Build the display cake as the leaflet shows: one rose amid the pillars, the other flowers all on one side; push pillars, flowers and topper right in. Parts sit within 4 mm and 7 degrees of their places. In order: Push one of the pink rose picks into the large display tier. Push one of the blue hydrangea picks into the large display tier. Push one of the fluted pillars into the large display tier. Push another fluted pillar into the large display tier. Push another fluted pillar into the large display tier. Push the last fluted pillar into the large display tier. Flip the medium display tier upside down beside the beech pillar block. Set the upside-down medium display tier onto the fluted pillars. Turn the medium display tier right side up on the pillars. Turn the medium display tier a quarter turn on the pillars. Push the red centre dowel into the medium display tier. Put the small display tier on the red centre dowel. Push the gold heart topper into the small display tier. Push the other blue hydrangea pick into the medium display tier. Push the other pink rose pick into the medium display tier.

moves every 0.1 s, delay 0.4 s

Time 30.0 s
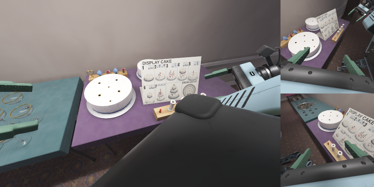C547 R568564317422557525521488597110e633567239 L439542282559557556562512423110e382565203 E461547

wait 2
R500499502502500500500
R499499505504499499500
R499498508506499499500
R499497511509499498500e501501505
R499496514512498497500e502500505
R498494516515497497500e501503509
R498492519517497496500e502504509
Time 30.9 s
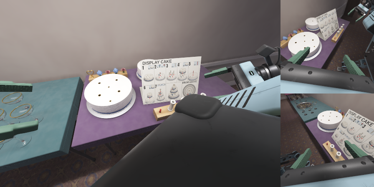C547 R567564319422557526521484597110e633567240 L439542282559557556562512423110e382565203 E461547

R497490522520498495500e501503512
R497487525523497495500e501504514
R497485526525496494500e501504515
R496482527527497492500e501503517
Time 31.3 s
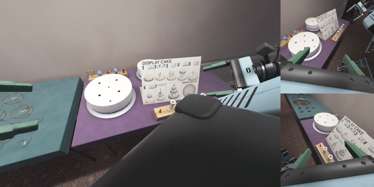C547 R567562325423554535516464592110e634568243 L439542282559557556562512423110e382565203 E461547

R496477528530497491500e501504517
R495473528533497490500e500504519
R494469527535497489500e500504520
R494465525537497487500e499503522
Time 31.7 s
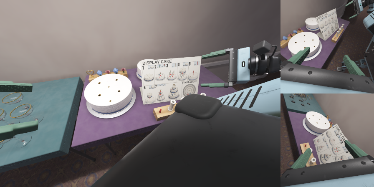C547 R565556336426546549507433574110e635569249 L439542282559557556562512423110e382565203 E461547

R493460523539498486500e499502523
R492455520541500486500e499501522
R491450517544501485500e498500525
R488444513547502484500
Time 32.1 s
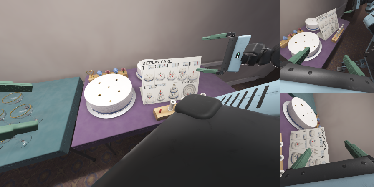C547 R563543349430529565490405531110e635571258 L439542282559557556562512423110e382565203 E461547

R484443510547504486500
R481446506543504490500
R479452501538503493500e491498534
R476456496537503494500
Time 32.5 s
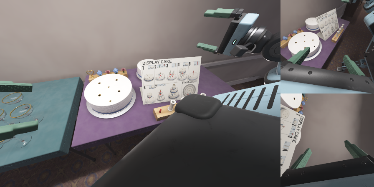C547 R559522357433499574467411468110e634571269 L439542282559557556562512423110e382565203 E461547

R474458490536502495500
R471461483536501495500
R469465475537501494500
R467470469539501492500
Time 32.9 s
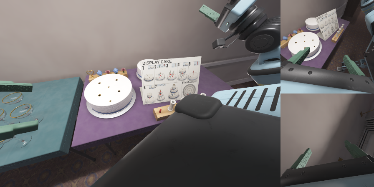C547 R550499360434463565453453425110e631570284 L439542282559557556562512423110e382566203 E461547

R465476464539500491500
R463484460540499490500e489479525
R462493458540499490500
R461502456541499488500
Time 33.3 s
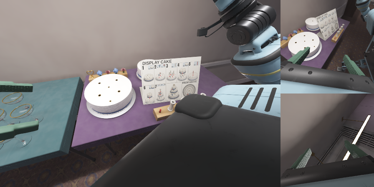C547 R537483351430440538449506414110e626566299 L439542282559557556562512423110e382566202 E461547

R463511458540499487500e491475517
R466520463539499486500e491474514
R469527468539499485500e492473510
R473533475538499484500e493471508
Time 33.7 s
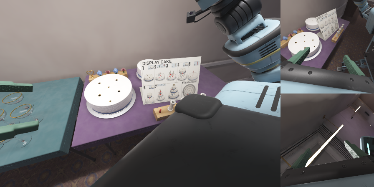C547 R522477336421439504454555430110e622557310 L439542282559557556562512423110e382566203 E461547

R477538482537499483500
R482541490535500483500
R487543498534500482500e495474501
R493543506532500481500e497471498
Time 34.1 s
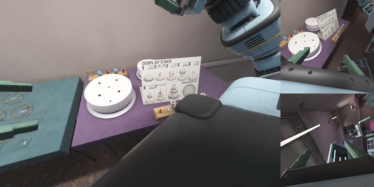C547 R505486317410470470474595483110e618545316 L439542282559557556562512423110e382565203 E461547

R499540512530501481500
R504537518528502480500
R508534523526503480500e498476494
R512529526524503481500e499476492
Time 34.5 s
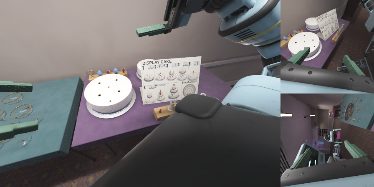C547 R498505314408514464500593536110e616533318 L439542282559557556562512423110e382565203 E461547

R516524527522504482500e500480492
R518519528520504483500e500482492
R520515528518504484500e500483491
R521511527516505484500
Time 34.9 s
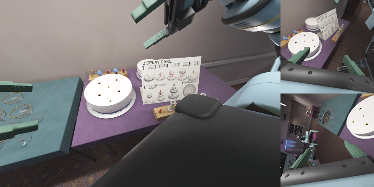C547 R501521322417553481526567570110e615523316 L439542282559557556562512423110e382565202 E461547

R521508524514505486500
R521505522512504487500
R520503519511504489500
R517501516509504491500
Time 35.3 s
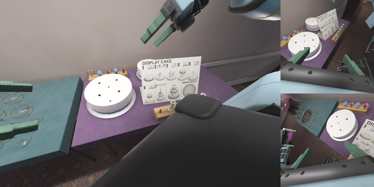C547 R508528333431572501542539582110e615515312 L439542282559557556562512423110e382565203 E461547

R514500512507503492500
R511500510505503494500
R508500507503502496500
R504500504502501498500
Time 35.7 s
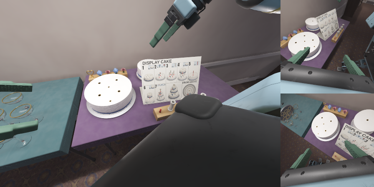C547 R518531344449583522553511584110e615510309 L439542282559557556562512423110e382565203 E461547

hold
R500500500
hold
hold
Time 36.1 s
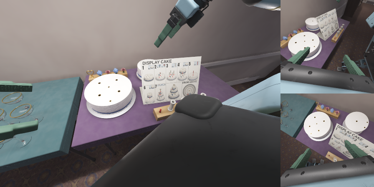C547 R522531348456585529557501582110e615508308 L439542282559557556562512423110e382565203 E461547

R500496499e500491495 L500497500
R501489499e501481491 L501490499e500488497
R501485499e502475490 L501484499501500501500e501481495
R500487499e501475491 L500487500e502483495
R499496501e499483494 L499496501499500499500e501492496
R499502502 L499502501
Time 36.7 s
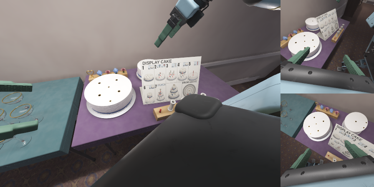C547 R522531348457585530557500582110e615507307 L439542282559557556562512423110e382565203 E461547

hold
R500499500500500500500 L500499500
hold
hold
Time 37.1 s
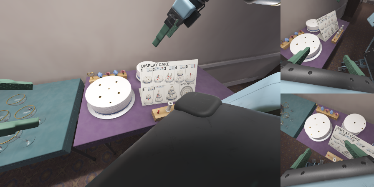C547 R521532350457585530557500582110e614503305 L437542284559557556562512423110e380565203 E461547

B501498504
B503493515
B506487528
B510482540
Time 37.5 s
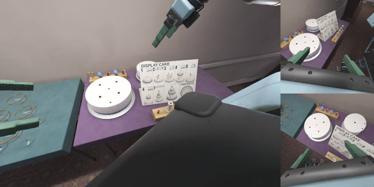C547 R521532350457585530557500582110e614503305 L437543284560557556562512423110e380565203 E461547

B513477551
B515473560
B516470566
B517469571
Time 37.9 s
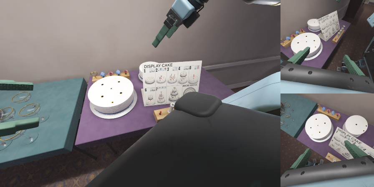C547 R521531350457585530557500582110e614503306 L437542284560557556562512423110e381565203 E461547

B518468573
B519468573
B518469571
B516471565
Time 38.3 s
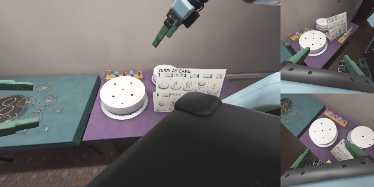C547 R521532350457585530557500582110e614503305 L437542284559557556562512423110e380565203 E461547

B514474557
B511479548
B509484537
B506489525
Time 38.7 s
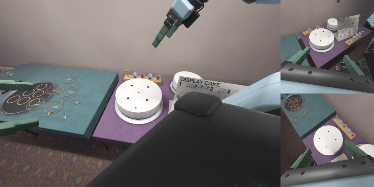C547 R521532350457585530557500582110e613503305 L437542284559557556562512423110e380565202 E461547

B503495512
hold
hold
hold
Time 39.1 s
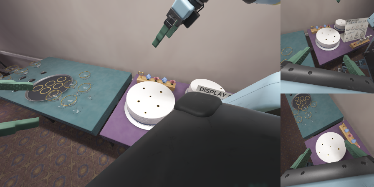C547 R521532350457585530557500582110e613503307 L437542284559557556562512423110e381565202 E461547

hold
hold
hold
hold
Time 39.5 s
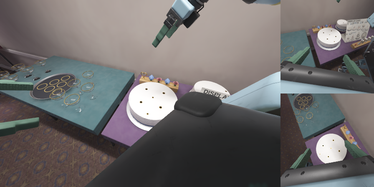C547 R521532350457585530557500582110e614503305 L437542284560557556562512423110e380565203 E461547

R503499502500501500500
R508502505500502500489
R515514509500503500500
R520527513500504500484
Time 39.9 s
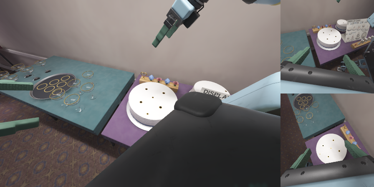C547 R521532350457585530557500582110e614503305 L437542284560557556562512423110e380565203 E461547

R522534515500505500500
R521536515500506500494e513532501
R521537515500507500500e512511488
R523540516500509499495e511496481
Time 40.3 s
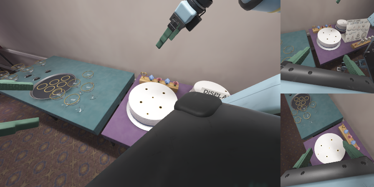C547 R525536353458585531560500580093e616507306 L437542284560557556562512423110e381565203 E461547

R525541518500511499500e508492483
R526541519500511500495
R526541520499512500500
R526540521499513499494
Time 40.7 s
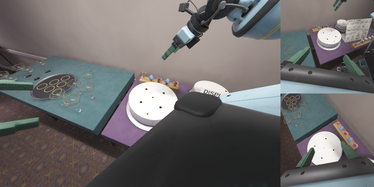C547 R534552360461585535567500574081e622519305 L437542284560557556562512423110e380565203 E461547

R526539521500513499500
R527538521500512500494
R527537523500512500500
R527537524500511499496
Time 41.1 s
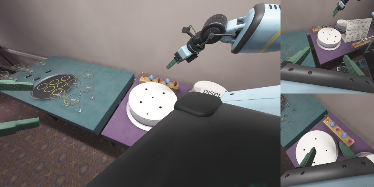C547 R546571368468586541579501561071e625517299 L437543284560557556562512423110e380565203 E461547

R527536524500510499500
R527536525500509500500
R526535525500507500500
R525536524500506500500
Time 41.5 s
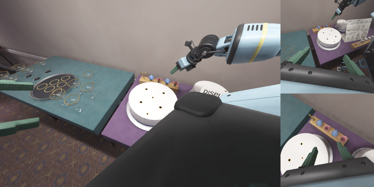C547 R557588378476586546589500546060e624517301 L437543284559557556562512423110e380565203 E461547

R519533519500505500500
R511528511501504499500
R504517505
R501506501500501500500
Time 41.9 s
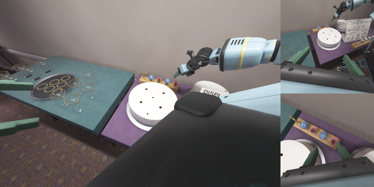C547 R568602388482586548594500535060e623523306 L437543284559557556562512423110e380565203 E461547

hold
hold
R500512503
R499523506
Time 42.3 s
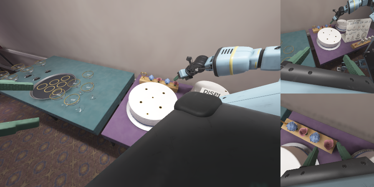C547 R573614393485586549595500530060e621530311 L437543284559557556562512423110e380565203 E461547

R498528508
R498525509
R498522509
R498518508
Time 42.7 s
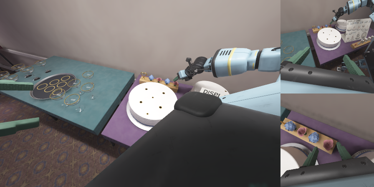C547 R574618394485586549596500530060e621531312 L437543284560557556562512423110e380565203 E461547

R499510504
hold
R500499500
R500500500500500500493
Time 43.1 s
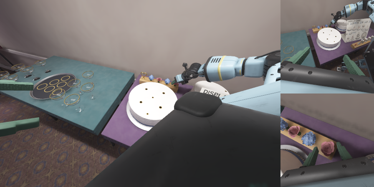C547 R573628398485586549596500530060e618540316 L437543284559557556562512423110e380565203 E461547

hold
hold
R500500500500500500493
hold
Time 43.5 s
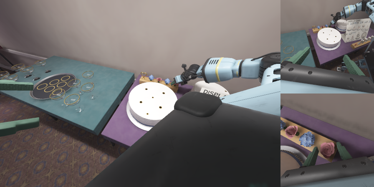C547 R572630398485586549596500530060e617542317 L437543284559557556562512423110e380565203 E461547

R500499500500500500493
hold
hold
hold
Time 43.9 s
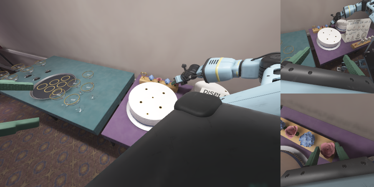C547 R573630398485586549596500530050e617542317 L437543284560557556562512423110e380565203 E461547

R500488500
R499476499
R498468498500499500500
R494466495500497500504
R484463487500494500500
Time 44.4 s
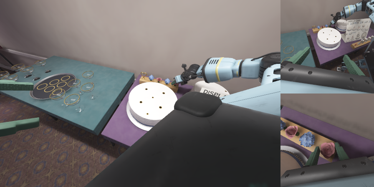C547 R572630398485586549596500530050e617542317 L437543284560557556562512423110e380565203 E461547

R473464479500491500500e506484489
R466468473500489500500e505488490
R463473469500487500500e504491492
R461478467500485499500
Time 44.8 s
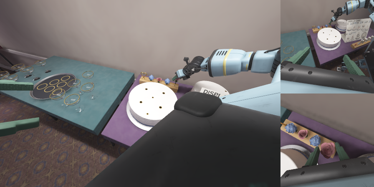C547 R570615397484586548595500532051e619535314 L437543284560557556562512423110e380565203 E461547

R459482465500483500500
R459486464500482500500
R459488463500482500500
R459492462499483500500
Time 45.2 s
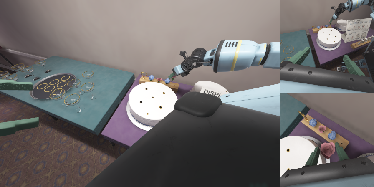C547 R555601384475586545587499549050e622528309 L437542284560557556562512422110e380565203 E461547

R459497462499485500500
R460505463500488500500
R464512465500490500500
R475518475500493500500
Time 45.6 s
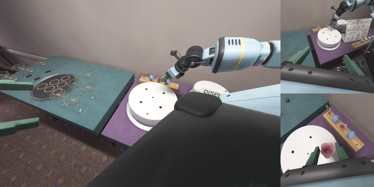C547 R537595368465586537571498570050e622528309 L437542284560557556562512423110e380565203 E461547

R486522486500495500500
R494515494
hold
hold
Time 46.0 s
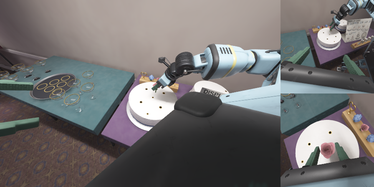C547 R521598352459586530557498582050e618537316 L437542284559557556562512423110e381565203 E461547

hold
R501502501
R502504502
R501507502
R500508501
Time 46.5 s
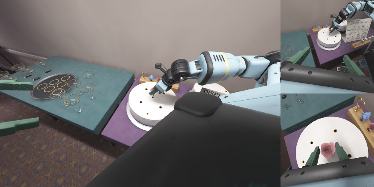C547 R518603350458586529555498584050e616542318 L437542284559557556562512423110e380565203 E461547

R500506500
hold
hold
hold
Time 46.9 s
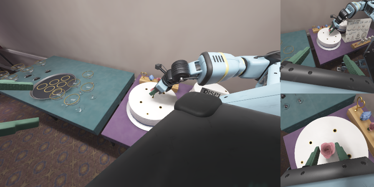C547 R519604350458586529555498584050e616542318 L437542284560557556562512423110e380565203 E461547

R500508500
R500517500
R500519500
R501516500
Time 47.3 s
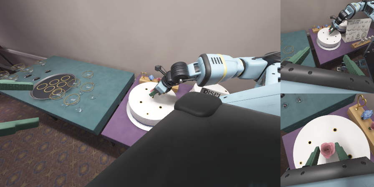C547 R519606350458586529555498584050e616543318 L437542284560557556562512423110e380565203 E461547

R500509500
hold
hold
hold
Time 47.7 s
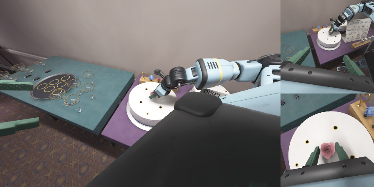C547 R519612350458586529555498584050e615545319 L437542284560557556562512423110e380565203 E461547

R501502500
R501500500499500499510
hold
R500499500
hold
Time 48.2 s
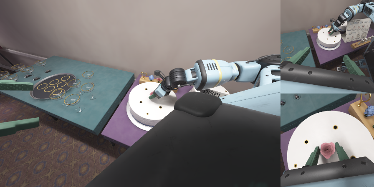C547 R519613351458586530555498584050e615545319 L437542284560557556562512423110e380565203 E461547

R500497499
R502486498
R504473497 L500499500
R506466497 L499495499500498500500
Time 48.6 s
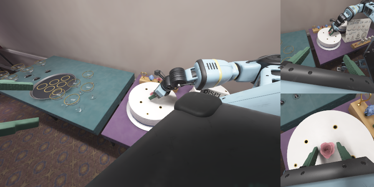C547 R519613350458586529555499584060e615545319 L437542284559557556562512423110e380565203 E461547

R509467499 L496491497499496500500
R514477507501501501500 L487493490497492500500
R519489516501502501500e510479485 L478498484496489499500
R520497522501503501500 L473505480496486499500
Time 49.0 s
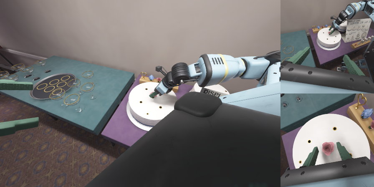C547 R520605350458586529555499584060e616541318 L437542284559557556562512423110e380565203 E461547

R520502524501503502500 L472510479495483499500
R519504522501502502500 L473511480495482499500
R516504520501503501500 L476509483495482499500
R514504518501503501500 L478508485494482500500
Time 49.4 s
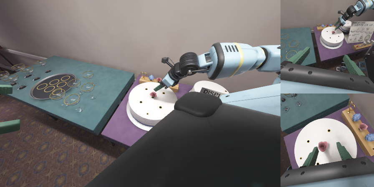C547 R526596353458586530556498583060e620531312 L432540280553559561571509430110e378562197 E461547

R513504517501503501500 L480508486494482500500
R513504517501503501500 L480508486495482499500
R512504516501503502500 L481507486495482499500
R511504515502503502500 L481506486495482499500
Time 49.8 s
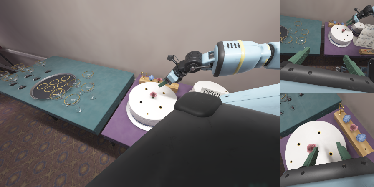C547 R534598364457584534560498580060e622527309 L419544270534564569589502454110e376561181 E461547

R511504515502503501500 L481506486494482500500
R511504515501503501500 L481506486494482500500
R511504516501503502500 L481505486495482499500
R511504516501503502500 L481505485495482499500
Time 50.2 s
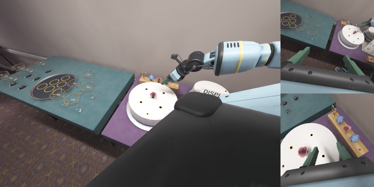C547 R540600371457582537564499577060e622526308 L410547264516569571598498480110e376557170 E461547

R511503517501503501500 L481505484494482499500
R512504518501503501500 L480505484494483499500
R513505519502503502500 L478505483495483500500
R515506521502503502500 L477505480495482500500
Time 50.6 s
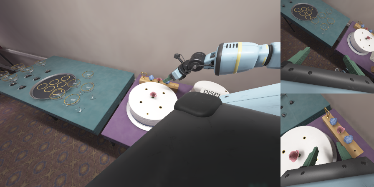C547 R544601377457581540567499574060e622526308 L403550258499574568600496505110e377554164 E461547

R516508523501504502500 L475505478495482499500
R517513526501504501500 L472507476495482499500
R518518528501503501500 L471511474494483499500
R514522522501503502500 L477516480495486499500
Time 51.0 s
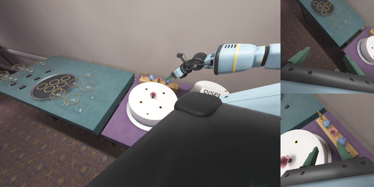C547 R550604386457578544571499571060e622528309 L392552250481580558594497535110e378551159 E461547

R508523514 L486519488497490500500
R504515506501501500500 L494513494498495500500
L499504498499498500500
R501500500
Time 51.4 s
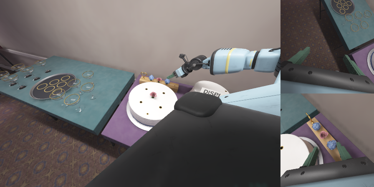C547 R558610397457577547574500567060e620533312 L380556239469584545581499559110e380549151 E461547

hold
R499502500
R496511503
R493520506
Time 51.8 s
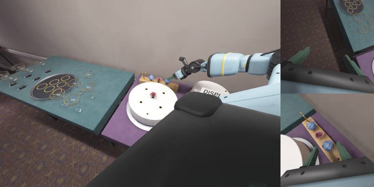C547 R559615400457576549575500566060e619537314 L378561237466585540577500564110e382548147 E461547

R492524508
R493524508
R494521507
R496517506
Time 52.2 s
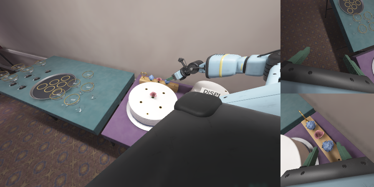C547 R558619401457576549575500566060e619539315 L378561237466585540577500564110e382548148 E461547

R497510503
R499503501
hold
R501499500500501500493
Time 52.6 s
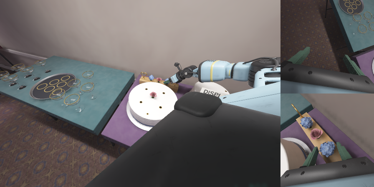C547 R555629404457576549575500566060e615548319 L378561237466585540577500564110e382548147 E461547

R500500500
R500500500500500500493
hold
R500500500
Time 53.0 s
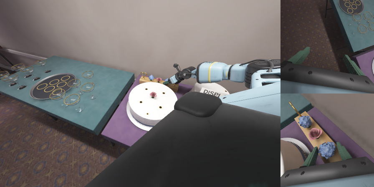C547 R555630404457576549575500566060e614550320 L378561237466585540577500564110e382548148 E461547

R500500500500500500493
hold
hold
R500489500
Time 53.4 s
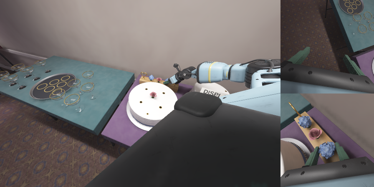C547 R555630404458576549575500566051e614550320 L378561237466585540577500564110e382548147 E461547

R500476499
R499469498500499500500
R496467496500497500500
R488463490500494500500
R480462481500492500500
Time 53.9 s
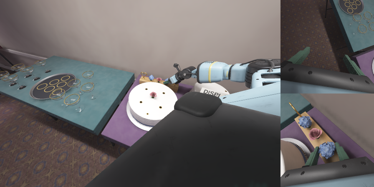C547 R555628404458576549575500566051e614549320 L378561237466585540577500564110e382548147 E461547

R473465473500490500500
R469470467500489500500
R467476464499487500500e505492493
R466479463499485500500e503498496
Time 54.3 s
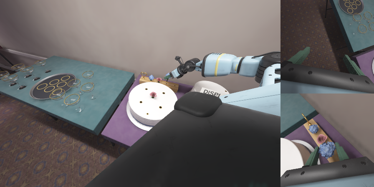C547 R552614402455576547572500569051e617542317 L378561237466585540577500564110e382548147 E461547

R467480462500483500500 L500500500
R468481462500482500500
R468483461500482500500
R469484461500482500500
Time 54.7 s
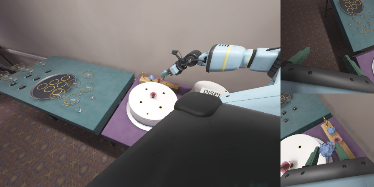C547 R540600388448576539560499580051e620535314 L378560237466585540577500564110e382548148 E461547

R470484460499482500500
R471484460499482500500
R470484459500483500500
R470484457500484500500
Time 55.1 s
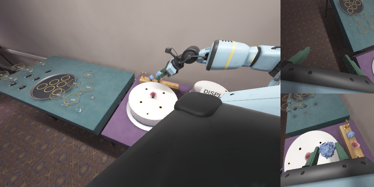C547 R525591371440576525537499593051e620535313 L378560237466585540577500564110e382548147 E461547

R471485456500486500500
R472487456499488501500
R473491457499490501500
R475496460500491500500e480518517
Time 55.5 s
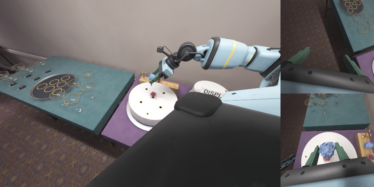C547 R512584353436576508511499599051e617539316 L378560237466585540577500564110e382548147 E461547

R482505471500493500500
R490512483500496500500
R496511492500498500500
hold
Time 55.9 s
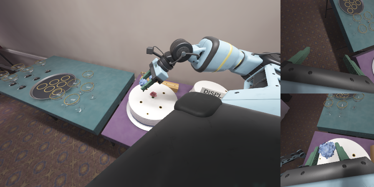C547 R500578334435576495492500600051e611548323 L378560237466585540577500564110e382548147 E461547

hold
hold
B499500497
B496498489
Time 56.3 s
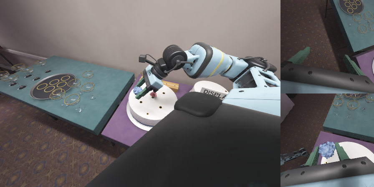C547 R494581325436576491484499599051e606552327 L378561237466585540577500564110e382548147 E461547

B493494478
B489491467
B485489457
B481487448
B478485440
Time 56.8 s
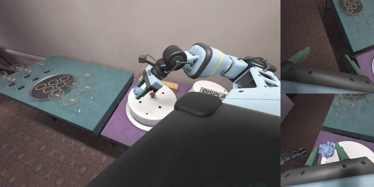C547 R494581325436576490484499599051e606552327 L378561237466585540577500564110e382548147 E461547

B476484433
B474483428
B473482424
B473482423
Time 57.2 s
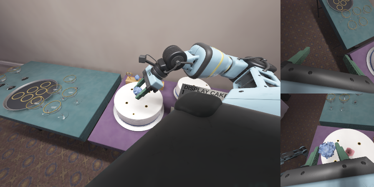C547 R494581325436576491484499599051e606552326 L378561237466585540577500564110e382548147 E461547

B473482423
B474483426
B475483430
B477484435
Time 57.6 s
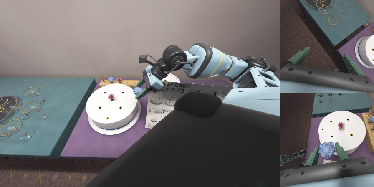C547 R494581325436576490484499599051e606552327 L378561237466585540577500564110e382548147 E461547

B479486441
B482488450
B486490460
B490493470
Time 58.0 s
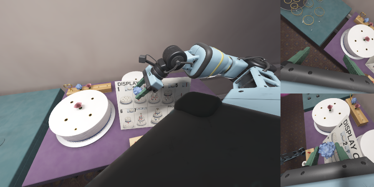C547 R494581325436576490484499599051e606552327 L378561237466585540577500564110e382548147 E461547

B493495480
hold
hold
R499500500
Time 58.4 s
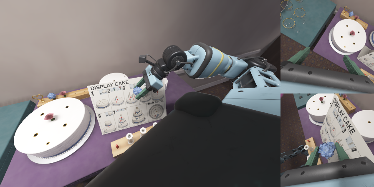C547 R494581325436576491484499599051e605552327 L378560237466585540577500564110e381548148 E461547

hold
hold
hold
E506501
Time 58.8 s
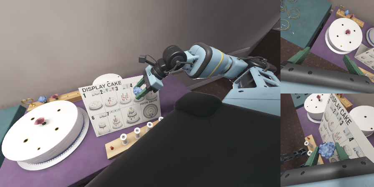C547 R494581325436576491484499599051e606552327 L378560237466585540577500564110e381548147 E461547

E528505
E560511
E594518
E618522
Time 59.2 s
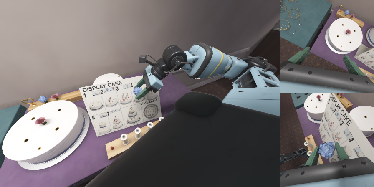C547 R494581325436576491484499599051e606552327 L378561237466585540577500564110e382548147 E461547

E628524
E621523
E597519
E563512
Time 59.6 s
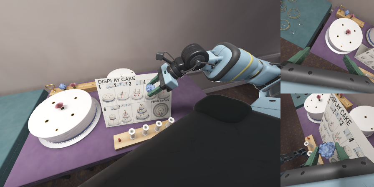C549 R514581324435576504505499600051e624551303 L382560263475585546588500547110e367548174 E473549

hold
hold
hold
hold
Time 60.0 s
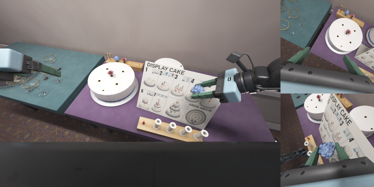C555 R560579306446576536555499584051e644549232 L415558319502585553600500496110e357546250 E503555

hold
hold
R494494503
R485489507
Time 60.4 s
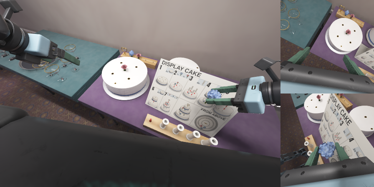C556 R568578299451576542564499577051e643549217 L425557328508585552599500485110e360545266 E509556

R472494513
R461502518
R455507521
R454510521
R454511521500501500500e470519550
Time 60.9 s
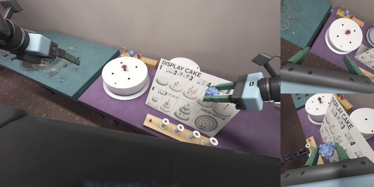C556 R563575301451576542564499577051e642551221 L425557328508585552599500485110e360545266 E509556

R454511521e468516545
R454511521e465515542
R454511521e463514538
R454510522500501501500e462511535
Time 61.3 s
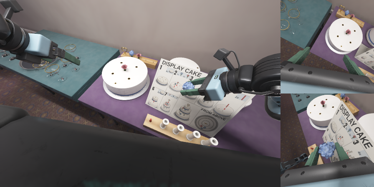C556 R543579310451577541564499577051e633563245 L425557328508585552599500485110e360545266 E509556

R454509522
R454509521
R454508521
R454508522
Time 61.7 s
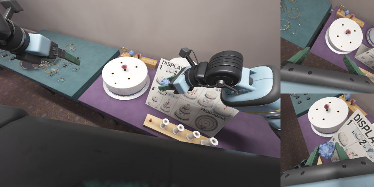C556 R523584319451577542564499577051e617570264 L425557328508585552599500485110e360545266 E509556

R454507523
R454507522
R454507522500501500500
R454506523
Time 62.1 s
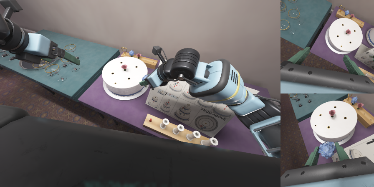C556 R502588329451577542565499576051e598573277 L425557328508585552599500485110e360545266 E509556

R455507523
R456509522
R458512521
R469517516
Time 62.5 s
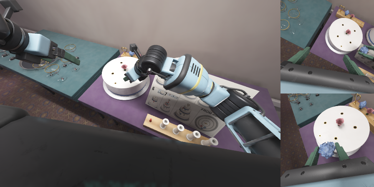C556 R481591339452577542565499576051e578572286 L425557328508585552599500485110e360545266 E509556

R482518510
R493512505
R499504502
hold
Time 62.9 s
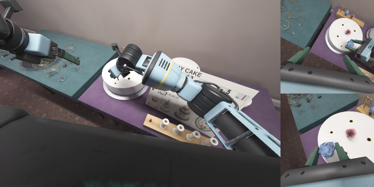C556 R462595347452577542565499576051e557570289 L425557328508585552599500485110e360545266 E509556

hold
hold
R499499495
R497499490
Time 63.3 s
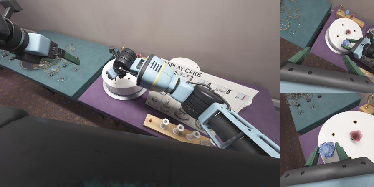C556 R458600349452576543565499576051e551570288 L425557328508585552599500485110e360545266 E509556

R498502492
R499505497
R500506500
R500507500
R500505500
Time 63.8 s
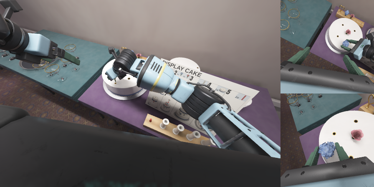C556 R458599347452576543565499576051e552571288 L425557328508585552599500485110e360545266 E509556

hold
hold
R500508500
R500517500
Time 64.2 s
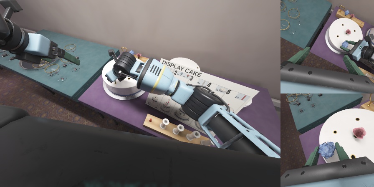C556 R458602346452576542565499576051e552572287 L425557328508585552599500485110e360545266 E509556

R500520500
R500516500
R500509500
R500505500500501500504
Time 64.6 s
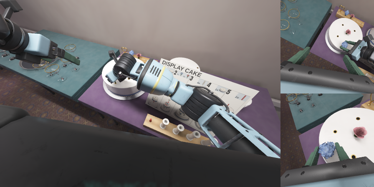C556 R458604347452577542565499576051e552573287 L425557328508585552599500485110e360545266 E509556

hold
hold
hold
hold
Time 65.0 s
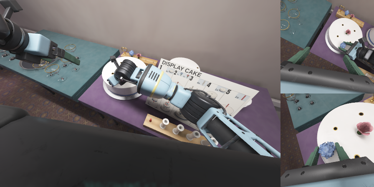C556 R457609347451576543565499576051e552576286 L425557328508585552599500485110e360545266 E509556

R501503500
R501501500499500500510
R500500500499500500509
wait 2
R501497499
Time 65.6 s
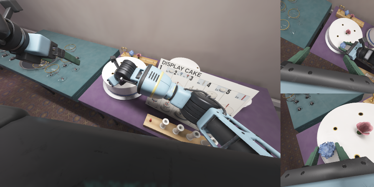C556 R457609347451576544566499575051e552576286 L425557328508585552599500485110e360545266 E509556

R503486497
R506473495
R509467494 L502497500
R513468493500501499500 L506494501500501500493
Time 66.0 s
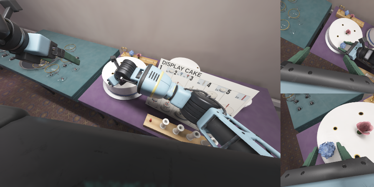C556 R458609347451576543566500575060e552576286 L425557328508585552599500485110e360545266 E509556

R524475490499503499500 L519498504500503500500
R537484487499505500500 L532506506500505500489
R547491485499506500500 L541514505500506500500
R551494483499507500500 L545519503500507500493
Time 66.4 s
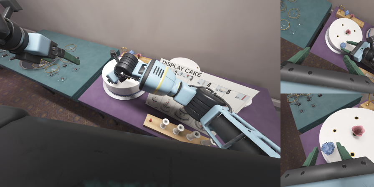C556 R460599345451576543566500575060e555572288 L425557328508585552599500485110e361545267 E509556

R552495483498508500500 L546521500501508500500
R553495484498509499500 L545522497501509500494
R553494484498510499500 L544521495500511499500
R553494484498511499500 L544521493500512499494
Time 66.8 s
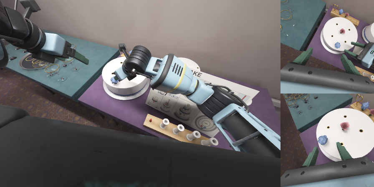C556 R475591339455577546571500571060e569572287 L438559330511585551598500478093e368551279 E509556

R553493484498513499500 L543520491501512499500e524513515
R553491484498514499500 L542519489501513499495
R553490484497514500500 L540518487501513499500
R553490484497514500500 L539518485500513499495
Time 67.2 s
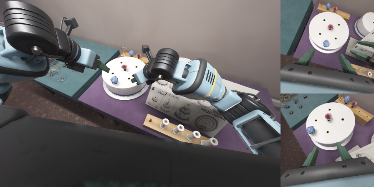C556 R498588332462578550580501560060e588574282 L458568329519585550594500465080e380559290 E509556

R553488485497515499500 L539517483500514500500
R553486485497516499500 L538516481501514500495
R553485484498515499500e531485478 L536515479501513499500
R552484484498514499500e531483475 L535514478500513499495
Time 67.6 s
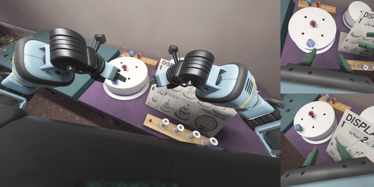C556 R522584325473580554590502543060e604573274 L477577325529584546585500448069e391565297 E509556

R551482484498514499500 L534513476500512499500
R551481485498513499500 L534512475500511499494
R550482485498511499500 L532512473500510500500
R550480485498510500500 L530511472501509500500
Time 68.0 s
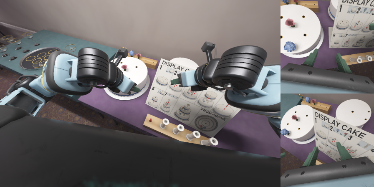C556 R545578318486582556598502521060e618568264 L493584316538583540572500431059e403572301 E509556

R550479484498509500500 L529512470501508499500
R549480484498508499500 L529512468500508499500e529509501
R548481485499507499500 L527514465500508500500
R546484486499506500500 L525518465500507500500
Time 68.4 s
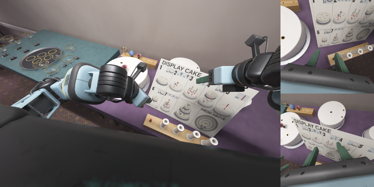C556 R568570312498583556600501502060e630561251 L508590305545583533559500420048e415577303 E509556

R534494489499505500500 L518521472500505499500
R520503493500503499500 L510521482500504499500
R509505498 L503513492
hold
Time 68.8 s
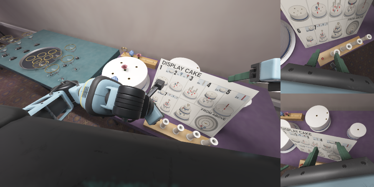C556 R590561305505584553599501489060e640552233 L521596291549583528549500413048e429581303 E509556

hold
hold
hold
hold
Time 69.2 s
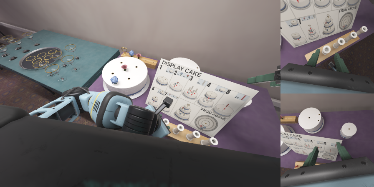C556 R600560301508585553599500485060e643547221 L527604282551582525544500410048e434587300 E509556

R499500500 L500500501
hold
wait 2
L506508504
L512517507
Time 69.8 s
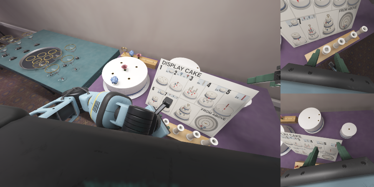C556 R600560301508585553599500485060e643548221 L527604282551582525544500410048e434587300 E509556

L512521507
L510521505
L508519504
L506516503
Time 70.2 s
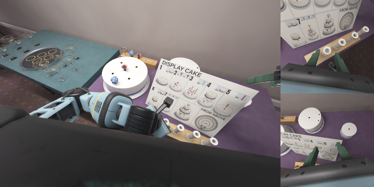C556 R600560301508585553599500485060e643548221 L528606284551582525544500410048e434587300 E509556

L504510501
hold
L500500500
L499499500500500500460
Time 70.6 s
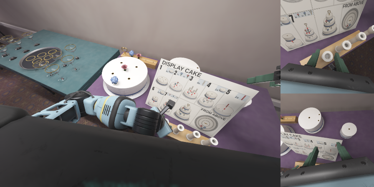C556 R600560301508585553599500485060e643548221 L533615286551582525544500410048e434590297 E509556

L499500501500500500460
L500500501500500500460
hold
hold
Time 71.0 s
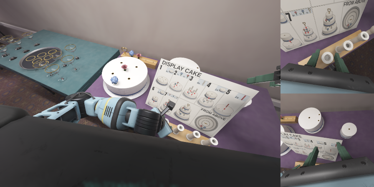C556 R600560301508585553599500485060e643548221 L533617286551582525544500410048e435591297 E509556

hold
L500489500
L500477500
L500471501e509485511
L498470504500498500500
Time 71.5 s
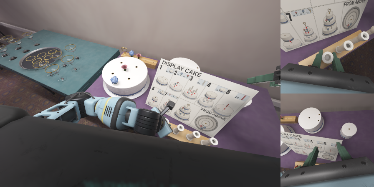C556 R600560301508585553599500485060e643548221 L533617286551582525544500410029e434591297 E509556

L492469516500496501500
L486470528500494501500
L480474537500492500500
L476479541500491500500
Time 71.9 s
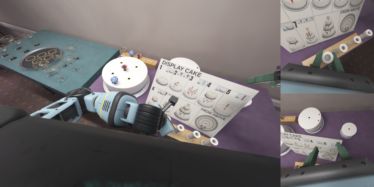C556 R600560301508585553599500485060e643547221 L533607287551582525544500410029e437587299 E509556

L473483543500490500500
L471485543500488500500
L469487543500486500500
L467488542500485500500
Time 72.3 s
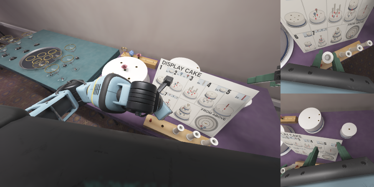C556 R600560301508585553599500485060e643548221 L526594300548582530553500415029e433580304 E509556

L466489541500484500500
L465490541500483500500
L464492540500483500500
L462492538501482500500
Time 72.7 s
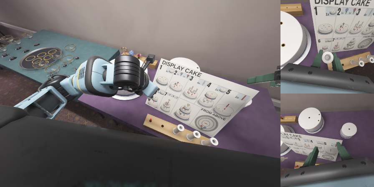C556 R600560301508585553599500485060e643548221 L513588319542583538568499427029e421575305 E509556

L461493537501483500500
L460494536500484501500
L459495535500485500500
L458496534500486500500e480490494
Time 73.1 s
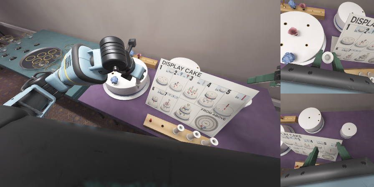C556 R600560301508585553599500485060e643548221 L497583336531583547585499447029e411571304 E509556

L457498532500487500500
L457501530500489500500
L456506529500491500500
L458509526500492500500
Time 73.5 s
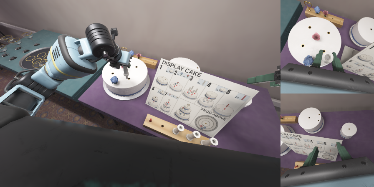C556 R600560301508585553599500485060e643548221 L481581350520583553594499466029e402568302 E509556

L468516518501494501500
L481519510501496501500
L492512503500498500500
hold
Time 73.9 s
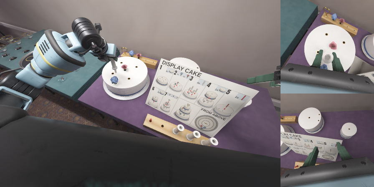C556 R600560301508585553599500485060e643548221 L459582366510583555599499484029e394566298 E509556

L500500500
hold
L501500501
L503500503
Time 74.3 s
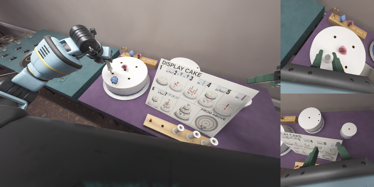C556 R600560301508585553599500485060e643548221 L451588370507583556599499490029e389567295 E509556

L504500506
L503502505
L501504502
L500507500
L500508499
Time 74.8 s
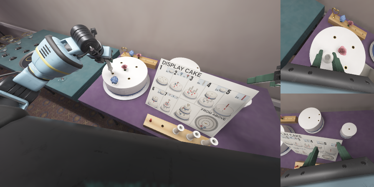C556 R600560301508585553599500485060e643548221 L452588371507583556599499490029e390567295 E509556

hold
hold
L500500500
hold
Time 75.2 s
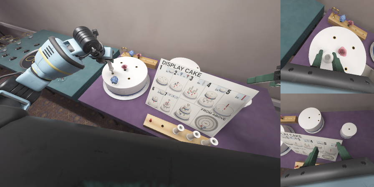C556 R600560301508585553599500485060e643548221 L453591372507583556599499489029e391568295 E509556

L500501500
L500507500
L500513500
L500515500
L500513500
L500513500
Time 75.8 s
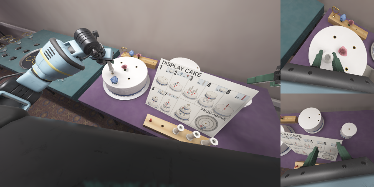C556 R600560301508585553599500485060e643548221 L453591371507583556599499489029e391568295 E509556

L500511500
L500506500
hold
R500501501
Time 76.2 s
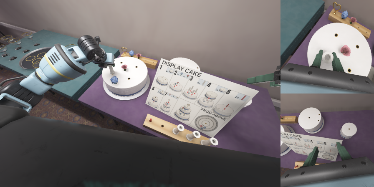C556 R600560301508585553599500485060e643548221 L453598371507583556599499490029e391571294 E509556

hold
hold
L500502500
L500501500499500500519
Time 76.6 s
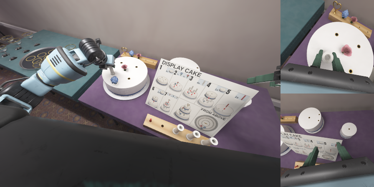C556 R600560301508585553599500485060e643548221 L453600372507582556599499490029e390572293 E509556

hold
hold
hold
L500497499
L500486497
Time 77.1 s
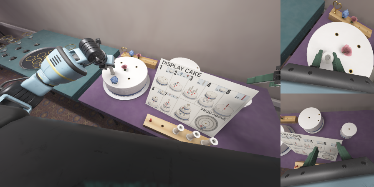C556 R600561302508585553599500485060e643548221 L453600372506583556599499490039e390572293 E509556

L500473494
L503468490501501500500
L508472485500503500500
L518483476500505500500
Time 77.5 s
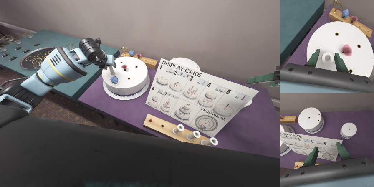C556 R600561302508585553599500485060e643548221 L453599371507583556599499489048e391572293 E509556

L530494467500507500500
L537502463500508500500e508504504
L539506462500510500500
L539507462500512500500
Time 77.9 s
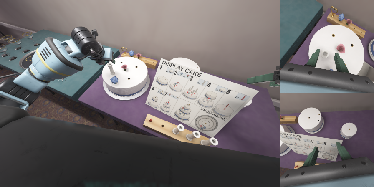C556 R600561302508585553599500485060e643548221 L454587367508582556599499487048e390568295 E509556

L540508462500513499500
L540508462500515499500
L540508461500517500500
L540507461500518500500
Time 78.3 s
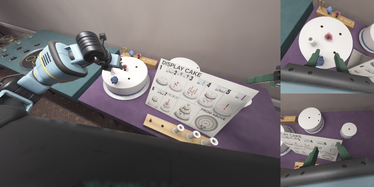C556 R600561302508585553599500485060e643548221 L469587351515582555597499475048e393569296 E509556

L540507461500518499500
L540506462500518499500
L540506461501519500500
L540505461501519500500
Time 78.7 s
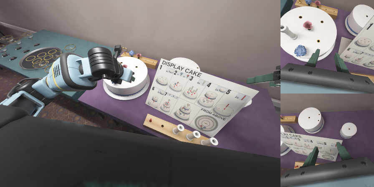C556 R600561302508585553599500485060e643548221 L487590334527582551589499454048e401574299 E509556

L540504460500518499500e531504506
L539503460500516499500
L539503460500514500500
L539503461500513500500
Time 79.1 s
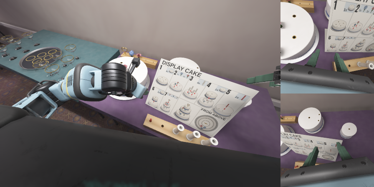C556 R600561302508585553599500485060e643548221 L503593319539581543575499434048e412579301 E509556

L539504461500512499500
L537506461500510499500
L535508462500508500500
L527513472500506500500
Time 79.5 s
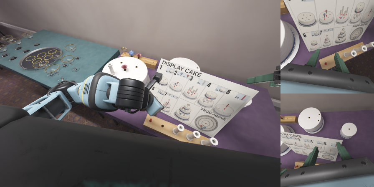C556 R600561302508585553599500485060e643548221 L523595299550581531553500415048e428581303 E509556

L516516483500505499500
L506511492
hold
L500501500
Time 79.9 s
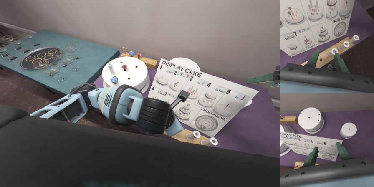C556 R600561302508585553599500485060e643548221 L539597282554581523539500408048e446584301 E509556

hold
hold
hold
L504510501
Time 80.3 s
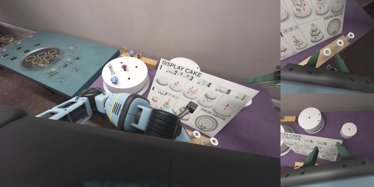C556 R600561302508585553599500485060e643548221 L544602277556580521535500406048e449586299 E509556

L508521502
L510524502
L509523503
L508520503
L506516502
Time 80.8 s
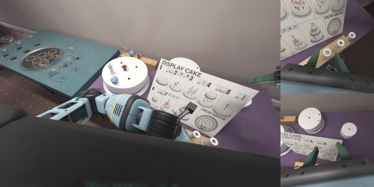C556 R600561302508585553599500485060e643548221 L545605278556580521535500406048e449587299 E509556

L504509501
hold
hold
L500500500500500500460
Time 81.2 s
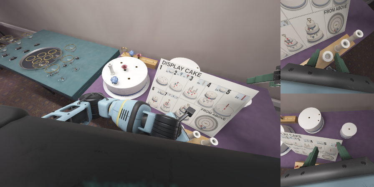C556 R600561302508585553599500485060e643548221 L549615279556580521535500406048e449591296 E509556

L500500500500500500460
L500500500500500500460
L500500500500500500471
hold
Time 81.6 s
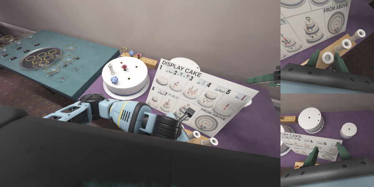C556 R600561302508585553599500485060e643548221 L550616279556580521535500406048e449591295 E509556

hold
L500488500e504492505
L500476500
L499471501
L497471504500499500500
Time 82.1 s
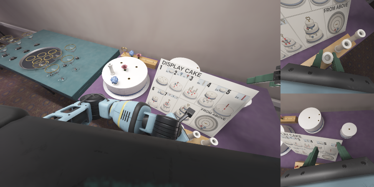C556 R600561302508585553599500485060e643548221 L550616279556580521535500406029e449591295 E509556

L490471515500498500500
L482473526500497501500
L475477535500496500500
L472481540500495500500
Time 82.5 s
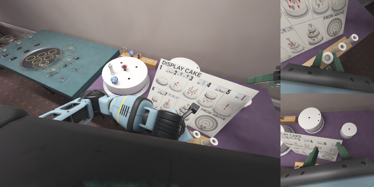C556 R600561302508585553599500485060e643548221 L549606279556580521535500406029e451587298 E509556

L471483542500494500500
L471484542500494500500
L471485542500493500500
L470487543500492500500
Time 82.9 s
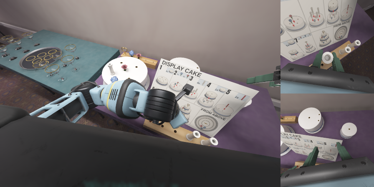C556 R600561302508585553599500485060e643548221 L540595292555580524540500408029e445581303 E509556

L470487543500492500500
L470487544500491500500
L471487544500490501500
L471488543500490500500
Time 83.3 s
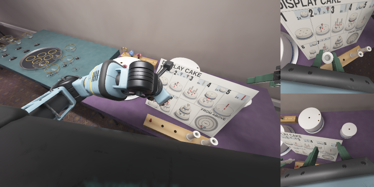C556 R600561302508585553599500485060e643548221 L527588310552580529549499413029e431576306 E509556

L470488543501490500500
L470488543500489500500
L470488544500489500500
L470490544500489500500
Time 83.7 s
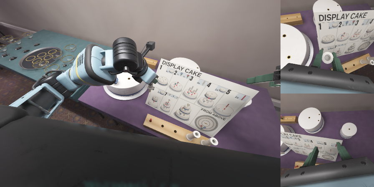C556 R600561302508585553599500485060e643548221 L514582330547581536561499421029e419572306 E509556

L470490544500490500500
L469490544501490500500
L470491544501491501500
L470492544500492500500
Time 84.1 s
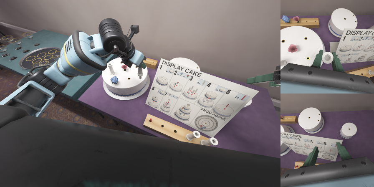C556 R600561302508585553599500485060e643548221 L500577349541580543573499431029e412567306 E509556

L470494544500492500500
L470497544501492500500
L471502544501494500500
L471508543500495500500
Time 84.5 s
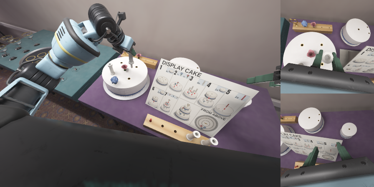C556 R600561302508585553599500485060e643548221 L487573369535581548582499442029e408563306 E509556

L475519538500495500500
L480528531501495500500
L488532519501496500500
L495529508
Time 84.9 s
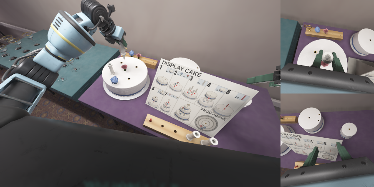C556 R600561302508585553599500485060e643548221 L473573388530581551587499451029e409559307 E509556

L499517502500499501500
L500506500
hold
hold
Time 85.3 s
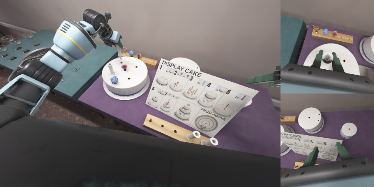C556 R600561302508585553599500485060e643548221 L466585400526580553590499457029e411560308 E509556

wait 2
L501504499
L501507499
L501509499
L500508500
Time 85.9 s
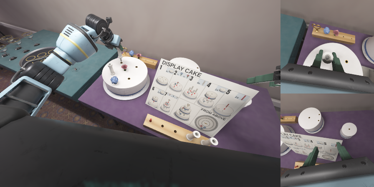C556 R600561302508585553599500485060e643548221 L465587400526581553590499457029e411562307 E509556

L500506500
hold
L501501499500500499500
hold
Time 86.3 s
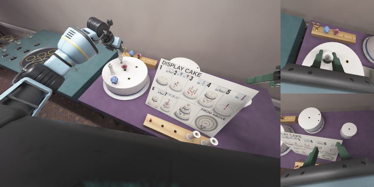C556 R600561302508585553599500485060e643548221 L466591400526581553590499457029e411563307 E509556

hold
L501506500
L501512500
L501515500
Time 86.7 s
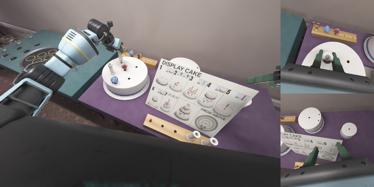C556 R600561302508585553599500485060e643548221 L466592400525581554591500458029e411564307 E509556

L501514500
L501514500
L501511500
L500506499
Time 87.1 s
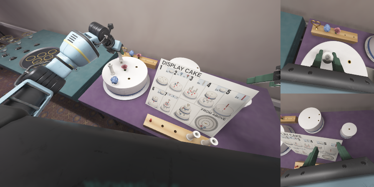C556 R600561302508585553599500485060e643548221 L466595400525580554591500458029e411565306 E509556

L500504499
hold
hold
L500503500
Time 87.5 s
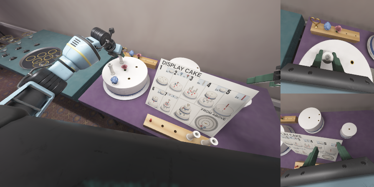C556 R600561302508585553599500485060e643548221 L466600400526580554590500457029e411568306 E509556

L500502500499500500519
L500501500
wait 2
L499497500
L498487497
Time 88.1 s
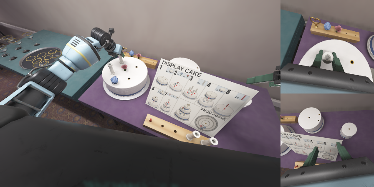C556 R600561302508585553599500485060e643548221 L466600400526580554590500457031e411568306 E509556

L498475494
L499471491
L503475487500501500500
R500500500 L512484477500503500500
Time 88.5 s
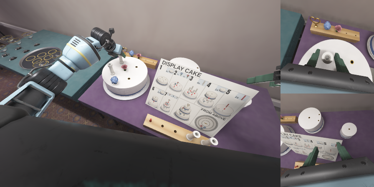C556 R600561302508585553599500485060e643548221 L466599400526581553590499457048e411568306 E509556

L521493466500504500500
L528501460500505500500
L531505458500506500500
L532507457499507500500
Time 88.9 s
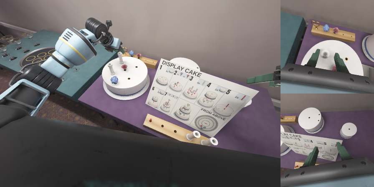C556 R600561302508585553599500485060e643548221 L466588396526580553590499457048e408564306 E509556

L532508458499508500500
L532508458500509499500
L532507458500510499500
L532506459500510500500
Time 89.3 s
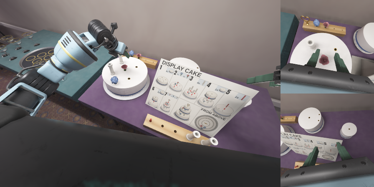C556 R600561302508585553599500485060e643548221 L477587379530580552587500450048e405567303 E509556

L533507458500511500500
L533506458500512500500
L533505458500512500500
L533505457500513500500e515505503
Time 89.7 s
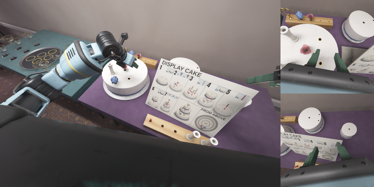C556 R600561302508585553599500485060e643548221 L489590363536580548581499441048e406572302 E509556

L533505457499513500500
L532504458499513499500
L532504457500513499500
L532503457500512500500
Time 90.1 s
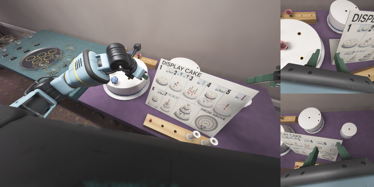C556 R600561302508585553599500485060e643548221 L506593342544580541568500426048e411576302 E509556

L533502457500512500500
L533501458500511500500
L532502458500510500500
L532501458500510499500
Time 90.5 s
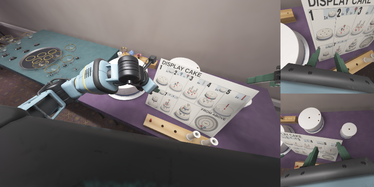C556 R600560301508585553599500485060e643548221 L519595325551580532554499416048e420579303 E509556

L532501458500509499500
L531501458500507500500
L531502457500506500500
L531504458500506500500
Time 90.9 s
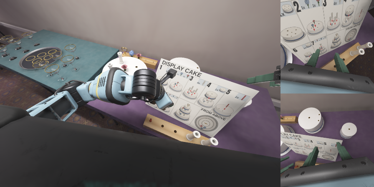C556 R600560301508585553599500485060e643548221 L535596304556580522537500407048e434581303 E509556

L530506461500506500500
L523510470500504500500
L514514481500503499500
L506510491
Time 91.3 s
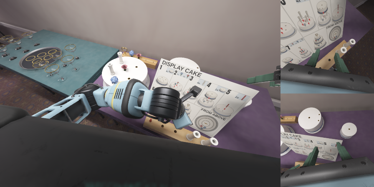C556 R600560301508585553599500485060e643548221 L548596287559579516527500404048e450583301 E509556

hold
hold
L500500500
L501502500
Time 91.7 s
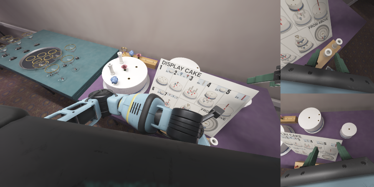C556 R600560302508585553599500485060e643548221 L559601271560579512519500402048e461586296 E509556

L504511500
L508520501
L509523501
L509523501
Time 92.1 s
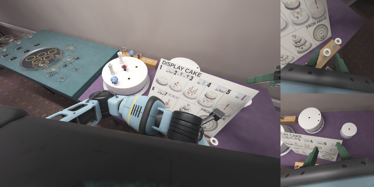C556 R600560302508585553599500485060e643548221 L560602271560579511518500402048e462586295 E509556

L509520501
L507516501
L504509501
hold
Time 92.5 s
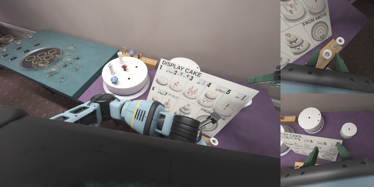C556 R600560301508585553599500485060e643548221 L563610271560579511518500402048e462589293 E509556

hold
L499500500500500500460
L500500500500500500460
L500500500500500500460
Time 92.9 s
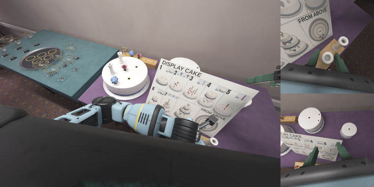C556 R600560301508585553599500485060e643548221 L566616271560579511518500402048e462591291 E509556

L500500500500500500466
hold
hold
hold
hold
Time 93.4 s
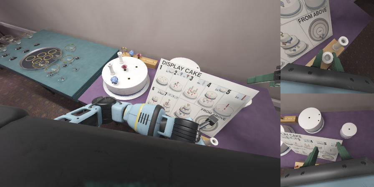C556 R600560301508585553599500485060e643548221 L566616271560579511518500402028e462591291 E509556

L500489500
L500478500e506488507
L500472501
L497471503500499500500
L487472510500497500500
L477474520500495500500
L470478528500494500500
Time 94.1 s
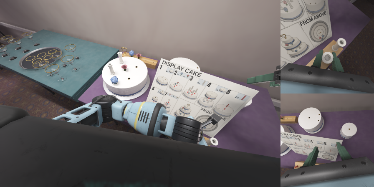C556 R600560301508585553599500485060e643548221 L566611271560579511518500402028e464589293 E509556

L466481533500493501500
L465485535500492501500
L466487537500491500500
L467489539500490500500
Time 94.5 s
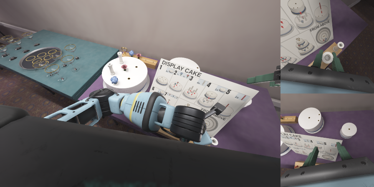C556 R600560302508585553599500485060e643548221 L560599276560579514523500403028e461584297 E509556

L467490540500489500500
L468490542500487500500
L469491542500486500500
L470492543500485500500
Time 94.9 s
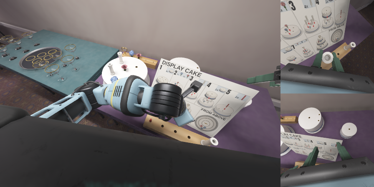C556 R600560301508585553599500485060e643548221 L545592291558579521534500406028e447581303 E509556

L470492544500485500500
L472492545500485501500
L473493546500485501500
L473494547500485500500
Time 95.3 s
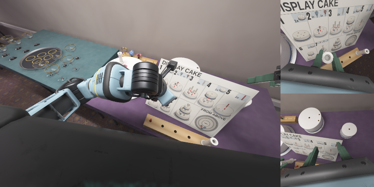C556 R600560301508585553599500485060e643548221 L531587309553579531551499414028e433578305 E509556

L474494547501485500500
L476494547501486500500
L478495547500487500500
L479497548500488500500
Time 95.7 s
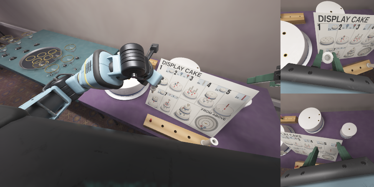C556 R600560301508585553599500485060e643548221 L518584329544580542570499428028e425575306 E509556

L480497548501489500500
L481499548501490500500
L483501549500491500500
L485504550500493500500
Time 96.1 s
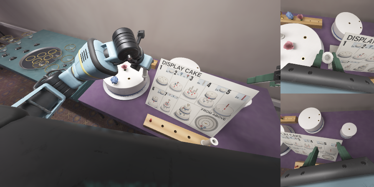C556 R600560301508585553599500485060e643548221 L507581350534580550583499445028e420571307 E509556

L488508547501494500500
L492513535501495500500
L496517520501496500500
L499512509
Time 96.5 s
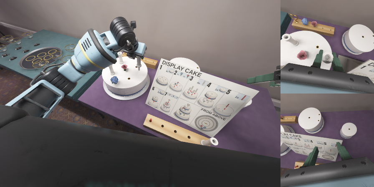C556 R600560301508585553599500485060e643548221 L498581372526580555591499458028e421567308 E509556

L500504502
hold
hold
hold
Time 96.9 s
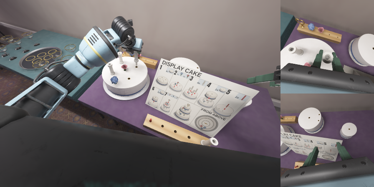C556 R600560301508585553599500485060e643548221 L494586388521579557594499466028e425566309 E509556

hold
L500502499
L500505499
L500507499
L500508499
hold
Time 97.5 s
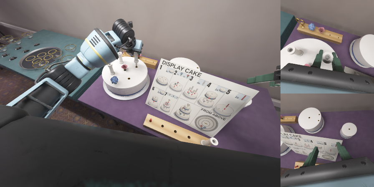C556 R600560301508585553599500485060e643548221 L494588388521579557594499466028e426567309 E509556

L500502500
hold
hold
L501507500
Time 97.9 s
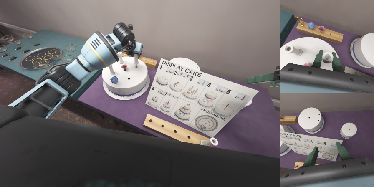C556 R600560301508585553599500485060e643548221 L494591388521579557594499466028e425568309 E509556

L501513500
L500515500
L500513500
L500513499
L500511499
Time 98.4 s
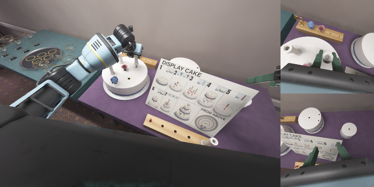C556 R600560301508585553599500485060e643548221 L494593388521579557594500466028e425569308 E509556

L500507500
hold
hold
hold
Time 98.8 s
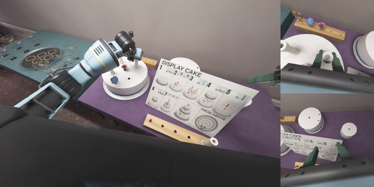C556 R600560301508585553599500485060e643548221 L494599388521579558594500466028e425572307 E509556

L500502500
L500501500499500500520
hold
L500500500
hold
L500496500
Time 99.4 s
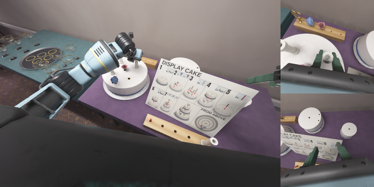C556 R600560302508585553599500485060e643548221 L494599388521579558594500466028e425572307 E509556

L499485497
L498474493
L499470489500501500500
L502474483500503499500
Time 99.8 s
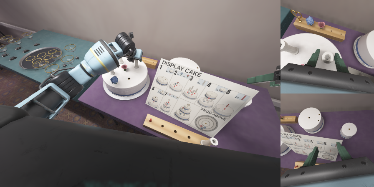C556 R600560301508585553599500485060e643548221 L494599388521579557594500466048e425572307 E509556

L509482470500506499500
L516491457500508499500
L520497451500510499500
L523501450500511499500
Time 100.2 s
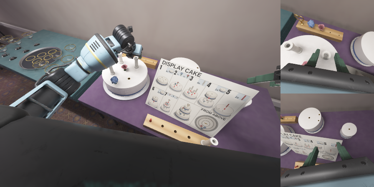C556 R600560301508585553599500485060e643548221 L494592386521579557594499466048e423569308 E509556

L526504450500513499500
L528504451501515499500
L528505452501516498500
L529504452500518498500
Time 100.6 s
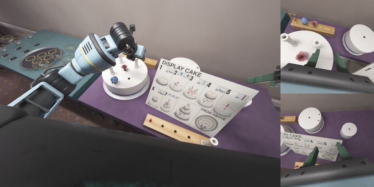C556 R600560302508585553599500485060e643548221 L500584368530578555589498455048e419571307 E509556

L529505454500519498500
L528504457501518498500
L527504459501518497500
L528503460501519497500
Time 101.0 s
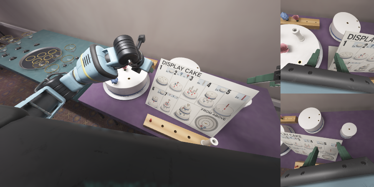C556 R600560301508585553599500485060e643548221 L512586346542577548577498437048e419575305 E509556

L528503461501519498500
L528504461500519498500
L528503461500518498500
L529503460501518498500
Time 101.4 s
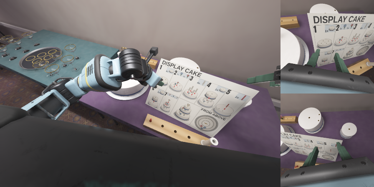C556 R600560301508585553599500485060e643548221 L524588327556575535556497418048e423579303 E509556

L531503459501518498500
L533504457501518498500e527501499
L535504458501517498500
L536504458501516498500
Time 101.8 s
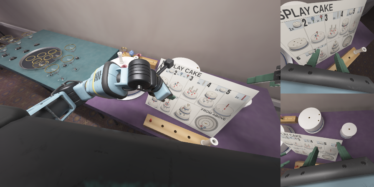C556 R600560301508585553599500485060e643548221 L537589309566572519531496405048e430582303 E509556

L536505459500514498500
L537506459500513498500
L537508461501511498500
L535511464501509499500
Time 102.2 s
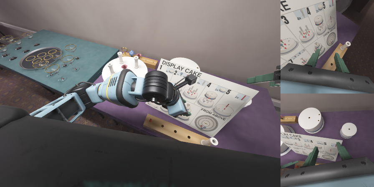C556 R600560302508585553599500485060e643548221 L551591291571570501504498400048e442583302 E509556

L527516474500507499500
L517518484500505499500
L507512493500503499500
L502503498
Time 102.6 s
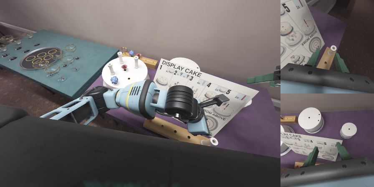C556 R600561302508585553599500485060e643548221 L568594273572569487483499401048e459584298 E509556

L500500500
hold
L500502500
L504511499
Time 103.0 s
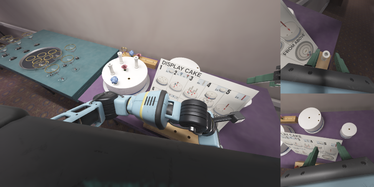C556 R600561302508585553599500485060e643548221 L577600264571568482475500403048e466586293 E509556

L507521498
L509524497
L510524497
L509521498
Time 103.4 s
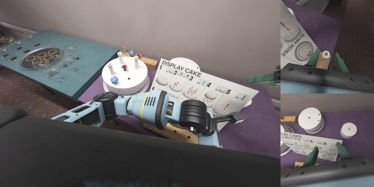C556 R600561302508585553599500485060e643548221 L577601264571568482475500403048e466586293 E509556

L507517498
L504510499
hold
hold
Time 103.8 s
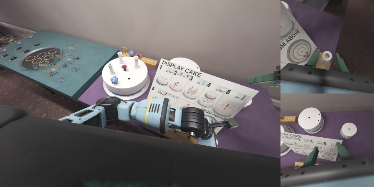C556 R600561302508585553599500485060e643548221 L581612263571568481475500403048e468590290 E509556

L500500500500500500460
L500500500500500500460
L500500500500500500461
hold
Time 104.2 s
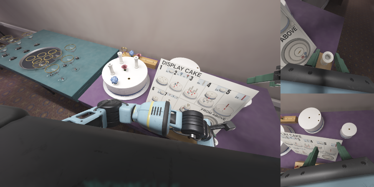C556 R600560302508585553599500485060e643548221 L582615263571568481475500403048e469591288 E509556

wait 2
L500488500
L500475500
L499470501500499500500
L495470504500498500500
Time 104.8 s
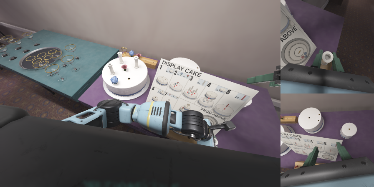C556 R600561302508585553599500485060e643548221 L582616263571568482475500403029e469591288 E509556

L484473513500496500500
L472477523500494501500
L463482530500492500500
L460486534500490500500
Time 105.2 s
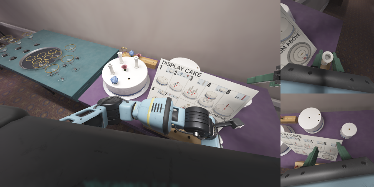C556 R600561302508585553599500485060e643548221 L582609263571568482475500403029e470588290 E509556

L459490536500489500500
L459491536500488500500
L459492537499486501500
L460492538499484501500e462496506
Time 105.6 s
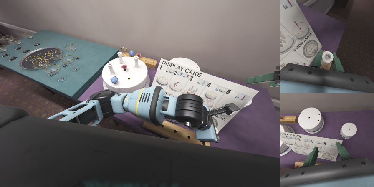C556 R600561302508585553599500485060e643548221 L571596272573568489485500401029e461586296 E509556

L460492539500482500500e462496504
L460493539500482500500
L461494539500482500500
L462493539500481501500
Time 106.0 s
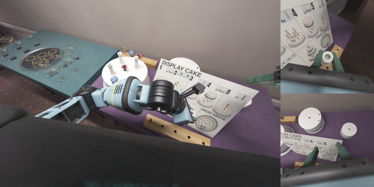C556 R600561302508585553599500485060e643548221 L553592288573568502504499400029e443586300 E509556

L462493539500481501500
L462493539500481500500
L461493540500481500500
L460493541500482501500
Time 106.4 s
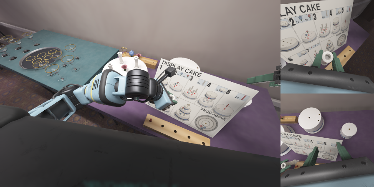C556 R600561302508585553599500485060e643548221 L537589303571568519527499404029e427585301 E509556

L461493541500484501500
L461494541500486500500
L461495541500487500500e475489496
L461496542500488500500
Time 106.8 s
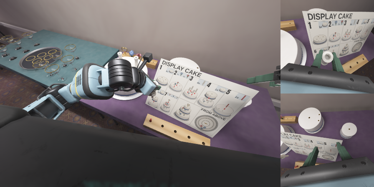C556 R600561302508585553599500485060e643548221 L517585323561568541557498418029e415582300 E509556

L463498541501490500500
L466502539501491500500
L474509530500493500500
L484514519500495500500
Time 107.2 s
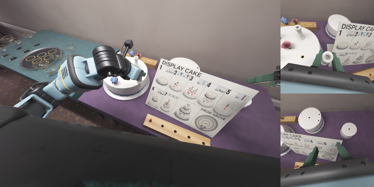C556 R600561302508585553599500485060e643548221 L502583339551569552572498431029e404578298 E509556

L492511509
hold
hold
hold
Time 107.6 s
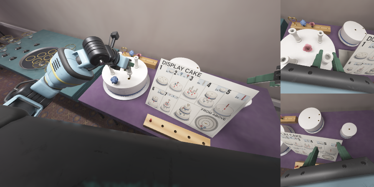C556 R600560301508585553599500485060e643548221 L485584357543568559582498443029e397576295 E509556

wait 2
L501503500
L501507501
L500509501
L500509500
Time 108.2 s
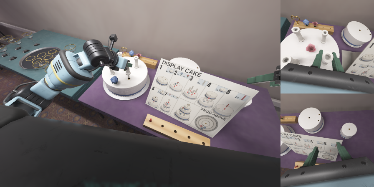C556 R600560301508585553599500485060e643548221 L483586360541568560583499445029e396577294 E509556

hold
hold
L500500500
hold
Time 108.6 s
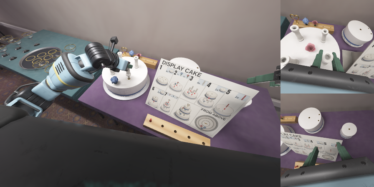C556 R600560301508585553599500485060e643548221 L483589360541568560583499445029e396578293 E509556

L500501500
L500507499
L500513499
L500515500
L500514500
L500513500
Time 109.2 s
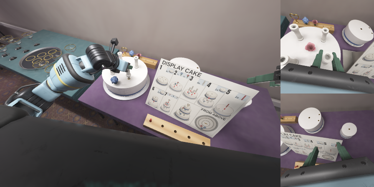C556 R600560301508585553599500485060e643548221 L483591360541568561583499445029e396579293 E509556

L500511500
L500506500
hold
L500504500
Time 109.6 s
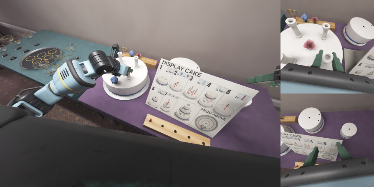C556 R600560301508585553599500485060e643548221 L483597360541568560583499445029e396581291 E509556

hold
hold
L500502500
L500501500499500500519
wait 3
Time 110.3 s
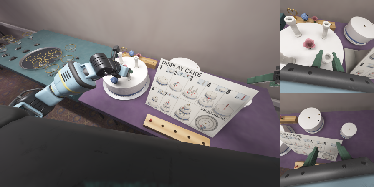C556 R600560302508585553599500485060e643548221 L483598360541568561583499445029e395583290 E509556

L500497500
L498487497
L495476494
L493471494500502501500e492483505
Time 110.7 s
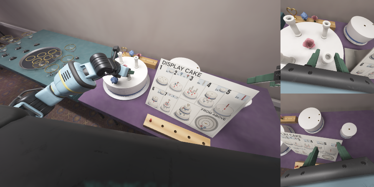C556 R600560301508585553599500485060e643548221 L483599360541568560583499445048e395582290 E509556

L490473498499504501523
L484480509499508501500
L479489520499512502533
L479491524499515502500
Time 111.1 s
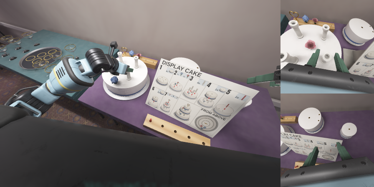C556 R600560302508585553599500485060e643548221 L482592358541568560583499444048e394580291 E509556

L481490523499517502512
L484489520499517503500
L486489518499517503506
L488488516498517503500
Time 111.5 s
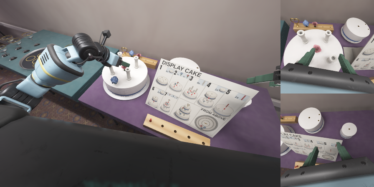C556 R600561302508585553599500485060e643548221 L474584363548570553574500433082e389573292 E509556

L488487515499517503507
L488486514499518503500
L487485514499517503508
L487481516499517502500
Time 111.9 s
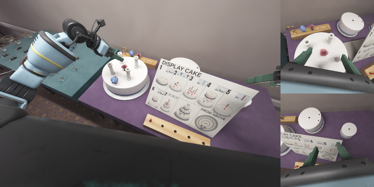C556 R600561302508585553599500485060e643548221 L467579372557573538555501416095e389567295 E509556

L486479518499517503500
L485479518499514503500
L486480517499511502500
L488489514500508501500
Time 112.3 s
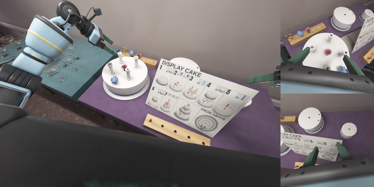C556 R600561302508585553599500485060e643548221 L462572378561576520530501405110e396560301 E509556

L492501509500505501500
L495507505500503501500
hold
hold
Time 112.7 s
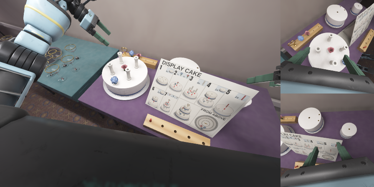C556 R600561302508585553599500485060e643548221 L456563386562578506510500400110e408547309 E509556

hold
B501498498
B505493494
B509487487
B513480481
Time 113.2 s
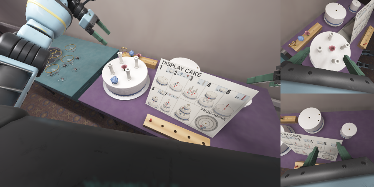C556 R600561302508585553599500485060e643548221 L454565387562578504506500400110e413542311 E509556

B516474476
B518470472
B519468469
B520466468
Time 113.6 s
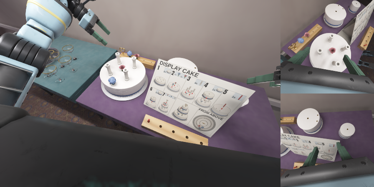C556 R600560301508585553599500485060e643548221 L454565387562578504506500400110e414542311 E509556

B521466469
B520468470
B518471472
B515475476
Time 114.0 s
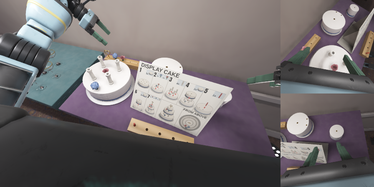C556 R600561302508585553599500485060e643548221 L454565387562579504506500400110e413542311 E509556

B512480481
B509486487
L498500500 B505493493
hold
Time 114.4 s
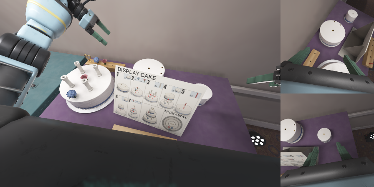C556 R600561302508585553599500485060e642548221 L454565387562579504506500400110e413542311 E509556

hold
hold
hold
hold
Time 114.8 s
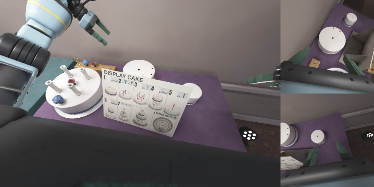C556 R600561302508585553599501485060e642548221 L454565387561579504506500400110e413542311 E509556

hold
hold
R500501500 L500501500
R500506500e500508502 L500507500e498506501
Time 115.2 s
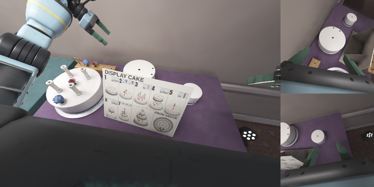C556 R600561302508585553599500485060e643548221 L454565387562579504506500400110e413542311 E509556

R500515500499500500500e500519505 L500517500499500500500e495516502
R500523501e500526506 L500525500e493524503
R500525501e501526502 L500526501e492526502
R500521500500500500500e501523502 L500520500500500500500e492523502
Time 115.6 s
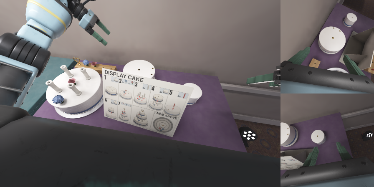C556 R600561302508585553599500485060e643548221 L454565387562579504506500400110e414542311 E509556

R500519499e501523504 L500518499e494523502
R500518500e500524504 L500517500e494523502
R500521500e500524502 L500519500e494524501
R500520500e500524502 L500519500501500500500e494523501
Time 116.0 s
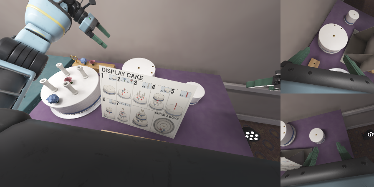C556 R600563299508585552599500485060e642550219 L454568384562579503506499400110e410544309 E509556

R500516500501500500500e500521502 L500516500e495520501
R500512500e500520505 L500510500e496516501
R500506499e500514505 Le498509501
R500500500 L500499500
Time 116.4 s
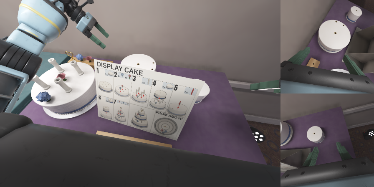C556 R599561295508585552599500485060e642550217 L453566381562579503506499400110e407544306 E509556

hold
R500501500
hold
hold
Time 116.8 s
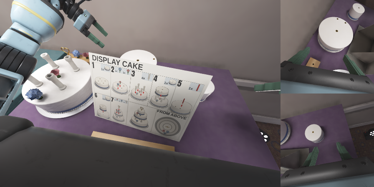C556 R599558293508585552599501485060e642550216 L453563378561579504506500400110e405543304 E509556

Le497497498
Le494491497
Le494489497
Le494488497
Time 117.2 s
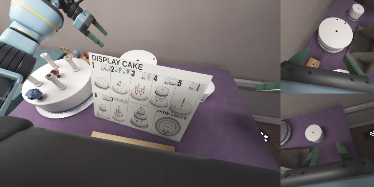C556 R599558293508585552599501485060e642550216 L453562379562579504506500400110e405543304 E509556

Le495489497
Le496487498
L500500500e496487497
Le497488498
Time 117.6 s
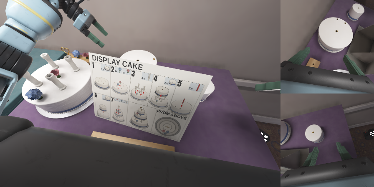C556 R599558293508585552599501485060e642550216 L453562379561579504506500400110e403540304 E509556

Le498487498
Le499488499
Le499488498
Le499487497
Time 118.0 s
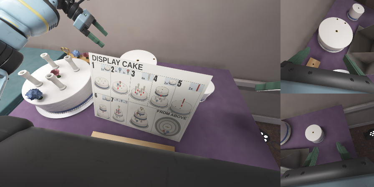C556 R599558293508585552599501485060e642550216 L453562379561579504506500400110e401534303 E509556

L500500500e499487498
Re500499500 Le501486498
Le503481498
Le503484497
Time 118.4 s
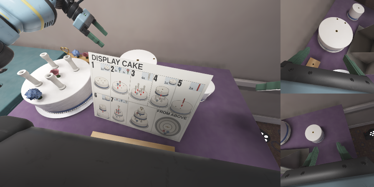C556 R599558293508585552599501485060e641550217 L453562379561579504506500400110e401528302 E509556

L500501499e503486498
L499501500e503491499
Le503495500
hold
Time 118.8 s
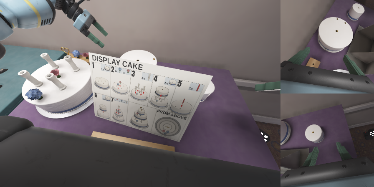C556 R599558293508585552599501485060e642550216 L453562379561579504506500400110e401523302 E509556

hold
hold
hold
Re502491494
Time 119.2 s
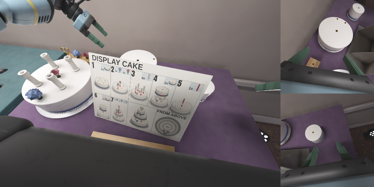C556 R599558293508585552599501485060e642550216 L453562379561579504506500400110e403519301 E509556

Re503484490
Re503482489
Re502484491
Re501486493
hold
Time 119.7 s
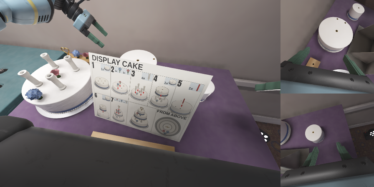C556 R599558293508585552599501485060e642548215 L453562379561579504506500400110e403519301 E509556

Re502492494
hold
Re500493494
Re500492495 Le500501500
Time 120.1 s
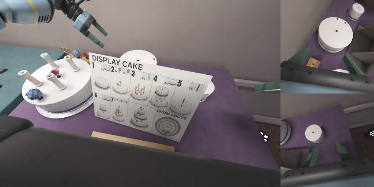C556 R599558293508585552599500485060e643542212 L453563379561579504506500400110e403519301 E509556

R500500500
hold
hold
hold
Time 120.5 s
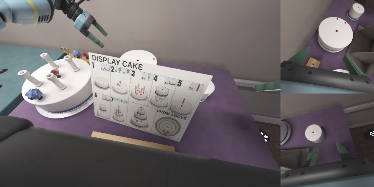C556 R599558293508585552599500485060e643539210 L453562379561579504506500400110e403519301 E509556

R497495505501498500500e501497505 L500498499
R493493512501495501512 L501497498
R486502523501492501500 L503500498500501501500
R479514532502490501517 L504504498500502502500
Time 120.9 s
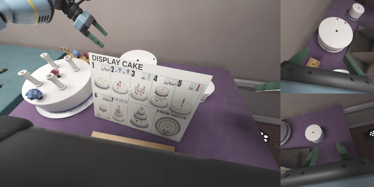C556 R599558293508585552599500485060e643537209 L453562379561579504506500400110e403519301 E509556

R475521537503486501500 L505507498500502503500
R473523537503483502505 L505507497500502503500
R473521534503483502500e494511525 L504507497500502503500
R475518531503482502504 L504507497500502503500
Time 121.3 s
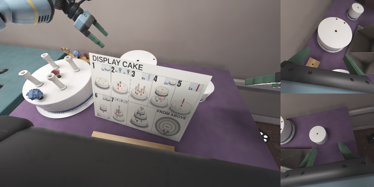C556 R594559300502584554600501494078e643538215 L454563378561579503505500400110e403519301 E509556

R476514528504481502500 L503506498500502503500
R477514526504482502503 L503505499501502503500
R478511524504482502500 L503506498501503503500
R478510523503482502503 L503506498500503504500
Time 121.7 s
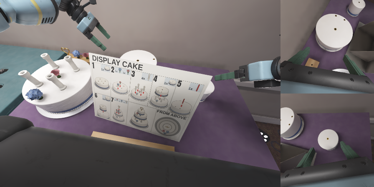C556 R582568316486582556598504519088e640544228 L456566377557582501502500400110e404518301 E509556

R478509522503482502500 L503506499500503504500
R478508521503482502504 L503505499500502503500
R477506521503482502500 L503505499500502503500
R476505521504482502504 L503505499500503504500
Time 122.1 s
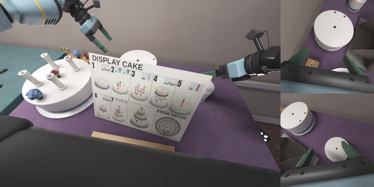C556 R572574327468578553589505546094e637549237 L457568376553585500498501400110e405518302 E509556

R476505522504482502500 L503506499500503504500
R475505523503482502505 L504506499500503504500
R472503524503482502500 L504506499500503504500
R470501525503482502504 L504506500500503504500
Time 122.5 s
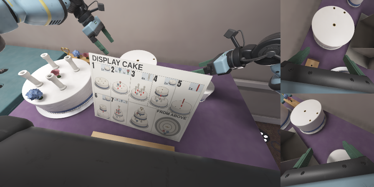C556 R562577337451575545572505569102e631553247 L458570375548588498494501400110e408518303 E509556

R467500527503482502500 L504507500501503504500
R463499530504483502500 L505508500501503505500
R461500531503485502500 L506510501500503505500
R462502529503487501500 L506511501500503504500
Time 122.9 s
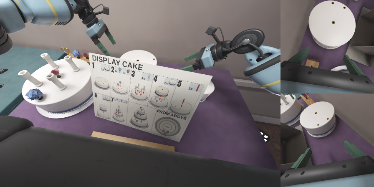C556 R550579347438571533550504586110e621557260 L460573375542590496489500401110e411519304 E509556

R473509520502490500500 L504511501500503503500
R484514511501493500500 L501509501500502503500
R494511504 L501506500
R499504501501500500500 L501502499
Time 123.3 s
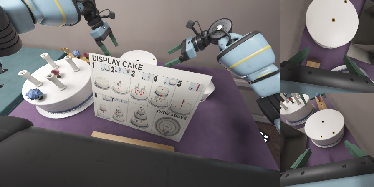C556 R533579360429567519526501596110e602557276 L463577375536593495485500401110e416519306 E509556

hold
hold
hold
hold
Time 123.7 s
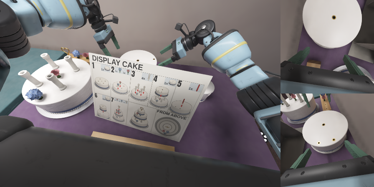C556 R527583364427567513518500598110e588556283 L463581375532594494482500402110e419521307 E509556

R501500500
hold
R501500500
hold
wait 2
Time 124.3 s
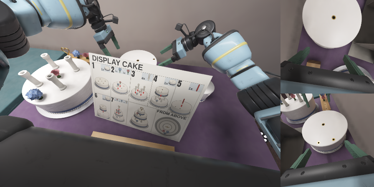C556 R527583364427567514518499598110e589556283 L463580375532594494482500402110e419521307 E509556

R499512499 L501512500
R498524499 L503523501
R497529499 L504528501
R496526500 L504526501501500500500
R495524500 L505524499
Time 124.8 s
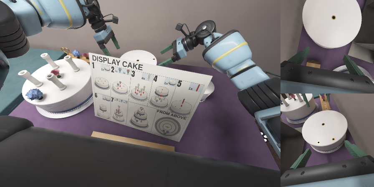C556 R527583364427567514518499598110e589556283 L463581375533594494482500402110e419521307 E509556

R494521500499500500500 L506521499
R493517501 L507517499
R492511502 L508512499
R492506501 L509506498
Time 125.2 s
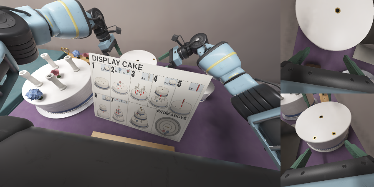C556 R526594363427567514518499598110e588561282 L465591376532594494482500402110e419527308 E509556

R492502501 L508502498
R492501501 L508500499
R491500502 L510500499
R487499503 L513500498
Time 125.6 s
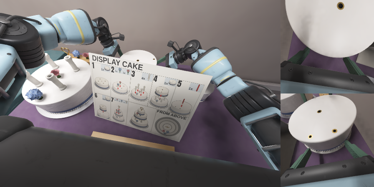C556 R523602364427567513518500598110e584564282 L468599375533594494482500402110e421531309 E509556

R485498503 L516500497
R484498503501500502500
hold
hold
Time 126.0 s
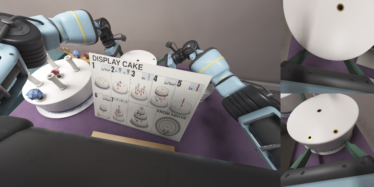C556 R521603364428568513518501598110e582564283 L469600375531595495482500402110e422531309 E509556

R483486503 L517488497
R482473503 L518475497
R481463502 L518463496
R480461499 L518458494
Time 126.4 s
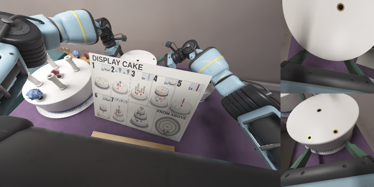C556 R521603364428569512517501599110e582564283 L469600375529596495483500402110e423530309 E509556

R478459498 L517457492
R482461496501499503500 L512459490
R494466494 L498465490499500497500
R493467490 L494468488
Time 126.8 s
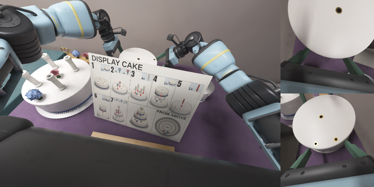C556 R522593364429570512518501598110e583560283 L469591375527596496484500401110e422526308 E509556

R491469490 L490468490500499499500
R490468492500499500500 L489468491e489479492
R491467494 L490467493
R492469495 L492470495
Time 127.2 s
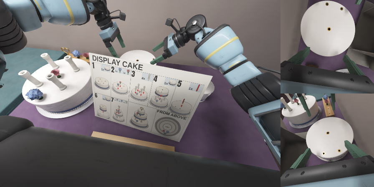C556 R515577362427567512517500599110e583554285 L472574371532595495483500401110e420518306 E509556

R493480497 L494480496
R495492498 L495491498
hold
hold
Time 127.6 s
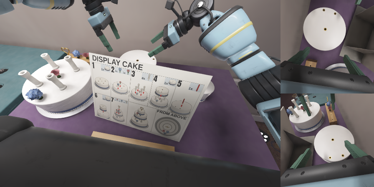C556 R511563359427567512516500599110e584548286 L468560368533594495484501401110e414509302 E509556

hold
R500499500
hold
hold
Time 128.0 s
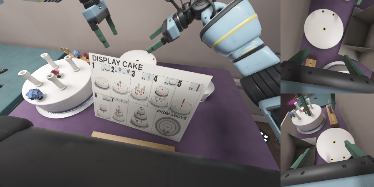C556 R509559358427567512516500599110e584545286 L466556367533594495484501401110e412507301 E509556

R499500500
hold
hold
hold
R510489498 L490489502
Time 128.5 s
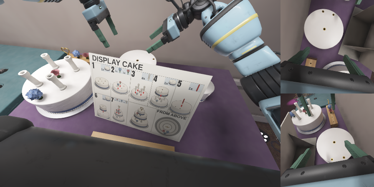C556 R509559358427567512516500599110e584545286 L466556367533594495484501401110e413507301 E509556

R520480496 L480480503
R523480496 L479481503
R520489499 L483492503
R516505504 L491512505
R512522508 L500532507
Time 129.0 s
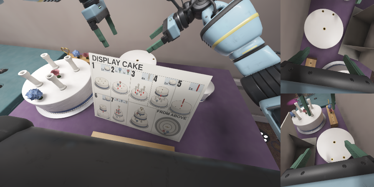C556 R510557358427567512516500599110e585544286 L464555367533594495484500401110e412507300 E509556

R509536511 L507545508499500499500
R509543513500501500500 L511549510e509522510
R511547511 L511548511500501499500
R513549508501501500500 L510542511500501499500
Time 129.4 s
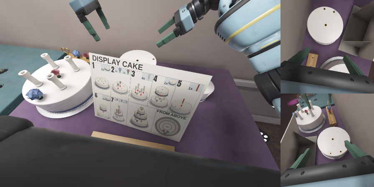C556 R519553358427567512516500599110e589542285 L457552369533594495484501401110e410507300 E509556

R510543505 L506531508
R505533502 L502521504
R502517500 L500510501
R500505500 L499503500
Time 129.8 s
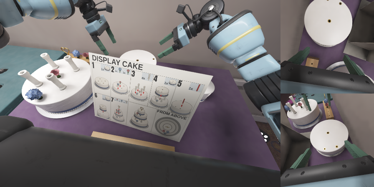C556 R524570363427567512517500599110e588550284 L461572373534594494483500401110e414517304 E509556

hold
L500500500
R500502500 L500502500
R499513499 L502513501
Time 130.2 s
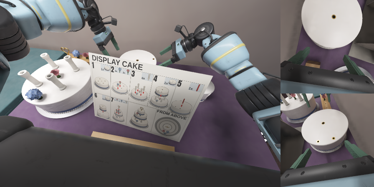C556 R526585364427567513517500599110e588557283 L463582375535594494483500402110e417523307 E509556

R497525499 L504524501
R496530500499500500500 L505530501
R496529500 L505529500500500499500
R495524500 L506525499
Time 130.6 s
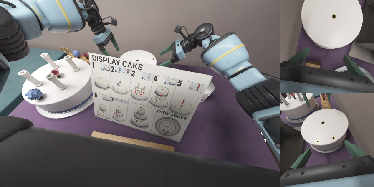C556 R526586364427567513517499599110e588557283 L463583375535594494483500401110e416523307 E509556

R493520500 L507520499
R491513501 L509513499
R491509502 L510507499
R490503502 L509503498
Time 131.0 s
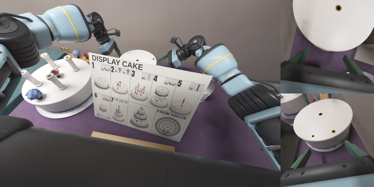C556 R525597364427567513517500599110e586562282 L464595375535593494483500401110e418530308 E509556

R491501502 L509501498e506497501
R490500502 L511500498
R486499503 L514500497
R483498503 L518501497
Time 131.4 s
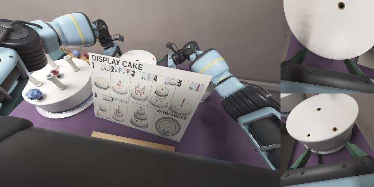C556 R521603364427567513517500599110e582565282 L468601375536593494483500401110e420533309 E509556

R480497503 L521501496
R479498503501501502500 L522501496
hold
hold
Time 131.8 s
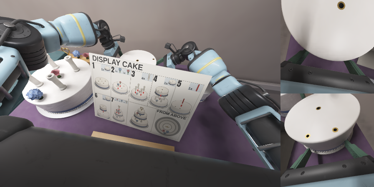C556 R521605365428568512517501599110e580564283 L469601375533594494483500401110e421533309 E509556

R478492503 L522495496
R477487504 L523490496
R477482503 L523485496
R477482502 L524482494
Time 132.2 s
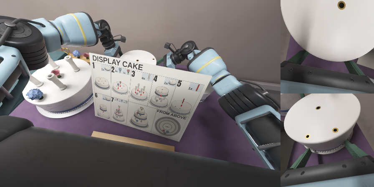C556 R521605365429569511517501599110e580564284 L469601375531595495483500401110e422532309 E509556

R477487501 L523485494
hold
hold
hold
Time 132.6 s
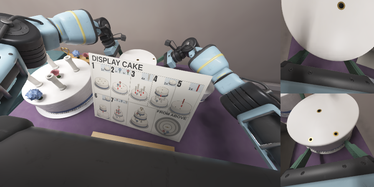C556 R521601365430570512517501599110e580562284 L469599375530595495484500401110e422531309 E509556

R476499500 L523498494
R476505500 L523503494
R477507500 L524506493
R479508500 L524505493
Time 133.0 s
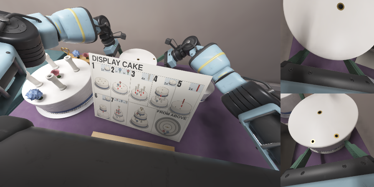C556 R521600365430570512517501598110e581561284 L469598375530595495485500401110e422530308 E509556

R485509499 L521503494
R492509497 L516499496
R499509496 L510499497
R506508495 L504499498
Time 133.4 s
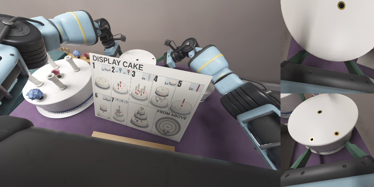C556 R520601365429569513517500598110e581563284 L468600376530595495485500401110e422531309 E509556

R512506495 L500499499
R514499497 L497499499
R508499497
R503500499
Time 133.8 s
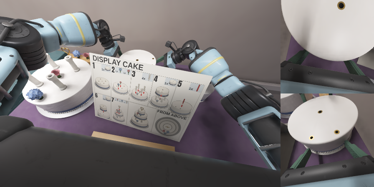C556 R521603365427567514517498598110e582564283 L468601375533594495484500401110e421532309 E509556

R501500500
hold
hold
Re505492502
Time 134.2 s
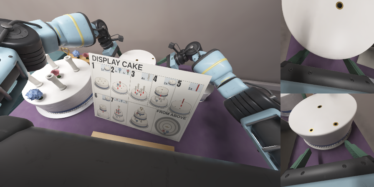C556 R524603363427567513517500598110e585565282 L467601375535593494483500401110e420533309 E509556

Re507486503
R500500500e506485503
Re504486503
Re504486503
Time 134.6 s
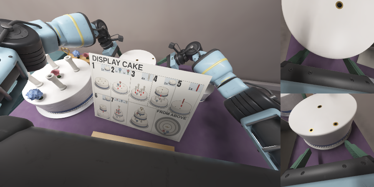C556 R525603363427567513517500598110e585565282 L467601375536593494483500401110e420533309 E509556

Re503485503
Re502484503
Re500485504
Re499487503
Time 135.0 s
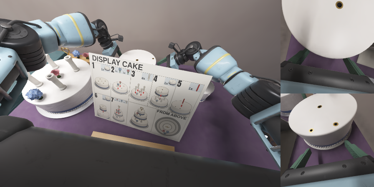C556 R525603363427567513517500598110e587559283 L467601375536593494483500401110e420533309 E509556

R499500500e498487503
Re497486504
Re497486503
Re496486503
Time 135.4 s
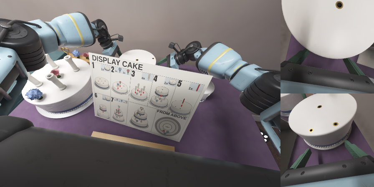C556 R525603363427567513518500598110e588552284 L467601375536593494483500401110e420533309 E509556

Re495487503
Re495488503
Re494488503
Re493488503
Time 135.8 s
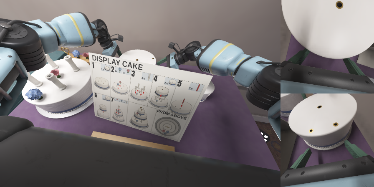C556 R525603363427567513518500598110e587546285 L467601375536593494483500401110e420533309 E509556

hold
hold
hold
R500500500499500496500
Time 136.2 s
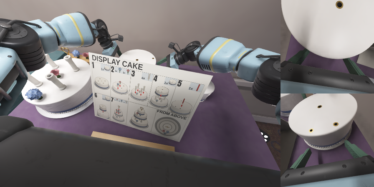C556 R525603363427567513518500598110e585540286 L467601375536593494483500401110e420533308 E509556

R500499500498500491500
R498498501497500486500e484487504
R497498501497500484500 L500500501
R496498502497499484500e478492503 L500500502
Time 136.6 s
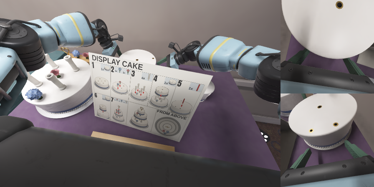C556 R525603363428568513518500598110e584538286 L467600375536593494483500401110e420533308 E509556

R495498502497499485500e476497504 L500499501
R494498503498500490500e480500503 L501499501
R493498503499500494500e485503502 L503499501
R492500502 L506500500
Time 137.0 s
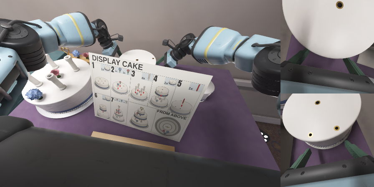C556 R524602364443582510517500598110e578533288 L467601375536593494483500401110e420533309 E509556

R492500502 L508499499
R490500501 L510499498
R486500502 L513499498
R483500502 L517499497
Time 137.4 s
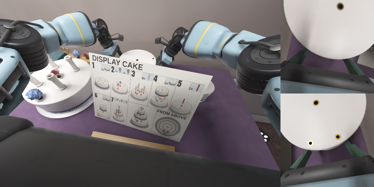C556 R522602365455589507517501599110e569533289 L468600376536593494483500401110e421533309 E509556

R480500502 L520500497
R479500502
hold
hold
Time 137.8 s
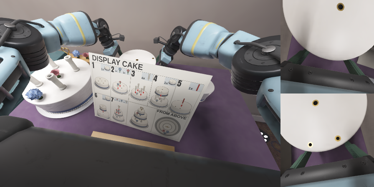C556 R521602366458590507517501599110e567534290 L468600376533594494483500401110e422533309 E509556

R479495502 L521494496
R478490502 L521489496e504492500
R478484501 L521484496
R479481499 L522480494
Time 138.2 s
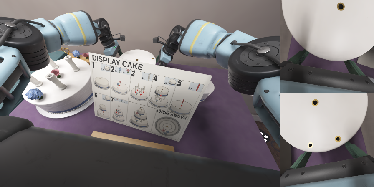C556 R521602366459591506516501599110e565535290 L468600376531595495483500401110e422533309 E509556

R479484499 L523483494
L522489495
hold
hold
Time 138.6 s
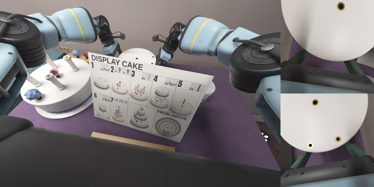C557 R521599365460592506516501599110e565533289 L468598375530595495483500401110e423530308 E509556

hold
R478481500 L523480494
R479468500 L524467494
R481460499 L526459493
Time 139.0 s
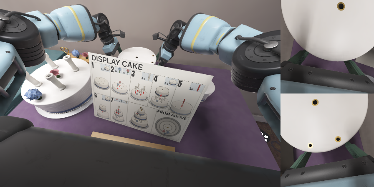C557 R521597366461592506516501599110e565532289 L468596376530595495483500401110e423529308 E509556

R485460496 L530459490499500493500
R492463494502500507500 L537462488
R499467492 L544466486499499493500
R504474490 L549472483
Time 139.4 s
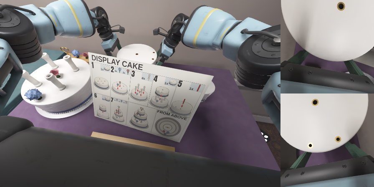C557 R521590366461592506516501599110e565529289 L468589376530595495483500401110e423526308 E509556

R507479488502499508500 L551477481499499493500
R508481486 L552481479e512486497
R508482486502499507500 L553482479499498493500
R508482486 L552481478
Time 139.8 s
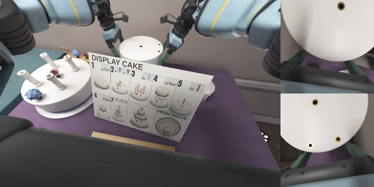C556 R529578363461592506516501599110e572520287 L475577373530595495484500401110e424519307 E509556

R507482485502498507500 L552480478499498493500
R506480485502498507500 L551479478
R506478485502498507500 L550478478500498492500
R505477485502498507500 L549476478500497492500
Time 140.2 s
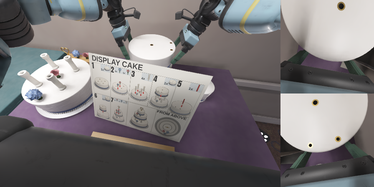C556 R542574358460592505515501599110e585514282 L489573366529596495485499401110e428514306 E509556

R504476485 L549474478
R503475485501498507500 L548473479
R503474485e519498486 L547472479499498492500e520487493
R502473485502498507500e520501486 L546472479
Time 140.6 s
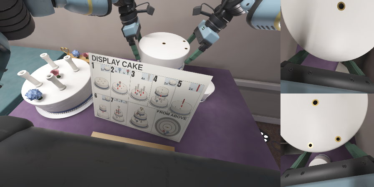C556 R555568352460592505513501599110e596509275 L502567360529596496487500401110e433509305 E509556

R500475485 L545474479500497492500
R494483488 L538483482
R487492492 L532492487
R481495496501498507500 L525495491
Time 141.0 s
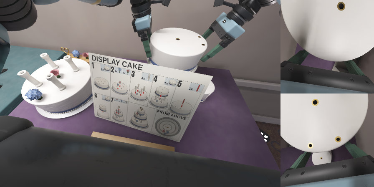C556 R567561346460592504513501599110e605507268 L513559353529596495487499401110e440504302 E509556

hold
R476493499
hold
hold
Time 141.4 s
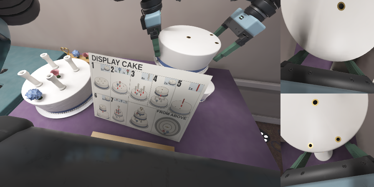C556 R573557342460592504512501599110e611506263 L520556349529596496488500401110e445502301 E509556

R476492499
R476488499502498507500e503505502 L521487494e500501502
R476480499e505507502 L521480494e498500503
R476472499e504502502 L521472494e498496503
R476468499503498508500e501497503 L520467494501498492500e500492502
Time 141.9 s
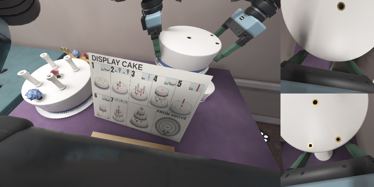C556 R574558341461592504512501599110e612507263 L520556348529596496488499401110e445502300 E509556

R476463499e499495503 L520463494e501489500
R476467498502498507500e498493504 L520467493e502489500
R476469499e496489503 L520469494e503487499
R476472500e496488503 L520471494e504486498
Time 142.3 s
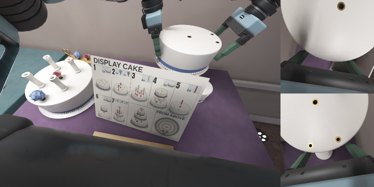C557 R574557342461592504512501599110e613512265 L520556349529596496488499401110e444505303 E509556

R476471499e495487502 L520470494e504485497
R476469499e494486502 L520469493e505484496
R476470499e493486502 L520471493e505484496
R477472500e491486501 L520472494e506485495
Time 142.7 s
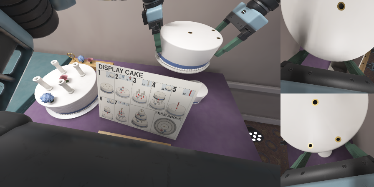C556 R574555345461592505512500599110e614517268 L521553352529596497488500401110e445509306 E509556

R477475500e491489502 L520475494e508488494
R477481500e491494502 L520481495e508492495
R476490500501498507500e490497503 L520491495e509497495
R476496501e492502504 L520497495499498493500
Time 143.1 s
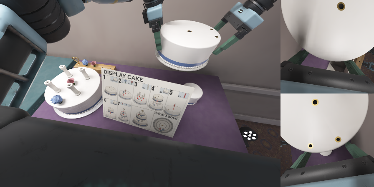C556 R575556350461592505512500599110e612522273 L522554357529596497488500401110e448513309 E509556

R477498501501498507500
hold
hold
R476488499
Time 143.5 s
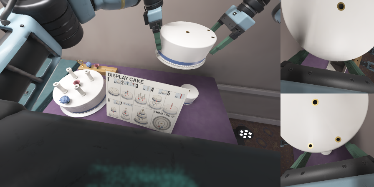C556 R576560356460592505512500599110e610527279 L523558363529596496488500401110e452519312 E509556

hold
R476492500
hold
B499503498
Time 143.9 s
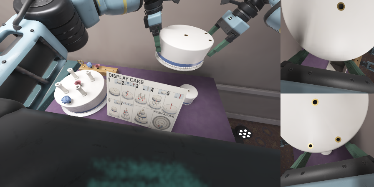C557 R576563357460592504512501599110e610529279 L523561364529596495488499401110e453521312 E509556

B496510494
B493518489
B491524485
B490528483
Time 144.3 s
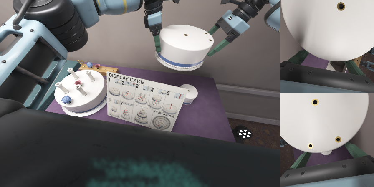C556 R576563357460592504512501599110e610529279 L523561364529596495488499401110e453521312 E509556

B489530482
B490527484
B492522487
L521493494 B495515490
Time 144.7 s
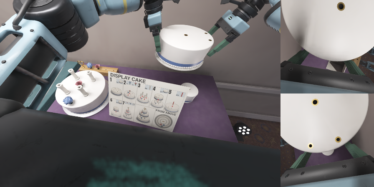C556 R576563357460592504512501599110e610529280 L523561364529596495488499401110e452521312 E509556

B498507495
hold
hold
B499500499
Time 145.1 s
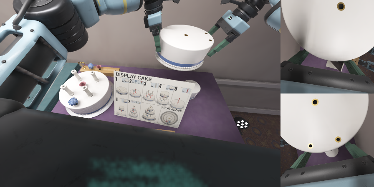C556 R576562357460592504512501599110e610529280 L523560364529596496488499401110e453521313 E509556

B499502499
B499503498
B499504498
B498504498
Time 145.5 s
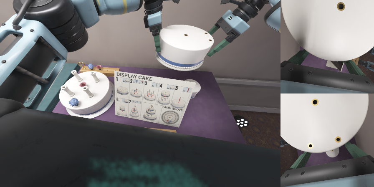C556 R576563357460592504512501599110e610529279 L523561364529596495488499401110e453521312 E509556

B498504498
B498505497
B498505496
B498506496
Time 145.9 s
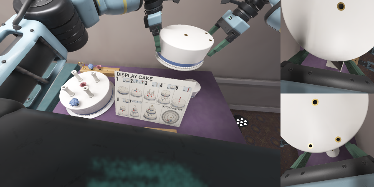C556 R576563357460592504512501599110e610529280 L523561364529596496488499401110e453521313 E509556

B498506496
B498507496
B497507496
B497507496
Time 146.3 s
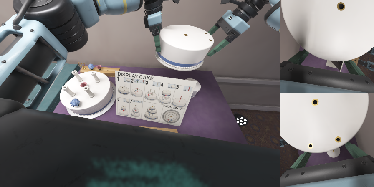C556 R576563357460592504512501599110e610529280 L523561364529596496488499401110e453521313 E509556

B497508495
B497508495
B497509495
B497509495
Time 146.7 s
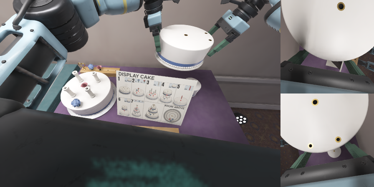C556 R576563357460592504512501599110e610529279 L523561364529596495488499401110e453521312 E509556

B496509494
B496509494
B496510494
B497510494
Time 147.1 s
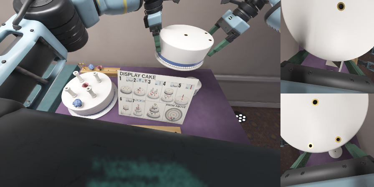C556 R576563357460592504512501599110e610529279 L523561364529596496488499401110e453521312 E509556

B497510494
B496510494
B496510494
B496510494
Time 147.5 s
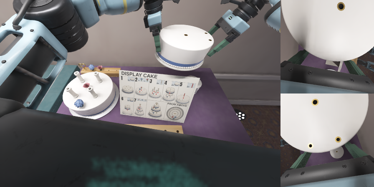C556 R576563357460592504512501599110e610529280 L523561364529596496488499401110e452521313 E509556

B496510493
B496510493
B496510494
B497510494
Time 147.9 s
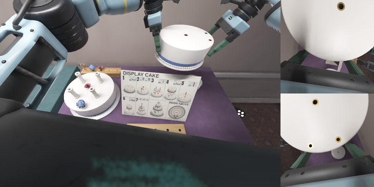C556 R576563357460592504512501599110e610529279 L523561364529596495488499401110e453521312 E509556

B497510494
B496509494
B496509495
B497509494
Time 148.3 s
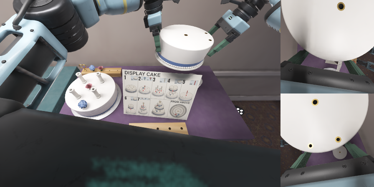C556 R576563357460592504512501599110e609529279 L523561364529596495488499401110e452521312 E509556

B497509494
B497509495
B497508495
B497508495
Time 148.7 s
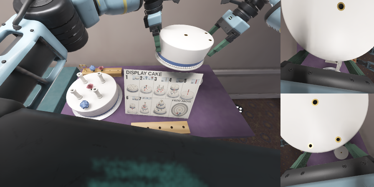C556 R576563357460592504512501599110e610529279 L523561364529596495488499401110e453521312 E509556

B497508495
B497507496
B497507496
B497506496
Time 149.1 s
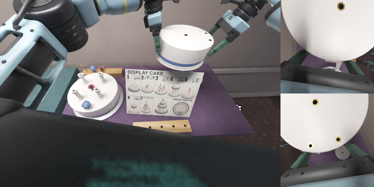C556 R576563357460592504512501599110e610529279 L523561364529596495488499401110e452521312 E509556

B498506496
B498505497
B498505497
B498504497
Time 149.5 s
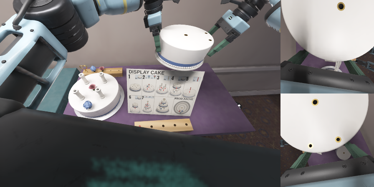C556 R576563357460592504512501599110e610529279 L523561364529596496488499401110e453521312 E509556

B499504498
B499503498
B499503498
hold
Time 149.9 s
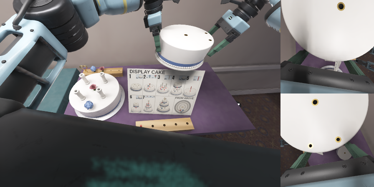C556 R576563357460592504512501599110e610529279 L523561364529596495488499401110e453521312 E509556

B500501499
B500501499
hold
B498505498
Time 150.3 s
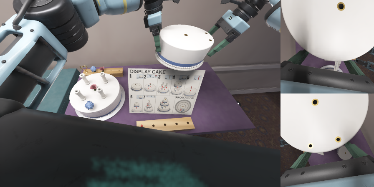C556 R576563357460592504512501599110e610529279 L523561364529596495488499401110e453521312 E509556

B495512493
L518492493500497492500 B492520487
B490526484
B489529483
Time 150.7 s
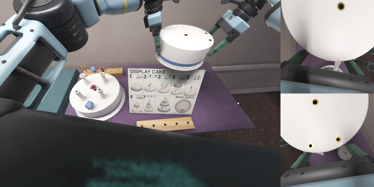C556 R576563357460592504512501599110e610529279 L523561364529596496488499401110e453521312 E509556

B490528483
B492525485
B494518489
B496509494
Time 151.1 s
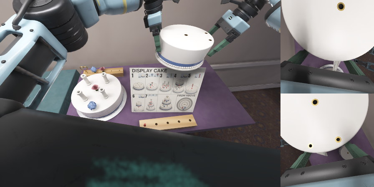C556 R576563357460592504512501599110e609529280 L523561364529595495488499401110e452521313 E509556

hold
B500500500
hold
B500501499
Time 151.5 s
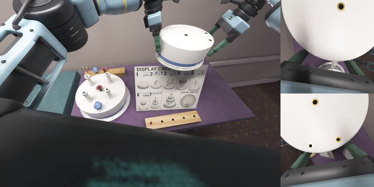C556 R576562357460592504512501599110e610529280 L523560364530595495488499401110e453521313 E509556

B499503498
B498504498
B498504498
B499504497
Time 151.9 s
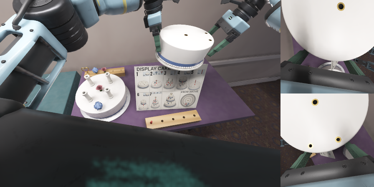C556 R576563357460592504512501599110e609529279 L523561364529595495488499401110e452521312 E509556

B499504497
B498505497
B498506497
B498506496
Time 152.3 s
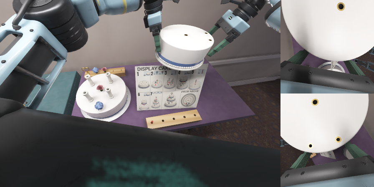C556 R576563357460592504512501599110e610529279 L523561364530595495488499401110e452521313 E509556

B497506496
B497507496
B497508496
B497508495
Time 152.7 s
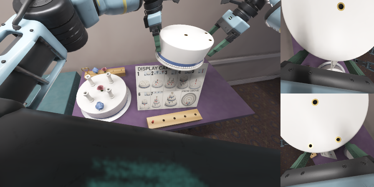C556 R576563357460592504512501599110e610529280 L523561364530595495488499401110e452521312 E509556

B497508495
B497508495
B497509494
B497509494
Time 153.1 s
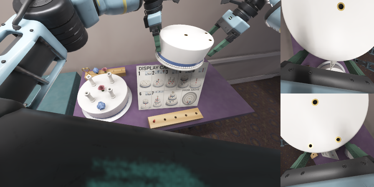C556 R576563357460592504512501599110e609529280 L523561364530595495488499401110e452521313 E509556

B496509494
B496509494
B496510494
B497510494
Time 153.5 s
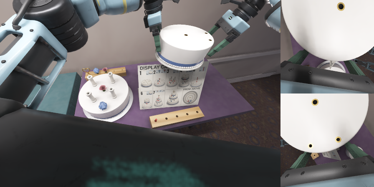C556 R576563357460592504512501599110e610529280 L523561364530595495488499401110e452521313 E509556

B497510494
B496510494
B496510494
B496510494
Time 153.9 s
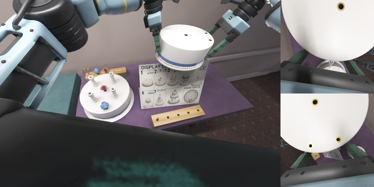C556 R576563357460592504512501599110e610529280 L523560364530595495488499401110e452521313 E509556

B496510494
B496510494
B496510494
B496510494
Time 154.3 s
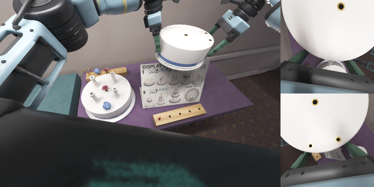C556 R576563357460592504512501599110e610529279 L523561364530595495488499401110e452521312 E509556

B497510494
B497509494
B497509494
B496509494
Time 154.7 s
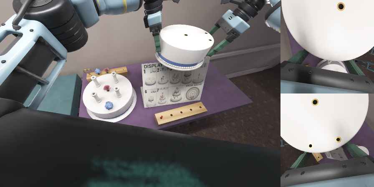C556 R576563357460592504512501599110e610529279 L523561364530595495488499401110e452521312 E509556

B496509494
B497509495
B497508495
B497507495
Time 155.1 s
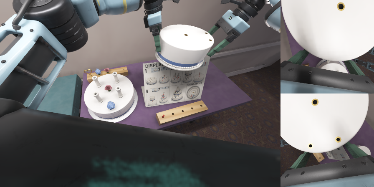C556 R576563357460592504512501599110e610529279 L523561364530595495488499401110e452521312 E509556

B497507496
B498507496
B498507496
B498506496
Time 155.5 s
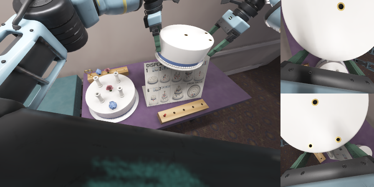C556 R576562357460592504512501599110e610529280 L523560364530595495488499401110e453521313 E509556

B498505497
B498505497
B498505497
B498504497
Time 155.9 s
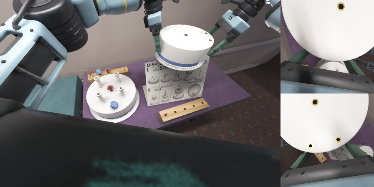C556 R576563357460592504512501599110e610529280 L523560364530595495488499401110e452521313 E509556

B499503498
B499503499
B499502499
B499502499
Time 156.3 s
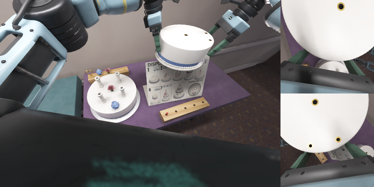C556 R576563357460592504512501599110e610529280 L523561364530595495488499401110e452521313 E509556

hold
hold
B499503497
B496511493
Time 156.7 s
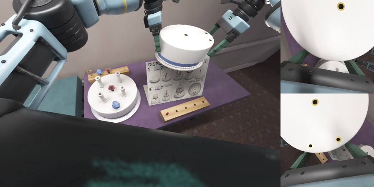C556 R576563357460592504512501599110e610529279 L523561364530595495488499401110e452521312 E509556

B493519489
B491523486
B491523486
B493519488
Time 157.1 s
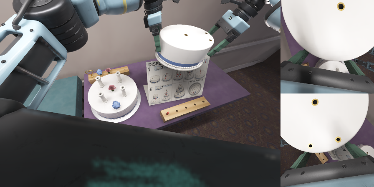C556 R576563357460592504512501599110e609529279 L523561364529595495488499401110e452521312 E509556

B497510493
hold
hold
hold
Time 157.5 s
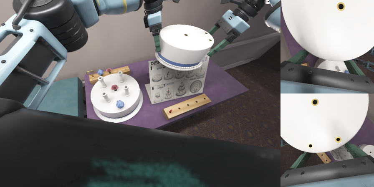C556 R576562357460592504512501599110e610529280 L523560364530595495488499401110e453521313 E509556

hold
hold
hold
hold
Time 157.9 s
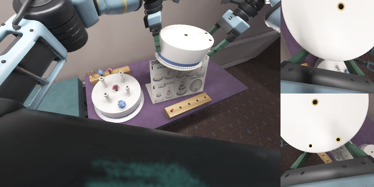C557 R576563357460592504512501599110e610529279 L523561364530595495488499401110e452521312 E509556

hold
hold
hold
R470487493502499507500 L512489489500499493500
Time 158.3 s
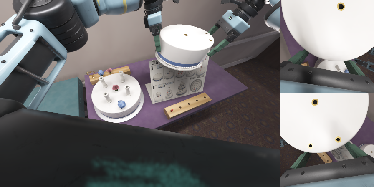C556 R576562357460592504512501599110e610529280 L523560364530595495488499401110e453521313 E509556

R463484485502501507500 L505485485500501493500
R456483479502503507500 L498484481500502492500
R452487477502503507500 L494487478500503492500
R450490477502504507500 L492490479499504493500
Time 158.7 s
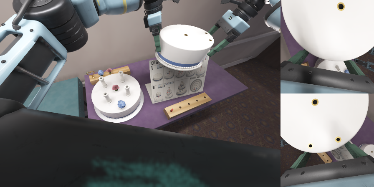C556 R576563357460592504512501599110e610529280 L523561364530595495488499401110e452521313 E509556

R449491478502505507500 L493492481499505493500
R450492479503506507500 L493493482499506493500
R449493480503507507500 L494494483499507493500
R449493481503508507500 L494494483498508493500
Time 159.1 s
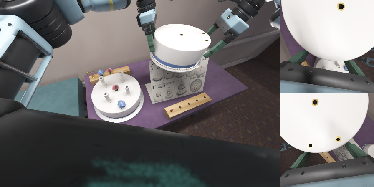C556 R568560349460592506518501598110e615529275 L515558359530595494482499402110e440519314 E509556

R449494482503508507500 L494495484498508493500
R449495484504509507500 L495496485498509493500
R449496485504510507500 L496496486497510493500
R449495486504511507500 L497496487497511493500
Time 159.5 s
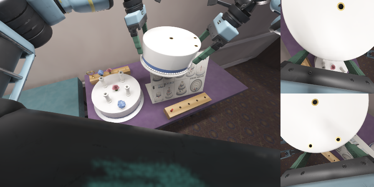C556 R555560340462592510528501596110e619528272 L503558356528595491472500404110e427520313 E509556

R449495488505511507500e487489509 L497497487496511493500
R449496490505512508500 L498498487496512493500
R449496492506512507500 L499499487496512493500
R450497494506512507500 L499499488496512493500
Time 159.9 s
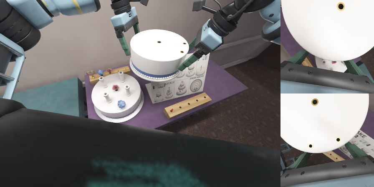C556 R543561332464592514539501592110e618526272 L493559354527596488461500408110e419522313 E509556

R450496497506512507500 L499500487495512494500
R451496499506512507500 L499501487495512494500
R501499499500500500500 L501499499500500500500
R511498502500497500500 L507497498500497500500
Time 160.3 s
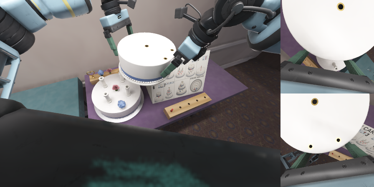C556 R526564323468593521556501583110e612522276 L482561355524596483444499417110e413524312 E509556

R505500500
hold
hold
hold
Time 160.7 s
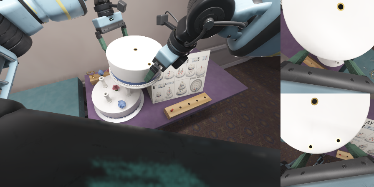C556 R518565320473594522564501577110e607519280 L476563356521596482435500424110e413525311 E509556

hold
hold
hold
hold
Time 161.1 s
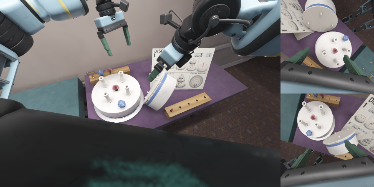C556 R518566320471593523564501577110e606520280 L476562356522596481436499423110e412525312 E509556

L499499500
hold
hold
B500499501
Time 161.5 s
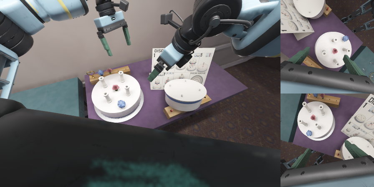C556 R518565320471593523564501577110e606520280 L476562356522596481436499423110e411525312 E509556

B501495506
B503489513
B506482521
B508476529
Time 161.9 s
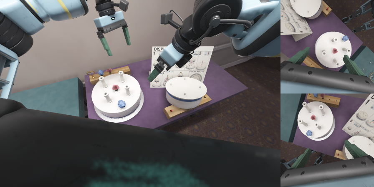C556 R518565320471593523564501577110e606520280 L476562356522596481436499423110e411525312 E509556

B509472534
B510469538
B510468540
B510468540
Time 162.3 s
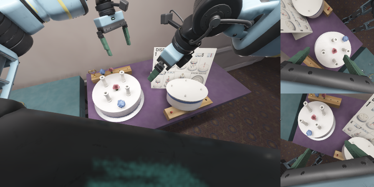C556 R518565320471593523564501577110e606520279 L476562356522596481436499423110e412525313 E509556

B510469537
B509472534
B508477529
B506482522
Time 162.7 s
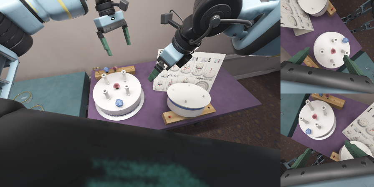C556 R518565320471593523564501577110e605520278 L476562356522596481436499423110e411525313 E509556

B504488514
B501495506
hold
hold
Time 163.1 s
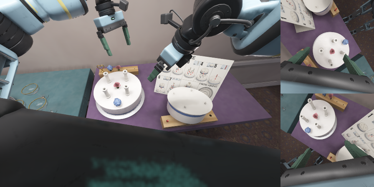C556 R518565320471593523564501577110e605520279 L476562356522596481436499423110e411525312 E509556

hold
hold
hold
hold
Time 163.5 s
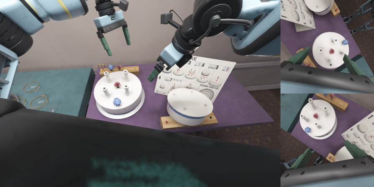C556 R518565320471593523564501577110e606520280 L476562356522596481436499423110e411525312 E509556

hold
R500501500 L500501500
R500508501499500500500e501520506 L500509501499500500500e500516504
R500518501e501544514 L500519501e500536509
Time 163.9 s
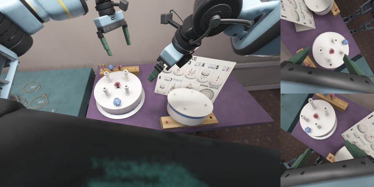C556 R518565320471593523564501577110e606520280 L476562356522596481436499423110e411525312 E509556

R501525501499500500500e500555516 L500526501e499546511
R500522501e499551514 L500521501e499541509
R500516499e497545513 L500514499e500535508
R500509498501500500500e495538512 L500508498501500500500e502530507
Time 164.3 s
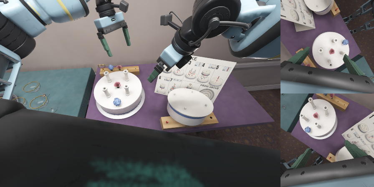C556 R518567319471593522564502577110e606522281 L476564355522595480436499423110e411526312 E509556

R500501499502500499500e494524508 L500499499e502518504
Re496508503 Le502505501
R500499500500500500500
hold
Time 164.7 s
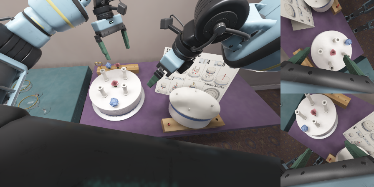C556 R517565313471593522564502577110e605534280 L475562349522595480436499423110e410534309 E509556

hold
R509497501499499500500 L504495492500499500500e497495499
R520495501499498500500 L508491482499498500500e493488497
R534498501499496501500 L515492473498496500500e490484495
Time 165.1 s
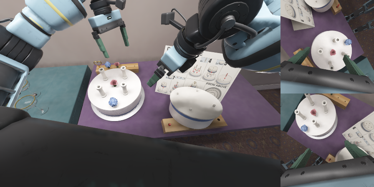C556 R517563312471593523564501577110e603538282 L475559348522596481436499423110e411537310 E509556

R544505502498494501500 L521497467497495499500e495490498
R549508503497493501500 L525501467496494499500e500498500
R550509503496492501500 L527502470496493499500
R549510502496491501500 L529502473496492499500
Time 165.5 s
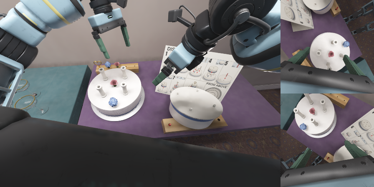C556 R523561312470593522562502578110e607538279 L477557343523595480438499421110e409535309 E509556

R549512501495489501500 L531504475495492499500
R549511501495488502500 L532506479495491499500
R549512502494487502500 L533508482495490499500
R548513501494487502500 L534509485495490498500
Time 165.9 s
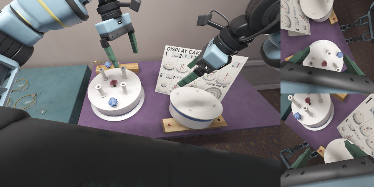C556 R544565314466593513552507585110e621543268 L489557329526594478446495416110e409532309 E509556

R548514501495487502500 L535510487495490498500
R548516501495487501500 L536514490494489499500
R548518501495488501500 L538518493494488499500
R546521502495490501500 L538524496494488498500
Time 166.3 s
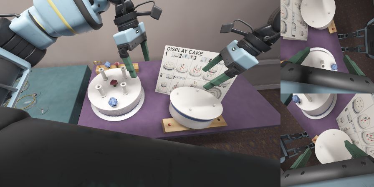C556 R566570314462592498535516592110e629547257 L503560319531592475459489410110e415533311 E509556

R543523502496491501500e502498497 L537529498494488498500
R536526501497492500500e502495497 L532537501494489498500
R530526501498494500500 L527541502495490498500
R521527501499496500500 L519546503496492499500
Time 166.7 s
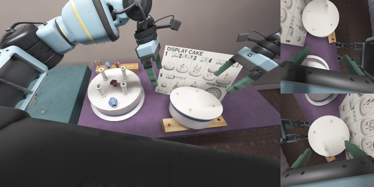C556 R587577315460590484517524595110e631549253 L520567316537589473475482405110e425537313 E509556

R513526501499497500500 L513546503497493499500
R507522501499497500500 L507540501498494499500
R503516500 L503529500499496499500
R500508500 L500515500
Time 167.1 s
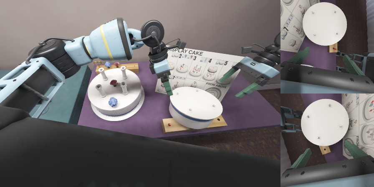C556 R602589315461589476507529595110e632549252 L533584316544585472490474404110e434546313 E509556

R500502500
R500500500 L500500500500500500500
hold
L500500500
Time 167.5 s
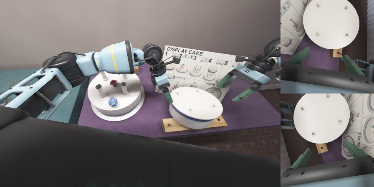C556 R605597315462589474504530595110e631553252 L536599316546584472496471405110e436556312 E509556

Le500492502
Le500482504
Le500479504
L500500500e501479503
Le502482502
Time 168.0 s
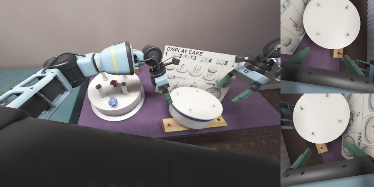C556 R605597315462589474504530595110e631553252 L536600316547584472496470405110e436557312 E509556

hold
hold
R499510496 L501509497
R499520492 L502518494
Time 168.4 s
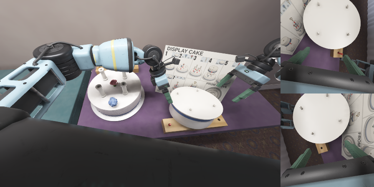C556 R605597315462589474504530595110e631553252 L536599316547584472496471404110e436548313 E509556

R500523491 L503521492499500501500
R500522491500500501500 L504520492
R498521492 L504520493
R497520493 L504519494
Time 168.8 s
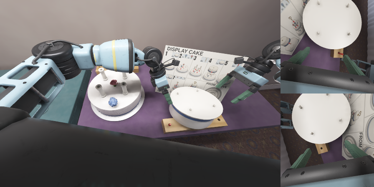C556 R605600314462589474504530595110e631553252 L536602316547584472496471404110e436547313 E509556

R496518494500499500500 L505517494
R495516494 L506515495
R493513495 L507513496500499501500
R492510497 L509509497
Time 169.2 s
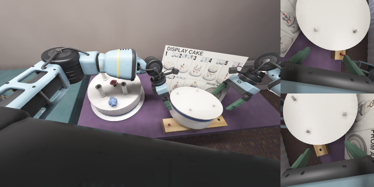C556 R604610310461588474503530595110e633557248 L538611312546584472497470405110e438552313 E509556

R491506499 L510505497500500500500
R491504500 L509503499
R492502500 L508501500
R493501500 L507500500
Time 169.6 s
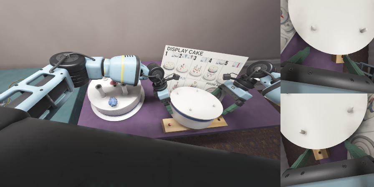C556 R602616308461588473503530595110e633560246 L541617310545585472497470405110e441555312 E509556

R493500500 L506499500
R491500500e500498502 L508499500
R488500500e499499503 L511499500
R486500501e498501502 L513499500
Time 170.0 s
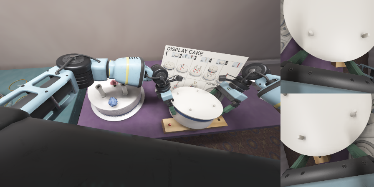C556 R598618308462588473502530595110e632561246 L545618310545585472497470405110e445557311 E509556

R485501501e498502502
L514499499
R485501501500501504500
hold
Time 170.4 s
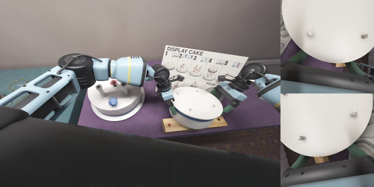C556 R598618308464589473503530595110e633560247 L545619310543585471496469405110e447557311 E509556

R485500501 L514498499
R485495501 L514493499
R485490501 L514488499
R485484501 L514482499
R485481500 L514477499
R485482500 L513477499
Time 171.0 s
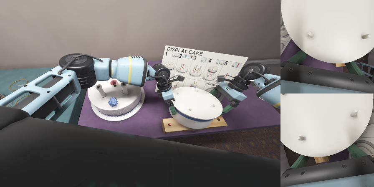C556 R598618308465589473503530595110e632560247 L545619310542586471496469405110e448556311 E509556

R485483501 L513478499
R485483501 L514479499
R485484500 L514479499
R485489500 L513483499
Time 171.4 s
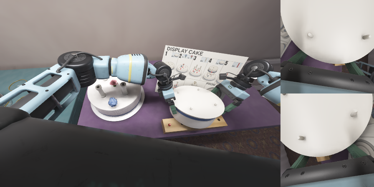C556 R598614307465590473504530595110e633558246 L545615310541586470496469405110e448554311 E509556

hold
hold
R485495501
R485494501 L513489499
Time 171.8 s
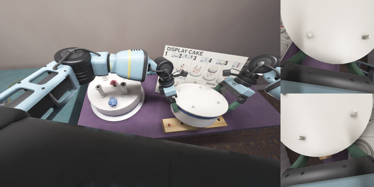C556 R598608307465590473504530595110e633557246 L545610310540587470495470405110e447551312 E509556

R484487500 L513482499
R483479500501501505500 L512475500501497494500
R481475501502502505500 L510471501502498494500e498484502
R480475501502502505500 L508470502
R478476501502502506500 L507470501502498495500
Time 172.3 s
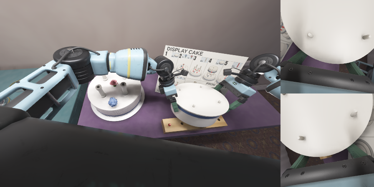C556 R598608307465590473504530595110e633556246 L545609310540587470496469405110e447551312 E509556

R476476501503502506500 L505471502502498495500
R475477501503502505500 L504472502502498494500
R474478502503502505500 L503473502502498494500
R472479502503502505500 L501474503502498494500
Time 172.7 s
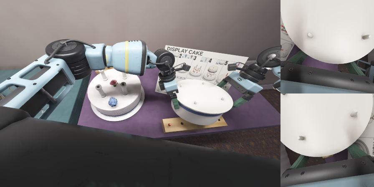C556 R597600307465590475505529596110e634554245 L543601311540587471494471404110e445545313 E509556

R471479502503502506500 L500475503502499494500
R470480502503502506500 L499476502502499494500
R469481503504502505500 L498476502502499494500
R468482503504502505500e498495506 L498477502502499494500
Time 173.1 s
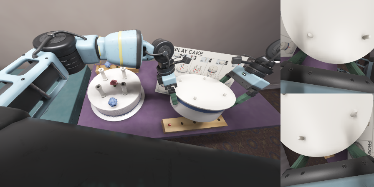C556 R593592308464591479508526596110e635552245 L539593312539588473492475404110e442540313 E509556

R468482503504502506500 L497478502502499494500
R467483503504502506500 L497478502502499494500
R467484503504502506500 L497479502502499494500
R466484503504502506500 L496481502502500494500
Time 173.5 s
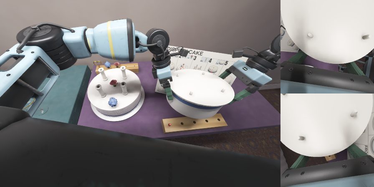C556 R586585308464592483511522597110e634550246 L533586315538589475489478403110e436536313 E509556

R466485503504502505500 L495481502502500494500
R466486503504502505500 L495481502502500494500
R465486503504502506500 L495483501502500494500
R465486503504502506500 L495484501502500494500
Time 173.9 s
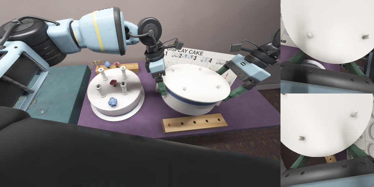C556 R579580309463592487513519597110e633548249 L526580317538590478486482403110e429533313 E509556

R465487504505502506500 L495484501502500493500
R465488504505502506500 L495484501502500493500e484495496
R464489504505502506500 L494485501502501494500
R464489504505503506500 L494486501502501494500
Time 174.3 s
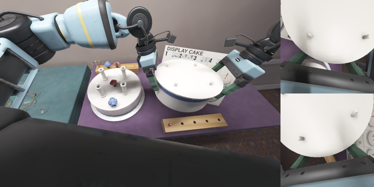C556 R570576310463593492517515597110e632547252 L517576320537591480483485403110e422531312 E509556

R464490504505503506500 L494487501502501494500
R466490504505502506500 L496487500501501494500
R468491504504502506500 L498489499501501494500
R475492503504501506500 L504491497
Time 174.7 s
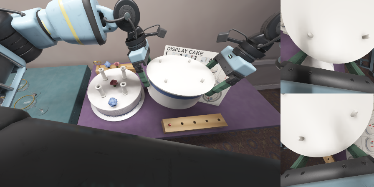C556 R562573311463593497520511597110e629546256 L509573323536592483480489403110e415529310 E509556

R482493502
hold
hold
hold
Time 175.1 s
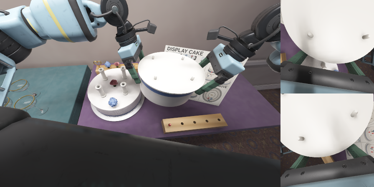C556 R553572312463593501523508597110e626546260 L501571325536592485477493403110e409528308 E509556

R477493503503501506500e495498506 L506492497500500494500
R469492505504502506500 L498490500
R465491506 L493490501500501493500
R464491507503502506500 L492491501500501493500
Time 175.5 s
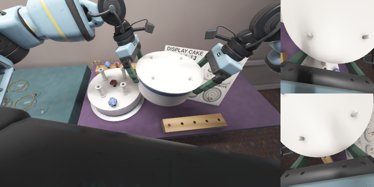C556 R552571312463593502523507597110e626546261 L500570326536592485477493403110e408528308 E509556

R465491507504502505500 L493491501500501494500
R466491506504502505500 L494491501500501494500
R466491506504502506500 L493492501500501494500
R466492507504502506500 L492492501500501494500
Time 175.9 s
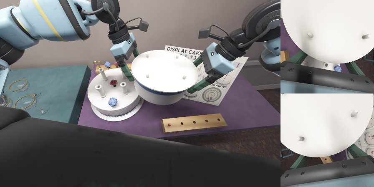C556 R547571313463593503524506597110e623545264 L494570328536592485475494403110e404529306 E509556

R466492507504502506500 L492492502500501494500
R466492507504502505500 L492492502500502494500e489500494
R466491506503502505500 L491492501
R467491506503502505500 L491492501500501495500
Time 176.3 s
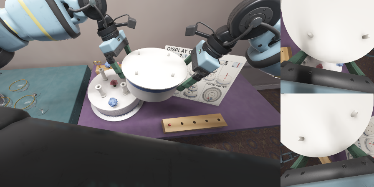C556 R537570315464593506527504596110e618544270 L485569331536592486473496404110e398530304 E509556

R467492507504502505500 L491492502500502495500
R467493507504502506500 L491493502500502494500
R467492507504502506500e483495511 L491494501500502495500
R467492507504502505500 L491493501500502495500
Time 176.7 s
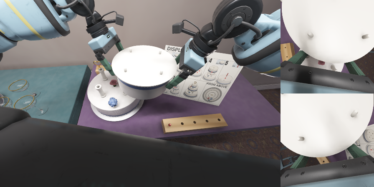C556 R529569317464593508529503596110e611543276 L477568334536592486471497404110e392530300 E509556

R467492507504502505500 L491493501500502495500
R467493507504503505500 L491495501500502495500
R467492507 L492495502500503495500
R467492507504503505500 L491495502
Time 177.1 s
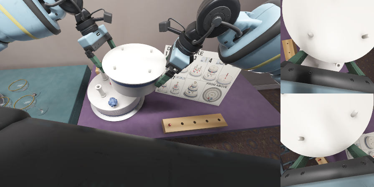C556 R519569319464593510531502595110e604542280 L468567337537592486469498405110e387531297 E509556

R467493507503503505500 L492495501500503495500
R467493507503503505500 L492495501499503495500
R467494507 L492495501499503495500
R468494507503503506500 L492496501499503495500e495499495
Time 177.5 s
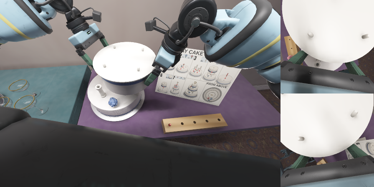C556 R509569321465593513534500594110e597540285 L458567341537592487466500406110e384532295 E509556

R467495506503503506500 L493497501499503495500
R467495506503504505500 L493497501499504495500
R468498506503504505500 L493500501499504496500
R468498507503504506500 L494500502499504496500
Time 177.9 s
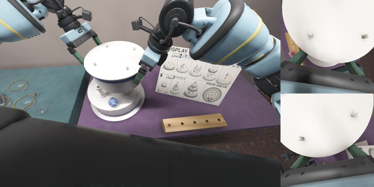C556 R499570323466593514536499593110e588539288 L449568344537592486464501407110e381533293 E509556

R471501505503505506500 L498504501499505495500
R475503504503506505500 L502505500499506495500
R482499503 L508502497
R488494504 L512497495
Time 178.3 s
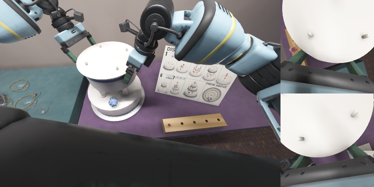C556 R489572324467593515540499592110e579539291 L440570347536592485460501408110e380534291 E509556

R490492504503502506500
hold
hold
R492495504 L514497494498502495500
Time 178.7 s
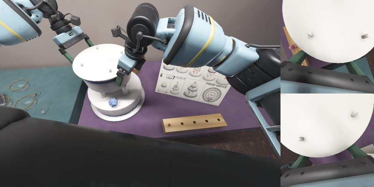C556 R483576324468593517544499590110e574540292 L435573350535592483456501410110e380535292 E509556

R494497504 L515500495
R494498505 L515501496
R494498505 L514500496
R494498505 L514500495
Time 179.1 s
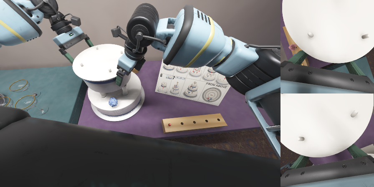C556 R483576325467593517544499590110e574540292 L435574350535592483456501410110e380536292 E509556

R494498504 L514501495
R493498504 L513501495
R492498504503501504500 L512501494
R492498504 L512500494498501495500
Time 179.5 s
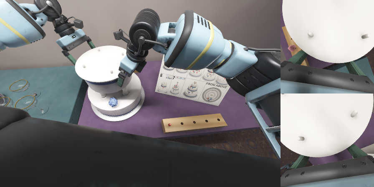C556 R484578325467593517545499589110e575542292 L436576351535592483455500411110e381537292 E509556

hold
hold
R495499501501501502500 L506500497499501498500
R498500499500500500500 L500501500500500500500
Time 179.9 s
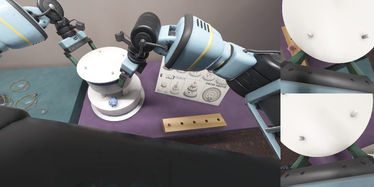C556 R484580326467593518545499590110e575543292 L436578352536592483455501411110e381537293 E509556

R503500497 L495501502
R508500495 L490501504
R515500495502499502500 L484499505501500498500
R519500496504496502500 L481499506503501497500
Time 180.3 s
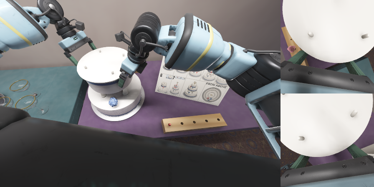C556 R484579326467593518545499589110e576543292 L436578352536591482455501411110e381538293 E509556

R516500498508493503500 L485500505505503494500
R510500501512491504500 L491500502508505491500
R507500503514490504500 L493501500509505490500
R506500504514490505500 L494500499509505490500
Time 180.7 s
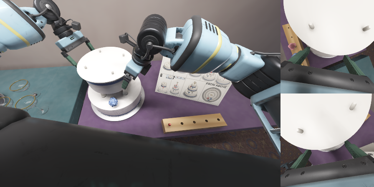C556 R489580324465592519543498590110e580543291 L431578353538591483455502411110e380538293 E509556

R506500505514489505500 L495500499509505489500
R506500505514489505500 L495500498510505489500
R505500505514489505500 L495500497510505490500
R505500506514489505500 L495500497509505490500
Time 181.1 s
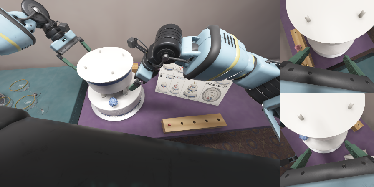C556 R494580324457585530531483594110e590547288 L427579354549587491450519415110e375540288 E509556

R505499506514490505500 L496500496509504489500
R504500506514490505500 L497500496509504489500
R503500506514489505500 L497500495509505490500
R503500507514489505500 L497500495509505490500
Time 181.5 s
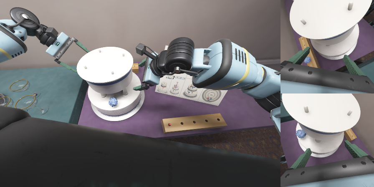C556 R496580326444574538517465592110e599552283 L424579353561579499448539424110e369543281 E509556

R503500507514490505500 L497500494509505489500
R502500507514490505500e511505492 L498501494509505489500
R501500506514489505500 L498500494509505489500e494501490
R501500506514489505500 L499500493509505490500
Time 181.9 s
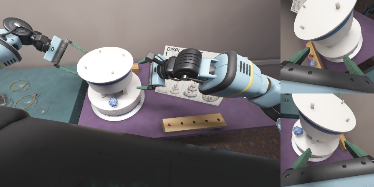C556 R498580329432560543506446584110e606557278 L423579351573568504451557434110e365545275 E509556

R501500506514489505500 L499498494510505490500
R500501505514489504500 L500501494509505490500
R500499505513490504500 L500500495509505490500
R500500504512491504500 L500500495508505491500
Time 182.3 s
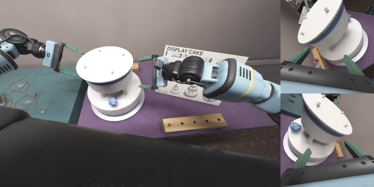C556 R498579332421545542497430571110e610559274 L422578348584554507457573447110e362546269 E509556

R500500504513491504500e495532492 L501499494508504491500
R499500504513490504500e489545490 L501499494508504490500
R498501503512491504500e487539491 L502500495507504491500
R498500502510493504500 L502500497506504493500e502512500
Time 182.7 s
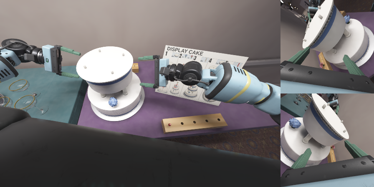C556 R498579334412531537493417555110e612559272 L422578346591540507465586462110e361547266 E509556

R499500501509494503500 L502499497505504494500e503520500
R499500501508494502500 L502500497505503495500e504525498
R497500501509493503500 L502499498506503494500e506529497
R497500501510493504500 L502499497506503493500e508532498
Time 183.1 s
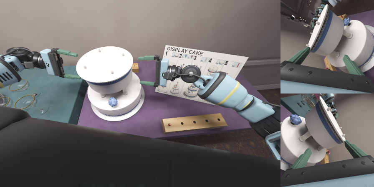C556 R498579336406519529493408538110e608574269 L422578343596527505475593474110e360549265 E509556

R497502500511492504500 L503500497507504492500e512537498
R496499500513491504500 L503497497509505490500e518541502
R496500500513490504500 L503498497509505490500e522540504
R496500500511491503500 L503499498507504492500e521533504
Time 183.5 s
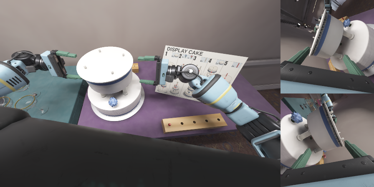C556 R497580336403511521494403525110e603583268 L423578342598518502483597483110e362560265 E509556

R497499499508494503500 L503499499505502494500e516523504
R498500499504497502500 L502499500503501497500
hold
hold
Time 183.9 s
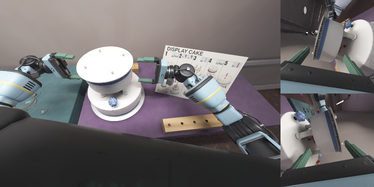C556 R496580336400502509498400506110e595590268 L424578341600504497496600496110e370577265 E509556

hold
hold
R493500501500500499500 L506500500e506508501
R486499502 L513500500500500499500e511514502
R483499502 L516501500e510512501
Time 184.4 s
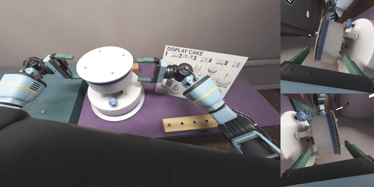C556 R495579336400499505501400500110e591591269 L425578341600500495500600500110e374583266 E509556

R483499501500501500500 L517500499e509511501
R482500501 L518500499e511512501
R482500501 L518500499e510510501
R482500502 L519500499e507507501
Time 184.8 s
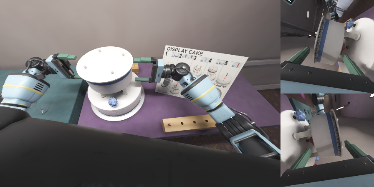C556 R491579336400500505500400500110e589590270 L429578341600499495501600500110e376586267 E509556

R481501501 L519500499
R482500501 L517500499
R484500501 L515500499
R491500500 L509500499
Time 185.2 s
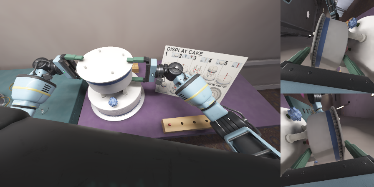C556 R483579337400500505500400500110e584590272 L437578341600500495500600500110e380591267 E509556

hold
L500500500
hold
hold
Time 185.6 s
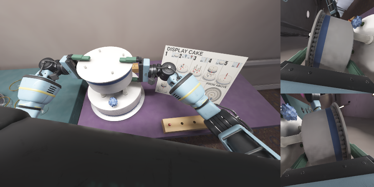C556 R475579337400500505500400500110e579590274 L444578340600499495501600500110e383593267 E509556

hold
R500500501500500500460 L500500500500501500460
R500500501500500500460 L500500500500501500460
R500500500500500500460 L500500500500500500460
R500501500500500500490 L500499500500500500490
R500501500500500499490 L500499500500500500490
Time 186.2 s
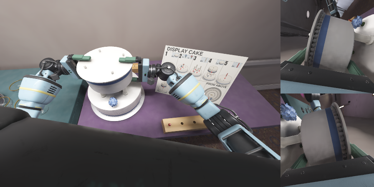C556 R475579337400500505500400500110e579590274 L444578340600499495501600500110e383593267 E509556

R500501500500500499490 L500499500500500500490
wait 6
L500498500
hold
hold
R500496500 L500493500
R500491500 L500488500
R500486499 L500483500
R500484498 L500482499
R500486498 L500482498
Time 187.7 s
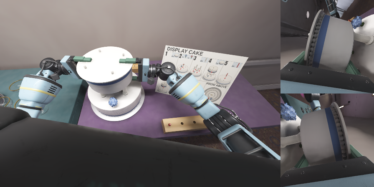C556 R475579337400500505500400500095e578590274 L444578340600500494500600500095e383593267 E509556

R500488499 L500485499
R500493499 L500490499
L500495499500500498500
hold
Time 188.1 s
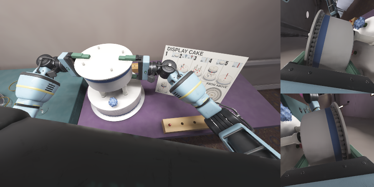C556 R475575337400499506501400500095e579588275 L444574340600500494500600499095e382591268 E509556

hold
L501496499
hold
hold
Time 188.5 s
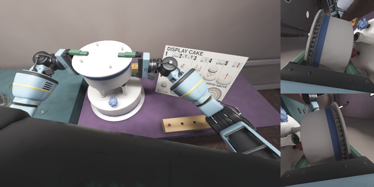C556 R475572337400499505501400500095e580587276 L444570340600501494499600500095e381590268 E509556

R501500498 L501496498
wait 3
R500490499 L501487499
R500481499 L501478499
R500480498497500498500 L500477499497500498500
R500486498493500498500 L500483499493500498500
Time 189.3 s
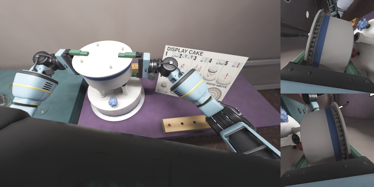C556 R476572337400499505501400500095e580587276 L444570340600501494499600500095e381590268 E509556

R500487499490499498500 L501485499490499498500
R500486499488499499500 L501485499488499499500
R500488498487500499500 L500485499487500499500
R500487498487500499500 L500485499487500499500
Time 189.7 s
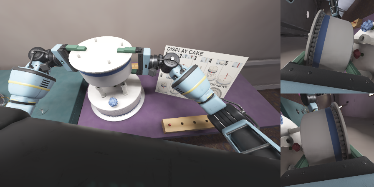C556 R476566337400499506501400502095e581584277 L444565340600501494499600497095e381588270 E509556

R500488499487500499500e506487506 L501486499487500500500
R500489499487500500500e505487505 L501487499487499499500
R500489498487500499500e505488504 L500488499487499499500
R499488498487500499500e504487505 L500486499487500499500
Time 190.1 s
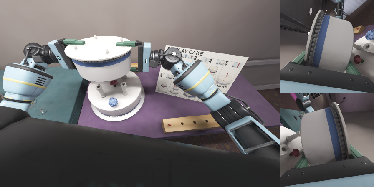C556 R476561337400500506501402520095e583580279 L444560340600500494499598480095e379585270 E509556

R500491498487500500500e504489504 L501489499487500500500
R500491499488500500500e504489503 L501489499487499500500
R500491499488500499500e503489504 L501490500487499500500
R500492499487500499500e503490503 L501492500487499500500
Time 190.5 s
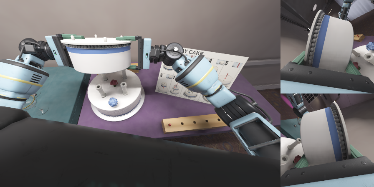C556 R476556337400501505502408540095e584575281 L444555339600499494498592460095e376582271 E509556

R500493498487500500500e504490503 L500492499486499500500
R499494498488500500500e504490503 L500493499487499500500
R500495498488500500500e503491502 L501494499487499500500
R500494499488500500500e503491502 L501494500487499500500
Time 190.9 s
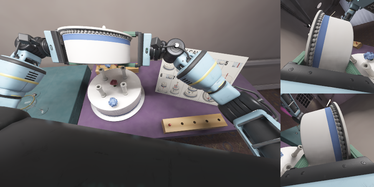C556 R476553337400501506503419558095e586572283 L444551339600499494497581442095e375579271 E509556

R500496499488500500500e503493501 L501495500487499500500
R500498499487500500500e503494501 L501497499486500500500
R500497498487500500500 L500497499486500501500
R500498498488500500500 L501498499487500501500
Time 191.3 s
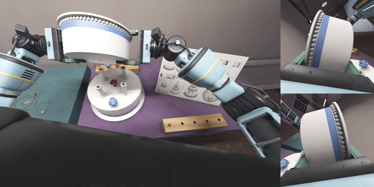C556 R476551337400501505503433574095e587569283 L444549339600499494497568426095e373576271 E509556

R500497499488500500500e502494501 L501497499487499501500
R500497499488500500500e502493501 L501497499487499501500
R500498498488500500500e502493501 L500498499487500501500
R500498498487500500500e503493501 L500498499486500501500
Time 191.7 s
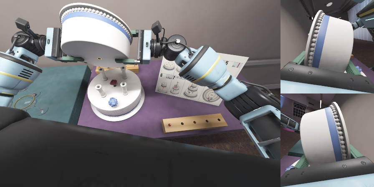C556 R475550337400501506504450587095e588567284 L444549340600499494496551414095e372574271 E509556

R500497499487500500500e502493502 L501497499486500501500
R500497499488500500500e502494501 L501498498487500501500
R500497499488500500500e502494501 L500498498487500501500
R500497499489500500500e502493501 L501498498488500501500
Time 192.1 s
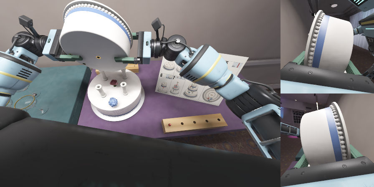C556 R476551337400501505505469595095e589565284 L444549340600499494495532405095e371572271 E509556

R500498499491500500500e502494501 L501498499490500501500
R500497499494500500500e502496500 L501497498493500501500
R500498499497500500500e501497500 L501498498496500501500
Re501497500
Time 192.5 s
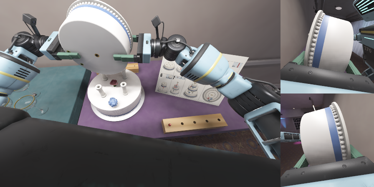C556 R475550337400502505505489599095e589563284 L444549340600498495495512401095e369570270 E509556

Re501498500
Re501498500
hold
hold
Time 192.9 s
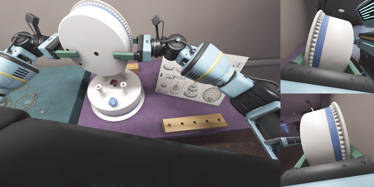C556 R476550337400502505505501600095e589562285 L444549340600498495495500400095e369569270 E509556

R500497499497501500500e501497500 L501498498496500500500
R500497499493501500500e502496500 L500498499492501501500
R500497499490501501500e502495501 L500497499489501501500
R500498499488500501500 L501498498487500501500
R500497499487500501500 L501497498486500501500
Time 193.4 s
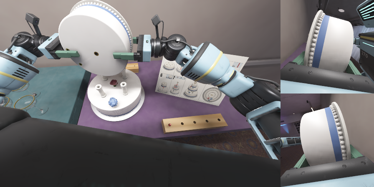C556 R476550337400502505505501600095e590562285 L444549340600498495495500400095e369569270 E509556

R500497499487501501500e502494500 L501497498486501501500
R500497499487501501500 L501498498486501501500
R500497499487501500500 L501498498486500501500
R500497500488501501500 L501497498486500501500
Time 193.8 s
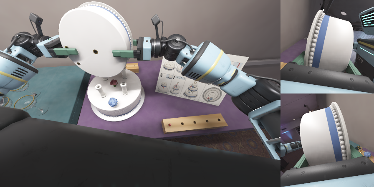C556 R475550337400502505505519598095e590560285 L444549340600498495495482402095e368567270 E509556

R500498500488501501500e501496501 L501497498487501501500
R500498499487501501500e502495501 L501498498486501501500
R500498499487501501500 L500498498486501501500
R500497499488501500500e501494501 L500497498486501501500
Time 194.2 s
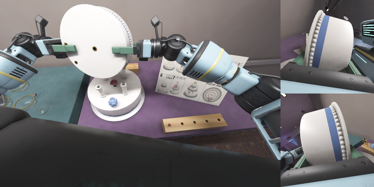C556 R475551337400502505505540592095e591558285 L444549340600498495495461408095e367566270 E509556

R500498500487501500500e501494500 L501498498486501501500
R500500500487501501500e501495500 L501500498486501501500
R500502500488501501500 L501501498486501501500
R500503499488501500500e501497500 L501503497487501501500
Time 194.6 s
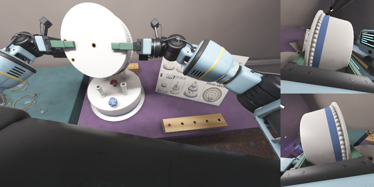C556 R475550336400502505505558581095e591556285 L444549340600498495495443418095e366564270 E509556

R500504499487501500500e501498500 L501504497486501501500
R500507500487501500500e501499500 L501506497486501501500
R500509500488501500500e500500500 L501508498486501501500
R500509500488501500500e500500500 L501508498486501501500
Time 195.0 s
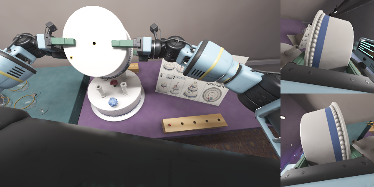C556 R475551337400501505504572569095e591555286 L444550340600499495496428430095e366563269 E509556

R500510500487501500500e500500500 L501509497486501500500
R500512500487501500500e500502500 L501511497486501500500
R500512500487501500500e500503499 L501510498486502501500
R500512500487502500500e500503499 L501510498486502501500
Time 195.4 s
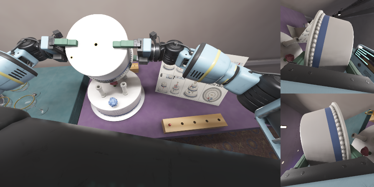C556 R475556336400501504503587550095e591556285 L444554340600499496497414449095e365563269 E509556

R501512500488501500500e500502499 L501510497486501500500
R501512500488501500500e500501500 L501510497486501500500
R500511500487501500500e500501500 L501509497486502500500
R500510500488502500500e500501500 L501508497487502500500
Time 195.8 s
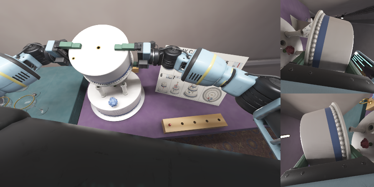C556 R475561337400501504502595530095e591557285 L444560340600499496498405469095e365563268 E509556

R500509499490501500500e500501499 L501507497488502500500
R501510500494501499500e499503499 L501508497492501500500
R501511500497501499500e499505499 L501509497496501499500
R500508500e500503500
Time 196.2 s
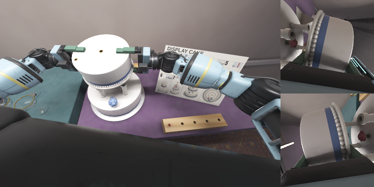C556 R475567336400501504501600509095e591559285 L444565340600499496499401490095e366564268 E509556

Re501499500
Re501498500 L501496497
Re501498500
Re501498500
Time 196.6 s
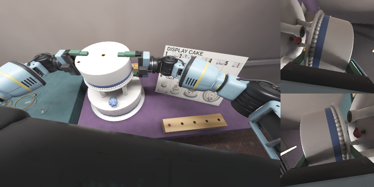C556 R476572336400501504501600499095e590561285 L444571340600499496499400500095e366565268 E509556

Re501498500
R501499499e501499500
R502502499501502500500e503503498 L502499498500503500500
R502505498501503500500e504506497 L503501498500504500500
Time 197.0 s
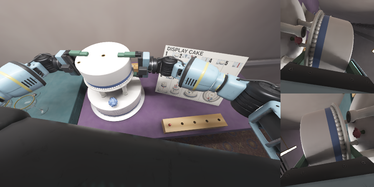C556 R475572336400501504501600499095e590561285 L444571340600499496499400500095e366565268 E509556

R502507499501503500500e503506497 L503503498500503500500
R502506499e501504498 L502503498
R501505500e500502499 L501503498
R500505500e500502500 L501503497
R500504500e500501500 L501501497
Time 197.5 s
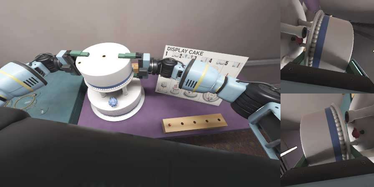C556 R476573336400500506500600499095e591563284 L445572340600500494500400500095e367566269 E509556

R500503499e500501499 L501500497
Re501499500
Re501498500
Re501498500
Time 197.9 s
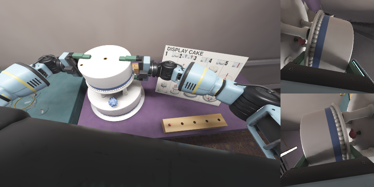C556 R476576336400500507500600499095e591565283 L445575340600500494500400500095e368567270 E509556

Re501497501
hold
hold
R500501500 L501498498
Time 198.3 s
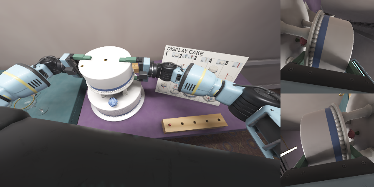C556 R476577336400500507500600499095e591566283 L445576340600500494500400500095e368567270 E509556

R500504500e499501499 L501501498
R500505500e500502499 L501502498
R500504500e500501500 L501501497
Re501500500 L501500497
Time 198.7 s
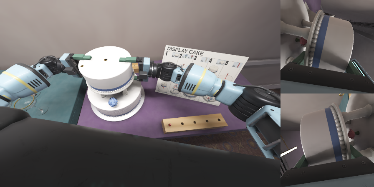C556 R476577336400500507500600499095e591566283 L445576340600500494500400500095e368567270 E509556

Re501499500
Re501500499
Re501500499
Re501499500
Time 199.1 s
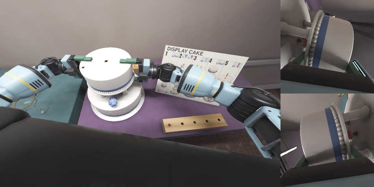C556 R476579336400500507500600500095e590567283 L445578340600500494500400499095e368568270 E509556

Re501499500
Re501499500
Re501499500
Re501499500
R502500500 L501496498
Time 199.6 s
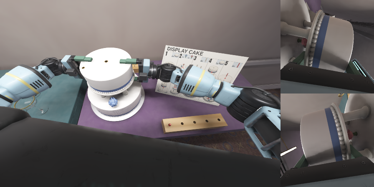C556 R476579336400500507500600500095e590567283 L445578340600500494500400499095e368568270 E509556

R502500500501501501515 L502497499499502501515
R502500500
hold
R500502499
R502501499e503495500 L497501500
R514500498 L485500501
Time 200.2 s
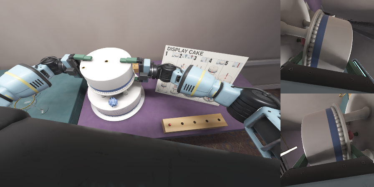C556 R476579336400499507499600500101e590568283 L445577340600501493501400499102e368568270 E509556

R528499497 L472500502
R538501497 L463500503
R543500496500500499500 L460500504
R543501496504499495500 L465499505502501500500
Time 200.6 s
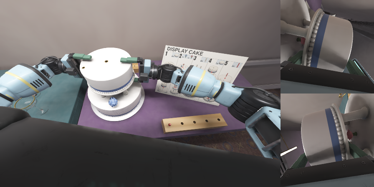C556 R477579336400499508499600500110e591568283 L445577340600501492501400500110e369568271 E509556

R541501496508497490500 L474498506504502501500
R537501495510496487500 L484497509504502502500
R533500495511497486500 L493495512504502502500
R528499495511497485500 L500494515504502502500
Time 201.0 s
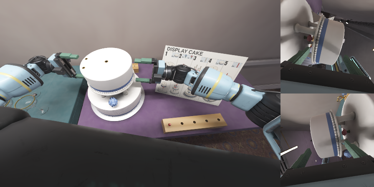C556 R495579335400501508501600501110e602566277 L428577342600501492501400500110e367566270 E509556

R525498496511496485500 L505492517505502502500
R521497496511496486500 L510491518506503502500
R519496495511496486500e510470493 L515490519508504503500
R518495495512497485500 L521488520510505504500
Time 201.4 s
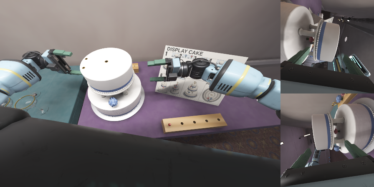C556 R511580333402519505520596517110e613556273 L422576346599504489503400493110e370566274 E509556

R517494495512497485500 L524487519512506505500
R514494494510497486500 L527488518514506505500
R512493494510497487500 L528488517515507505500
R511493494509497488500 L528489514515508506500
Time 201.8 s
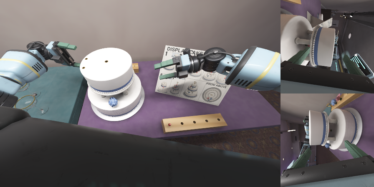C556 R520578331408540505539585535110e619543270 L427572354598509484506402482110e378566284 E509556

R509493494508497489500 L527489512516507506500
R508493495507497490500 L525490510516507506500
R507494495507498491500 L524492509516508506500
R507494495507498492500 L525492508516508506500
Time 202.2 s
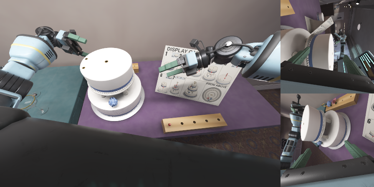C556 R527576329418557509553568550110e621531266 L439566362595521477511408461110e389560296 E509556

R507493495506498492500 L525492506516507506500
R507493495506498492500 L524492505516507506500
R506494495506498492500 L524492504516508506500
R506494495506498492500e499483493 L526492504516508506500
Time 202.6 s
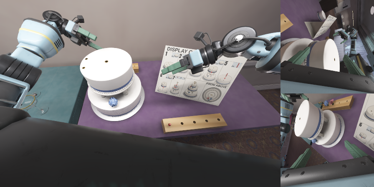C556 R530573326427567513560554559110e622523263 L450562367589536473512422439110e399553304 E509556

R506494494506498493500e499483492 L526492503516507506500
R507493494505499493500 L526492502515507506500
R507493494505499493500 L528492501515508506500
R508493493506498493500 L531491500516508506500
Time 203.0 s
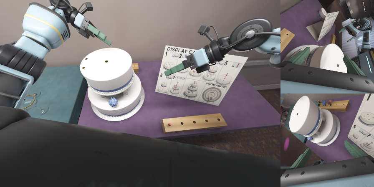C556 R533570324435574518564540565110e623516260 L461559369582550474511441420110e406548308 E509556

R510494492506498492500e504493489 L533492499516507506500e511488503
R511493490506498492500e507499489 L537492496516507506500
R511493489506498492500e509503488 L541492493516507506500
R513497488506498492500e511506487 L545497489514507506500
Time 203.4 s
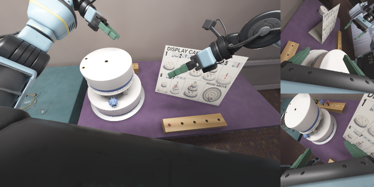C556 R537567321443579523566527570110e623509256 L474555369574564478505463407110e412543310 E509556

R515501488506498493500e511508487 L545500486513507505500
R512508492505499493500e509509492 L533509487511505503500
R508514495504499494500e505508497 L519516491507503502500
R502510498503499496500e502503499 L506512497503502501500
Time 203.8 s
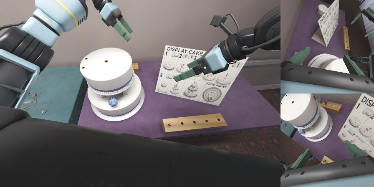C556 R542564317452583529566512574110e626508251 L491552367565575487497486401110e418538312 E509556

R500503500
R500500500500500500500 L500500500
hold
hold
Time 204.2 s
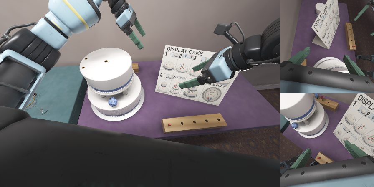C556 R546568314459584535565500576110e629512247 L503556362560579494490500401110e421540312 E509556

hold
R500500501 L499500501
L499501501
R500500501
hold
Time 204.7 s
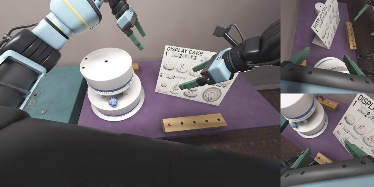C556 R546568314460584535565500576110e629512247 L504556362561579494489500401110e421540312 E509556

hold
hold
R500494500e504512503 L500493500e501494499
R500483500501500500500e507521504 L500482500501500500500e502484497
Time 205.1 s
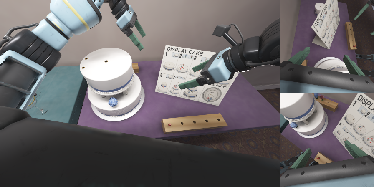C556 R546568314460584535565500576110e629512247 L503556363561579494489500401110e421540312 E509556

R501476500e505520504 L500473499e504477495
R501474499501500499500e501516504 L500472499501500500500e506476494
R500478500e498511503 L500478500e506477493
R500483501e496509502 L500485500e507478492
R500492501499501501500e495510499 L500494501499500500500e508482491
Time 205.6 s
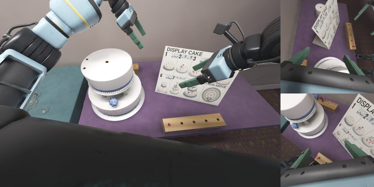C556 R546567315459584536565499576110e631519249 L503555364561579494489501401110e422539313 E509556

R500502501498501501500e495517501 L500503502498500500500
Re497515503 L500508501
R500505500
R500497500
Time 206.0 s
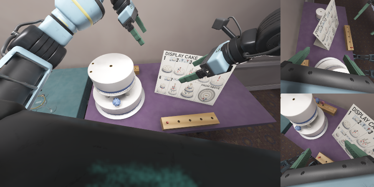C556 R547567321460584536565498576110e632535257 L504555370561579495489502401110e426539316 E509556

hold
B500501501
R500500500 B502505507
B506512518
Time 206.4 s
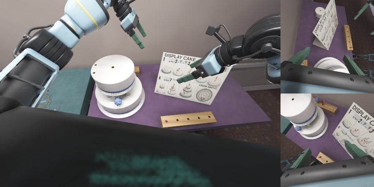C556 R548572324460584535566500576110e631544260 L505561373561579493489499401110e428542317 E509556

B509520530
B511526539
B513530544
B513532547
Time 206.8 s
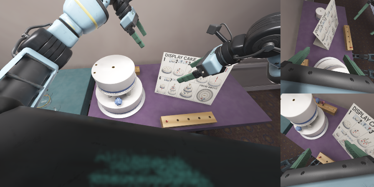C556 R548572324459584535565500576110e630543260 L505560373561579494489500401110e427541318 E509556

B513531546
B512528543
B510523535
B507516525
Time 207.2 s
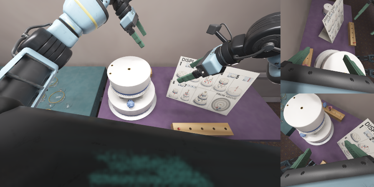C556 R548572324459584535565500576110e628543264 L505560373561579494490500401110e424541317 E509556

B504509513
hold
hold
hold
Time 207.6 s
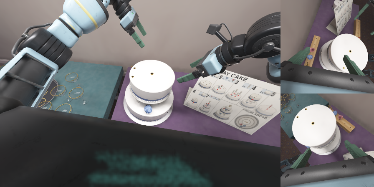C556 R548572324460585535565500576110e631543260 L505560373561579493489500401110e429541317 E509556

hold
hold
hold
hold
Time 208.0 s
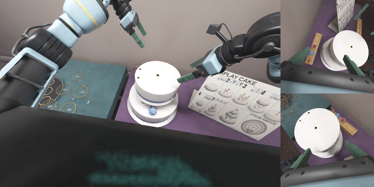C556 R548571324460584535566500576110e631543260 L505560373561579493489500401110e428541318 E509556

hold
R499498497500501500500 L499500497500503501500
R497498493499502499500 L498501494501506501500
R496500489499503499500 L498506490502511502500
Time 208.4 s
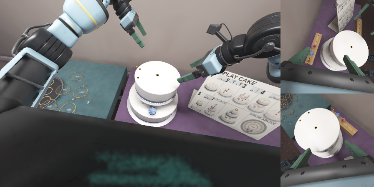C556 R548571324460584535565500576110e631543260 L505560373561579493489500401110e428541318 E509556

R495504487498503499500 L497512488502514503500
R496505488498503498500 L498513489502516504500
R496505490498504498500 L497512490502517504500
R496504491498504498500 L497510491502517504500
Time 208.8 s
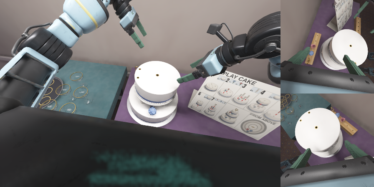C556 R547571323460584536566500575110e631543260 L505560372560580492486500401110e428541318 E509556

R496504490498504498500 L496510491502517504500
R496504490498504498500 L496509491502517504500
R495504490498503499500 L496510491502517505500
R495504489498503499500 L496512491502517505500
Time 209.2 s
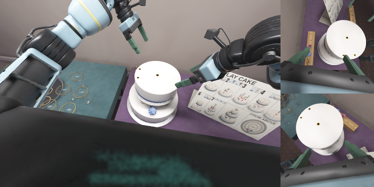C556 R545573318465587535571500571110e630542260 L503565367552583481462502408110e431542318 E509556

R495505488498503498500 L496513490502516504500
R496507491499502498500 L496515492502514503500
R497508494499502499500 L497514495501510502500
L498508498500505502500
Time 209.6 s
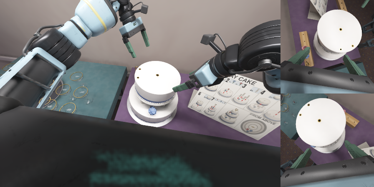C556 R543575313469588535575500567110e629542262 L502570363540587471439502421110e436541318 E509556

R500501499
hold
hold
R499513501 L502513500501500500500
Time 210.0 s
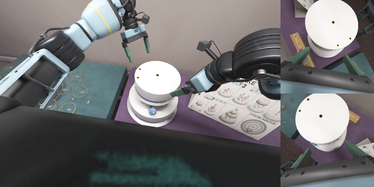C556 R542577309472590534577500564110e628543264 L500576359529590466424500435110e438543318 E509556

R498525501 L503526500
R498530501499499499500e499512501 L503532499
R497527503e498510502 L504528498501500500500
R497525504e497511502 L504526496
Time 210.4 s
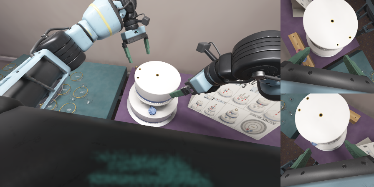C556 R542578309472590534577500563110e628543264 L500576359528590466423500436110e438543318 E509556

R496521504 L504521495
R495514506 L505515494
R494508508 L506508493
R494503508 L506503493
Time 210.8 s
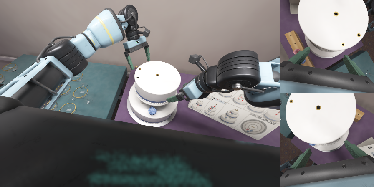C556 R541589309473590533577500564110e628548264 L501588359527590467423500436110e438549317 E509556

R494501507 L506501493
R493500508 L508500492
R491499510501500501500 L510500490
R491499511 L511500489
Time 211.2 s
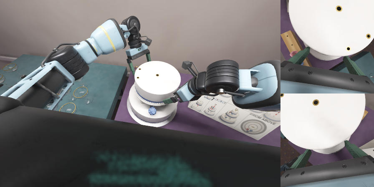C556 R538596312473590533577500564110e626552266 L504595356527590467423500436110e437554317 E509556

hold
hold
R491494511 L511495489
R491489511 L511490489
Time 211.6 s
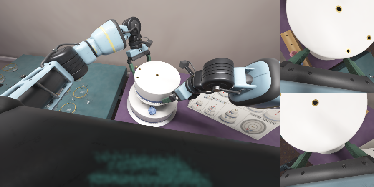C556 R538597313474592531577500564110e624551268 L503596356526591469423500436110e436554317 E509556

R491484511 L511485489
R491480509 L513481489
R492480508 L514482488
R492481508 L514484488
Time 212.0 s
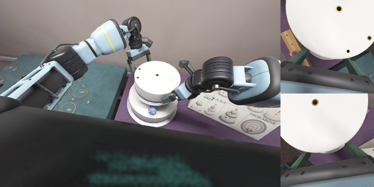C556 R538597313476592529577500564110e623551269 L503595355525592470423500436110e435553317 E509556

R492486509 L513489488
hold
R492492509 L513495488
hold
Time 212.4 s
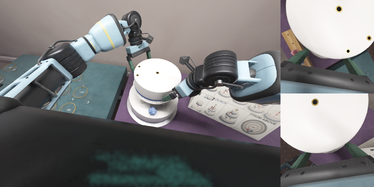C556 R538592313476593529577499564110e623549269 L503590355524592470423499436110e436551317 E509556

hold
R494492510505498505500 L512495487497498495500
R496492512505495505500 L510495485497496495500
R497492513505493505500 L509495484497493495500
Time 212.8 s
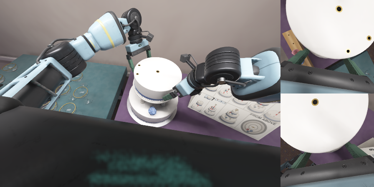C556 R538591313476593529576499564110e623548269 L503589355524592470423499436110e436550317 E509556

R498491513504492505500 L509494484497492495500
R498491513504491504500 L509494483497492495500
R497492513505491504500 L509494483498491495500
R496492513505491505500 L508494483498491495500
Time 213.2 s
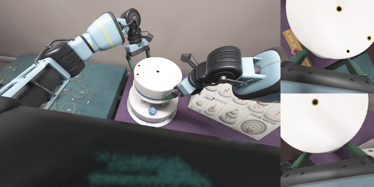C556 R538591313475593528574500567110e624548269 L502589355525592471426499433110e434551317 E509556

R496492513504491505500 L509493483497491494500
R496491513504491505500 L510493484497491494500
R495492512504491505500 L510493484498491495500
R494492512504491505500 L510493484498491495500
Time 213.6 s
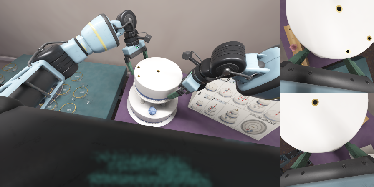C556 R541590316472593524565500576110e625548267 L500589352528593475435499424110e426552316 E509556

R493492511504491505500e498498502 L510493484498491494500
R493491511503491505500 L510493485499491494500
R492491510503491505500 L511493485499491495500
R491493508503493505500 L511493487498493495500
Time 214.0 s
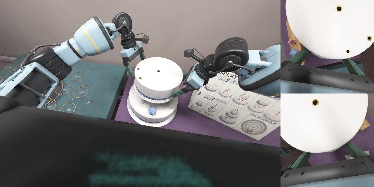C556 R544590319468593519552500585110e626548266 L498589349532593480448499415110e419554315 E509556

R490493506503495505500 L512493489499495494500
R489492505
L513493493
R488492502502500506500
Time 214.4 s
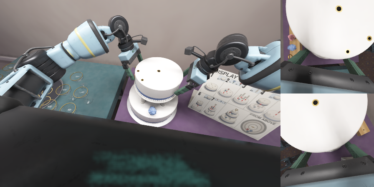C556 R547590323465593514539500592110e626548266 L497589346535593485461500408110e414555313 E509556

hold
hold
R487493504502497505500 L513493491500498494500
R487492507502494505500 L513493489500495494500
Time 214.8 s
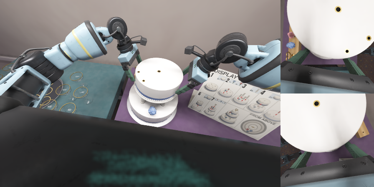C556 R547590324465593513535500594110e625548267 L497589344536592486465499406110e412555313 E509556

R487492508502492505500 L512492488500493494500
R488491508502491506500 L512491487500492494500
R487492508502491506500 L512492486500492494500
R487493508501490506500 L512492487500491494500
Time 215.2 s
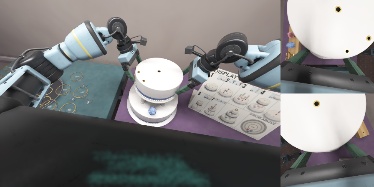C556 R547590325464593513533500594110e625548267 L496589344536592487467499406110e412556313 E509556

R486492508501490506500 L512492487500491494500
R486492508501490505500 L513491488501491494500
R486492507501490505500 L513492488501491494500
R485492507501490506500 L512492489501491494500
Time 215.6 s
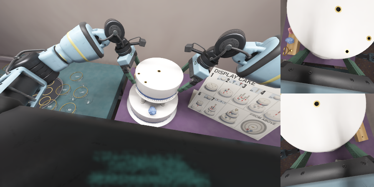C556 R548590328463593508521500598110e623549269 L496589341537592491479499402110e408556311 E509556

R484492506501489506500 L512492489501490494500
R484493506500489506500 L513491490502490494500
R484493505500490506500 L513491491502491494500
R484493504500490505500 L512491492502491494500
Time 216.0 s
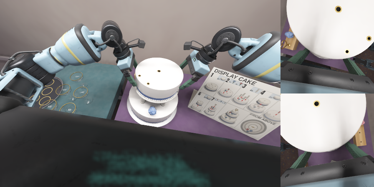C556 R549589332463593503507500600110e620549272 L495589337538593497493499400110e405556310 E509556

R484493502500492505500 L512492493502493494500
R484493500500494505500 L512492496502495494500
R484493498499496505500 L512492498502497494500
hold
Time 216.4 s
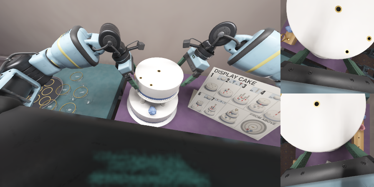C556 R549589336462592497492500600110e617549276 L495589333538593502508499400110e403556309 E509556

hold
R485494496
R485494496500498506500 L512492500502499494500
R484493498500496506500 L512492499502497494500
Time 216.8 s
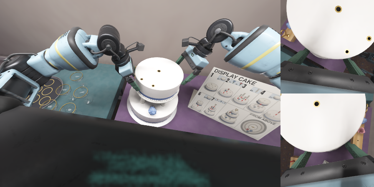C556 R548589338463593494485500599110e614549278 L495588330538593505516499401110e402556309 E509556

R483493500499493505500 L513492497502494494500
R482493502499491505500 L513492495503492495500
R481494502499490505500 L513492495503491495500
R481493502499489505500 L513491495503490494500
R481493502498488505500 L513491495503489494500
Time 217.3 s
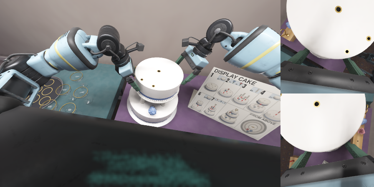C556 R548589338462592494483500599110e613549279 L495588330538592506517499402110e402557309 E509556

R480494501498488505500 L513492495504489495500
R481494501498489505500 L513492496504489495500
R481494501498489505500 L513491498504489495500
R481494500498488505500 L513491499504489495500
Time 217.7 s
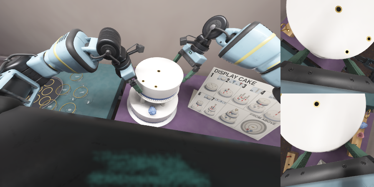C556 R547589342464593489471500596110e609548282 L496588326537593510530499405110e402557309 E509556

R480495499497488505500 L513492499504489495500
R480495499497488504500 L512492499504489495500
R480494499497488504500 L512491500505489495500
R481494498497488504500 L512492502505489495500
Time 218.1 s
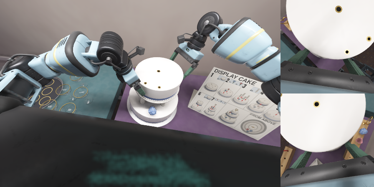C556 R546589345466593484456500590110e602547287 L497588322534593516544499410110e404557310 E509556

R482494496497490504500 L511492503505491495500
R483495494497492504500 L510492505505493496500
hold
hold
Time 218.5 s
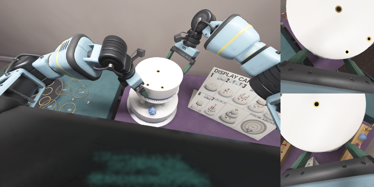C556 R543589348469592479444500583110e594546290 L499588319532593521556499417110e407557311 E509556

hold
R486497491497496505500 L508493509505497496500
R485500492497495506500 L509495509505496497500
R485501492 L509496509505496498500e506496503
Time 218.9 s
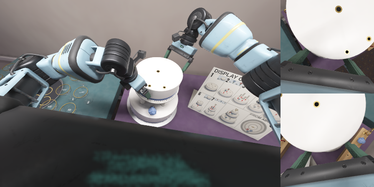C556 R542589350470593477438500578110e590545292 L500588317530593523563499422110e410557312 E509556

R485501491497496506500 L508496509e504496503
R485501490 L508497509
R485500490 L508497509505498496500
R486498491 L508496510
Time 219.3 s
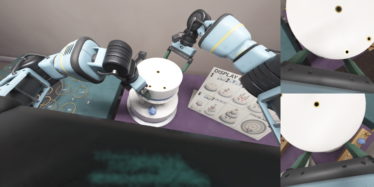C556 R542590351469592476436499577110e590546292 L501589317528593524564500423110e411558312 E509556

R486499490 L508496510
L508495509
hold
R486495491
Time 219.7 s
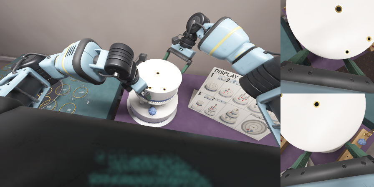C556 R542592350468592476436498577110e590547292 L501591316527593524564501423110e411557312 E509556

hold
hold
R485498490 L508495510
R485501490 L508499510
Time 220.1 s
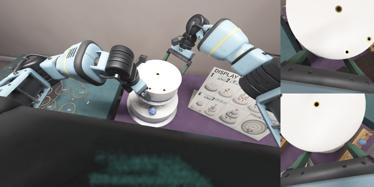C556 R542593350468592476436498577110e590548292 L501592316527593524564501423110e411558312 E509556

R485503490 L508500510
R485502490 L508499510
R485501490
hold
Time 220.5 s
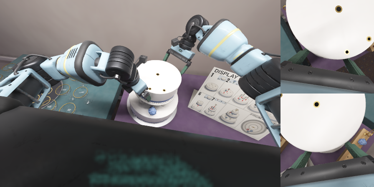C556 R542594350468592476436498577110e590548292 L501593316527593524564501424110e411558312 E509556

hold
R493500495499498502500 L505499505502499498500
R500499500500499500500 L501500500501500499500
R504499503500500500500 L498501497501500499500
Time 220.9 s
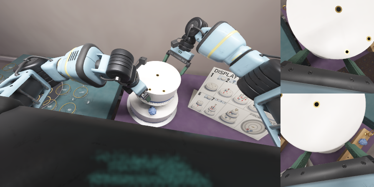C556 R542595351468592476436497577110e590549293 L501594317527593525564502423110e411559312 E509556

R507497505 L494499495
R508485506 L492486494
R509473506500500501500 L492474494
R512467503500506501500 L494472494
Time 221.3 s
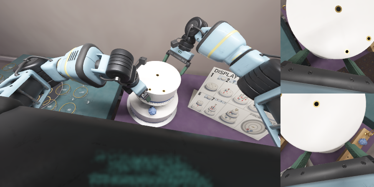C556 R542595351469592477436498577110e590549293 L501594316527593525564502423110e411559312 E509556

R515468499500512501500 L496477494501501499481
R519473493501515501500 L500483496501502498500
R521481487501517501500 L502489498501501498472
R520486485500518502500e540497477 L503493498501501498500
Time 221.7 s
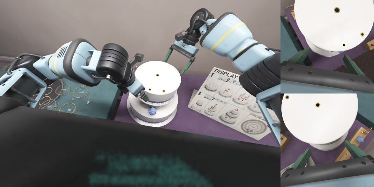C556 R546588354468592477437497578110e588545293 L497587314528592526564502424110e408557312 E509556

R517489485500518502500 L504495498501501499465
R515491487501518502500 L503496499501501499500
R514492488501518502500 L503497499501501499464
R514493489500518502500 L503497499501501499500
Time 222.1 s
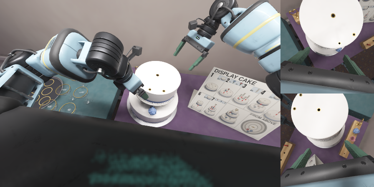C556 R554577350462591487458495590110e601542288 L497581312531591527563501422110e407553312 E509556

R513493489500518502500 L503497499501501499489
R512494490500518502500 L503498499
R511494491500518502500 L503498499500501499496
R511494491500518501500 L502497500500501498500
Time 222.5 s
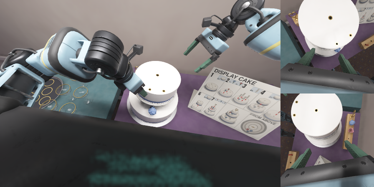C556 R561574344457590499485494599110e615542278 L499580311533590527562501421071e408553312 E509556

R511494491501518501500 L502497500501500498496
R511494491501518502500 L502498499501500499500
R511495492500518502500 L503498499501501499497
R511495492500518502500 L503497500
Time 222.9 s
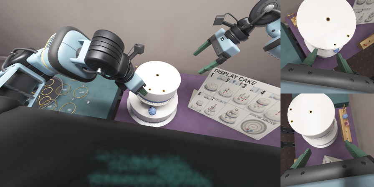C556 R565572340456589510509493599110e625542268 L500579311534590527561501421063e409553313 E509556

R510494492501518502500 L502498500500501499496
R511494491501518501500 L502498499
R511494491500518501500 L502498499501500499497
R511494492500518502500 L503497499
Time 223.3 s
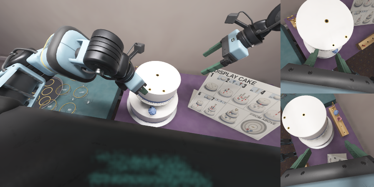C556 R571569336460588524540493591110e631541260 L501578311537588528560501420056e409553313 E509556

R511494492500518502500 L503497500501501499496
R512494491501518502500 L502497500
R512494490501518501500e506494484 L502497500501501499496
R512493490500518501500e505492486 L503497499
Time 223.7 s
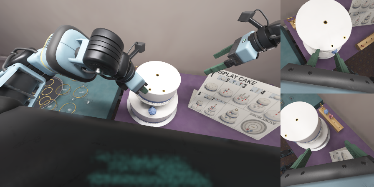C556 R576566332466587536564493576110e636540252 L502577311538588529560500420049e410553313 E509556

R513493489500518502500 L503497499500501499495
R514495489500518502500 L502498499500501499500
R515492488501518501500 L502496500501500498494
R515492486500518501500 L503496500501500498500
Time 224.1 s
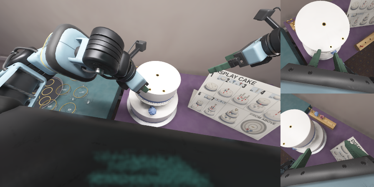C556 R581564329476586545583494555110e639539245 L503575311540587529558501419041e410552313 E509556

R516492485500518502500 L503496499501501499500
R518492484501518502500 L504495499
R520491482501518501500 L504495499501501499500
R522493480500518501500 L504496498
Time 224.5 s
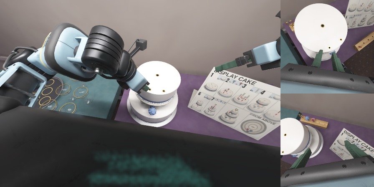C556 R588561323487585551595496530110e641537238 L504574310542586530558500418030e411552313 E509556

R522497479500517502500 L504497498
R517504484500513501500 L504499499500500499500
R510511490500509501500 L502502500
R504509496500505501500 L500503500
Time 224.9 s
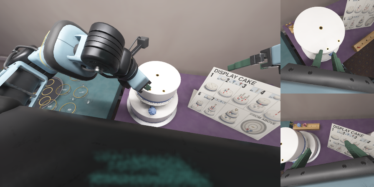C556 R596557316500584554600498503110e642536231 L506572310544585530557500418030e412551314 E509556

L500501500501501500500
hold
L500500500500500500500
hold
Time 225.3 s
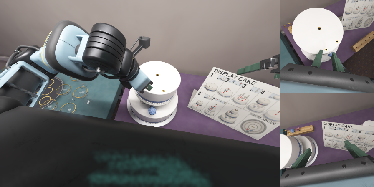C556 R602559310508584553599501484110e644537223 L507572309544584530557500418030e413551314 E509556

B499497500
B497492500
B495486500
B494481500
B492477500
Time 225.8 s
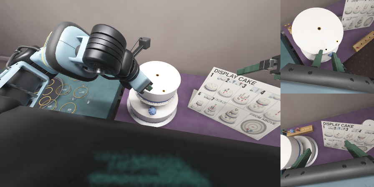C556 R602559310508584553599501484110e644537222 L507572309545584530556500417030e413552314 E509556

B490473500
B489470500
B489467500
B489465500
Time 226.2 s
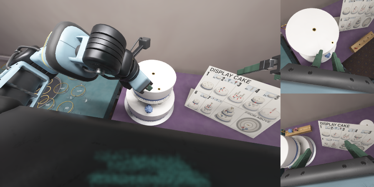C556 R602559310508584553599500484110e643537223 L507572309545584530556500417030e412552315 E509556

B488465499
B488465499
B488466500
B489468500
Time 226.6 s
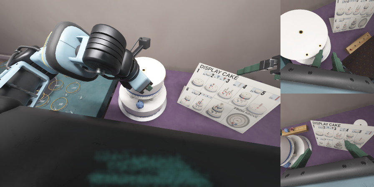C556 R602559310508584553599500484110e642537224 L507572309545584530556500417030e411552315 E509556

B490471500
B491474500
B492478500
B494483500
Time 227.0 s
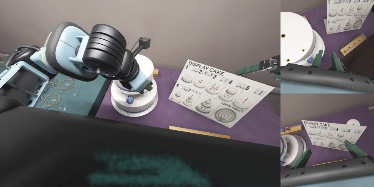C556 R602559310508584553599501484110e642537224 L507572309545584530556500417030e411552315 E509556

B496488500
B498493500
hold
R499500501
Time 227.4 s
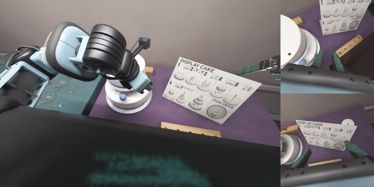C556 R602559310508584553599501484110e644537223 L507572309545584530556500417030e413552314 E509556

hold
hold
hold
L503499498
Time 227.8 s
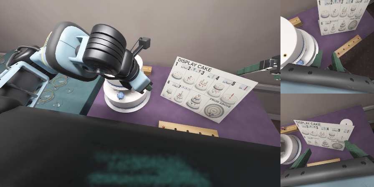C556 R602559310508584553599501484110e644537223 L507572309545584530556500417030e413552314 E509556

L505501495500501500500
L508516492500502500500
L512533488500504500500
L515544486500505499500
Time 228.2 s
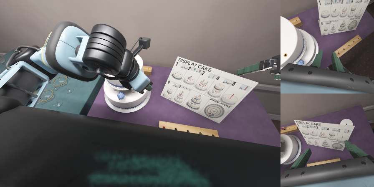C556 R602559310508584553599501484110e644537223 L507572309545584530556500417030e413552314 E509556

L516547484500506499500
L517548482500508499500
L519547482501509499500e509528492
L521545480501508499500e513526492
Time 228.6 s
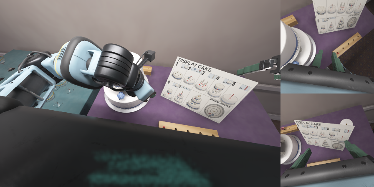C556 R602560310508584553599501484110e644537223 L512582305546584528552500415030e416556314 E509556

L523544478500508499500e517527492
L525541476500507499500
L525537477500506499500
L519532483500504499500
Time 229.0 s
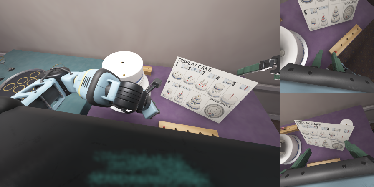C556 R602559310508584553599500484110e644537223 L520603298550583524542500409030e420570311 E509556

L510527490
L503516496500501500500
L500505499
hold
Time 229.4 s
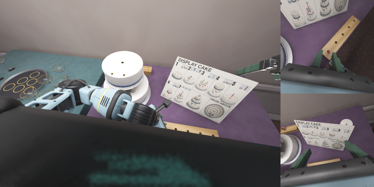C556 R602559310508584553599501484110e644537223 L531621288553583518533500405030e429582307 E509556

hold
L502510502
L505520504e501506496
L507524504e503507496
L507522503e504507495
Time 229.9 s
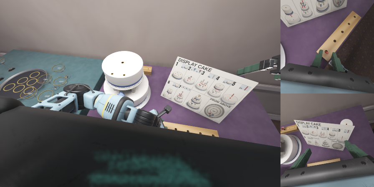C556 R602559310508584553599501484110e644537223 L532627286553583518531500405030e431587304 E509556

L507519502
L507515502
L504509501
L501503500
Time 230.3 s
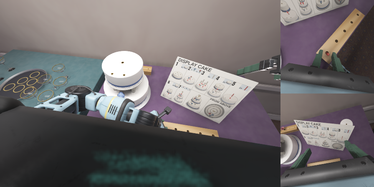C556 R602559310508584553599501484110e644537223 L534634287553583518531500405030e432589303 E509556

hold
L500500500500500500470
hold
hold
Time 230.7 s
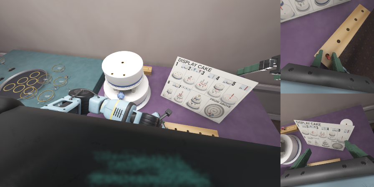C556 R602560310508584553599501484110e644537223 L537640288553583518531500405030e434591301 E509556

hold
L499500501
hold
hold
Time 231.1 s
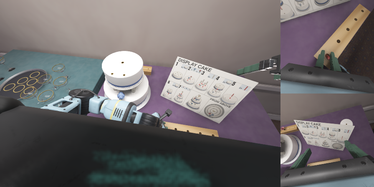C556 R602560310508584553599501484110e644537223 L537641288553583518531500405011e434592301 E509556

L499488501
L499476501
L500470501
L500468502500499500500e504485510
L495462507500496500500e501481512
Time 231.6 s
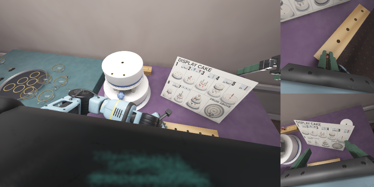C556 R602560310508584553599501484110e644537223 L537640288553583518531500405009e434592301 E509556

L490456513500494500500e496478513
L486455519500493500500e492477513
L483455523500492500500e489476512
L481456526500490500500e487475510
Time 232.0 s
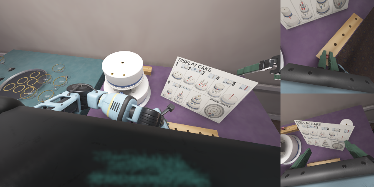C556 R602560310508584553599501484110e644537223 L536626289553583519533500406009e435587305 E509556

L479458528500489500500e486475509
L478460530500487500500e485476507
L476462531500485501500e486477506
L475463532500485501500e485476505
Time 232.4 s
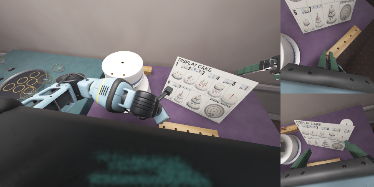C556 R602559310508584553599501484110e644537223 L529606298551583525544500410009e431576310 E509556

L474465533500484500500
L473466535500483500500
L471468536500483500500
L470470536501484500500
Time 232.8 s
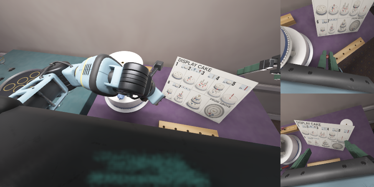C556 R602559310508584553599501484110e644537223 L519588311544583534561500421009e425566314 E509556

L469472537501484501500
L468475538500485501500
L468479538500487500500
L466483539500488500500
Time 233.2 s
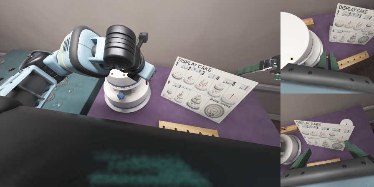C556 R602559310508584553599501484110e644537223 L506573326535583544579499439009e417556314 E509556

L465488540500489500500
L465496540501491500500
L467505537501493500500
L476515527500494500500
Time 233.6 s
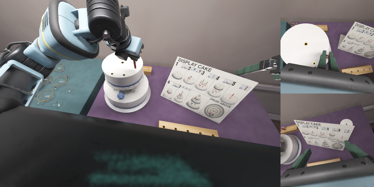C556 R602559310508584553599501484110e644537223 L492563343524583551590500457009e409550313 E509556

L486520515500496500500
L494514506
hold
hold
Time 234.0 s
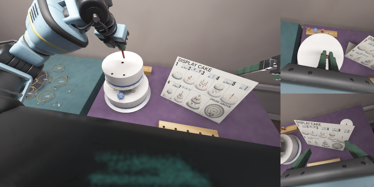C556 R602559310508584553599501484110e644537223 L477562360518583553595499470009e401549310 E509556

hold
L502503499
L503505498
L502508499
L501508500
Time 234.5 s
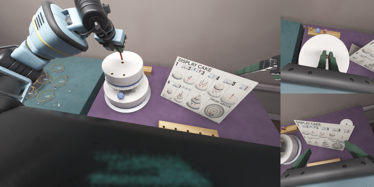C556 R602559310508584553599501484110e644537223 L475567362516583554596499472009e399552308 E509556

L500505500
hold
hold
L500500500500500500500
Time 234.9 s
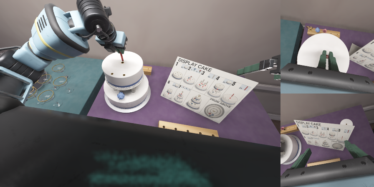C556 R602559310508584553599501484110e644537223 L475569362516583554596500472009e399553308 E509556

L500497500
L500495499496500501500
L500496499493500502500
L500500499493500502500
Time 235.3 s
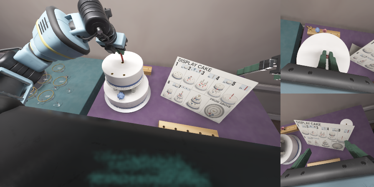C556 R602560310508584553599501484110e644537223 L476570362516582554596500472009e399553308 E509556

L500503499495500502500
L500505500
L500506500
L500505500
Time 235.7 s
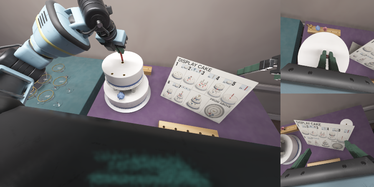C556 R602559310508584553599501484110e644537223 L476568362515586549596499472009e401551309 E509556

hold
L500500500
hold
L500501500
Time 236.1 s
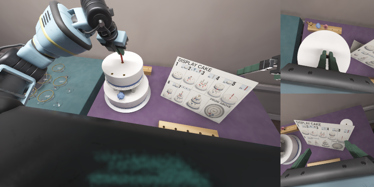C556 R602559310508584553599501484110e644537223 L475571361513588546596500472009e402552310 E509556

L500507500
L500514500
L500517500
L500516500e496504497
L500514500
L499512500
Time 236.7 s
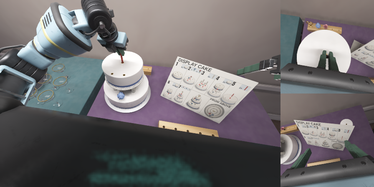C556 R602559310508584553599501484110e644537223 L476572361514588546596500472009e401553310 E509556

L500508500
hold
L500504500
hold
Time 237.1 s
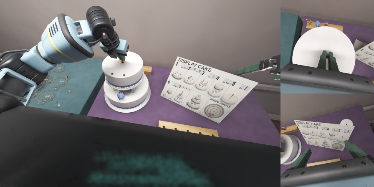C556 R602560310508584553599501484110e644537223 L476579362514588546596500472009e400555309 E509556

hold
L500502500
L500501500499500500519
hold
L500499500
hold
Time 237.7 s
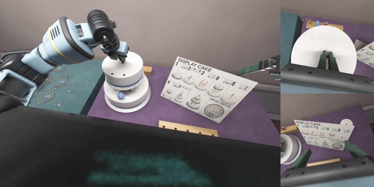C556 R602560310508584553599501484110e644537223 L476580362514587546596500472009e400556308 E509556

L500497500
L499487498
L498475495500500500504
L493469494501502500500
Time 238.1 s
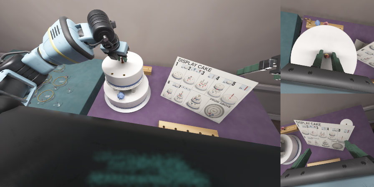C556 R602560310508584553599501484110e644537223 L475580361514588546596500472028e400556308 E509556

L486470495501504499509
L474475498502509499500
L464480500503514499505
L463480501504516498500
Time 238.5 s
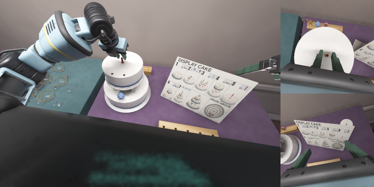C556 R602560310508584553599501484110e644537223 L475576361514588546596500472028e400553309 E509556

L466479502504517497504
L467478504503515498500
L468479504503512499500
L476488503502508499500
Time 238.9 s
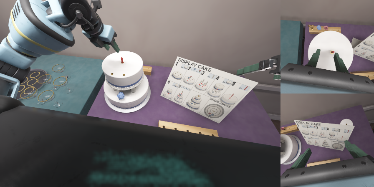C556 R602560310508584553599501484110e644537223 L464563359521586546591500459046e390549303 E509556

L486500502501505499500
L494503502
L498501501
hold
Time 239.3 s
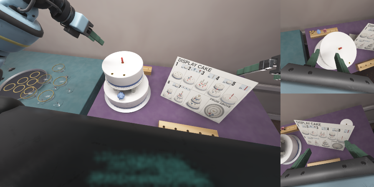C556 R602560310508584553599501484110e644537223 L449553360534583545580500440050e378547294 E509556

hold
hold
B501497498
B502494495
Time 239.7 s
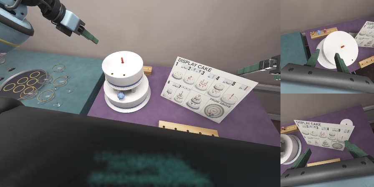C556 R602560310508584553599501484110e644537223 L445553361537582544577500436050e376547292 E509556

B503490492
B504487490
B505484488
B506481485
B506478483
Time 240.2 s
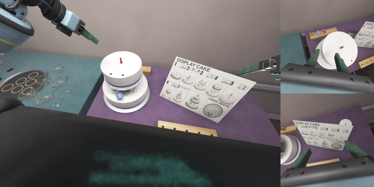C556 R602559310508584553599500484110e644537223 L446553361537582544577500436050e376547292 E509556

B507476482
B508473480
B509470477
B509469476
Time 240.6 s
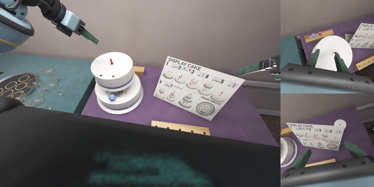C556 R602560310508584553599500484110e643537223 L446553361537582544577500436050e374547291 E509556

B509467475
B510465473
B510464472
B510463472
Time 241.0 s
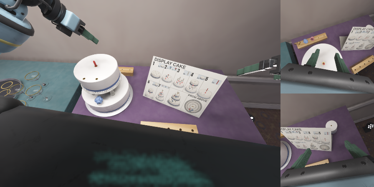C556 R602560310508584553599500484110e642537224 L446553361536582544577500436050e374547290 E509556

B511462471
B511462470
B511461470
B511461471
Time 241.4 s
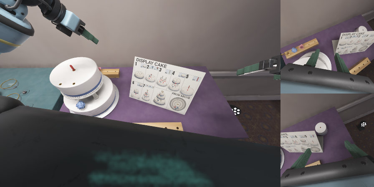C556 R602560310508584553599501484110e642537224 L446553361536582544577500436050e373547290 E509556

B511462471
B510463472
B510464472
B510465473
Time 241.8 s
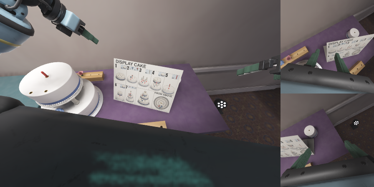C556 R602560310508584553599501484110e642537224 L446553361536582544577500436050e373547290 E509556

B510466474
B509468475
B508470477
B508472479
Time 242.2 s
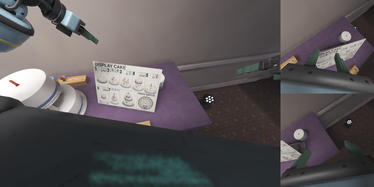C556 R602560310508584553599501484110e642537224 L446553361536582544577500436050e373547290 E509556

B508474481
B507477482
B506480484
B505483487
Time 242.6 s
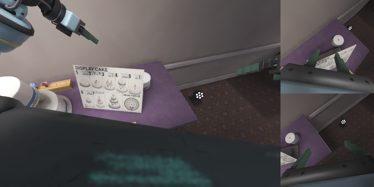C556 R602560310508584553599501484110e642537224 L446553361536582544577500436050e374547291 E509556

B504486489
B503489491
B502492494
B502495497
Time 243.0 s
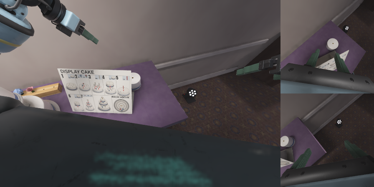C556 R602560310508584553599501484110e643537223 L445553361536582544577500436050e374547291 E509556

hold
hold
hold
hold
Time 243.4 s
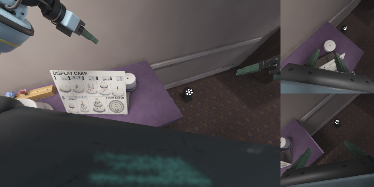C556 R602560310508584553599501484110e643537223 L445553361536582544577500436050e375547292 E509556

hold
hold
hold
hold
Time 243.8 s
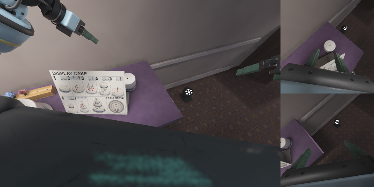C556 R602560310508584553599500484110e644537223 L446553361536582544577500436050e376547292 E509556

R500502500 L500503500
R500511501499500500500e501516506 L500512501499500500500e503516505
R500521501498500500500e501533511 L500522502e504531510
R500526501e502540512 L501527501e504537511
R500518500e501537509 L500517500e503532510
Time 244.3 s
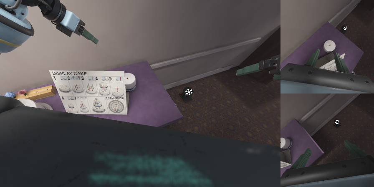C556 R602560310508584553599501484110e644537223 L446553361536582544577500436050e376547292 E509556

R500512499502500500500e501534509 L500510498e503527509
R500505499e500526509 L500503498501500500500e504517507
R500499499501500499500e499513506 L500497499e502506503
R500498500e499503502 Le500500500
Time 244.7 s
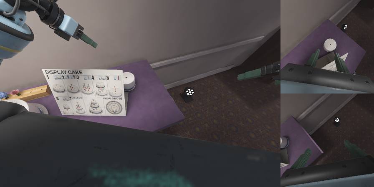C556 R602561305508585551599501484110e643542221 L445555356536583543577499436050e376551289 E509556

L500502500500500500500
hold
R500500500
L498500500499501500500
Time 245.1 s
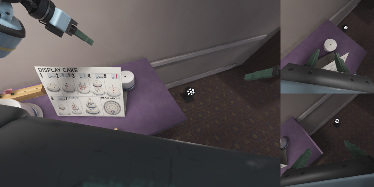C556 R601557301508584553599500484110e643546220 L444550352536582544577500436050e377552289 E509556

L495498499498504500500
L489500499496507499500
L483508498494510498500
L479512497492512498500
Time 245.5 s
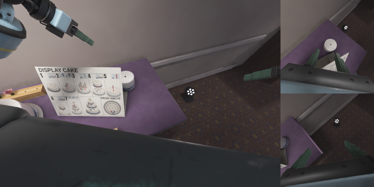C556 R601557301508584553599500484110e643546221 L444550352537582544577500436050e377552289 E509556

L478509496491514499500
L480504496491515498500
L483500496491515498500
L484498495491515498500e503490505
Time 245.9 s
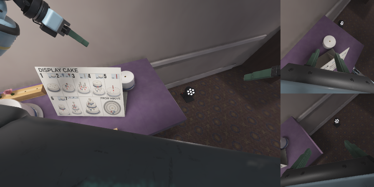C556 R601557301508584553599500484110e643546221 L438552351543584533569494427050e375552287 E509556

L484497495491515498500e502486505
L483499494491515498500e504487507
L484503494491515499500e505490506
L486507495491514499500e506491507
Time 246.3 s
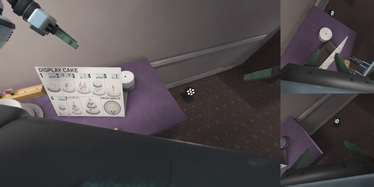C556 R601557301508584553599500484110e643546221 L430553349550586511550481415050e375552287 E509556

L490514495490515498500e506491507
L494520496490515498500e505487505
L496525496491515498500e505485505
L496526496492513499500e506488505
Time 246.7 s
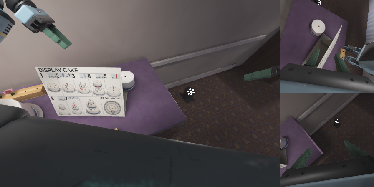C556 R601557301508584553599500484110e643546221 L423554347553584487529468410050e376546289 E509556

L497524497494510499500e506493505
L498517498496506499500e505498505
Le502499502
L500502500
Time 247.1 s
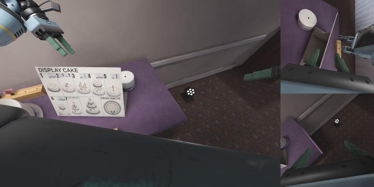C556 R601557301508584553599500484110e643546221 L420563345549579463507454411050e379541292 E509556

hold
hold
hold
L504507495500501500500
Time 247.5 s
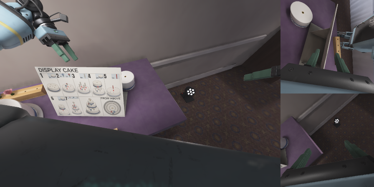C556 R601557301508584553599500484110e643546221 L419569344547576456500450413050e381539293 E509556

L509514489
L510516488
L509515489
L509514491
L508514492
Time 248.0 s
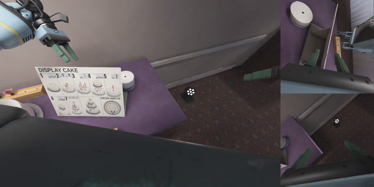C556 R601557301508584553599500484110e643546221 L420570344547576456499450413050e380540293 E509556

L508513492
L507511493
L503506496
hold
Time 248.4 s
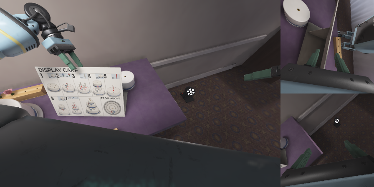C556 R601557301508584553599500484110e643546221 L424577339546576455499450413050e377543290 E509556

L500500500
hold
L500500500500501500494
hold
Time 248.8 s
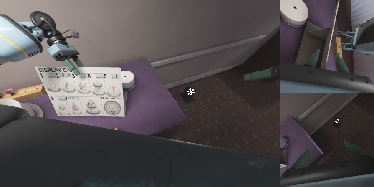C556 R601557301508584553599500484110e643546221 L427581336547577455499450413050e375545288 E509556

hold
L500500500500499500494
hold
L500500500500500500494
hold
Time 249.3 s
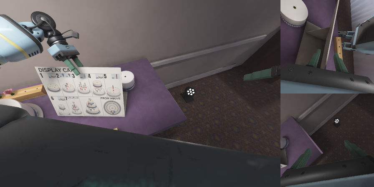C556 R601557301508584553599500484110e643546221 L427581336546576455498450413044e375545288 E509556

L500500500500500500494
hold
L500500500500500500494
hold
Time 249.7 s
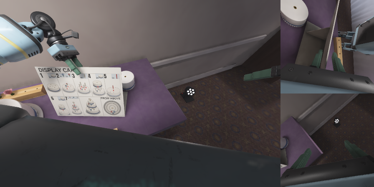C556 R601557301508584553599500484110e643546221 L427581336547576455499450413032e375545288 E509556

L500500500500500500494
hold
L500500500500500500495
hold
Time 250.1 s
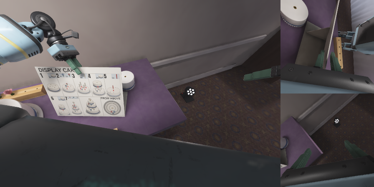C556 R601557301508584553599500484110e643546221 L427581336547576455499450413020e375545288 E509556

L500500500500500500497
hold
L500500500500500500497
hold
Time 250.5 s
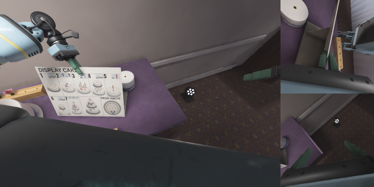C556 R601557301508584553599500484110e643546221 L427581336547576455499450413008e375545288 E509556

hold
L500497500500500500504
L500494500
L500492500
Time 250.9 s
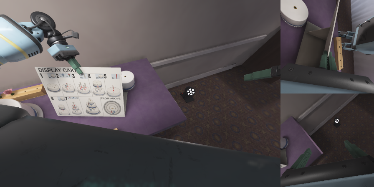C556 R601557301508584553599500484110e643546221 L427581336547577456499451413003e375545288 E509556

L500492500
L500494500499500500500
hold
hold
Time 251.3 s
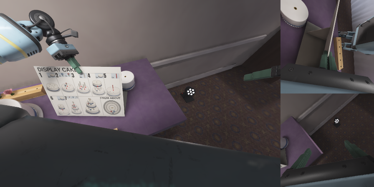C556 R601557301508584553599500484110e643546221 L427580336546577456499451413003e375544288 E509556

hold
L497499492499498500500
L494499485499495500500
L492499482499494500500
L492499482499494500500
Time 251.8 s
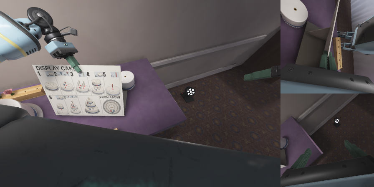C556 R601557301508584553599500484110e643546221 L427578336546577456499451413003e375544288 E509556

L492500482499494500500
L492499482500494500500
L492499482500495500500
L492499482499495500500
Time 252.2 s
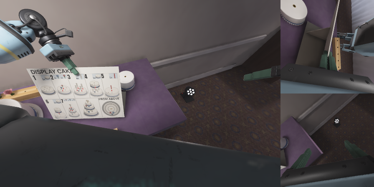C556 R601557301508584553599500484110e643546221 L425578331549577459504450413003e370544282 E509556

L492499482499494500500
L492499483499494500500
L493500485499495500500
L494501488499496500500
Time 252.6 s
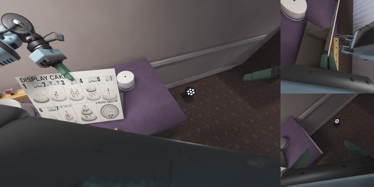C556 R601557301508584553599500484110e643546221 L421578323553577464512451414003e363543272 E509556

L497503493
L499505498
L500506500
L500505500
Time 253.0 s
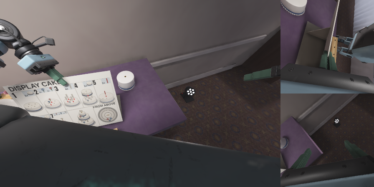C556 R601557301508584553599500484110e643546221 L418579316556577468520450415003e358542262 E509556

hold
L500500500
L500500500
hold
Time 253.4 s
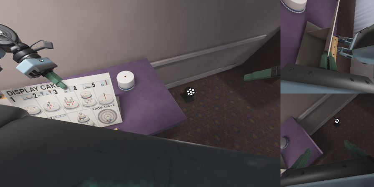C556 R601557301508584553599500484110e643546221 L417581314556577469521450416003e357542259 E509556

L500501500500500500537
hold
L500501500
hold
hold
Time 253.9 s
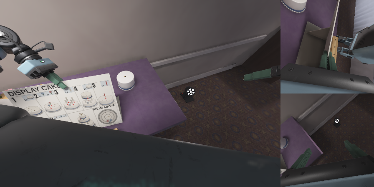C556 R601557301508584553599500484110e643546221 L417581314556576469521450416003e357542259 E509556

hold
L499498501
L492489504
L484479509
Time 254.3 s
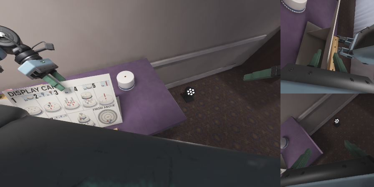C556 R601557301508584553599500484110e643546221 L417582314556577469521450416040e357542259 E509556

L479472512
R500499500 L477468513
R499497501 L474465515502502501500
R498494501500499500500 L473465517503503501500e506491515
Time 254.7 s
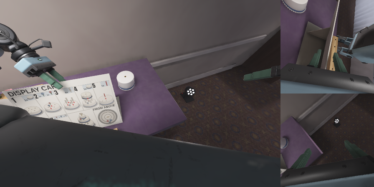C556 R601557301508584553599500484110e643546221 L414578315556577469521450416040e357542259 E509556

R497495501 L479473514502503501500
R497498502500499500500 L486483510502502501500
R497500502 L490489509502502500500e504493509
R497499502500499500500 L490489509501502500500e504485507
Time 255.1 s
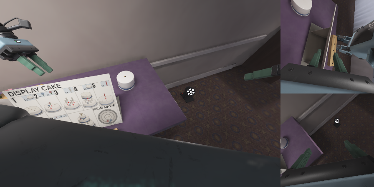C556 R601556301508584553599500484110e643546222 L404564321556577470520452415040e359540263 E509556

R496499502e501498501 L490488509501502501500e505479506
R493502504500499500493e498505510 L489488511502502501504e507475506
R484507509500497500500 L487489519503503500500e513471514
R474511515501494501491 L486491527504504500505e519470520
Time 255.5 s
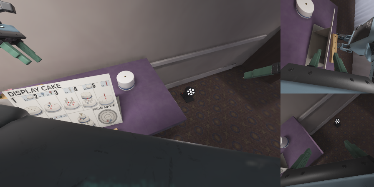C556 R599555302508584553599500486110e642547224 L398557326555578470518454413040e361537269 E509556

R466519520500492500500 L494504529504504501500e520480521
R461524523500490500495 L505517526504504502500
R458525524501487500500 L514527522505505502500
R458525523501486500496 L520532519506506501505
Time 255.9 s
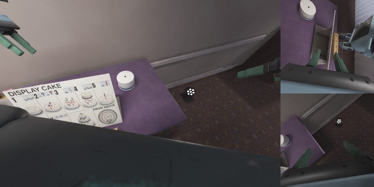C556 R594557305505584554599500490097e641549229 L392551333553579471514458410048e365526273 E509556

R458525523500485501500 L523534517507507501500
R459523523501483501496 L525534516508507501500
R460522523501482500500 L526533515508507501500
R462521521501482500497 L525531513507507501503
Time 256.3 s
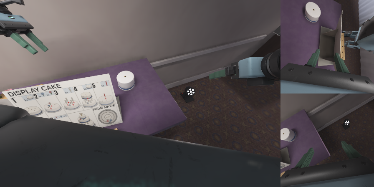C556 R576567315496584554600500507087e635557244 L395559344549583473508464407053e372521282 E509556

R462519520501482501500 L525529512507507501500
R464518520501482501497 L526528512507507501500e509504510
R465517520501482500500 L525526512506506501500e511503511
R465516520501482500497 L526525511506506501504
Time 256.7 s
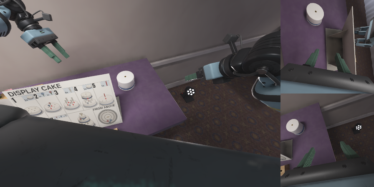C556 R558577325482584552595501532080e626565255 L406573351545586477497475403056e375525286 E509556

R463515520501482501500 L526524511506506501500
R463515520500482501496 L527523512505505501500
R461516522501482500500 L529523513505505501500
R459517523501482500495 L530522514505505500505
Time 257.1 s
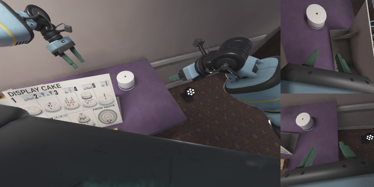C556 R542585333468583545582501557074e617570264 L417586356541589481488484402060e379528291 E509556

R458517524501483500500 L531521514504504500500
R458516525501484501500 L530519514504503501500
R458516526501486501500 L530517514504503501500
R458518526500488500500 L530514515503503500500e527505514
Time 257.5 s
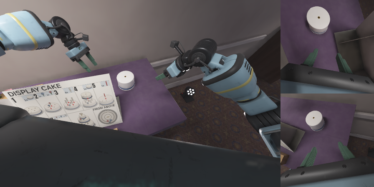C556 R525592343456583535563501578065e605573273 L430596362538591484479492403065e386531297 E509556

R460521525500489500500 L528514515503503500500
R464525523501490500500 L524514514503502501500
R475527516501493500500 L516515509502501500500
R487525508501496500500 L508513505501501500500
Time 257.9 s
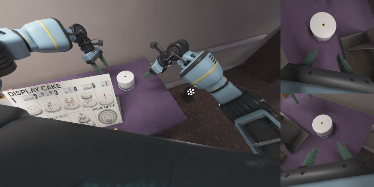C556 R508599352449582525545500589065e587573283 L442603367537592487475496403065e396535304 E509556

R496516503500498500500 L503509502
hold
hold
hold
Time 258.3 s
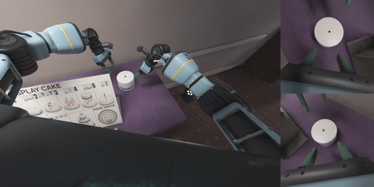C556 R492611362445582517530500595065e567570288 L453611373536593489471500404065e407539309 E509556

R499512498 L500511501
R499524496 L501522501
R498528497 L503528501
R497526499 L504526501
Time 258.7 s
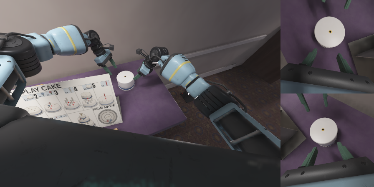C556 R492614362445582516529500596065e564571288 L453612373536593489471500404065e408541310 E509556

R495524499 L505524499
R494521500 L506520498
R493515502 L507515498
R491510503501500500500 L508510498
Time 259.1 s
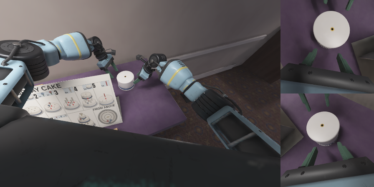C556 R491623361445582517529500596065e563575287 L454621374536593489471500404065e411546310 E509556

R491505503 L509505497
R492501502 L508501497
R493499502 L507499498
R490499503 L510500497
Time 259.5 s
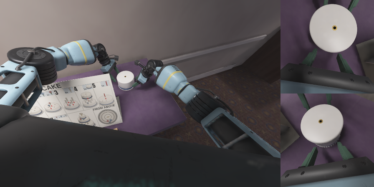C556 R488631362445582517529500596065e557576286 L457629373536593489471500404065e414551311 E509556

L511500497500501498500
R490498502501501502500
hold
hold
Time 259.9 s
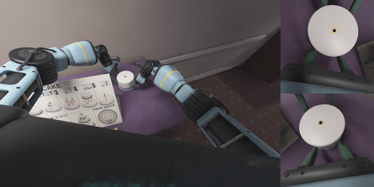C556 R486632362446583516529500596067e553575286 L458630373534593490472500404066e415551311 E509556

R490492502 L511493496
R489485502 L512487496
R489480502 L512484495
R489481500 L512486494
R489486501 L512491495
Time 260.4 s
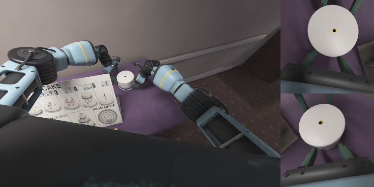C556 R486633363446583516529500596068e552575287 L458630373534594491472501404066e414551311 E509556

hold
hold
L512498495
R489492501 L512496495
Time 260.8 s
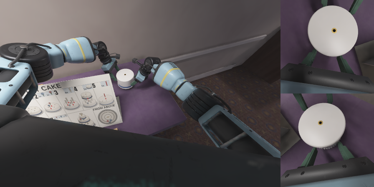C556 R486628363447583516529500596068e554573287 L458625373534594491472501404066e412547310 E509556

R488482501 L513486495
R487470501501502503500 L514475495499503497500e500485501
R487463500 L515468494
R488461498501503504500 L515466493498504497500
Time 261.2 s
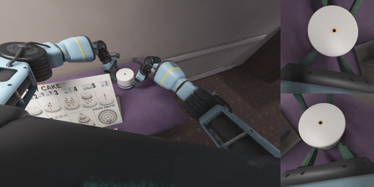C556 R486627363447583516529500596068e554573287 L458624373534594491472501404066e412547310 E509556

R488461497 L515466492498504496500
R488461497502503504500 L515466491498504496500
R488460495502504504500 L515466490498505496500
R489461494502504504500 L517466489498505496500
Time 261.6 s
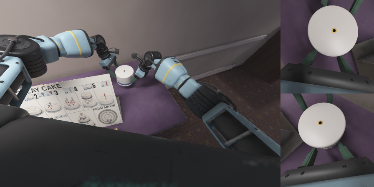C556 R486619363448584517530500595068e557570289 L459615373533594491471501404066e411541310 E509556

R490461494502504504500e505494502 L517466489499505496500
R489462494501504505500 L517466489499506497500
R488465495501504505500 L516469489498506497500e503484498
R489470496502504504500 L516474490498505496500
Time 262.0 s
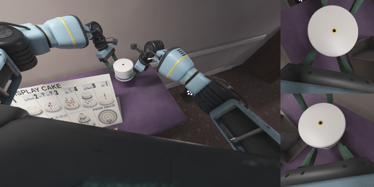C556 R486604360449584519534499594068e563566290 L459601372533594489467500406067e409534309 E509556

R489481499 L516485491
L515493493
hold
hold
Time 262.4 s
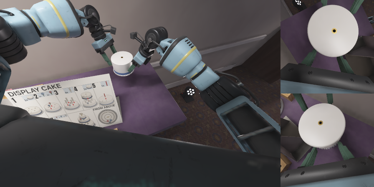C556 R487590357450584521539500592068e567562291 L460587370531594488462500408067e408526308 E509556

hold
R489484499502503504500 L515487491498504496500
R489472497502504504500 L516476491498505496500
R490465497502504504500 L516468490498506496500
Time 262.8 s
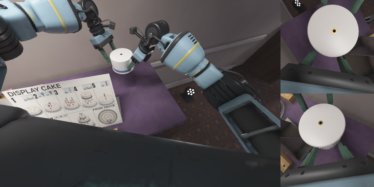C556 R487586356450584522540500592068e567561291 L460583370531594487461500408067e408525308 E509556

R489465497502505504500 L516467490498506496500
R489464497502505504507 L516467490498506496500
R490464498502504504500 L516466490498505496500
R490464498502504504500 L516466490498505496500
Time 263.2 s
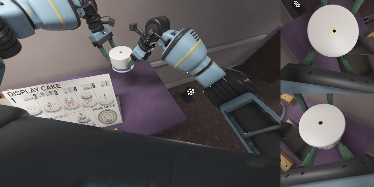C556 R487581355451584524542499591068e568559292 L461579369531594486458500409067e409523308 E509556

R490465498502504504500 L516466490498505495500
R490465499502504504500 L516466491498505495500e512485499
R490465499502504504500 L516465491498505496500
R490465499 L516465490
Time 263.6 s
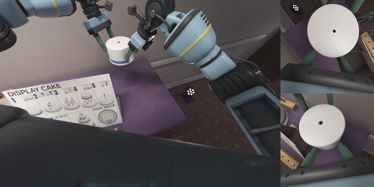C556 R487567353452584526547499588068e568551293 L461565368530594485454500411067e411517307 E509556

R490468499502503503500 L516468490498503496500
R490477500 L515477490498503496500
R490488501502502504500 L515488491498503496500
L514495492
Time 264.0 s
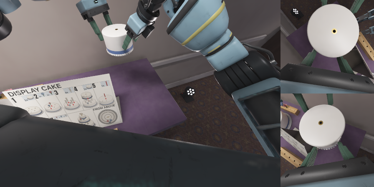C556 R487553351453583529551499586068e568543294 L462551367529594483450500414067e416511306 E509556

R490497504
hold
R490498503 L514497492
hold
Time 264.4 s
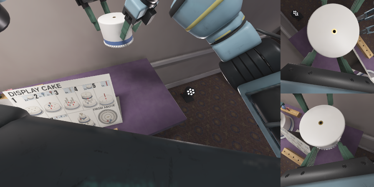C556 R487544350454584529553500585068e566537294 L462542366529594483448500415067e419508306 E509556

hold
hold
B500501502
B500503504
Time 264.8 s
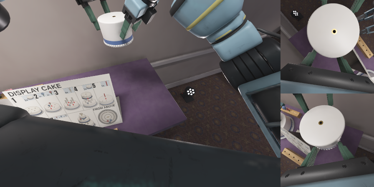C556 R487543350453584529553500585069e566537294 L462542366529594483448500415067e419508306 E509556

B500505507
B500506509
B499507511
B499508512
B499509513
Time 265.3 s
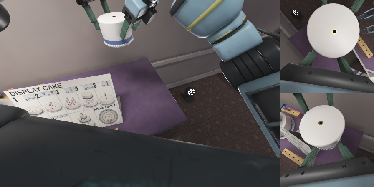C556 R487543350453583529553500585068e567537294 L462542366528594483448500415067e419508306 E509556

B500510514
B500510515
B499510515
B499510515
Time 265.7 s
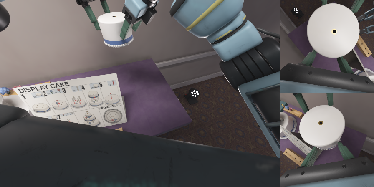C556 R487543350453583529553500585068e567537294 L463542366528594483448500415067e420508306 E509556

B500509514
B500508513
B499508512
B499507510
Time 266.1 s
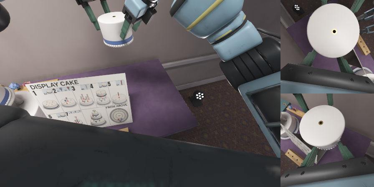C556 R487544350453584529553500585069e567537293 L463542366528594482448500415067e420508306 E509556

B500506508
B500504506
B500502504
hold
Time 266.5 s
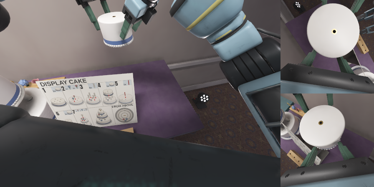C556 R487544350453584529553500585069e567537293 L463542366528594482448500415067e420508306 E509556

B500501501
B500502503
B500504506
B500506508
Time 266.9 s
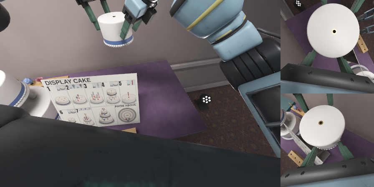C556 R487544350453584529553500585069e567537294 L463542366529594483448500415067e419508306 E509556

B499507510
B499508512
B500509513
B500510514
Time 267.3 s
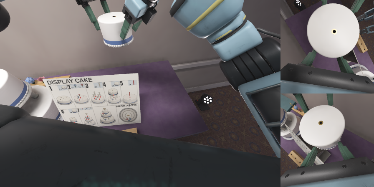C556 R487543350453583529553500585069e566537294 L462542366528594483448500415067e419508306 E509556

B499510515
B499510515
B499510515
B500509514
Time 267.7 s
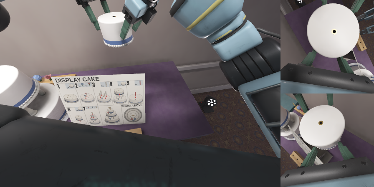C556 R487543350453583529553500585069e567537294 L463542366528594483448500415067e420508306 E509556

B500508513
B500508511
B499507510
B499505508
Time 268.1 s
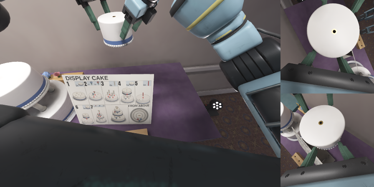C556 R487543350453583529553500585069e567537294 L463542366528594483448500415067e420508306 E509556

B500504506
hold
B500501501
B500501502
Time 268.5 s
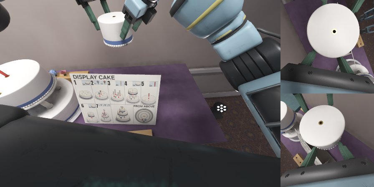C556 R487544350453584529553500585069e567537294 L463542366529594483448500415067e420508306 E509556

B500502504
B500504506
B499506509
B499507511
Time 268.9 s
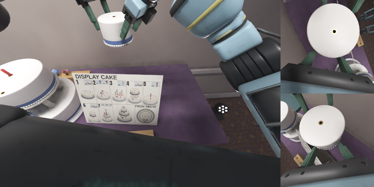C556 R487544350453584529553500585069e566537294 L463542366528594482448500415067e419508306 E509556

B500508512
B500509513
B499510514
B499510515
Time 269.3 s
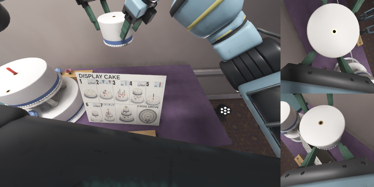C556 R487544350453583529553500585069e567537293 L463542366528594482448500415067e420508306 E509556

B499510515
B500510514
B500509514
B500508513
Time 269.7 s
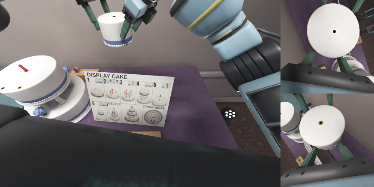C556 R487544350453584529553500585069e567537293 L462542366528594483448500415067e420508306 E509556

B499508511
B499507509
B500505508
B500503506
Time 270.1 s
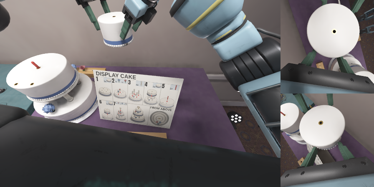C556 R487543350453584529553500585069e566537294 L463542366529594483448500415067e419508306 E509556

hold
B500501501
B500502502
B500503504
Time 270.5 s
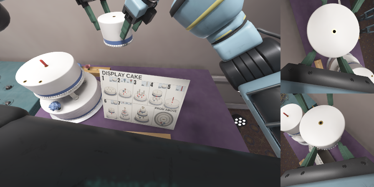C556 R487543350454584529553500585069e567537294 L463542366529594483448500415067e420508306 E509556

B500504507
B500506509
B499508511
B499509512
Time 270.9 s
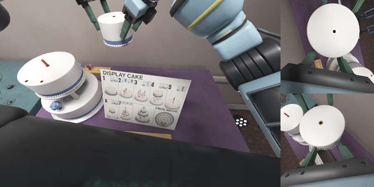C556 R487543350453583529553500585069e566537294 L462542366528594483448500415067e419508306 E509556

B499509514
B500509514
B500510515
B499510515
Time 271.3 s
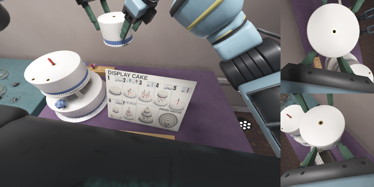C556 R487543350453583529553500585069e567537294 L462542366528594483448500415067e420508306 E509556

B499509514
B500509513
B500509513
B499507511
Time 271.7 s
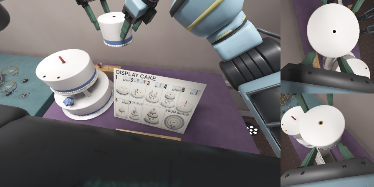C556 R487543350453583529553500585069e567537293 L462542366528594483448500415067e420508306 E509556

B499506509
B500505507
B500503504
B500501502
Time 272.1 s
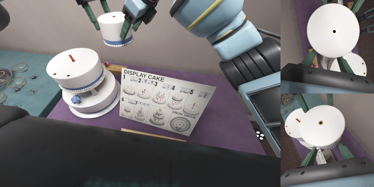C556 R487543350453584529553500585069e567537293 L463542366529594483448500415067e420508306 E509556

B500501501
B500502503
B500503505
B500505508
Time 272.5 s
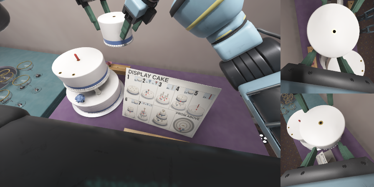C556 R487543350454584529553500585069e567537294 L463542366529594483448500415067e419508306 E509556

B500507510
B499508511
B499509513
B499509514
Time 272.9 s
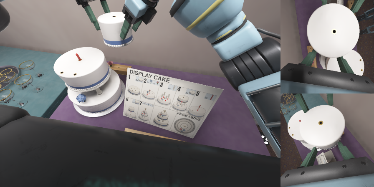C556 R487543350453583529553500585069e567537294 L463542366528594483448500415067e419508306 E509556

B500509515
B500510515
B500510514
B499509514
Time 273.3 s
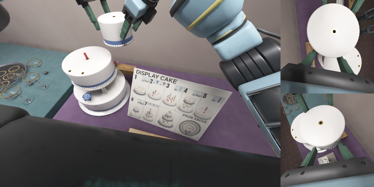C556 R487543350453583529553500585069e567537294 L463542366528594483448500415067e420508306 E509556

B499509513
B499508511
B500506509
B500505508
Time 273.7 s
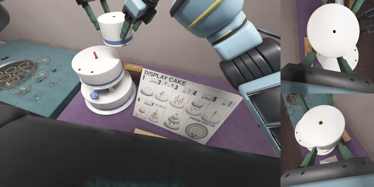C556 R487544350453584529553500585069e566537294 L463542366528594483448500415067e419508306 E509556

B500504506
hold
B500501502
B500502504
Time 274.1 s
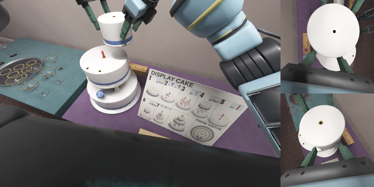C556 R487543350454584529553500585069e567537294 L463542366529594483448500415067e420508306 E509556

B500505507
B499507510
B499509513
B500509513
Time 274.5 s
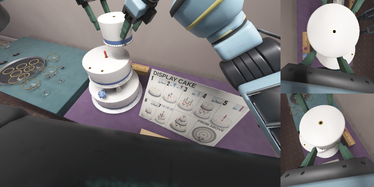C556 R487543350453583529553500585069e566537294 L462542366528594483448500415067e419508306 E509556

B500507511
B500505508
hold
hold
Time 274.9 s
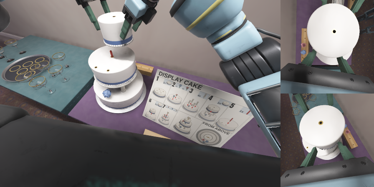C556 R487543350453583529553500585069e568537294 L463542366529594483448500415067e420508306 E509556

hold
hold
hold
R486502499 L509500488
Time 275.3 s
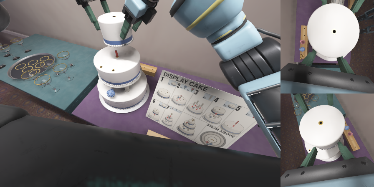C556 R487543350454584529553500585069e567537294 L463542366529594483448500415067e419508306 E509556

R484506494503501505500 L505503484499502497500
R482508492504501505500 L503504483499502498500
R483509493503501505500 L504505483499502498500
R484510495 L505508485
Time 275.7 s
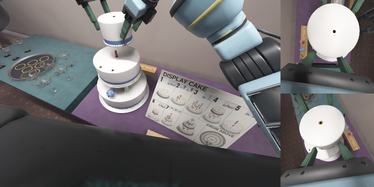C556 R487543350453583529553500585069e566537294 L463542366528594483448500415067e419508306 E509556

R486511497502500504500 L506509487499502497500
R488506500 L509505490
hold
hold
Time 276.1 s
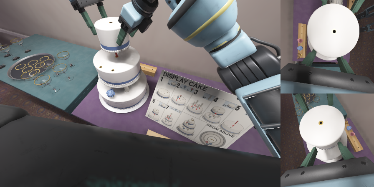C556 R483548345451582531553499585068e568541294 L459545362526595484447500415067e411508304 E509556

hold
hold
R492503503 L512502493
R492507503503501503500 L512506493
R492509504 L512508494499502496500
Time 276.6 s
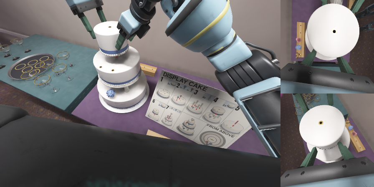C556 R482550344451581531553499585069e568544294 L458548361526595484447500415067e407508302 E509556

R492507504 L511508493
R492504503 L511505493
R492500503
L512498493
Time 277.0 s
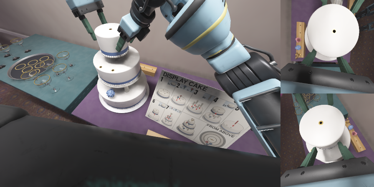C556 R482553344451581532553498585069e569545294 L458550361526595485447501415067e407509302 E509556

hold
R492499503 L512499493
R492503503 L512503493
R492507503 L511508493
R492509503 L511510493
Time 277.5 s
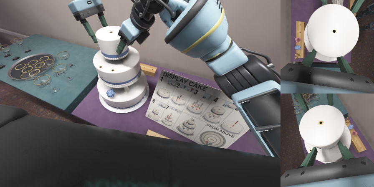C556 R482555344451581532553498585069e569547293 L458552361526595485447501415067e406510303 E509556

R492509503 L511510493
R492509503 L512509493
R492508503 L512508493
R492504503 L511505493
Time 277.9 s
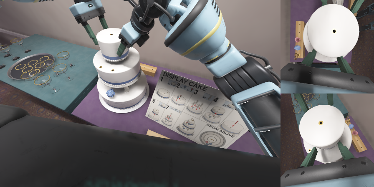C556 R482558344451581533553498585069e570548293 L458555361526595485447501415067e405511303 E509556

R492503503501500503500
hold
L512502493
R493502503501500501510 L511502493498501497510
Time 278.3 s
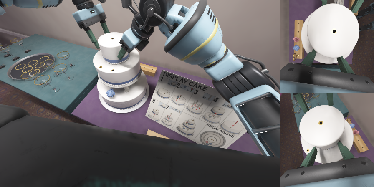C556 R482561344451580533554498584069e571551293 L458558361526595485447501415067e404513303 E509556

R497501501501500501508 L506501496499501498500
R502499498 L499500500500501500500
R508499496500500501500 L493499504
R510497495 L492496505500500500500
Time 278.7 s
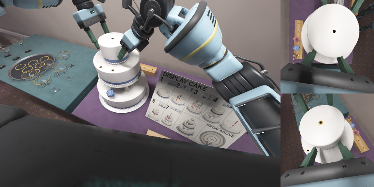C556 R482561344450580533554499584069e571552293 L458558361526595485447501415068e404513303 E509556

R508487494 L491486505
R510475494 L491476505e506489498
R515467493500502500500 L491474506500498499500
R523467492500504500500 L489478508500497499492
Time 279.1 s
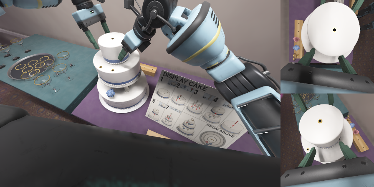C556 R484561343450580533554499584077e572552293 L457558362526595485447501415077e404513303 E509556

R535477492499506499500 L486490510500496498500
R545490493499508499500e531501492 L484502512500494498493
R550499493499510500500e536509488 L482511513499493498500
R551505492499511500500 L482515512499492497495
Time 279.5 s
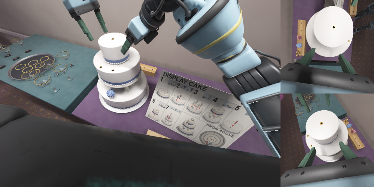C556 R489550340450580534556499583077e576548293 L452549364527595486449502414076e406510303 E509556

R551508491499513499500 L483517512500491496500
R551510490498515499500 L483518511500489496496
R550510489498516500500 L483517511500488495500
R550509488499516500500 L483517511500488495497
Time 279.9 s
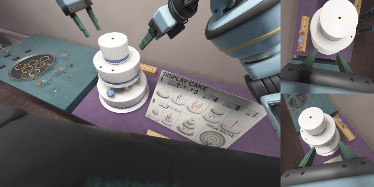C556 R509546337455580540566500575077e589547289 L445550369532594488457503410058e406512303 E509556

R549508488499517499500 L483516510499487495500
R548507487498518499500 L483515510499486494496
R548505485498518499500 L482515510499486494500
R548505484498518500500 L482515510500486495496
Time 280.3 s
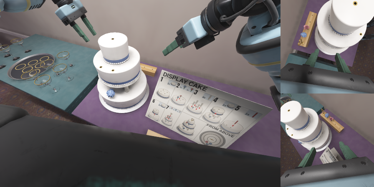C556 R532550332466581547582501558077e606551280 L437558374540591493473505404051e401517303 E509556

R548504482498517500500 L482514510500487495500
R549502480498516499500e530489464 L482514509499487495495
R549501479498516499500e530486459 L481514509499487495500e491508496
R548500477499515500500 L480513509500488495500
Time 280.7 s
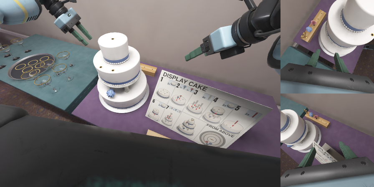C556 R554553326480582553594501533077e619552269 L430565379549587501494505400043e396523302 E509556

R547499476499512500500 L480513509500489496500
R547500475499511499500 L479517508499490496500
R545500474499510499500 L480519508500491496500
R541503474499508500500 L481522507500492497500
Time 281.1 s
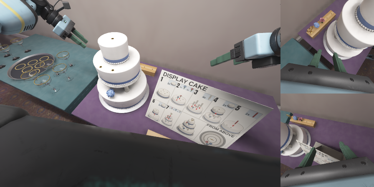C556 R575554317494584555600501509077e632549253 L421571383554583511514504401038e391527300 E509556

R529508481499506500500 L486524505500493497500
R516512489 L492523502500494498500
R506509496499502500500 L496516502500496499500
R502503499500501500500
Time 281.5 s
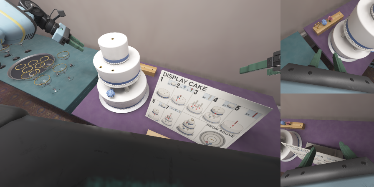C556 R596554306503584554600501492077e641546231 L412579387557580518529501404038e389532300 E509556

hold
hold
hold
hold
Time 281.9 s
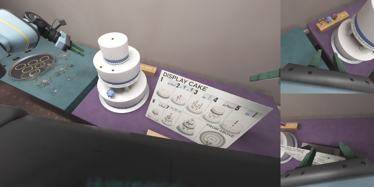C556 R602558302506585553599501487077e643543218 L409587388558578522536500407038e388538299 E509556

R499500501
hold
hold
hold
B500501500
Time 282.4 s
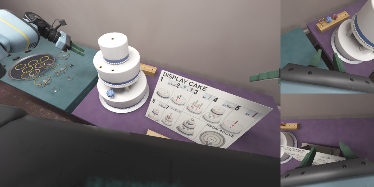C556 R602558302506584553599501487077e643543217 L409587388558579523536500407038e388538299 E509556

B499503498
B498505495
B497507492
B496510489
B496513487
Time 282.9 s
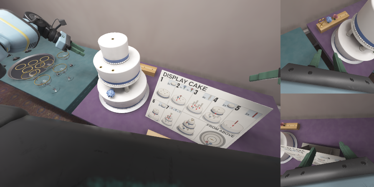C556 R602558302506584553599501487077e643543218 L409587388558579522536501407038e388538299 E509556

B495515485
B494517482
B493519479
B492522477
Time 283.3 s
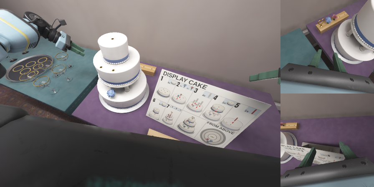C556 R602558302506584553599501488077e644543219 L409587388558579522536501407038e388538299 E509556

B491524475
B491526473
B490528471
B490529469
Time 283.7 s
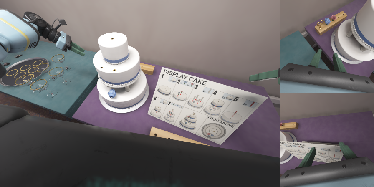C556 R602558302506584553599501488077e644543219 L409587388558579522536501407038e388538299 E509556

B489531467
B489533466
B488534465
B488535463
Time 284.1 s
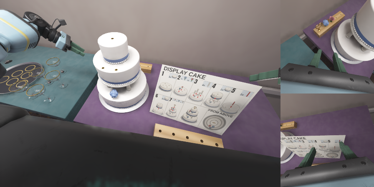C556 R602558302506584553599501488077e645543220 L409587388558579522536500407038e388538298 E509556

B488537461
B487538460
B487538460
B487539460
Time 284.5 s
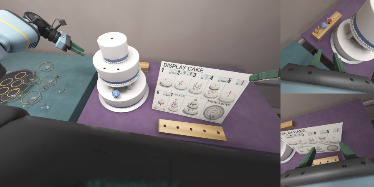C556 R602558302506584553599501488077e645543220 L409587388558579522536500407038e389538298 E509556

B487539459
B486539459
B486540459
B487540459
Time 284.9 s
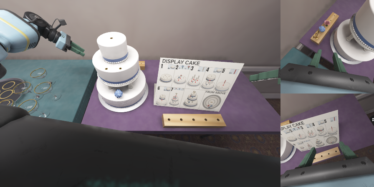C556 R602558302506584553599501488077e645543221 L409587388558579522536500407038e389538298 E509556

B487540458
B487539459
B487539459
B487538460
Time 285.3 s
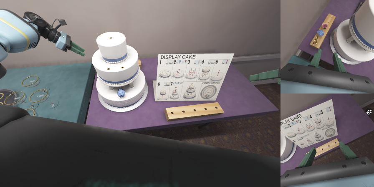C556 R602558302506584553599501488077e645543221 L409587388558579522536501407038e389538298 E509556

B487537461
B488536463
B488535464
B488533465
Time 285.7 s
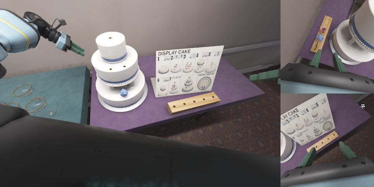C556 R602558302506584553599501488077e645543221 L409587388558579522536500407038e389538298 E509556

B489532466
B490531468
B490529470
B490527471
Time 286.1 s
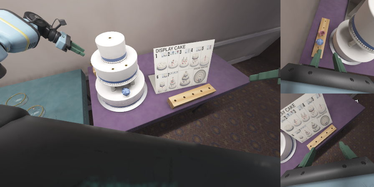C556 R602558302506584553599501488077e645543220 L409587388558579522536500407038e389538298 E509556

B491525473
B492523476
B493520479
B493518481
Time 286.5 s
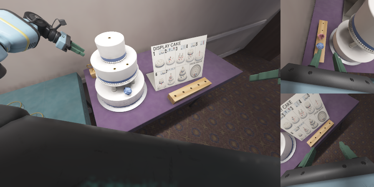C556 R602558302506584553599501488077e645543220 L409587388558579522536500407038e389538298 E509556

B494516483
B495514485
B496512488
B497509490
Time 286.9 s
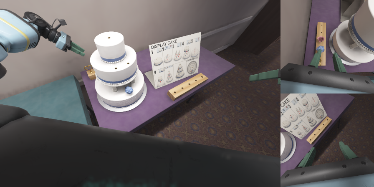C556 R602558302506584553599501487077e645543219 L409587388558579522536500407038e389538299 E509556

B498506493
B498504496
hold
hold
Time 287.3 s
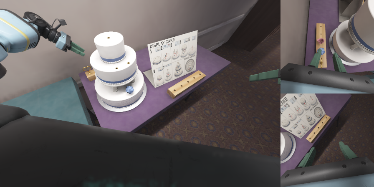C556 R602558302506584553599501487077e644543218 L409587388558579522536500407038e388538299 E509556

hold
hold
L497503500500499500500
L493507500500497500500
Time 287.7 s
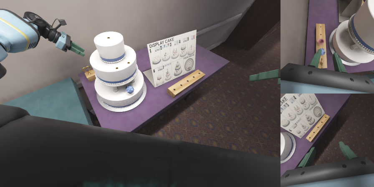C556 R602558302506584553599501487077e643543218 L409587388558579522536501407038e388538299 E509556

L488518499500492500500
L484528498500489500500
L480533497499487500500
L480532497499486501500
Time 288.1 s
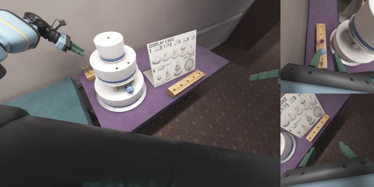C556 R602558302506584553599501487077e643543218 L408588388557579523537500407038e388538299 E509556

L484528497500489501500
L491522497500493500500
L496512498
L498504500500499500500
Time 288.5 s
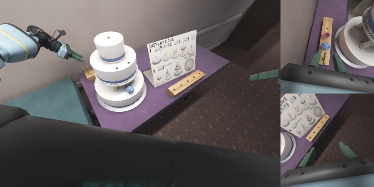C556 R602558302506584553599501488077e643543218 L401600387553579532552500415038e382542295 E509556

hold
L501500500
hold
L500501500
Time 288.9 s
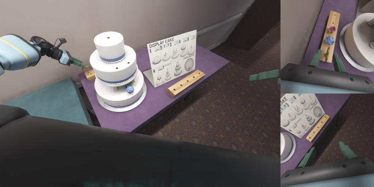C556 R602558302506584553599501487077e643543218 L397607386549579536560500420038e379545292 E509556

L503510499
L507520499
L508524501
L507522504
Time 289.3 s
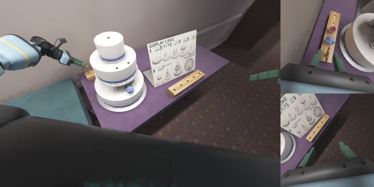C556 R602558302506584553599501487077e643543218 L397608386549579537560500420038e379545292 E509556

L507520505
L506516504
L503509502
hold
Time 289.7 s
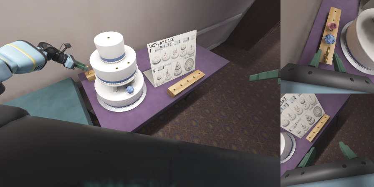C556 R602558302506584553599501487077e643543218 L400616386549579536560500420038e380548293 E509556

L500500500
L500500500500500500462
hold
hold
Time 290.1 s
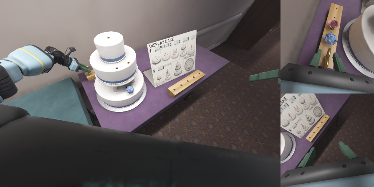C556 R602558302506584553599501487077e643543218 L402621388549579536560500420038e384553295 E509556

hold
hold
hold
hold
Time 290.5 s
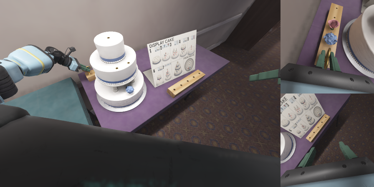C556 R602558302506584553599501487077e643543218 L402621388549579536560500420008e384553295 E509556

hold
L500488500
L500476500
L501469499e491479496
L502466498
L505458496
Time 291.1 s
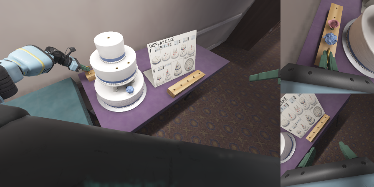C556 R602558302506584553599501487077e643543218 L402621388549579536560500420006e384553295 E509556

L509452492
L513449489
L515450488
L517451488
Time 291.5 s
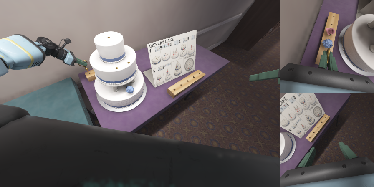C556 R602558302506584553599501487077e643543218 L403606387549579537560500420006e380545293 E509556

L518453487e493477489
L520453486500501500500
L522453486
L524455486
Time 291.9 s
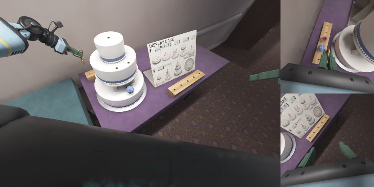C556 R602558302506584553599501487077e643543218 L409584383549579537560500420006e374534287 E509556

L525455486
L526457486
L528457486e506479499
L531459486
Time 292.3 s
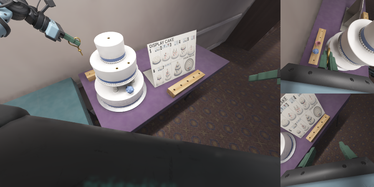C556 R602558302506585553599501487077e643543218 L418564377549579537559500420006e371525282 E509556

L533460486500501500500
L535462487
L537466487e513487508
L541470487e516485509
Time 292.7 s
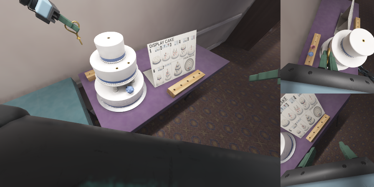C556 R602558302506584553599501487077e643543218 L430544370549579537559500420006e373517280 E509556

L544476488e518486511
L546487489e518492513
L543501492
L531513496
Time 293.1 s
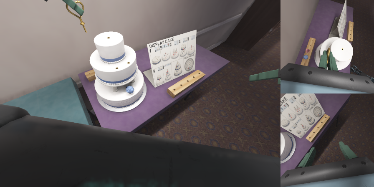C556 R602558302506584553599501487077e643543218 L446528364549579536559500419006e377510282 E509556

L517518498
L506515499
hold
hold
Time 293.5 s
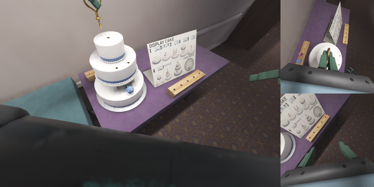C556 R602558302506584553599501487077e643543218 L465524359549579536559500419006e385505287 E509556

hold
L502502496
L503503493
L502504495
L500505499
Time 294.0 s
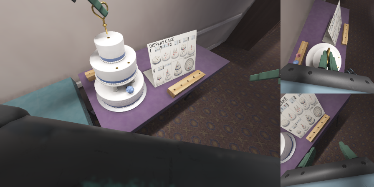C556 R602558302506584553599501487077e643543218 L468529359550579536559500419006e386506289 E509556

L500507500
L500508500
L500505500
hold
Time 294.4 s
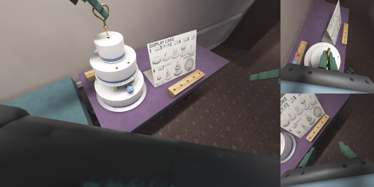C556 R602558302506584553599501487077e643543218 L469530357550579536559500419006e385507288 E509556

L500500500
hold
L500502500
L500509500
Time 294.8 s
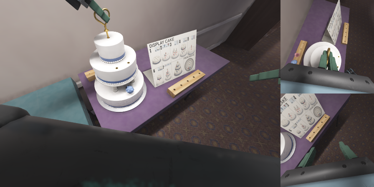C556 R602558302506584553599501487077e643543218 L469533357550579536559500419006e385508288 E509556

L500516500
L500518500
L500516500
L499509500
hold
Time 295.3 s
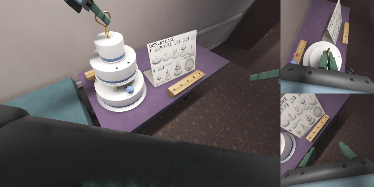C556 R602558302506584553599501487077e643543218 L469536357550579536559500419006e384508288 E509556

hold
hold
L500503500
L500501500499500501530
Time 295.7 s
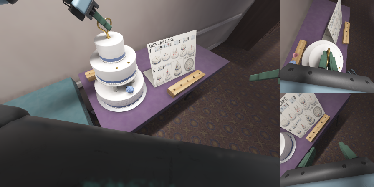C556 R602558302506584553599501487077e643543218 L469539358550578537559501419006e383511289 E509556

L500500500
hold
hold
L500497500
L497487498e501492497
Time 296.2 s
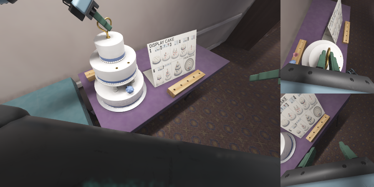C556 R602558302506584553599501487077e643543218 L469540357550579536559500419019e383511288 E509556

L494474496
L493465495
L492465496500499500504
L487474504500498500500
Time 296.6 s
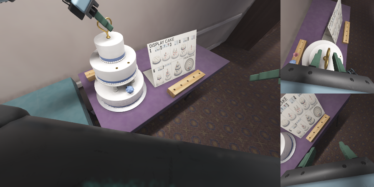C556 R602558302506584553599501487077e643543218 L468538357550579536559500419036e383510289 E509556

L481487512500497500506
L474505521500496500500
L468519527500495500504e494509500
L467528528500493500500
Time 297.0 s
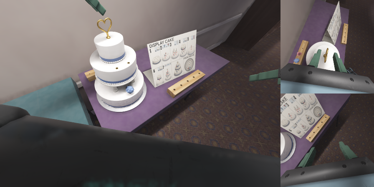C556 R602558302506584553599501487077e643543218 L465524356549579537559500420040e384506286 E509556

L469531527500491500503
L469535525500490500500
L470538523500489501503
L471539521500488501500
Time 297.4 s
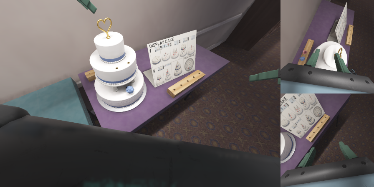C556 R602558302506584553599501487077e643543218 L453528365547579540565500424050e382508286 E509556

L472540520500488500503
L473542518500487500500e494512498
L474543517500486500500e496510499
L475544515501486500500
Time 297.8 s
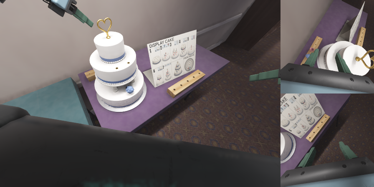C556 R602558302506584553599501487077e643543218 L439544376539579546576500435056e379515286 E509556

L476545514500487500500
L479545512500488500500
L481547510500489501500
L482548508500490501500e503512506
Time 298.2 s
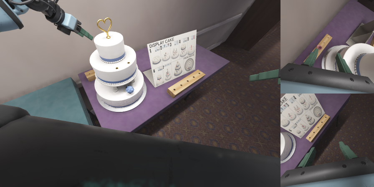C556 R602558302506584553599501487077e643543218 L427562384529579553588500452059e376520286 E509556

L485549507500491500500e504513506
L488550506501493500500e505515507
L491550503500494500500e507516509
L494540502500495500500
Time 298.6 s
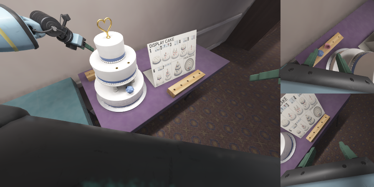C556 R602558302506584553599501487077e643543218 L418583389519580557595500468059e376527288 E509556

L497530501500497500500
L499516500
L500505500500499500500
hold
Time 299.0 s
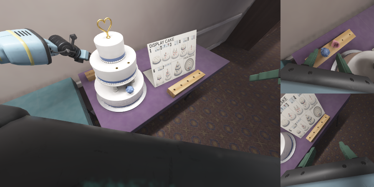C556 R602558302506584553599501487077e643543218 L413605392513580559598500478059e379533291 E509556

hold
L501510504
L502520508
L502524510
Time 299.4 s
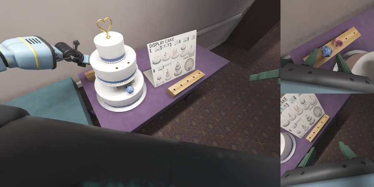C556 R602558302506584553599501487077e643543218 L413611392512579560598500481059e380537293 E509556

L502522510
L502520508
L501516507
L501509504
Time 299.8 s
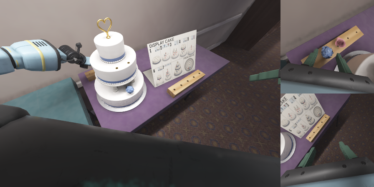C556 R602558302506584553599501487077e643543218 L413617394512580559598500481059e383539295 E509556

hold
L500500500
L500500500500500500493
hold
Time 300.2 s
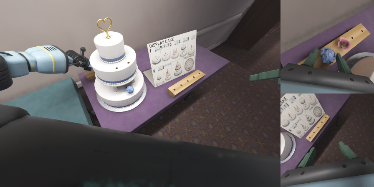C556 R602558302506584553599501487077e643543218 L414625398512580559598500481059e388545299 E509556

L500500500500500500493
hold
hold
hold
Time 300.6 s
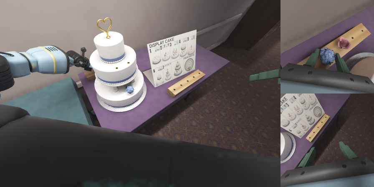C556 R602558302506584553599501487077e643543218 L414625398512579560598500481052e388546299 E509556

L500488500500500500493
L500476500500500500504
L499471498e492481494
L498472492500499500500e488482491
L497471479500498500500e476486480
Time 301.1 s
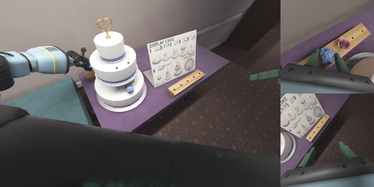C556 R602558302506584553599501487077e643543218 L414625398512580559598500481049e388546299 E509556

L496470466500498500500e468487471
L495469459500497500500
L497471456500497500500
L500471455500497500500
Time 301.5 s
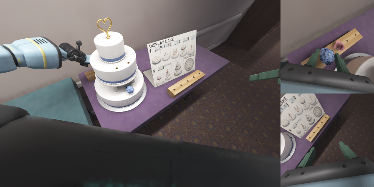C556 R602558302506584553599501487077e643543218 L413612395511579560598500482049e384539296 E509556

L502471455499496500500
L504471456499495500500
L507470457499495500500
L511469459499494500500
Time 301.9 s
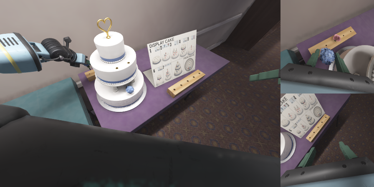C556 R602558302506584553599501488077e643543218 L412599377508579561599500486049e370534282 E509556

L514468461499494500500
L518467463500493500500e498493492
L521466466500493500500e503487500
L525465469499493501500
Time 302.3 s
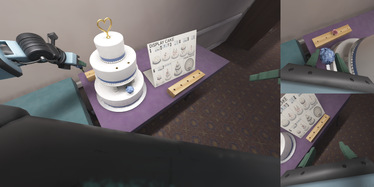C556 R602558302506584553599501488077e643543218 L413587360504579561600500492049e361534268 E509556

L529467473498493501500
L533466479499493500500
L536466483499493500500
L539468487499493500500e533459530
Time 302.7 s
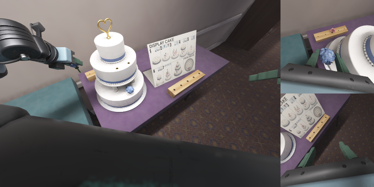C556 R602558302506585553599501487077e643543218 L422570342497579562600500504049e360531264 E509556

L542470492500493500500
L544472497500494501500
L546475501500494500500
L547479506500495500500e550469523
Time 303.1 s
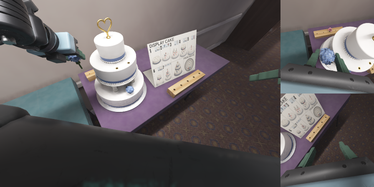C556 R602558302506584553599501487077e643543218 L437555332491579560599500515049e367520274 E509556

L549484510500496500500e552474521
L549491514500496500500e553482520
L548500517500496500500
L543515517501497500500
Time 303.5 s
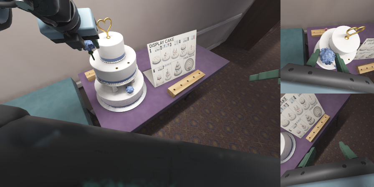C556 R602558302506584553599501487077e643543218 L457543331485579559597500525049e386503287 E509556

L534526515501498499500
L520531511500498499500
L509528505
L502517501
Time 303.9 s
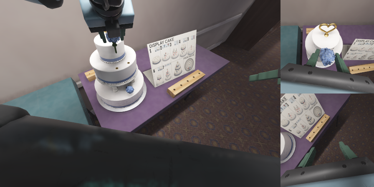C556 R602558302506585553599501487077e643543218 L478541338480579558595501531049e410494296 E509556

L500505500
hold
L500500500
hold
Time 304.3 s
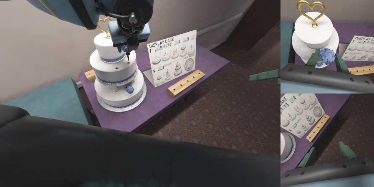C556 R602558302506584553599501487077e643543218 L486552341479579557594500533049e421499302 E509556

L498502503
L497503505
L498504504
L499505502
L500507500e502500500
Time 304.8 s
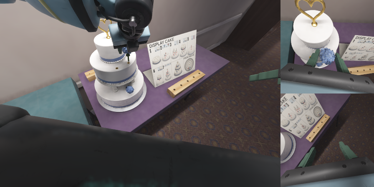C556 R602558302506584553599501487077e643543218 L486554342480579557594500533049e421500303 E509556

L500508499
L500505499
hold
hold
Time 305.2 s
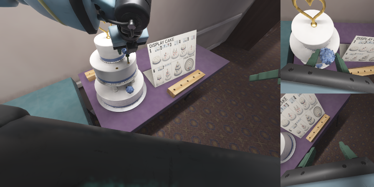C556 R602558302506584553599501487077e643543218 L485556343480579557594500533049e421501303 E509556

hold
L500509500
L500517500
L500519500
L500516500
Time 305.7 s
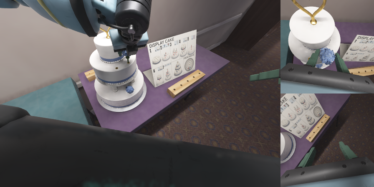C556 R602558302506584553599501487077e643543218 L486558343480579557594500533049e421501303 E509556

L500509500
hold
hold
L500502500
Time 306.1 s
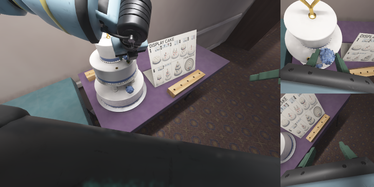C556 R602558302506584553599501487077e643543218 L486563343480579557594500533049e421504305 E509556

L500500500499500500511
hold
hold
hold
L500497499
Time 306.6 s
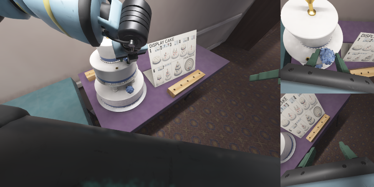C556 R602558302506584553599501487077e643543218 L486565343480579558594500533049e422505305 E509556

L501485497
L502472495
L503465494e501481490
L505462498500501500500
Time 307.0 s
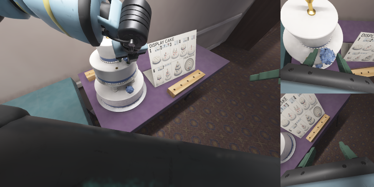C556 R602558302506584553599501487077e643543218 L486565343480579557594500533060e422505305 E509556

L508462513500503501500
L509466529500504500500
L507472541500505500500
L505478548500506500500
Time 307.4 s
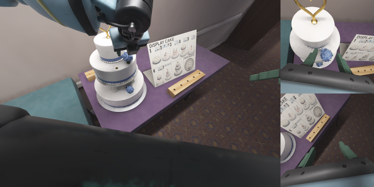C556 R602558302506584553599501487077e643543218 L486554341480579557594500533060e421499302 E509556

L501484551500507500500
L497488552501507500500e508507505
L491492552501508500500e505509506
L486497552501509500500e502511506
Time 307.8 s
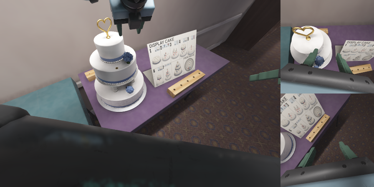C556 R602558302506584553599501487077e643543218 L490539352483580558596501528060e424496301 E509556

L480503549500510499500e498515508
L474509545500511500500
L468514540501512500500
L464520534501512500500
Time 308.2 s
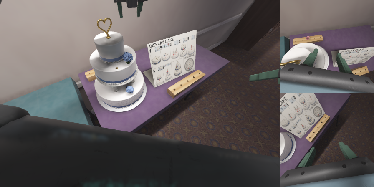C556 R602558302506584553599501487077e643543218 L488533375489580559599501517060e428500304 E509556

L462524527500512500500
L461528521500512500500
L460531515500512499500
L461533510500512499500
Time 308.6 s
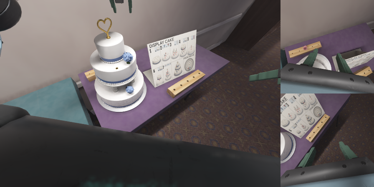C556 R602558302506584553599501487077e643543218 L477536394499580560600501501060e425507307 E509556

L462535505500512500500
L464538502500511500500
L466539500500510500500
L467541498499510500500
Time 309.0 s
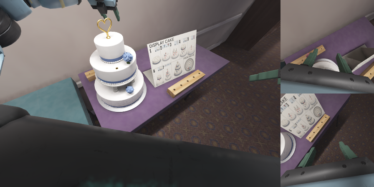C556 R602558302506584553599501488077e643543218 L460548404510580559598501482060e413517308 E509556

L469544497499509500500
L472545496500508500500
L476547495500507500500
L480548495500506500500e489521493
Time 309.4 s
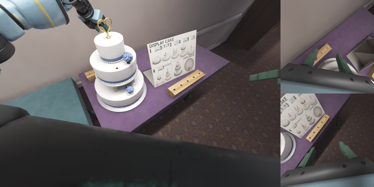C556 R602558302506584553599501488077e643543218 L444565406520580556594501466060e400528305 E509556

L484550495500506500500e494521496
L487550496500505500500
L493542498500504500500
L497532499500503500500
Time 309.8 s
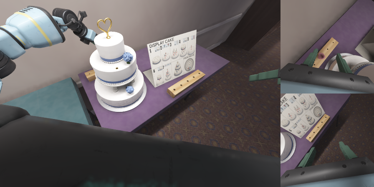C556 R602558302506584553599501488077e643543218 L431585404526581553589501454060e392539302 E509556

L500516499
L500505499
L500500500
hold
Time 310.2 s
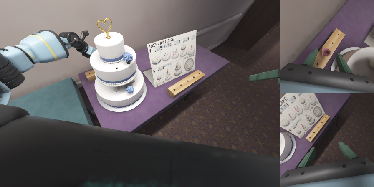C556 R602558302506584553599501487077e643543218 L425606403530581551585501447060e391549301 E509556

L500502501
L502510503
L505520506
L507524508
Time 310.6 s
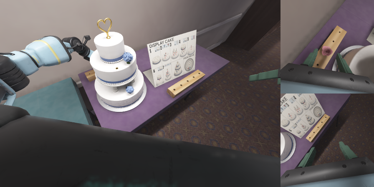C556 R602558302506584553599501487077e643543218 L425610402531581550584501446060e392551301 E509556

L506523509
L505521508500500500500
L504517506
L502510503
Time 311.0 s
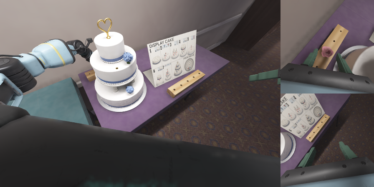C556 R602558302506584553599501487077e643543218 L426615404531581550584501446060e395554302 E509556

L501503501
hold
L500499500500500500493
hold
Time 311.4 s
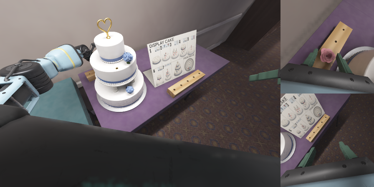C556 R602558302506584553599501487077e643543218 L429625407531581550584500446060e404560305 E509556

L500500500500500500493
hold
L500500500500500500493
hold
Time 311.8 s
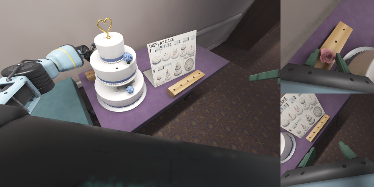C556 R602558302506584553599501487077e643543218 L429625407531581550584501446053e405560306 E509556

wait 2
L500489500
L500477500
L498469498
L496468494
L492464485500499500500
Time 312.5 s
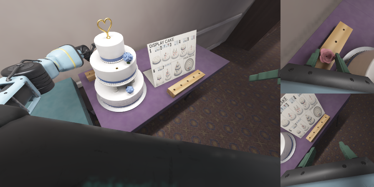C556 R602558302506584553599501487077e643543218 L429625407531581550584501446050e405560306 E509556

L488461475500498500500
L486460467499498500500
L487462464499498500500e462476471
L489464464499498499500e466479469
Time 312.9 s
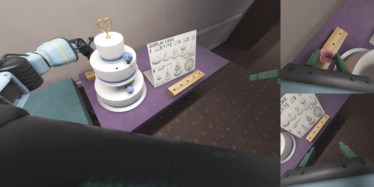C556 R602558302506584553599501488077e643543218 L428613406531581550584501446050e398553304 E509556

L491465462499498499500
L493465461499497500500
L496465461500497500500
L499466461500497500500
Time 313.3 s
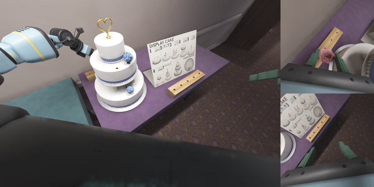C556 R602558302506584553599501488077e643543218 L423595393529581551586501449050e380542293 E509556

L503466460499496500500
L507466460499496500500
L511467461500496501500
L517469462499496500500
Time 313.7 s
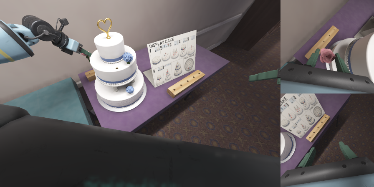C556 R602558302506584553599501488077e643543218 L420580376527580553588501453050e368537279 E509556

L522470463499496500500
L528472466499496500500e503488501
L533475468500497500500e507485508
L538478471500497500500e512482516
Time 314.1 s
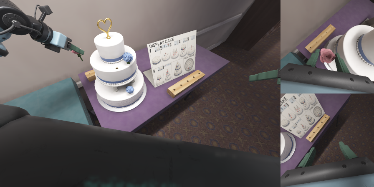C556 R602558302506584553599501487077e643543218 L421567361524581554591501458050e362534269 E509556

L542483475499497501500
L546486479500498500500
L548493483500498500500
L549498487500498500500
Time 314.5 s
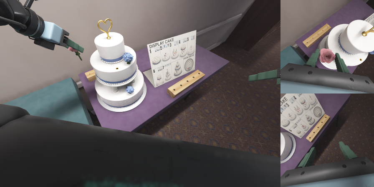C556 R602558302506584553599501487077e643543218 L434553343521580556594501465050e362530269 E509556

L548505490499498500500e537480532
L537512494e530486523
L524516498500499500500e520498517
L511511500e509502509
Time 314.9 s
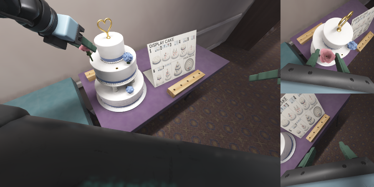C556 R602558302506584553599501487077e643543218 L454547333518581557595501469050e372521281 E509556

hold
hold
hold
L504501505
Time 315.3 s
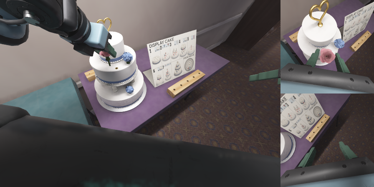C556 R602558302506584553599501487077e643543218 L470551330516581556596501471050e385515292 E509556

L507502510
L507504510
L506506507
L503507503
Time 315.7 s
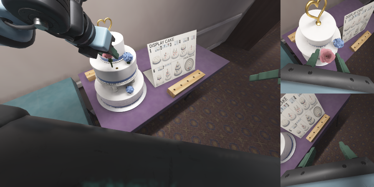C556 R602558302506584553599501487077e643543218 L471552330516581556596501471050e386515293 E509556

L500507500
L499507500
L500507500
L500505500
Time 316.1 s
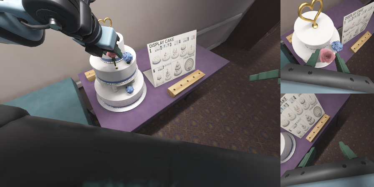C556 R602558302506584553599501487077e643543218 L474554334516581556596501471050e389516295 E509556

hold
hold
hold
L500508500
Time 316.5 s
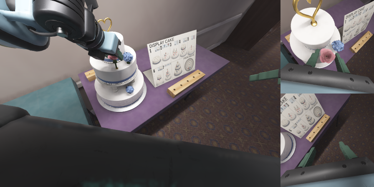C556 R602558302506584553599501487077e643543218 L474557334516581556596501471050e389518296 E509556

L500517500
L500519500
L500516500e498505501
L500509500
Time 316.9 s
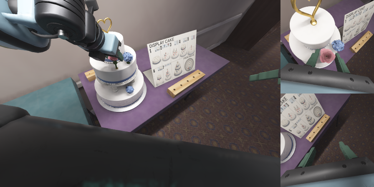C556 R602558302506584553599501487077e643543218 L474558334516581556596501471050e388518296 E509556

hold
hold
hold
L499502500
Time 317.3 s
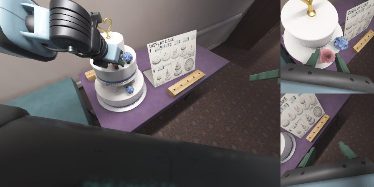C556 R602558302506584553599501487077e643543218 L474565334517581557596501471050e388521297 E509556

L499500500499500500510
hold
hold
L501499500
L501497500
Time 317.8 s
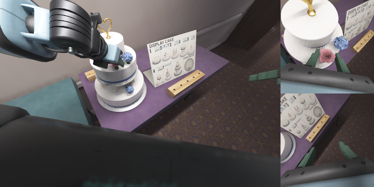C556 R602558302506584553599501487077e643543218 L474565334517581557596501471050e388521297 E509556

L499487498
L498476495
L498468492
L497466489500501501518e498482492
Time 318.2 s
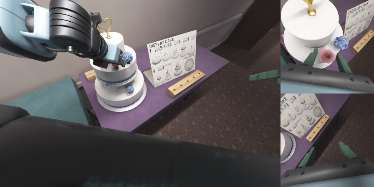C556 R602558302506584553599501487077e643543218 L474564334517581556596501471060e388521297 E509556

L491471482499502501500e492484487
L485477473498504500533
L481479467497506501500
L480478464496507501517
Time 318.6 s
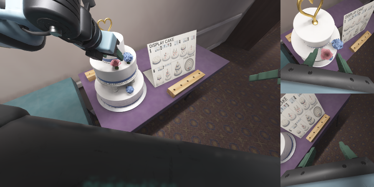C556 R602558302506584553599501487077e643543218 L473553331517581556596501471060e388517295 E509556

L481476463496508501500
L483474465496508502504
L486474469496506502500e489491482
L488477473497504501500
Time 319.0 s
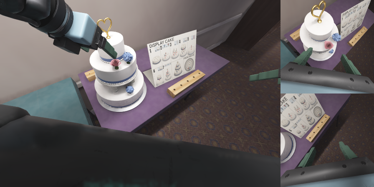C556 R602558302506584553599501488077e643543218 L467542319520583553593501464100e382512288 E509556

L492489481498503500500
L495501490
L498504496
hold
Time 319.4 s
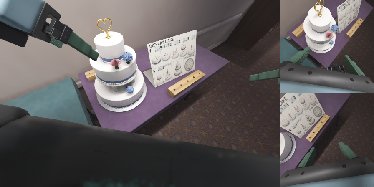C556 R602558302506584553599501487077e643543218 L460531304523586546589500454110e375510279 E509556

hold
hold
hold
hold
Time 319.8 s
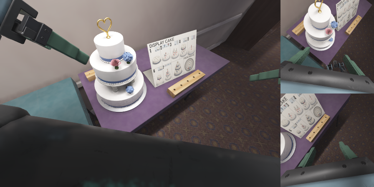C556 R602558302506584553599501487077e643543218 L458530300524586545588500453110e372510276 E509556

hold
hold
hold
hold
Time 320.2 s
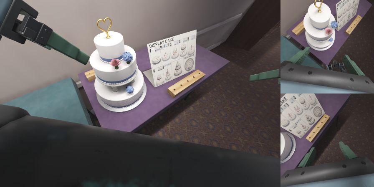C556 R602558302506584553599501487077e643543218 L458530300524586545588500453110e372510276 E509556

hold
hold
hold
hold
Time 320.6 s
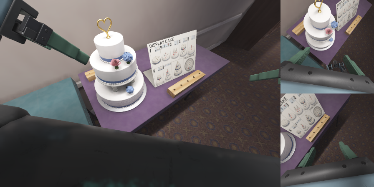C556 R602558302506584553599501487077e643543218 L458530300524586545588500453110e372510276 E509556

done
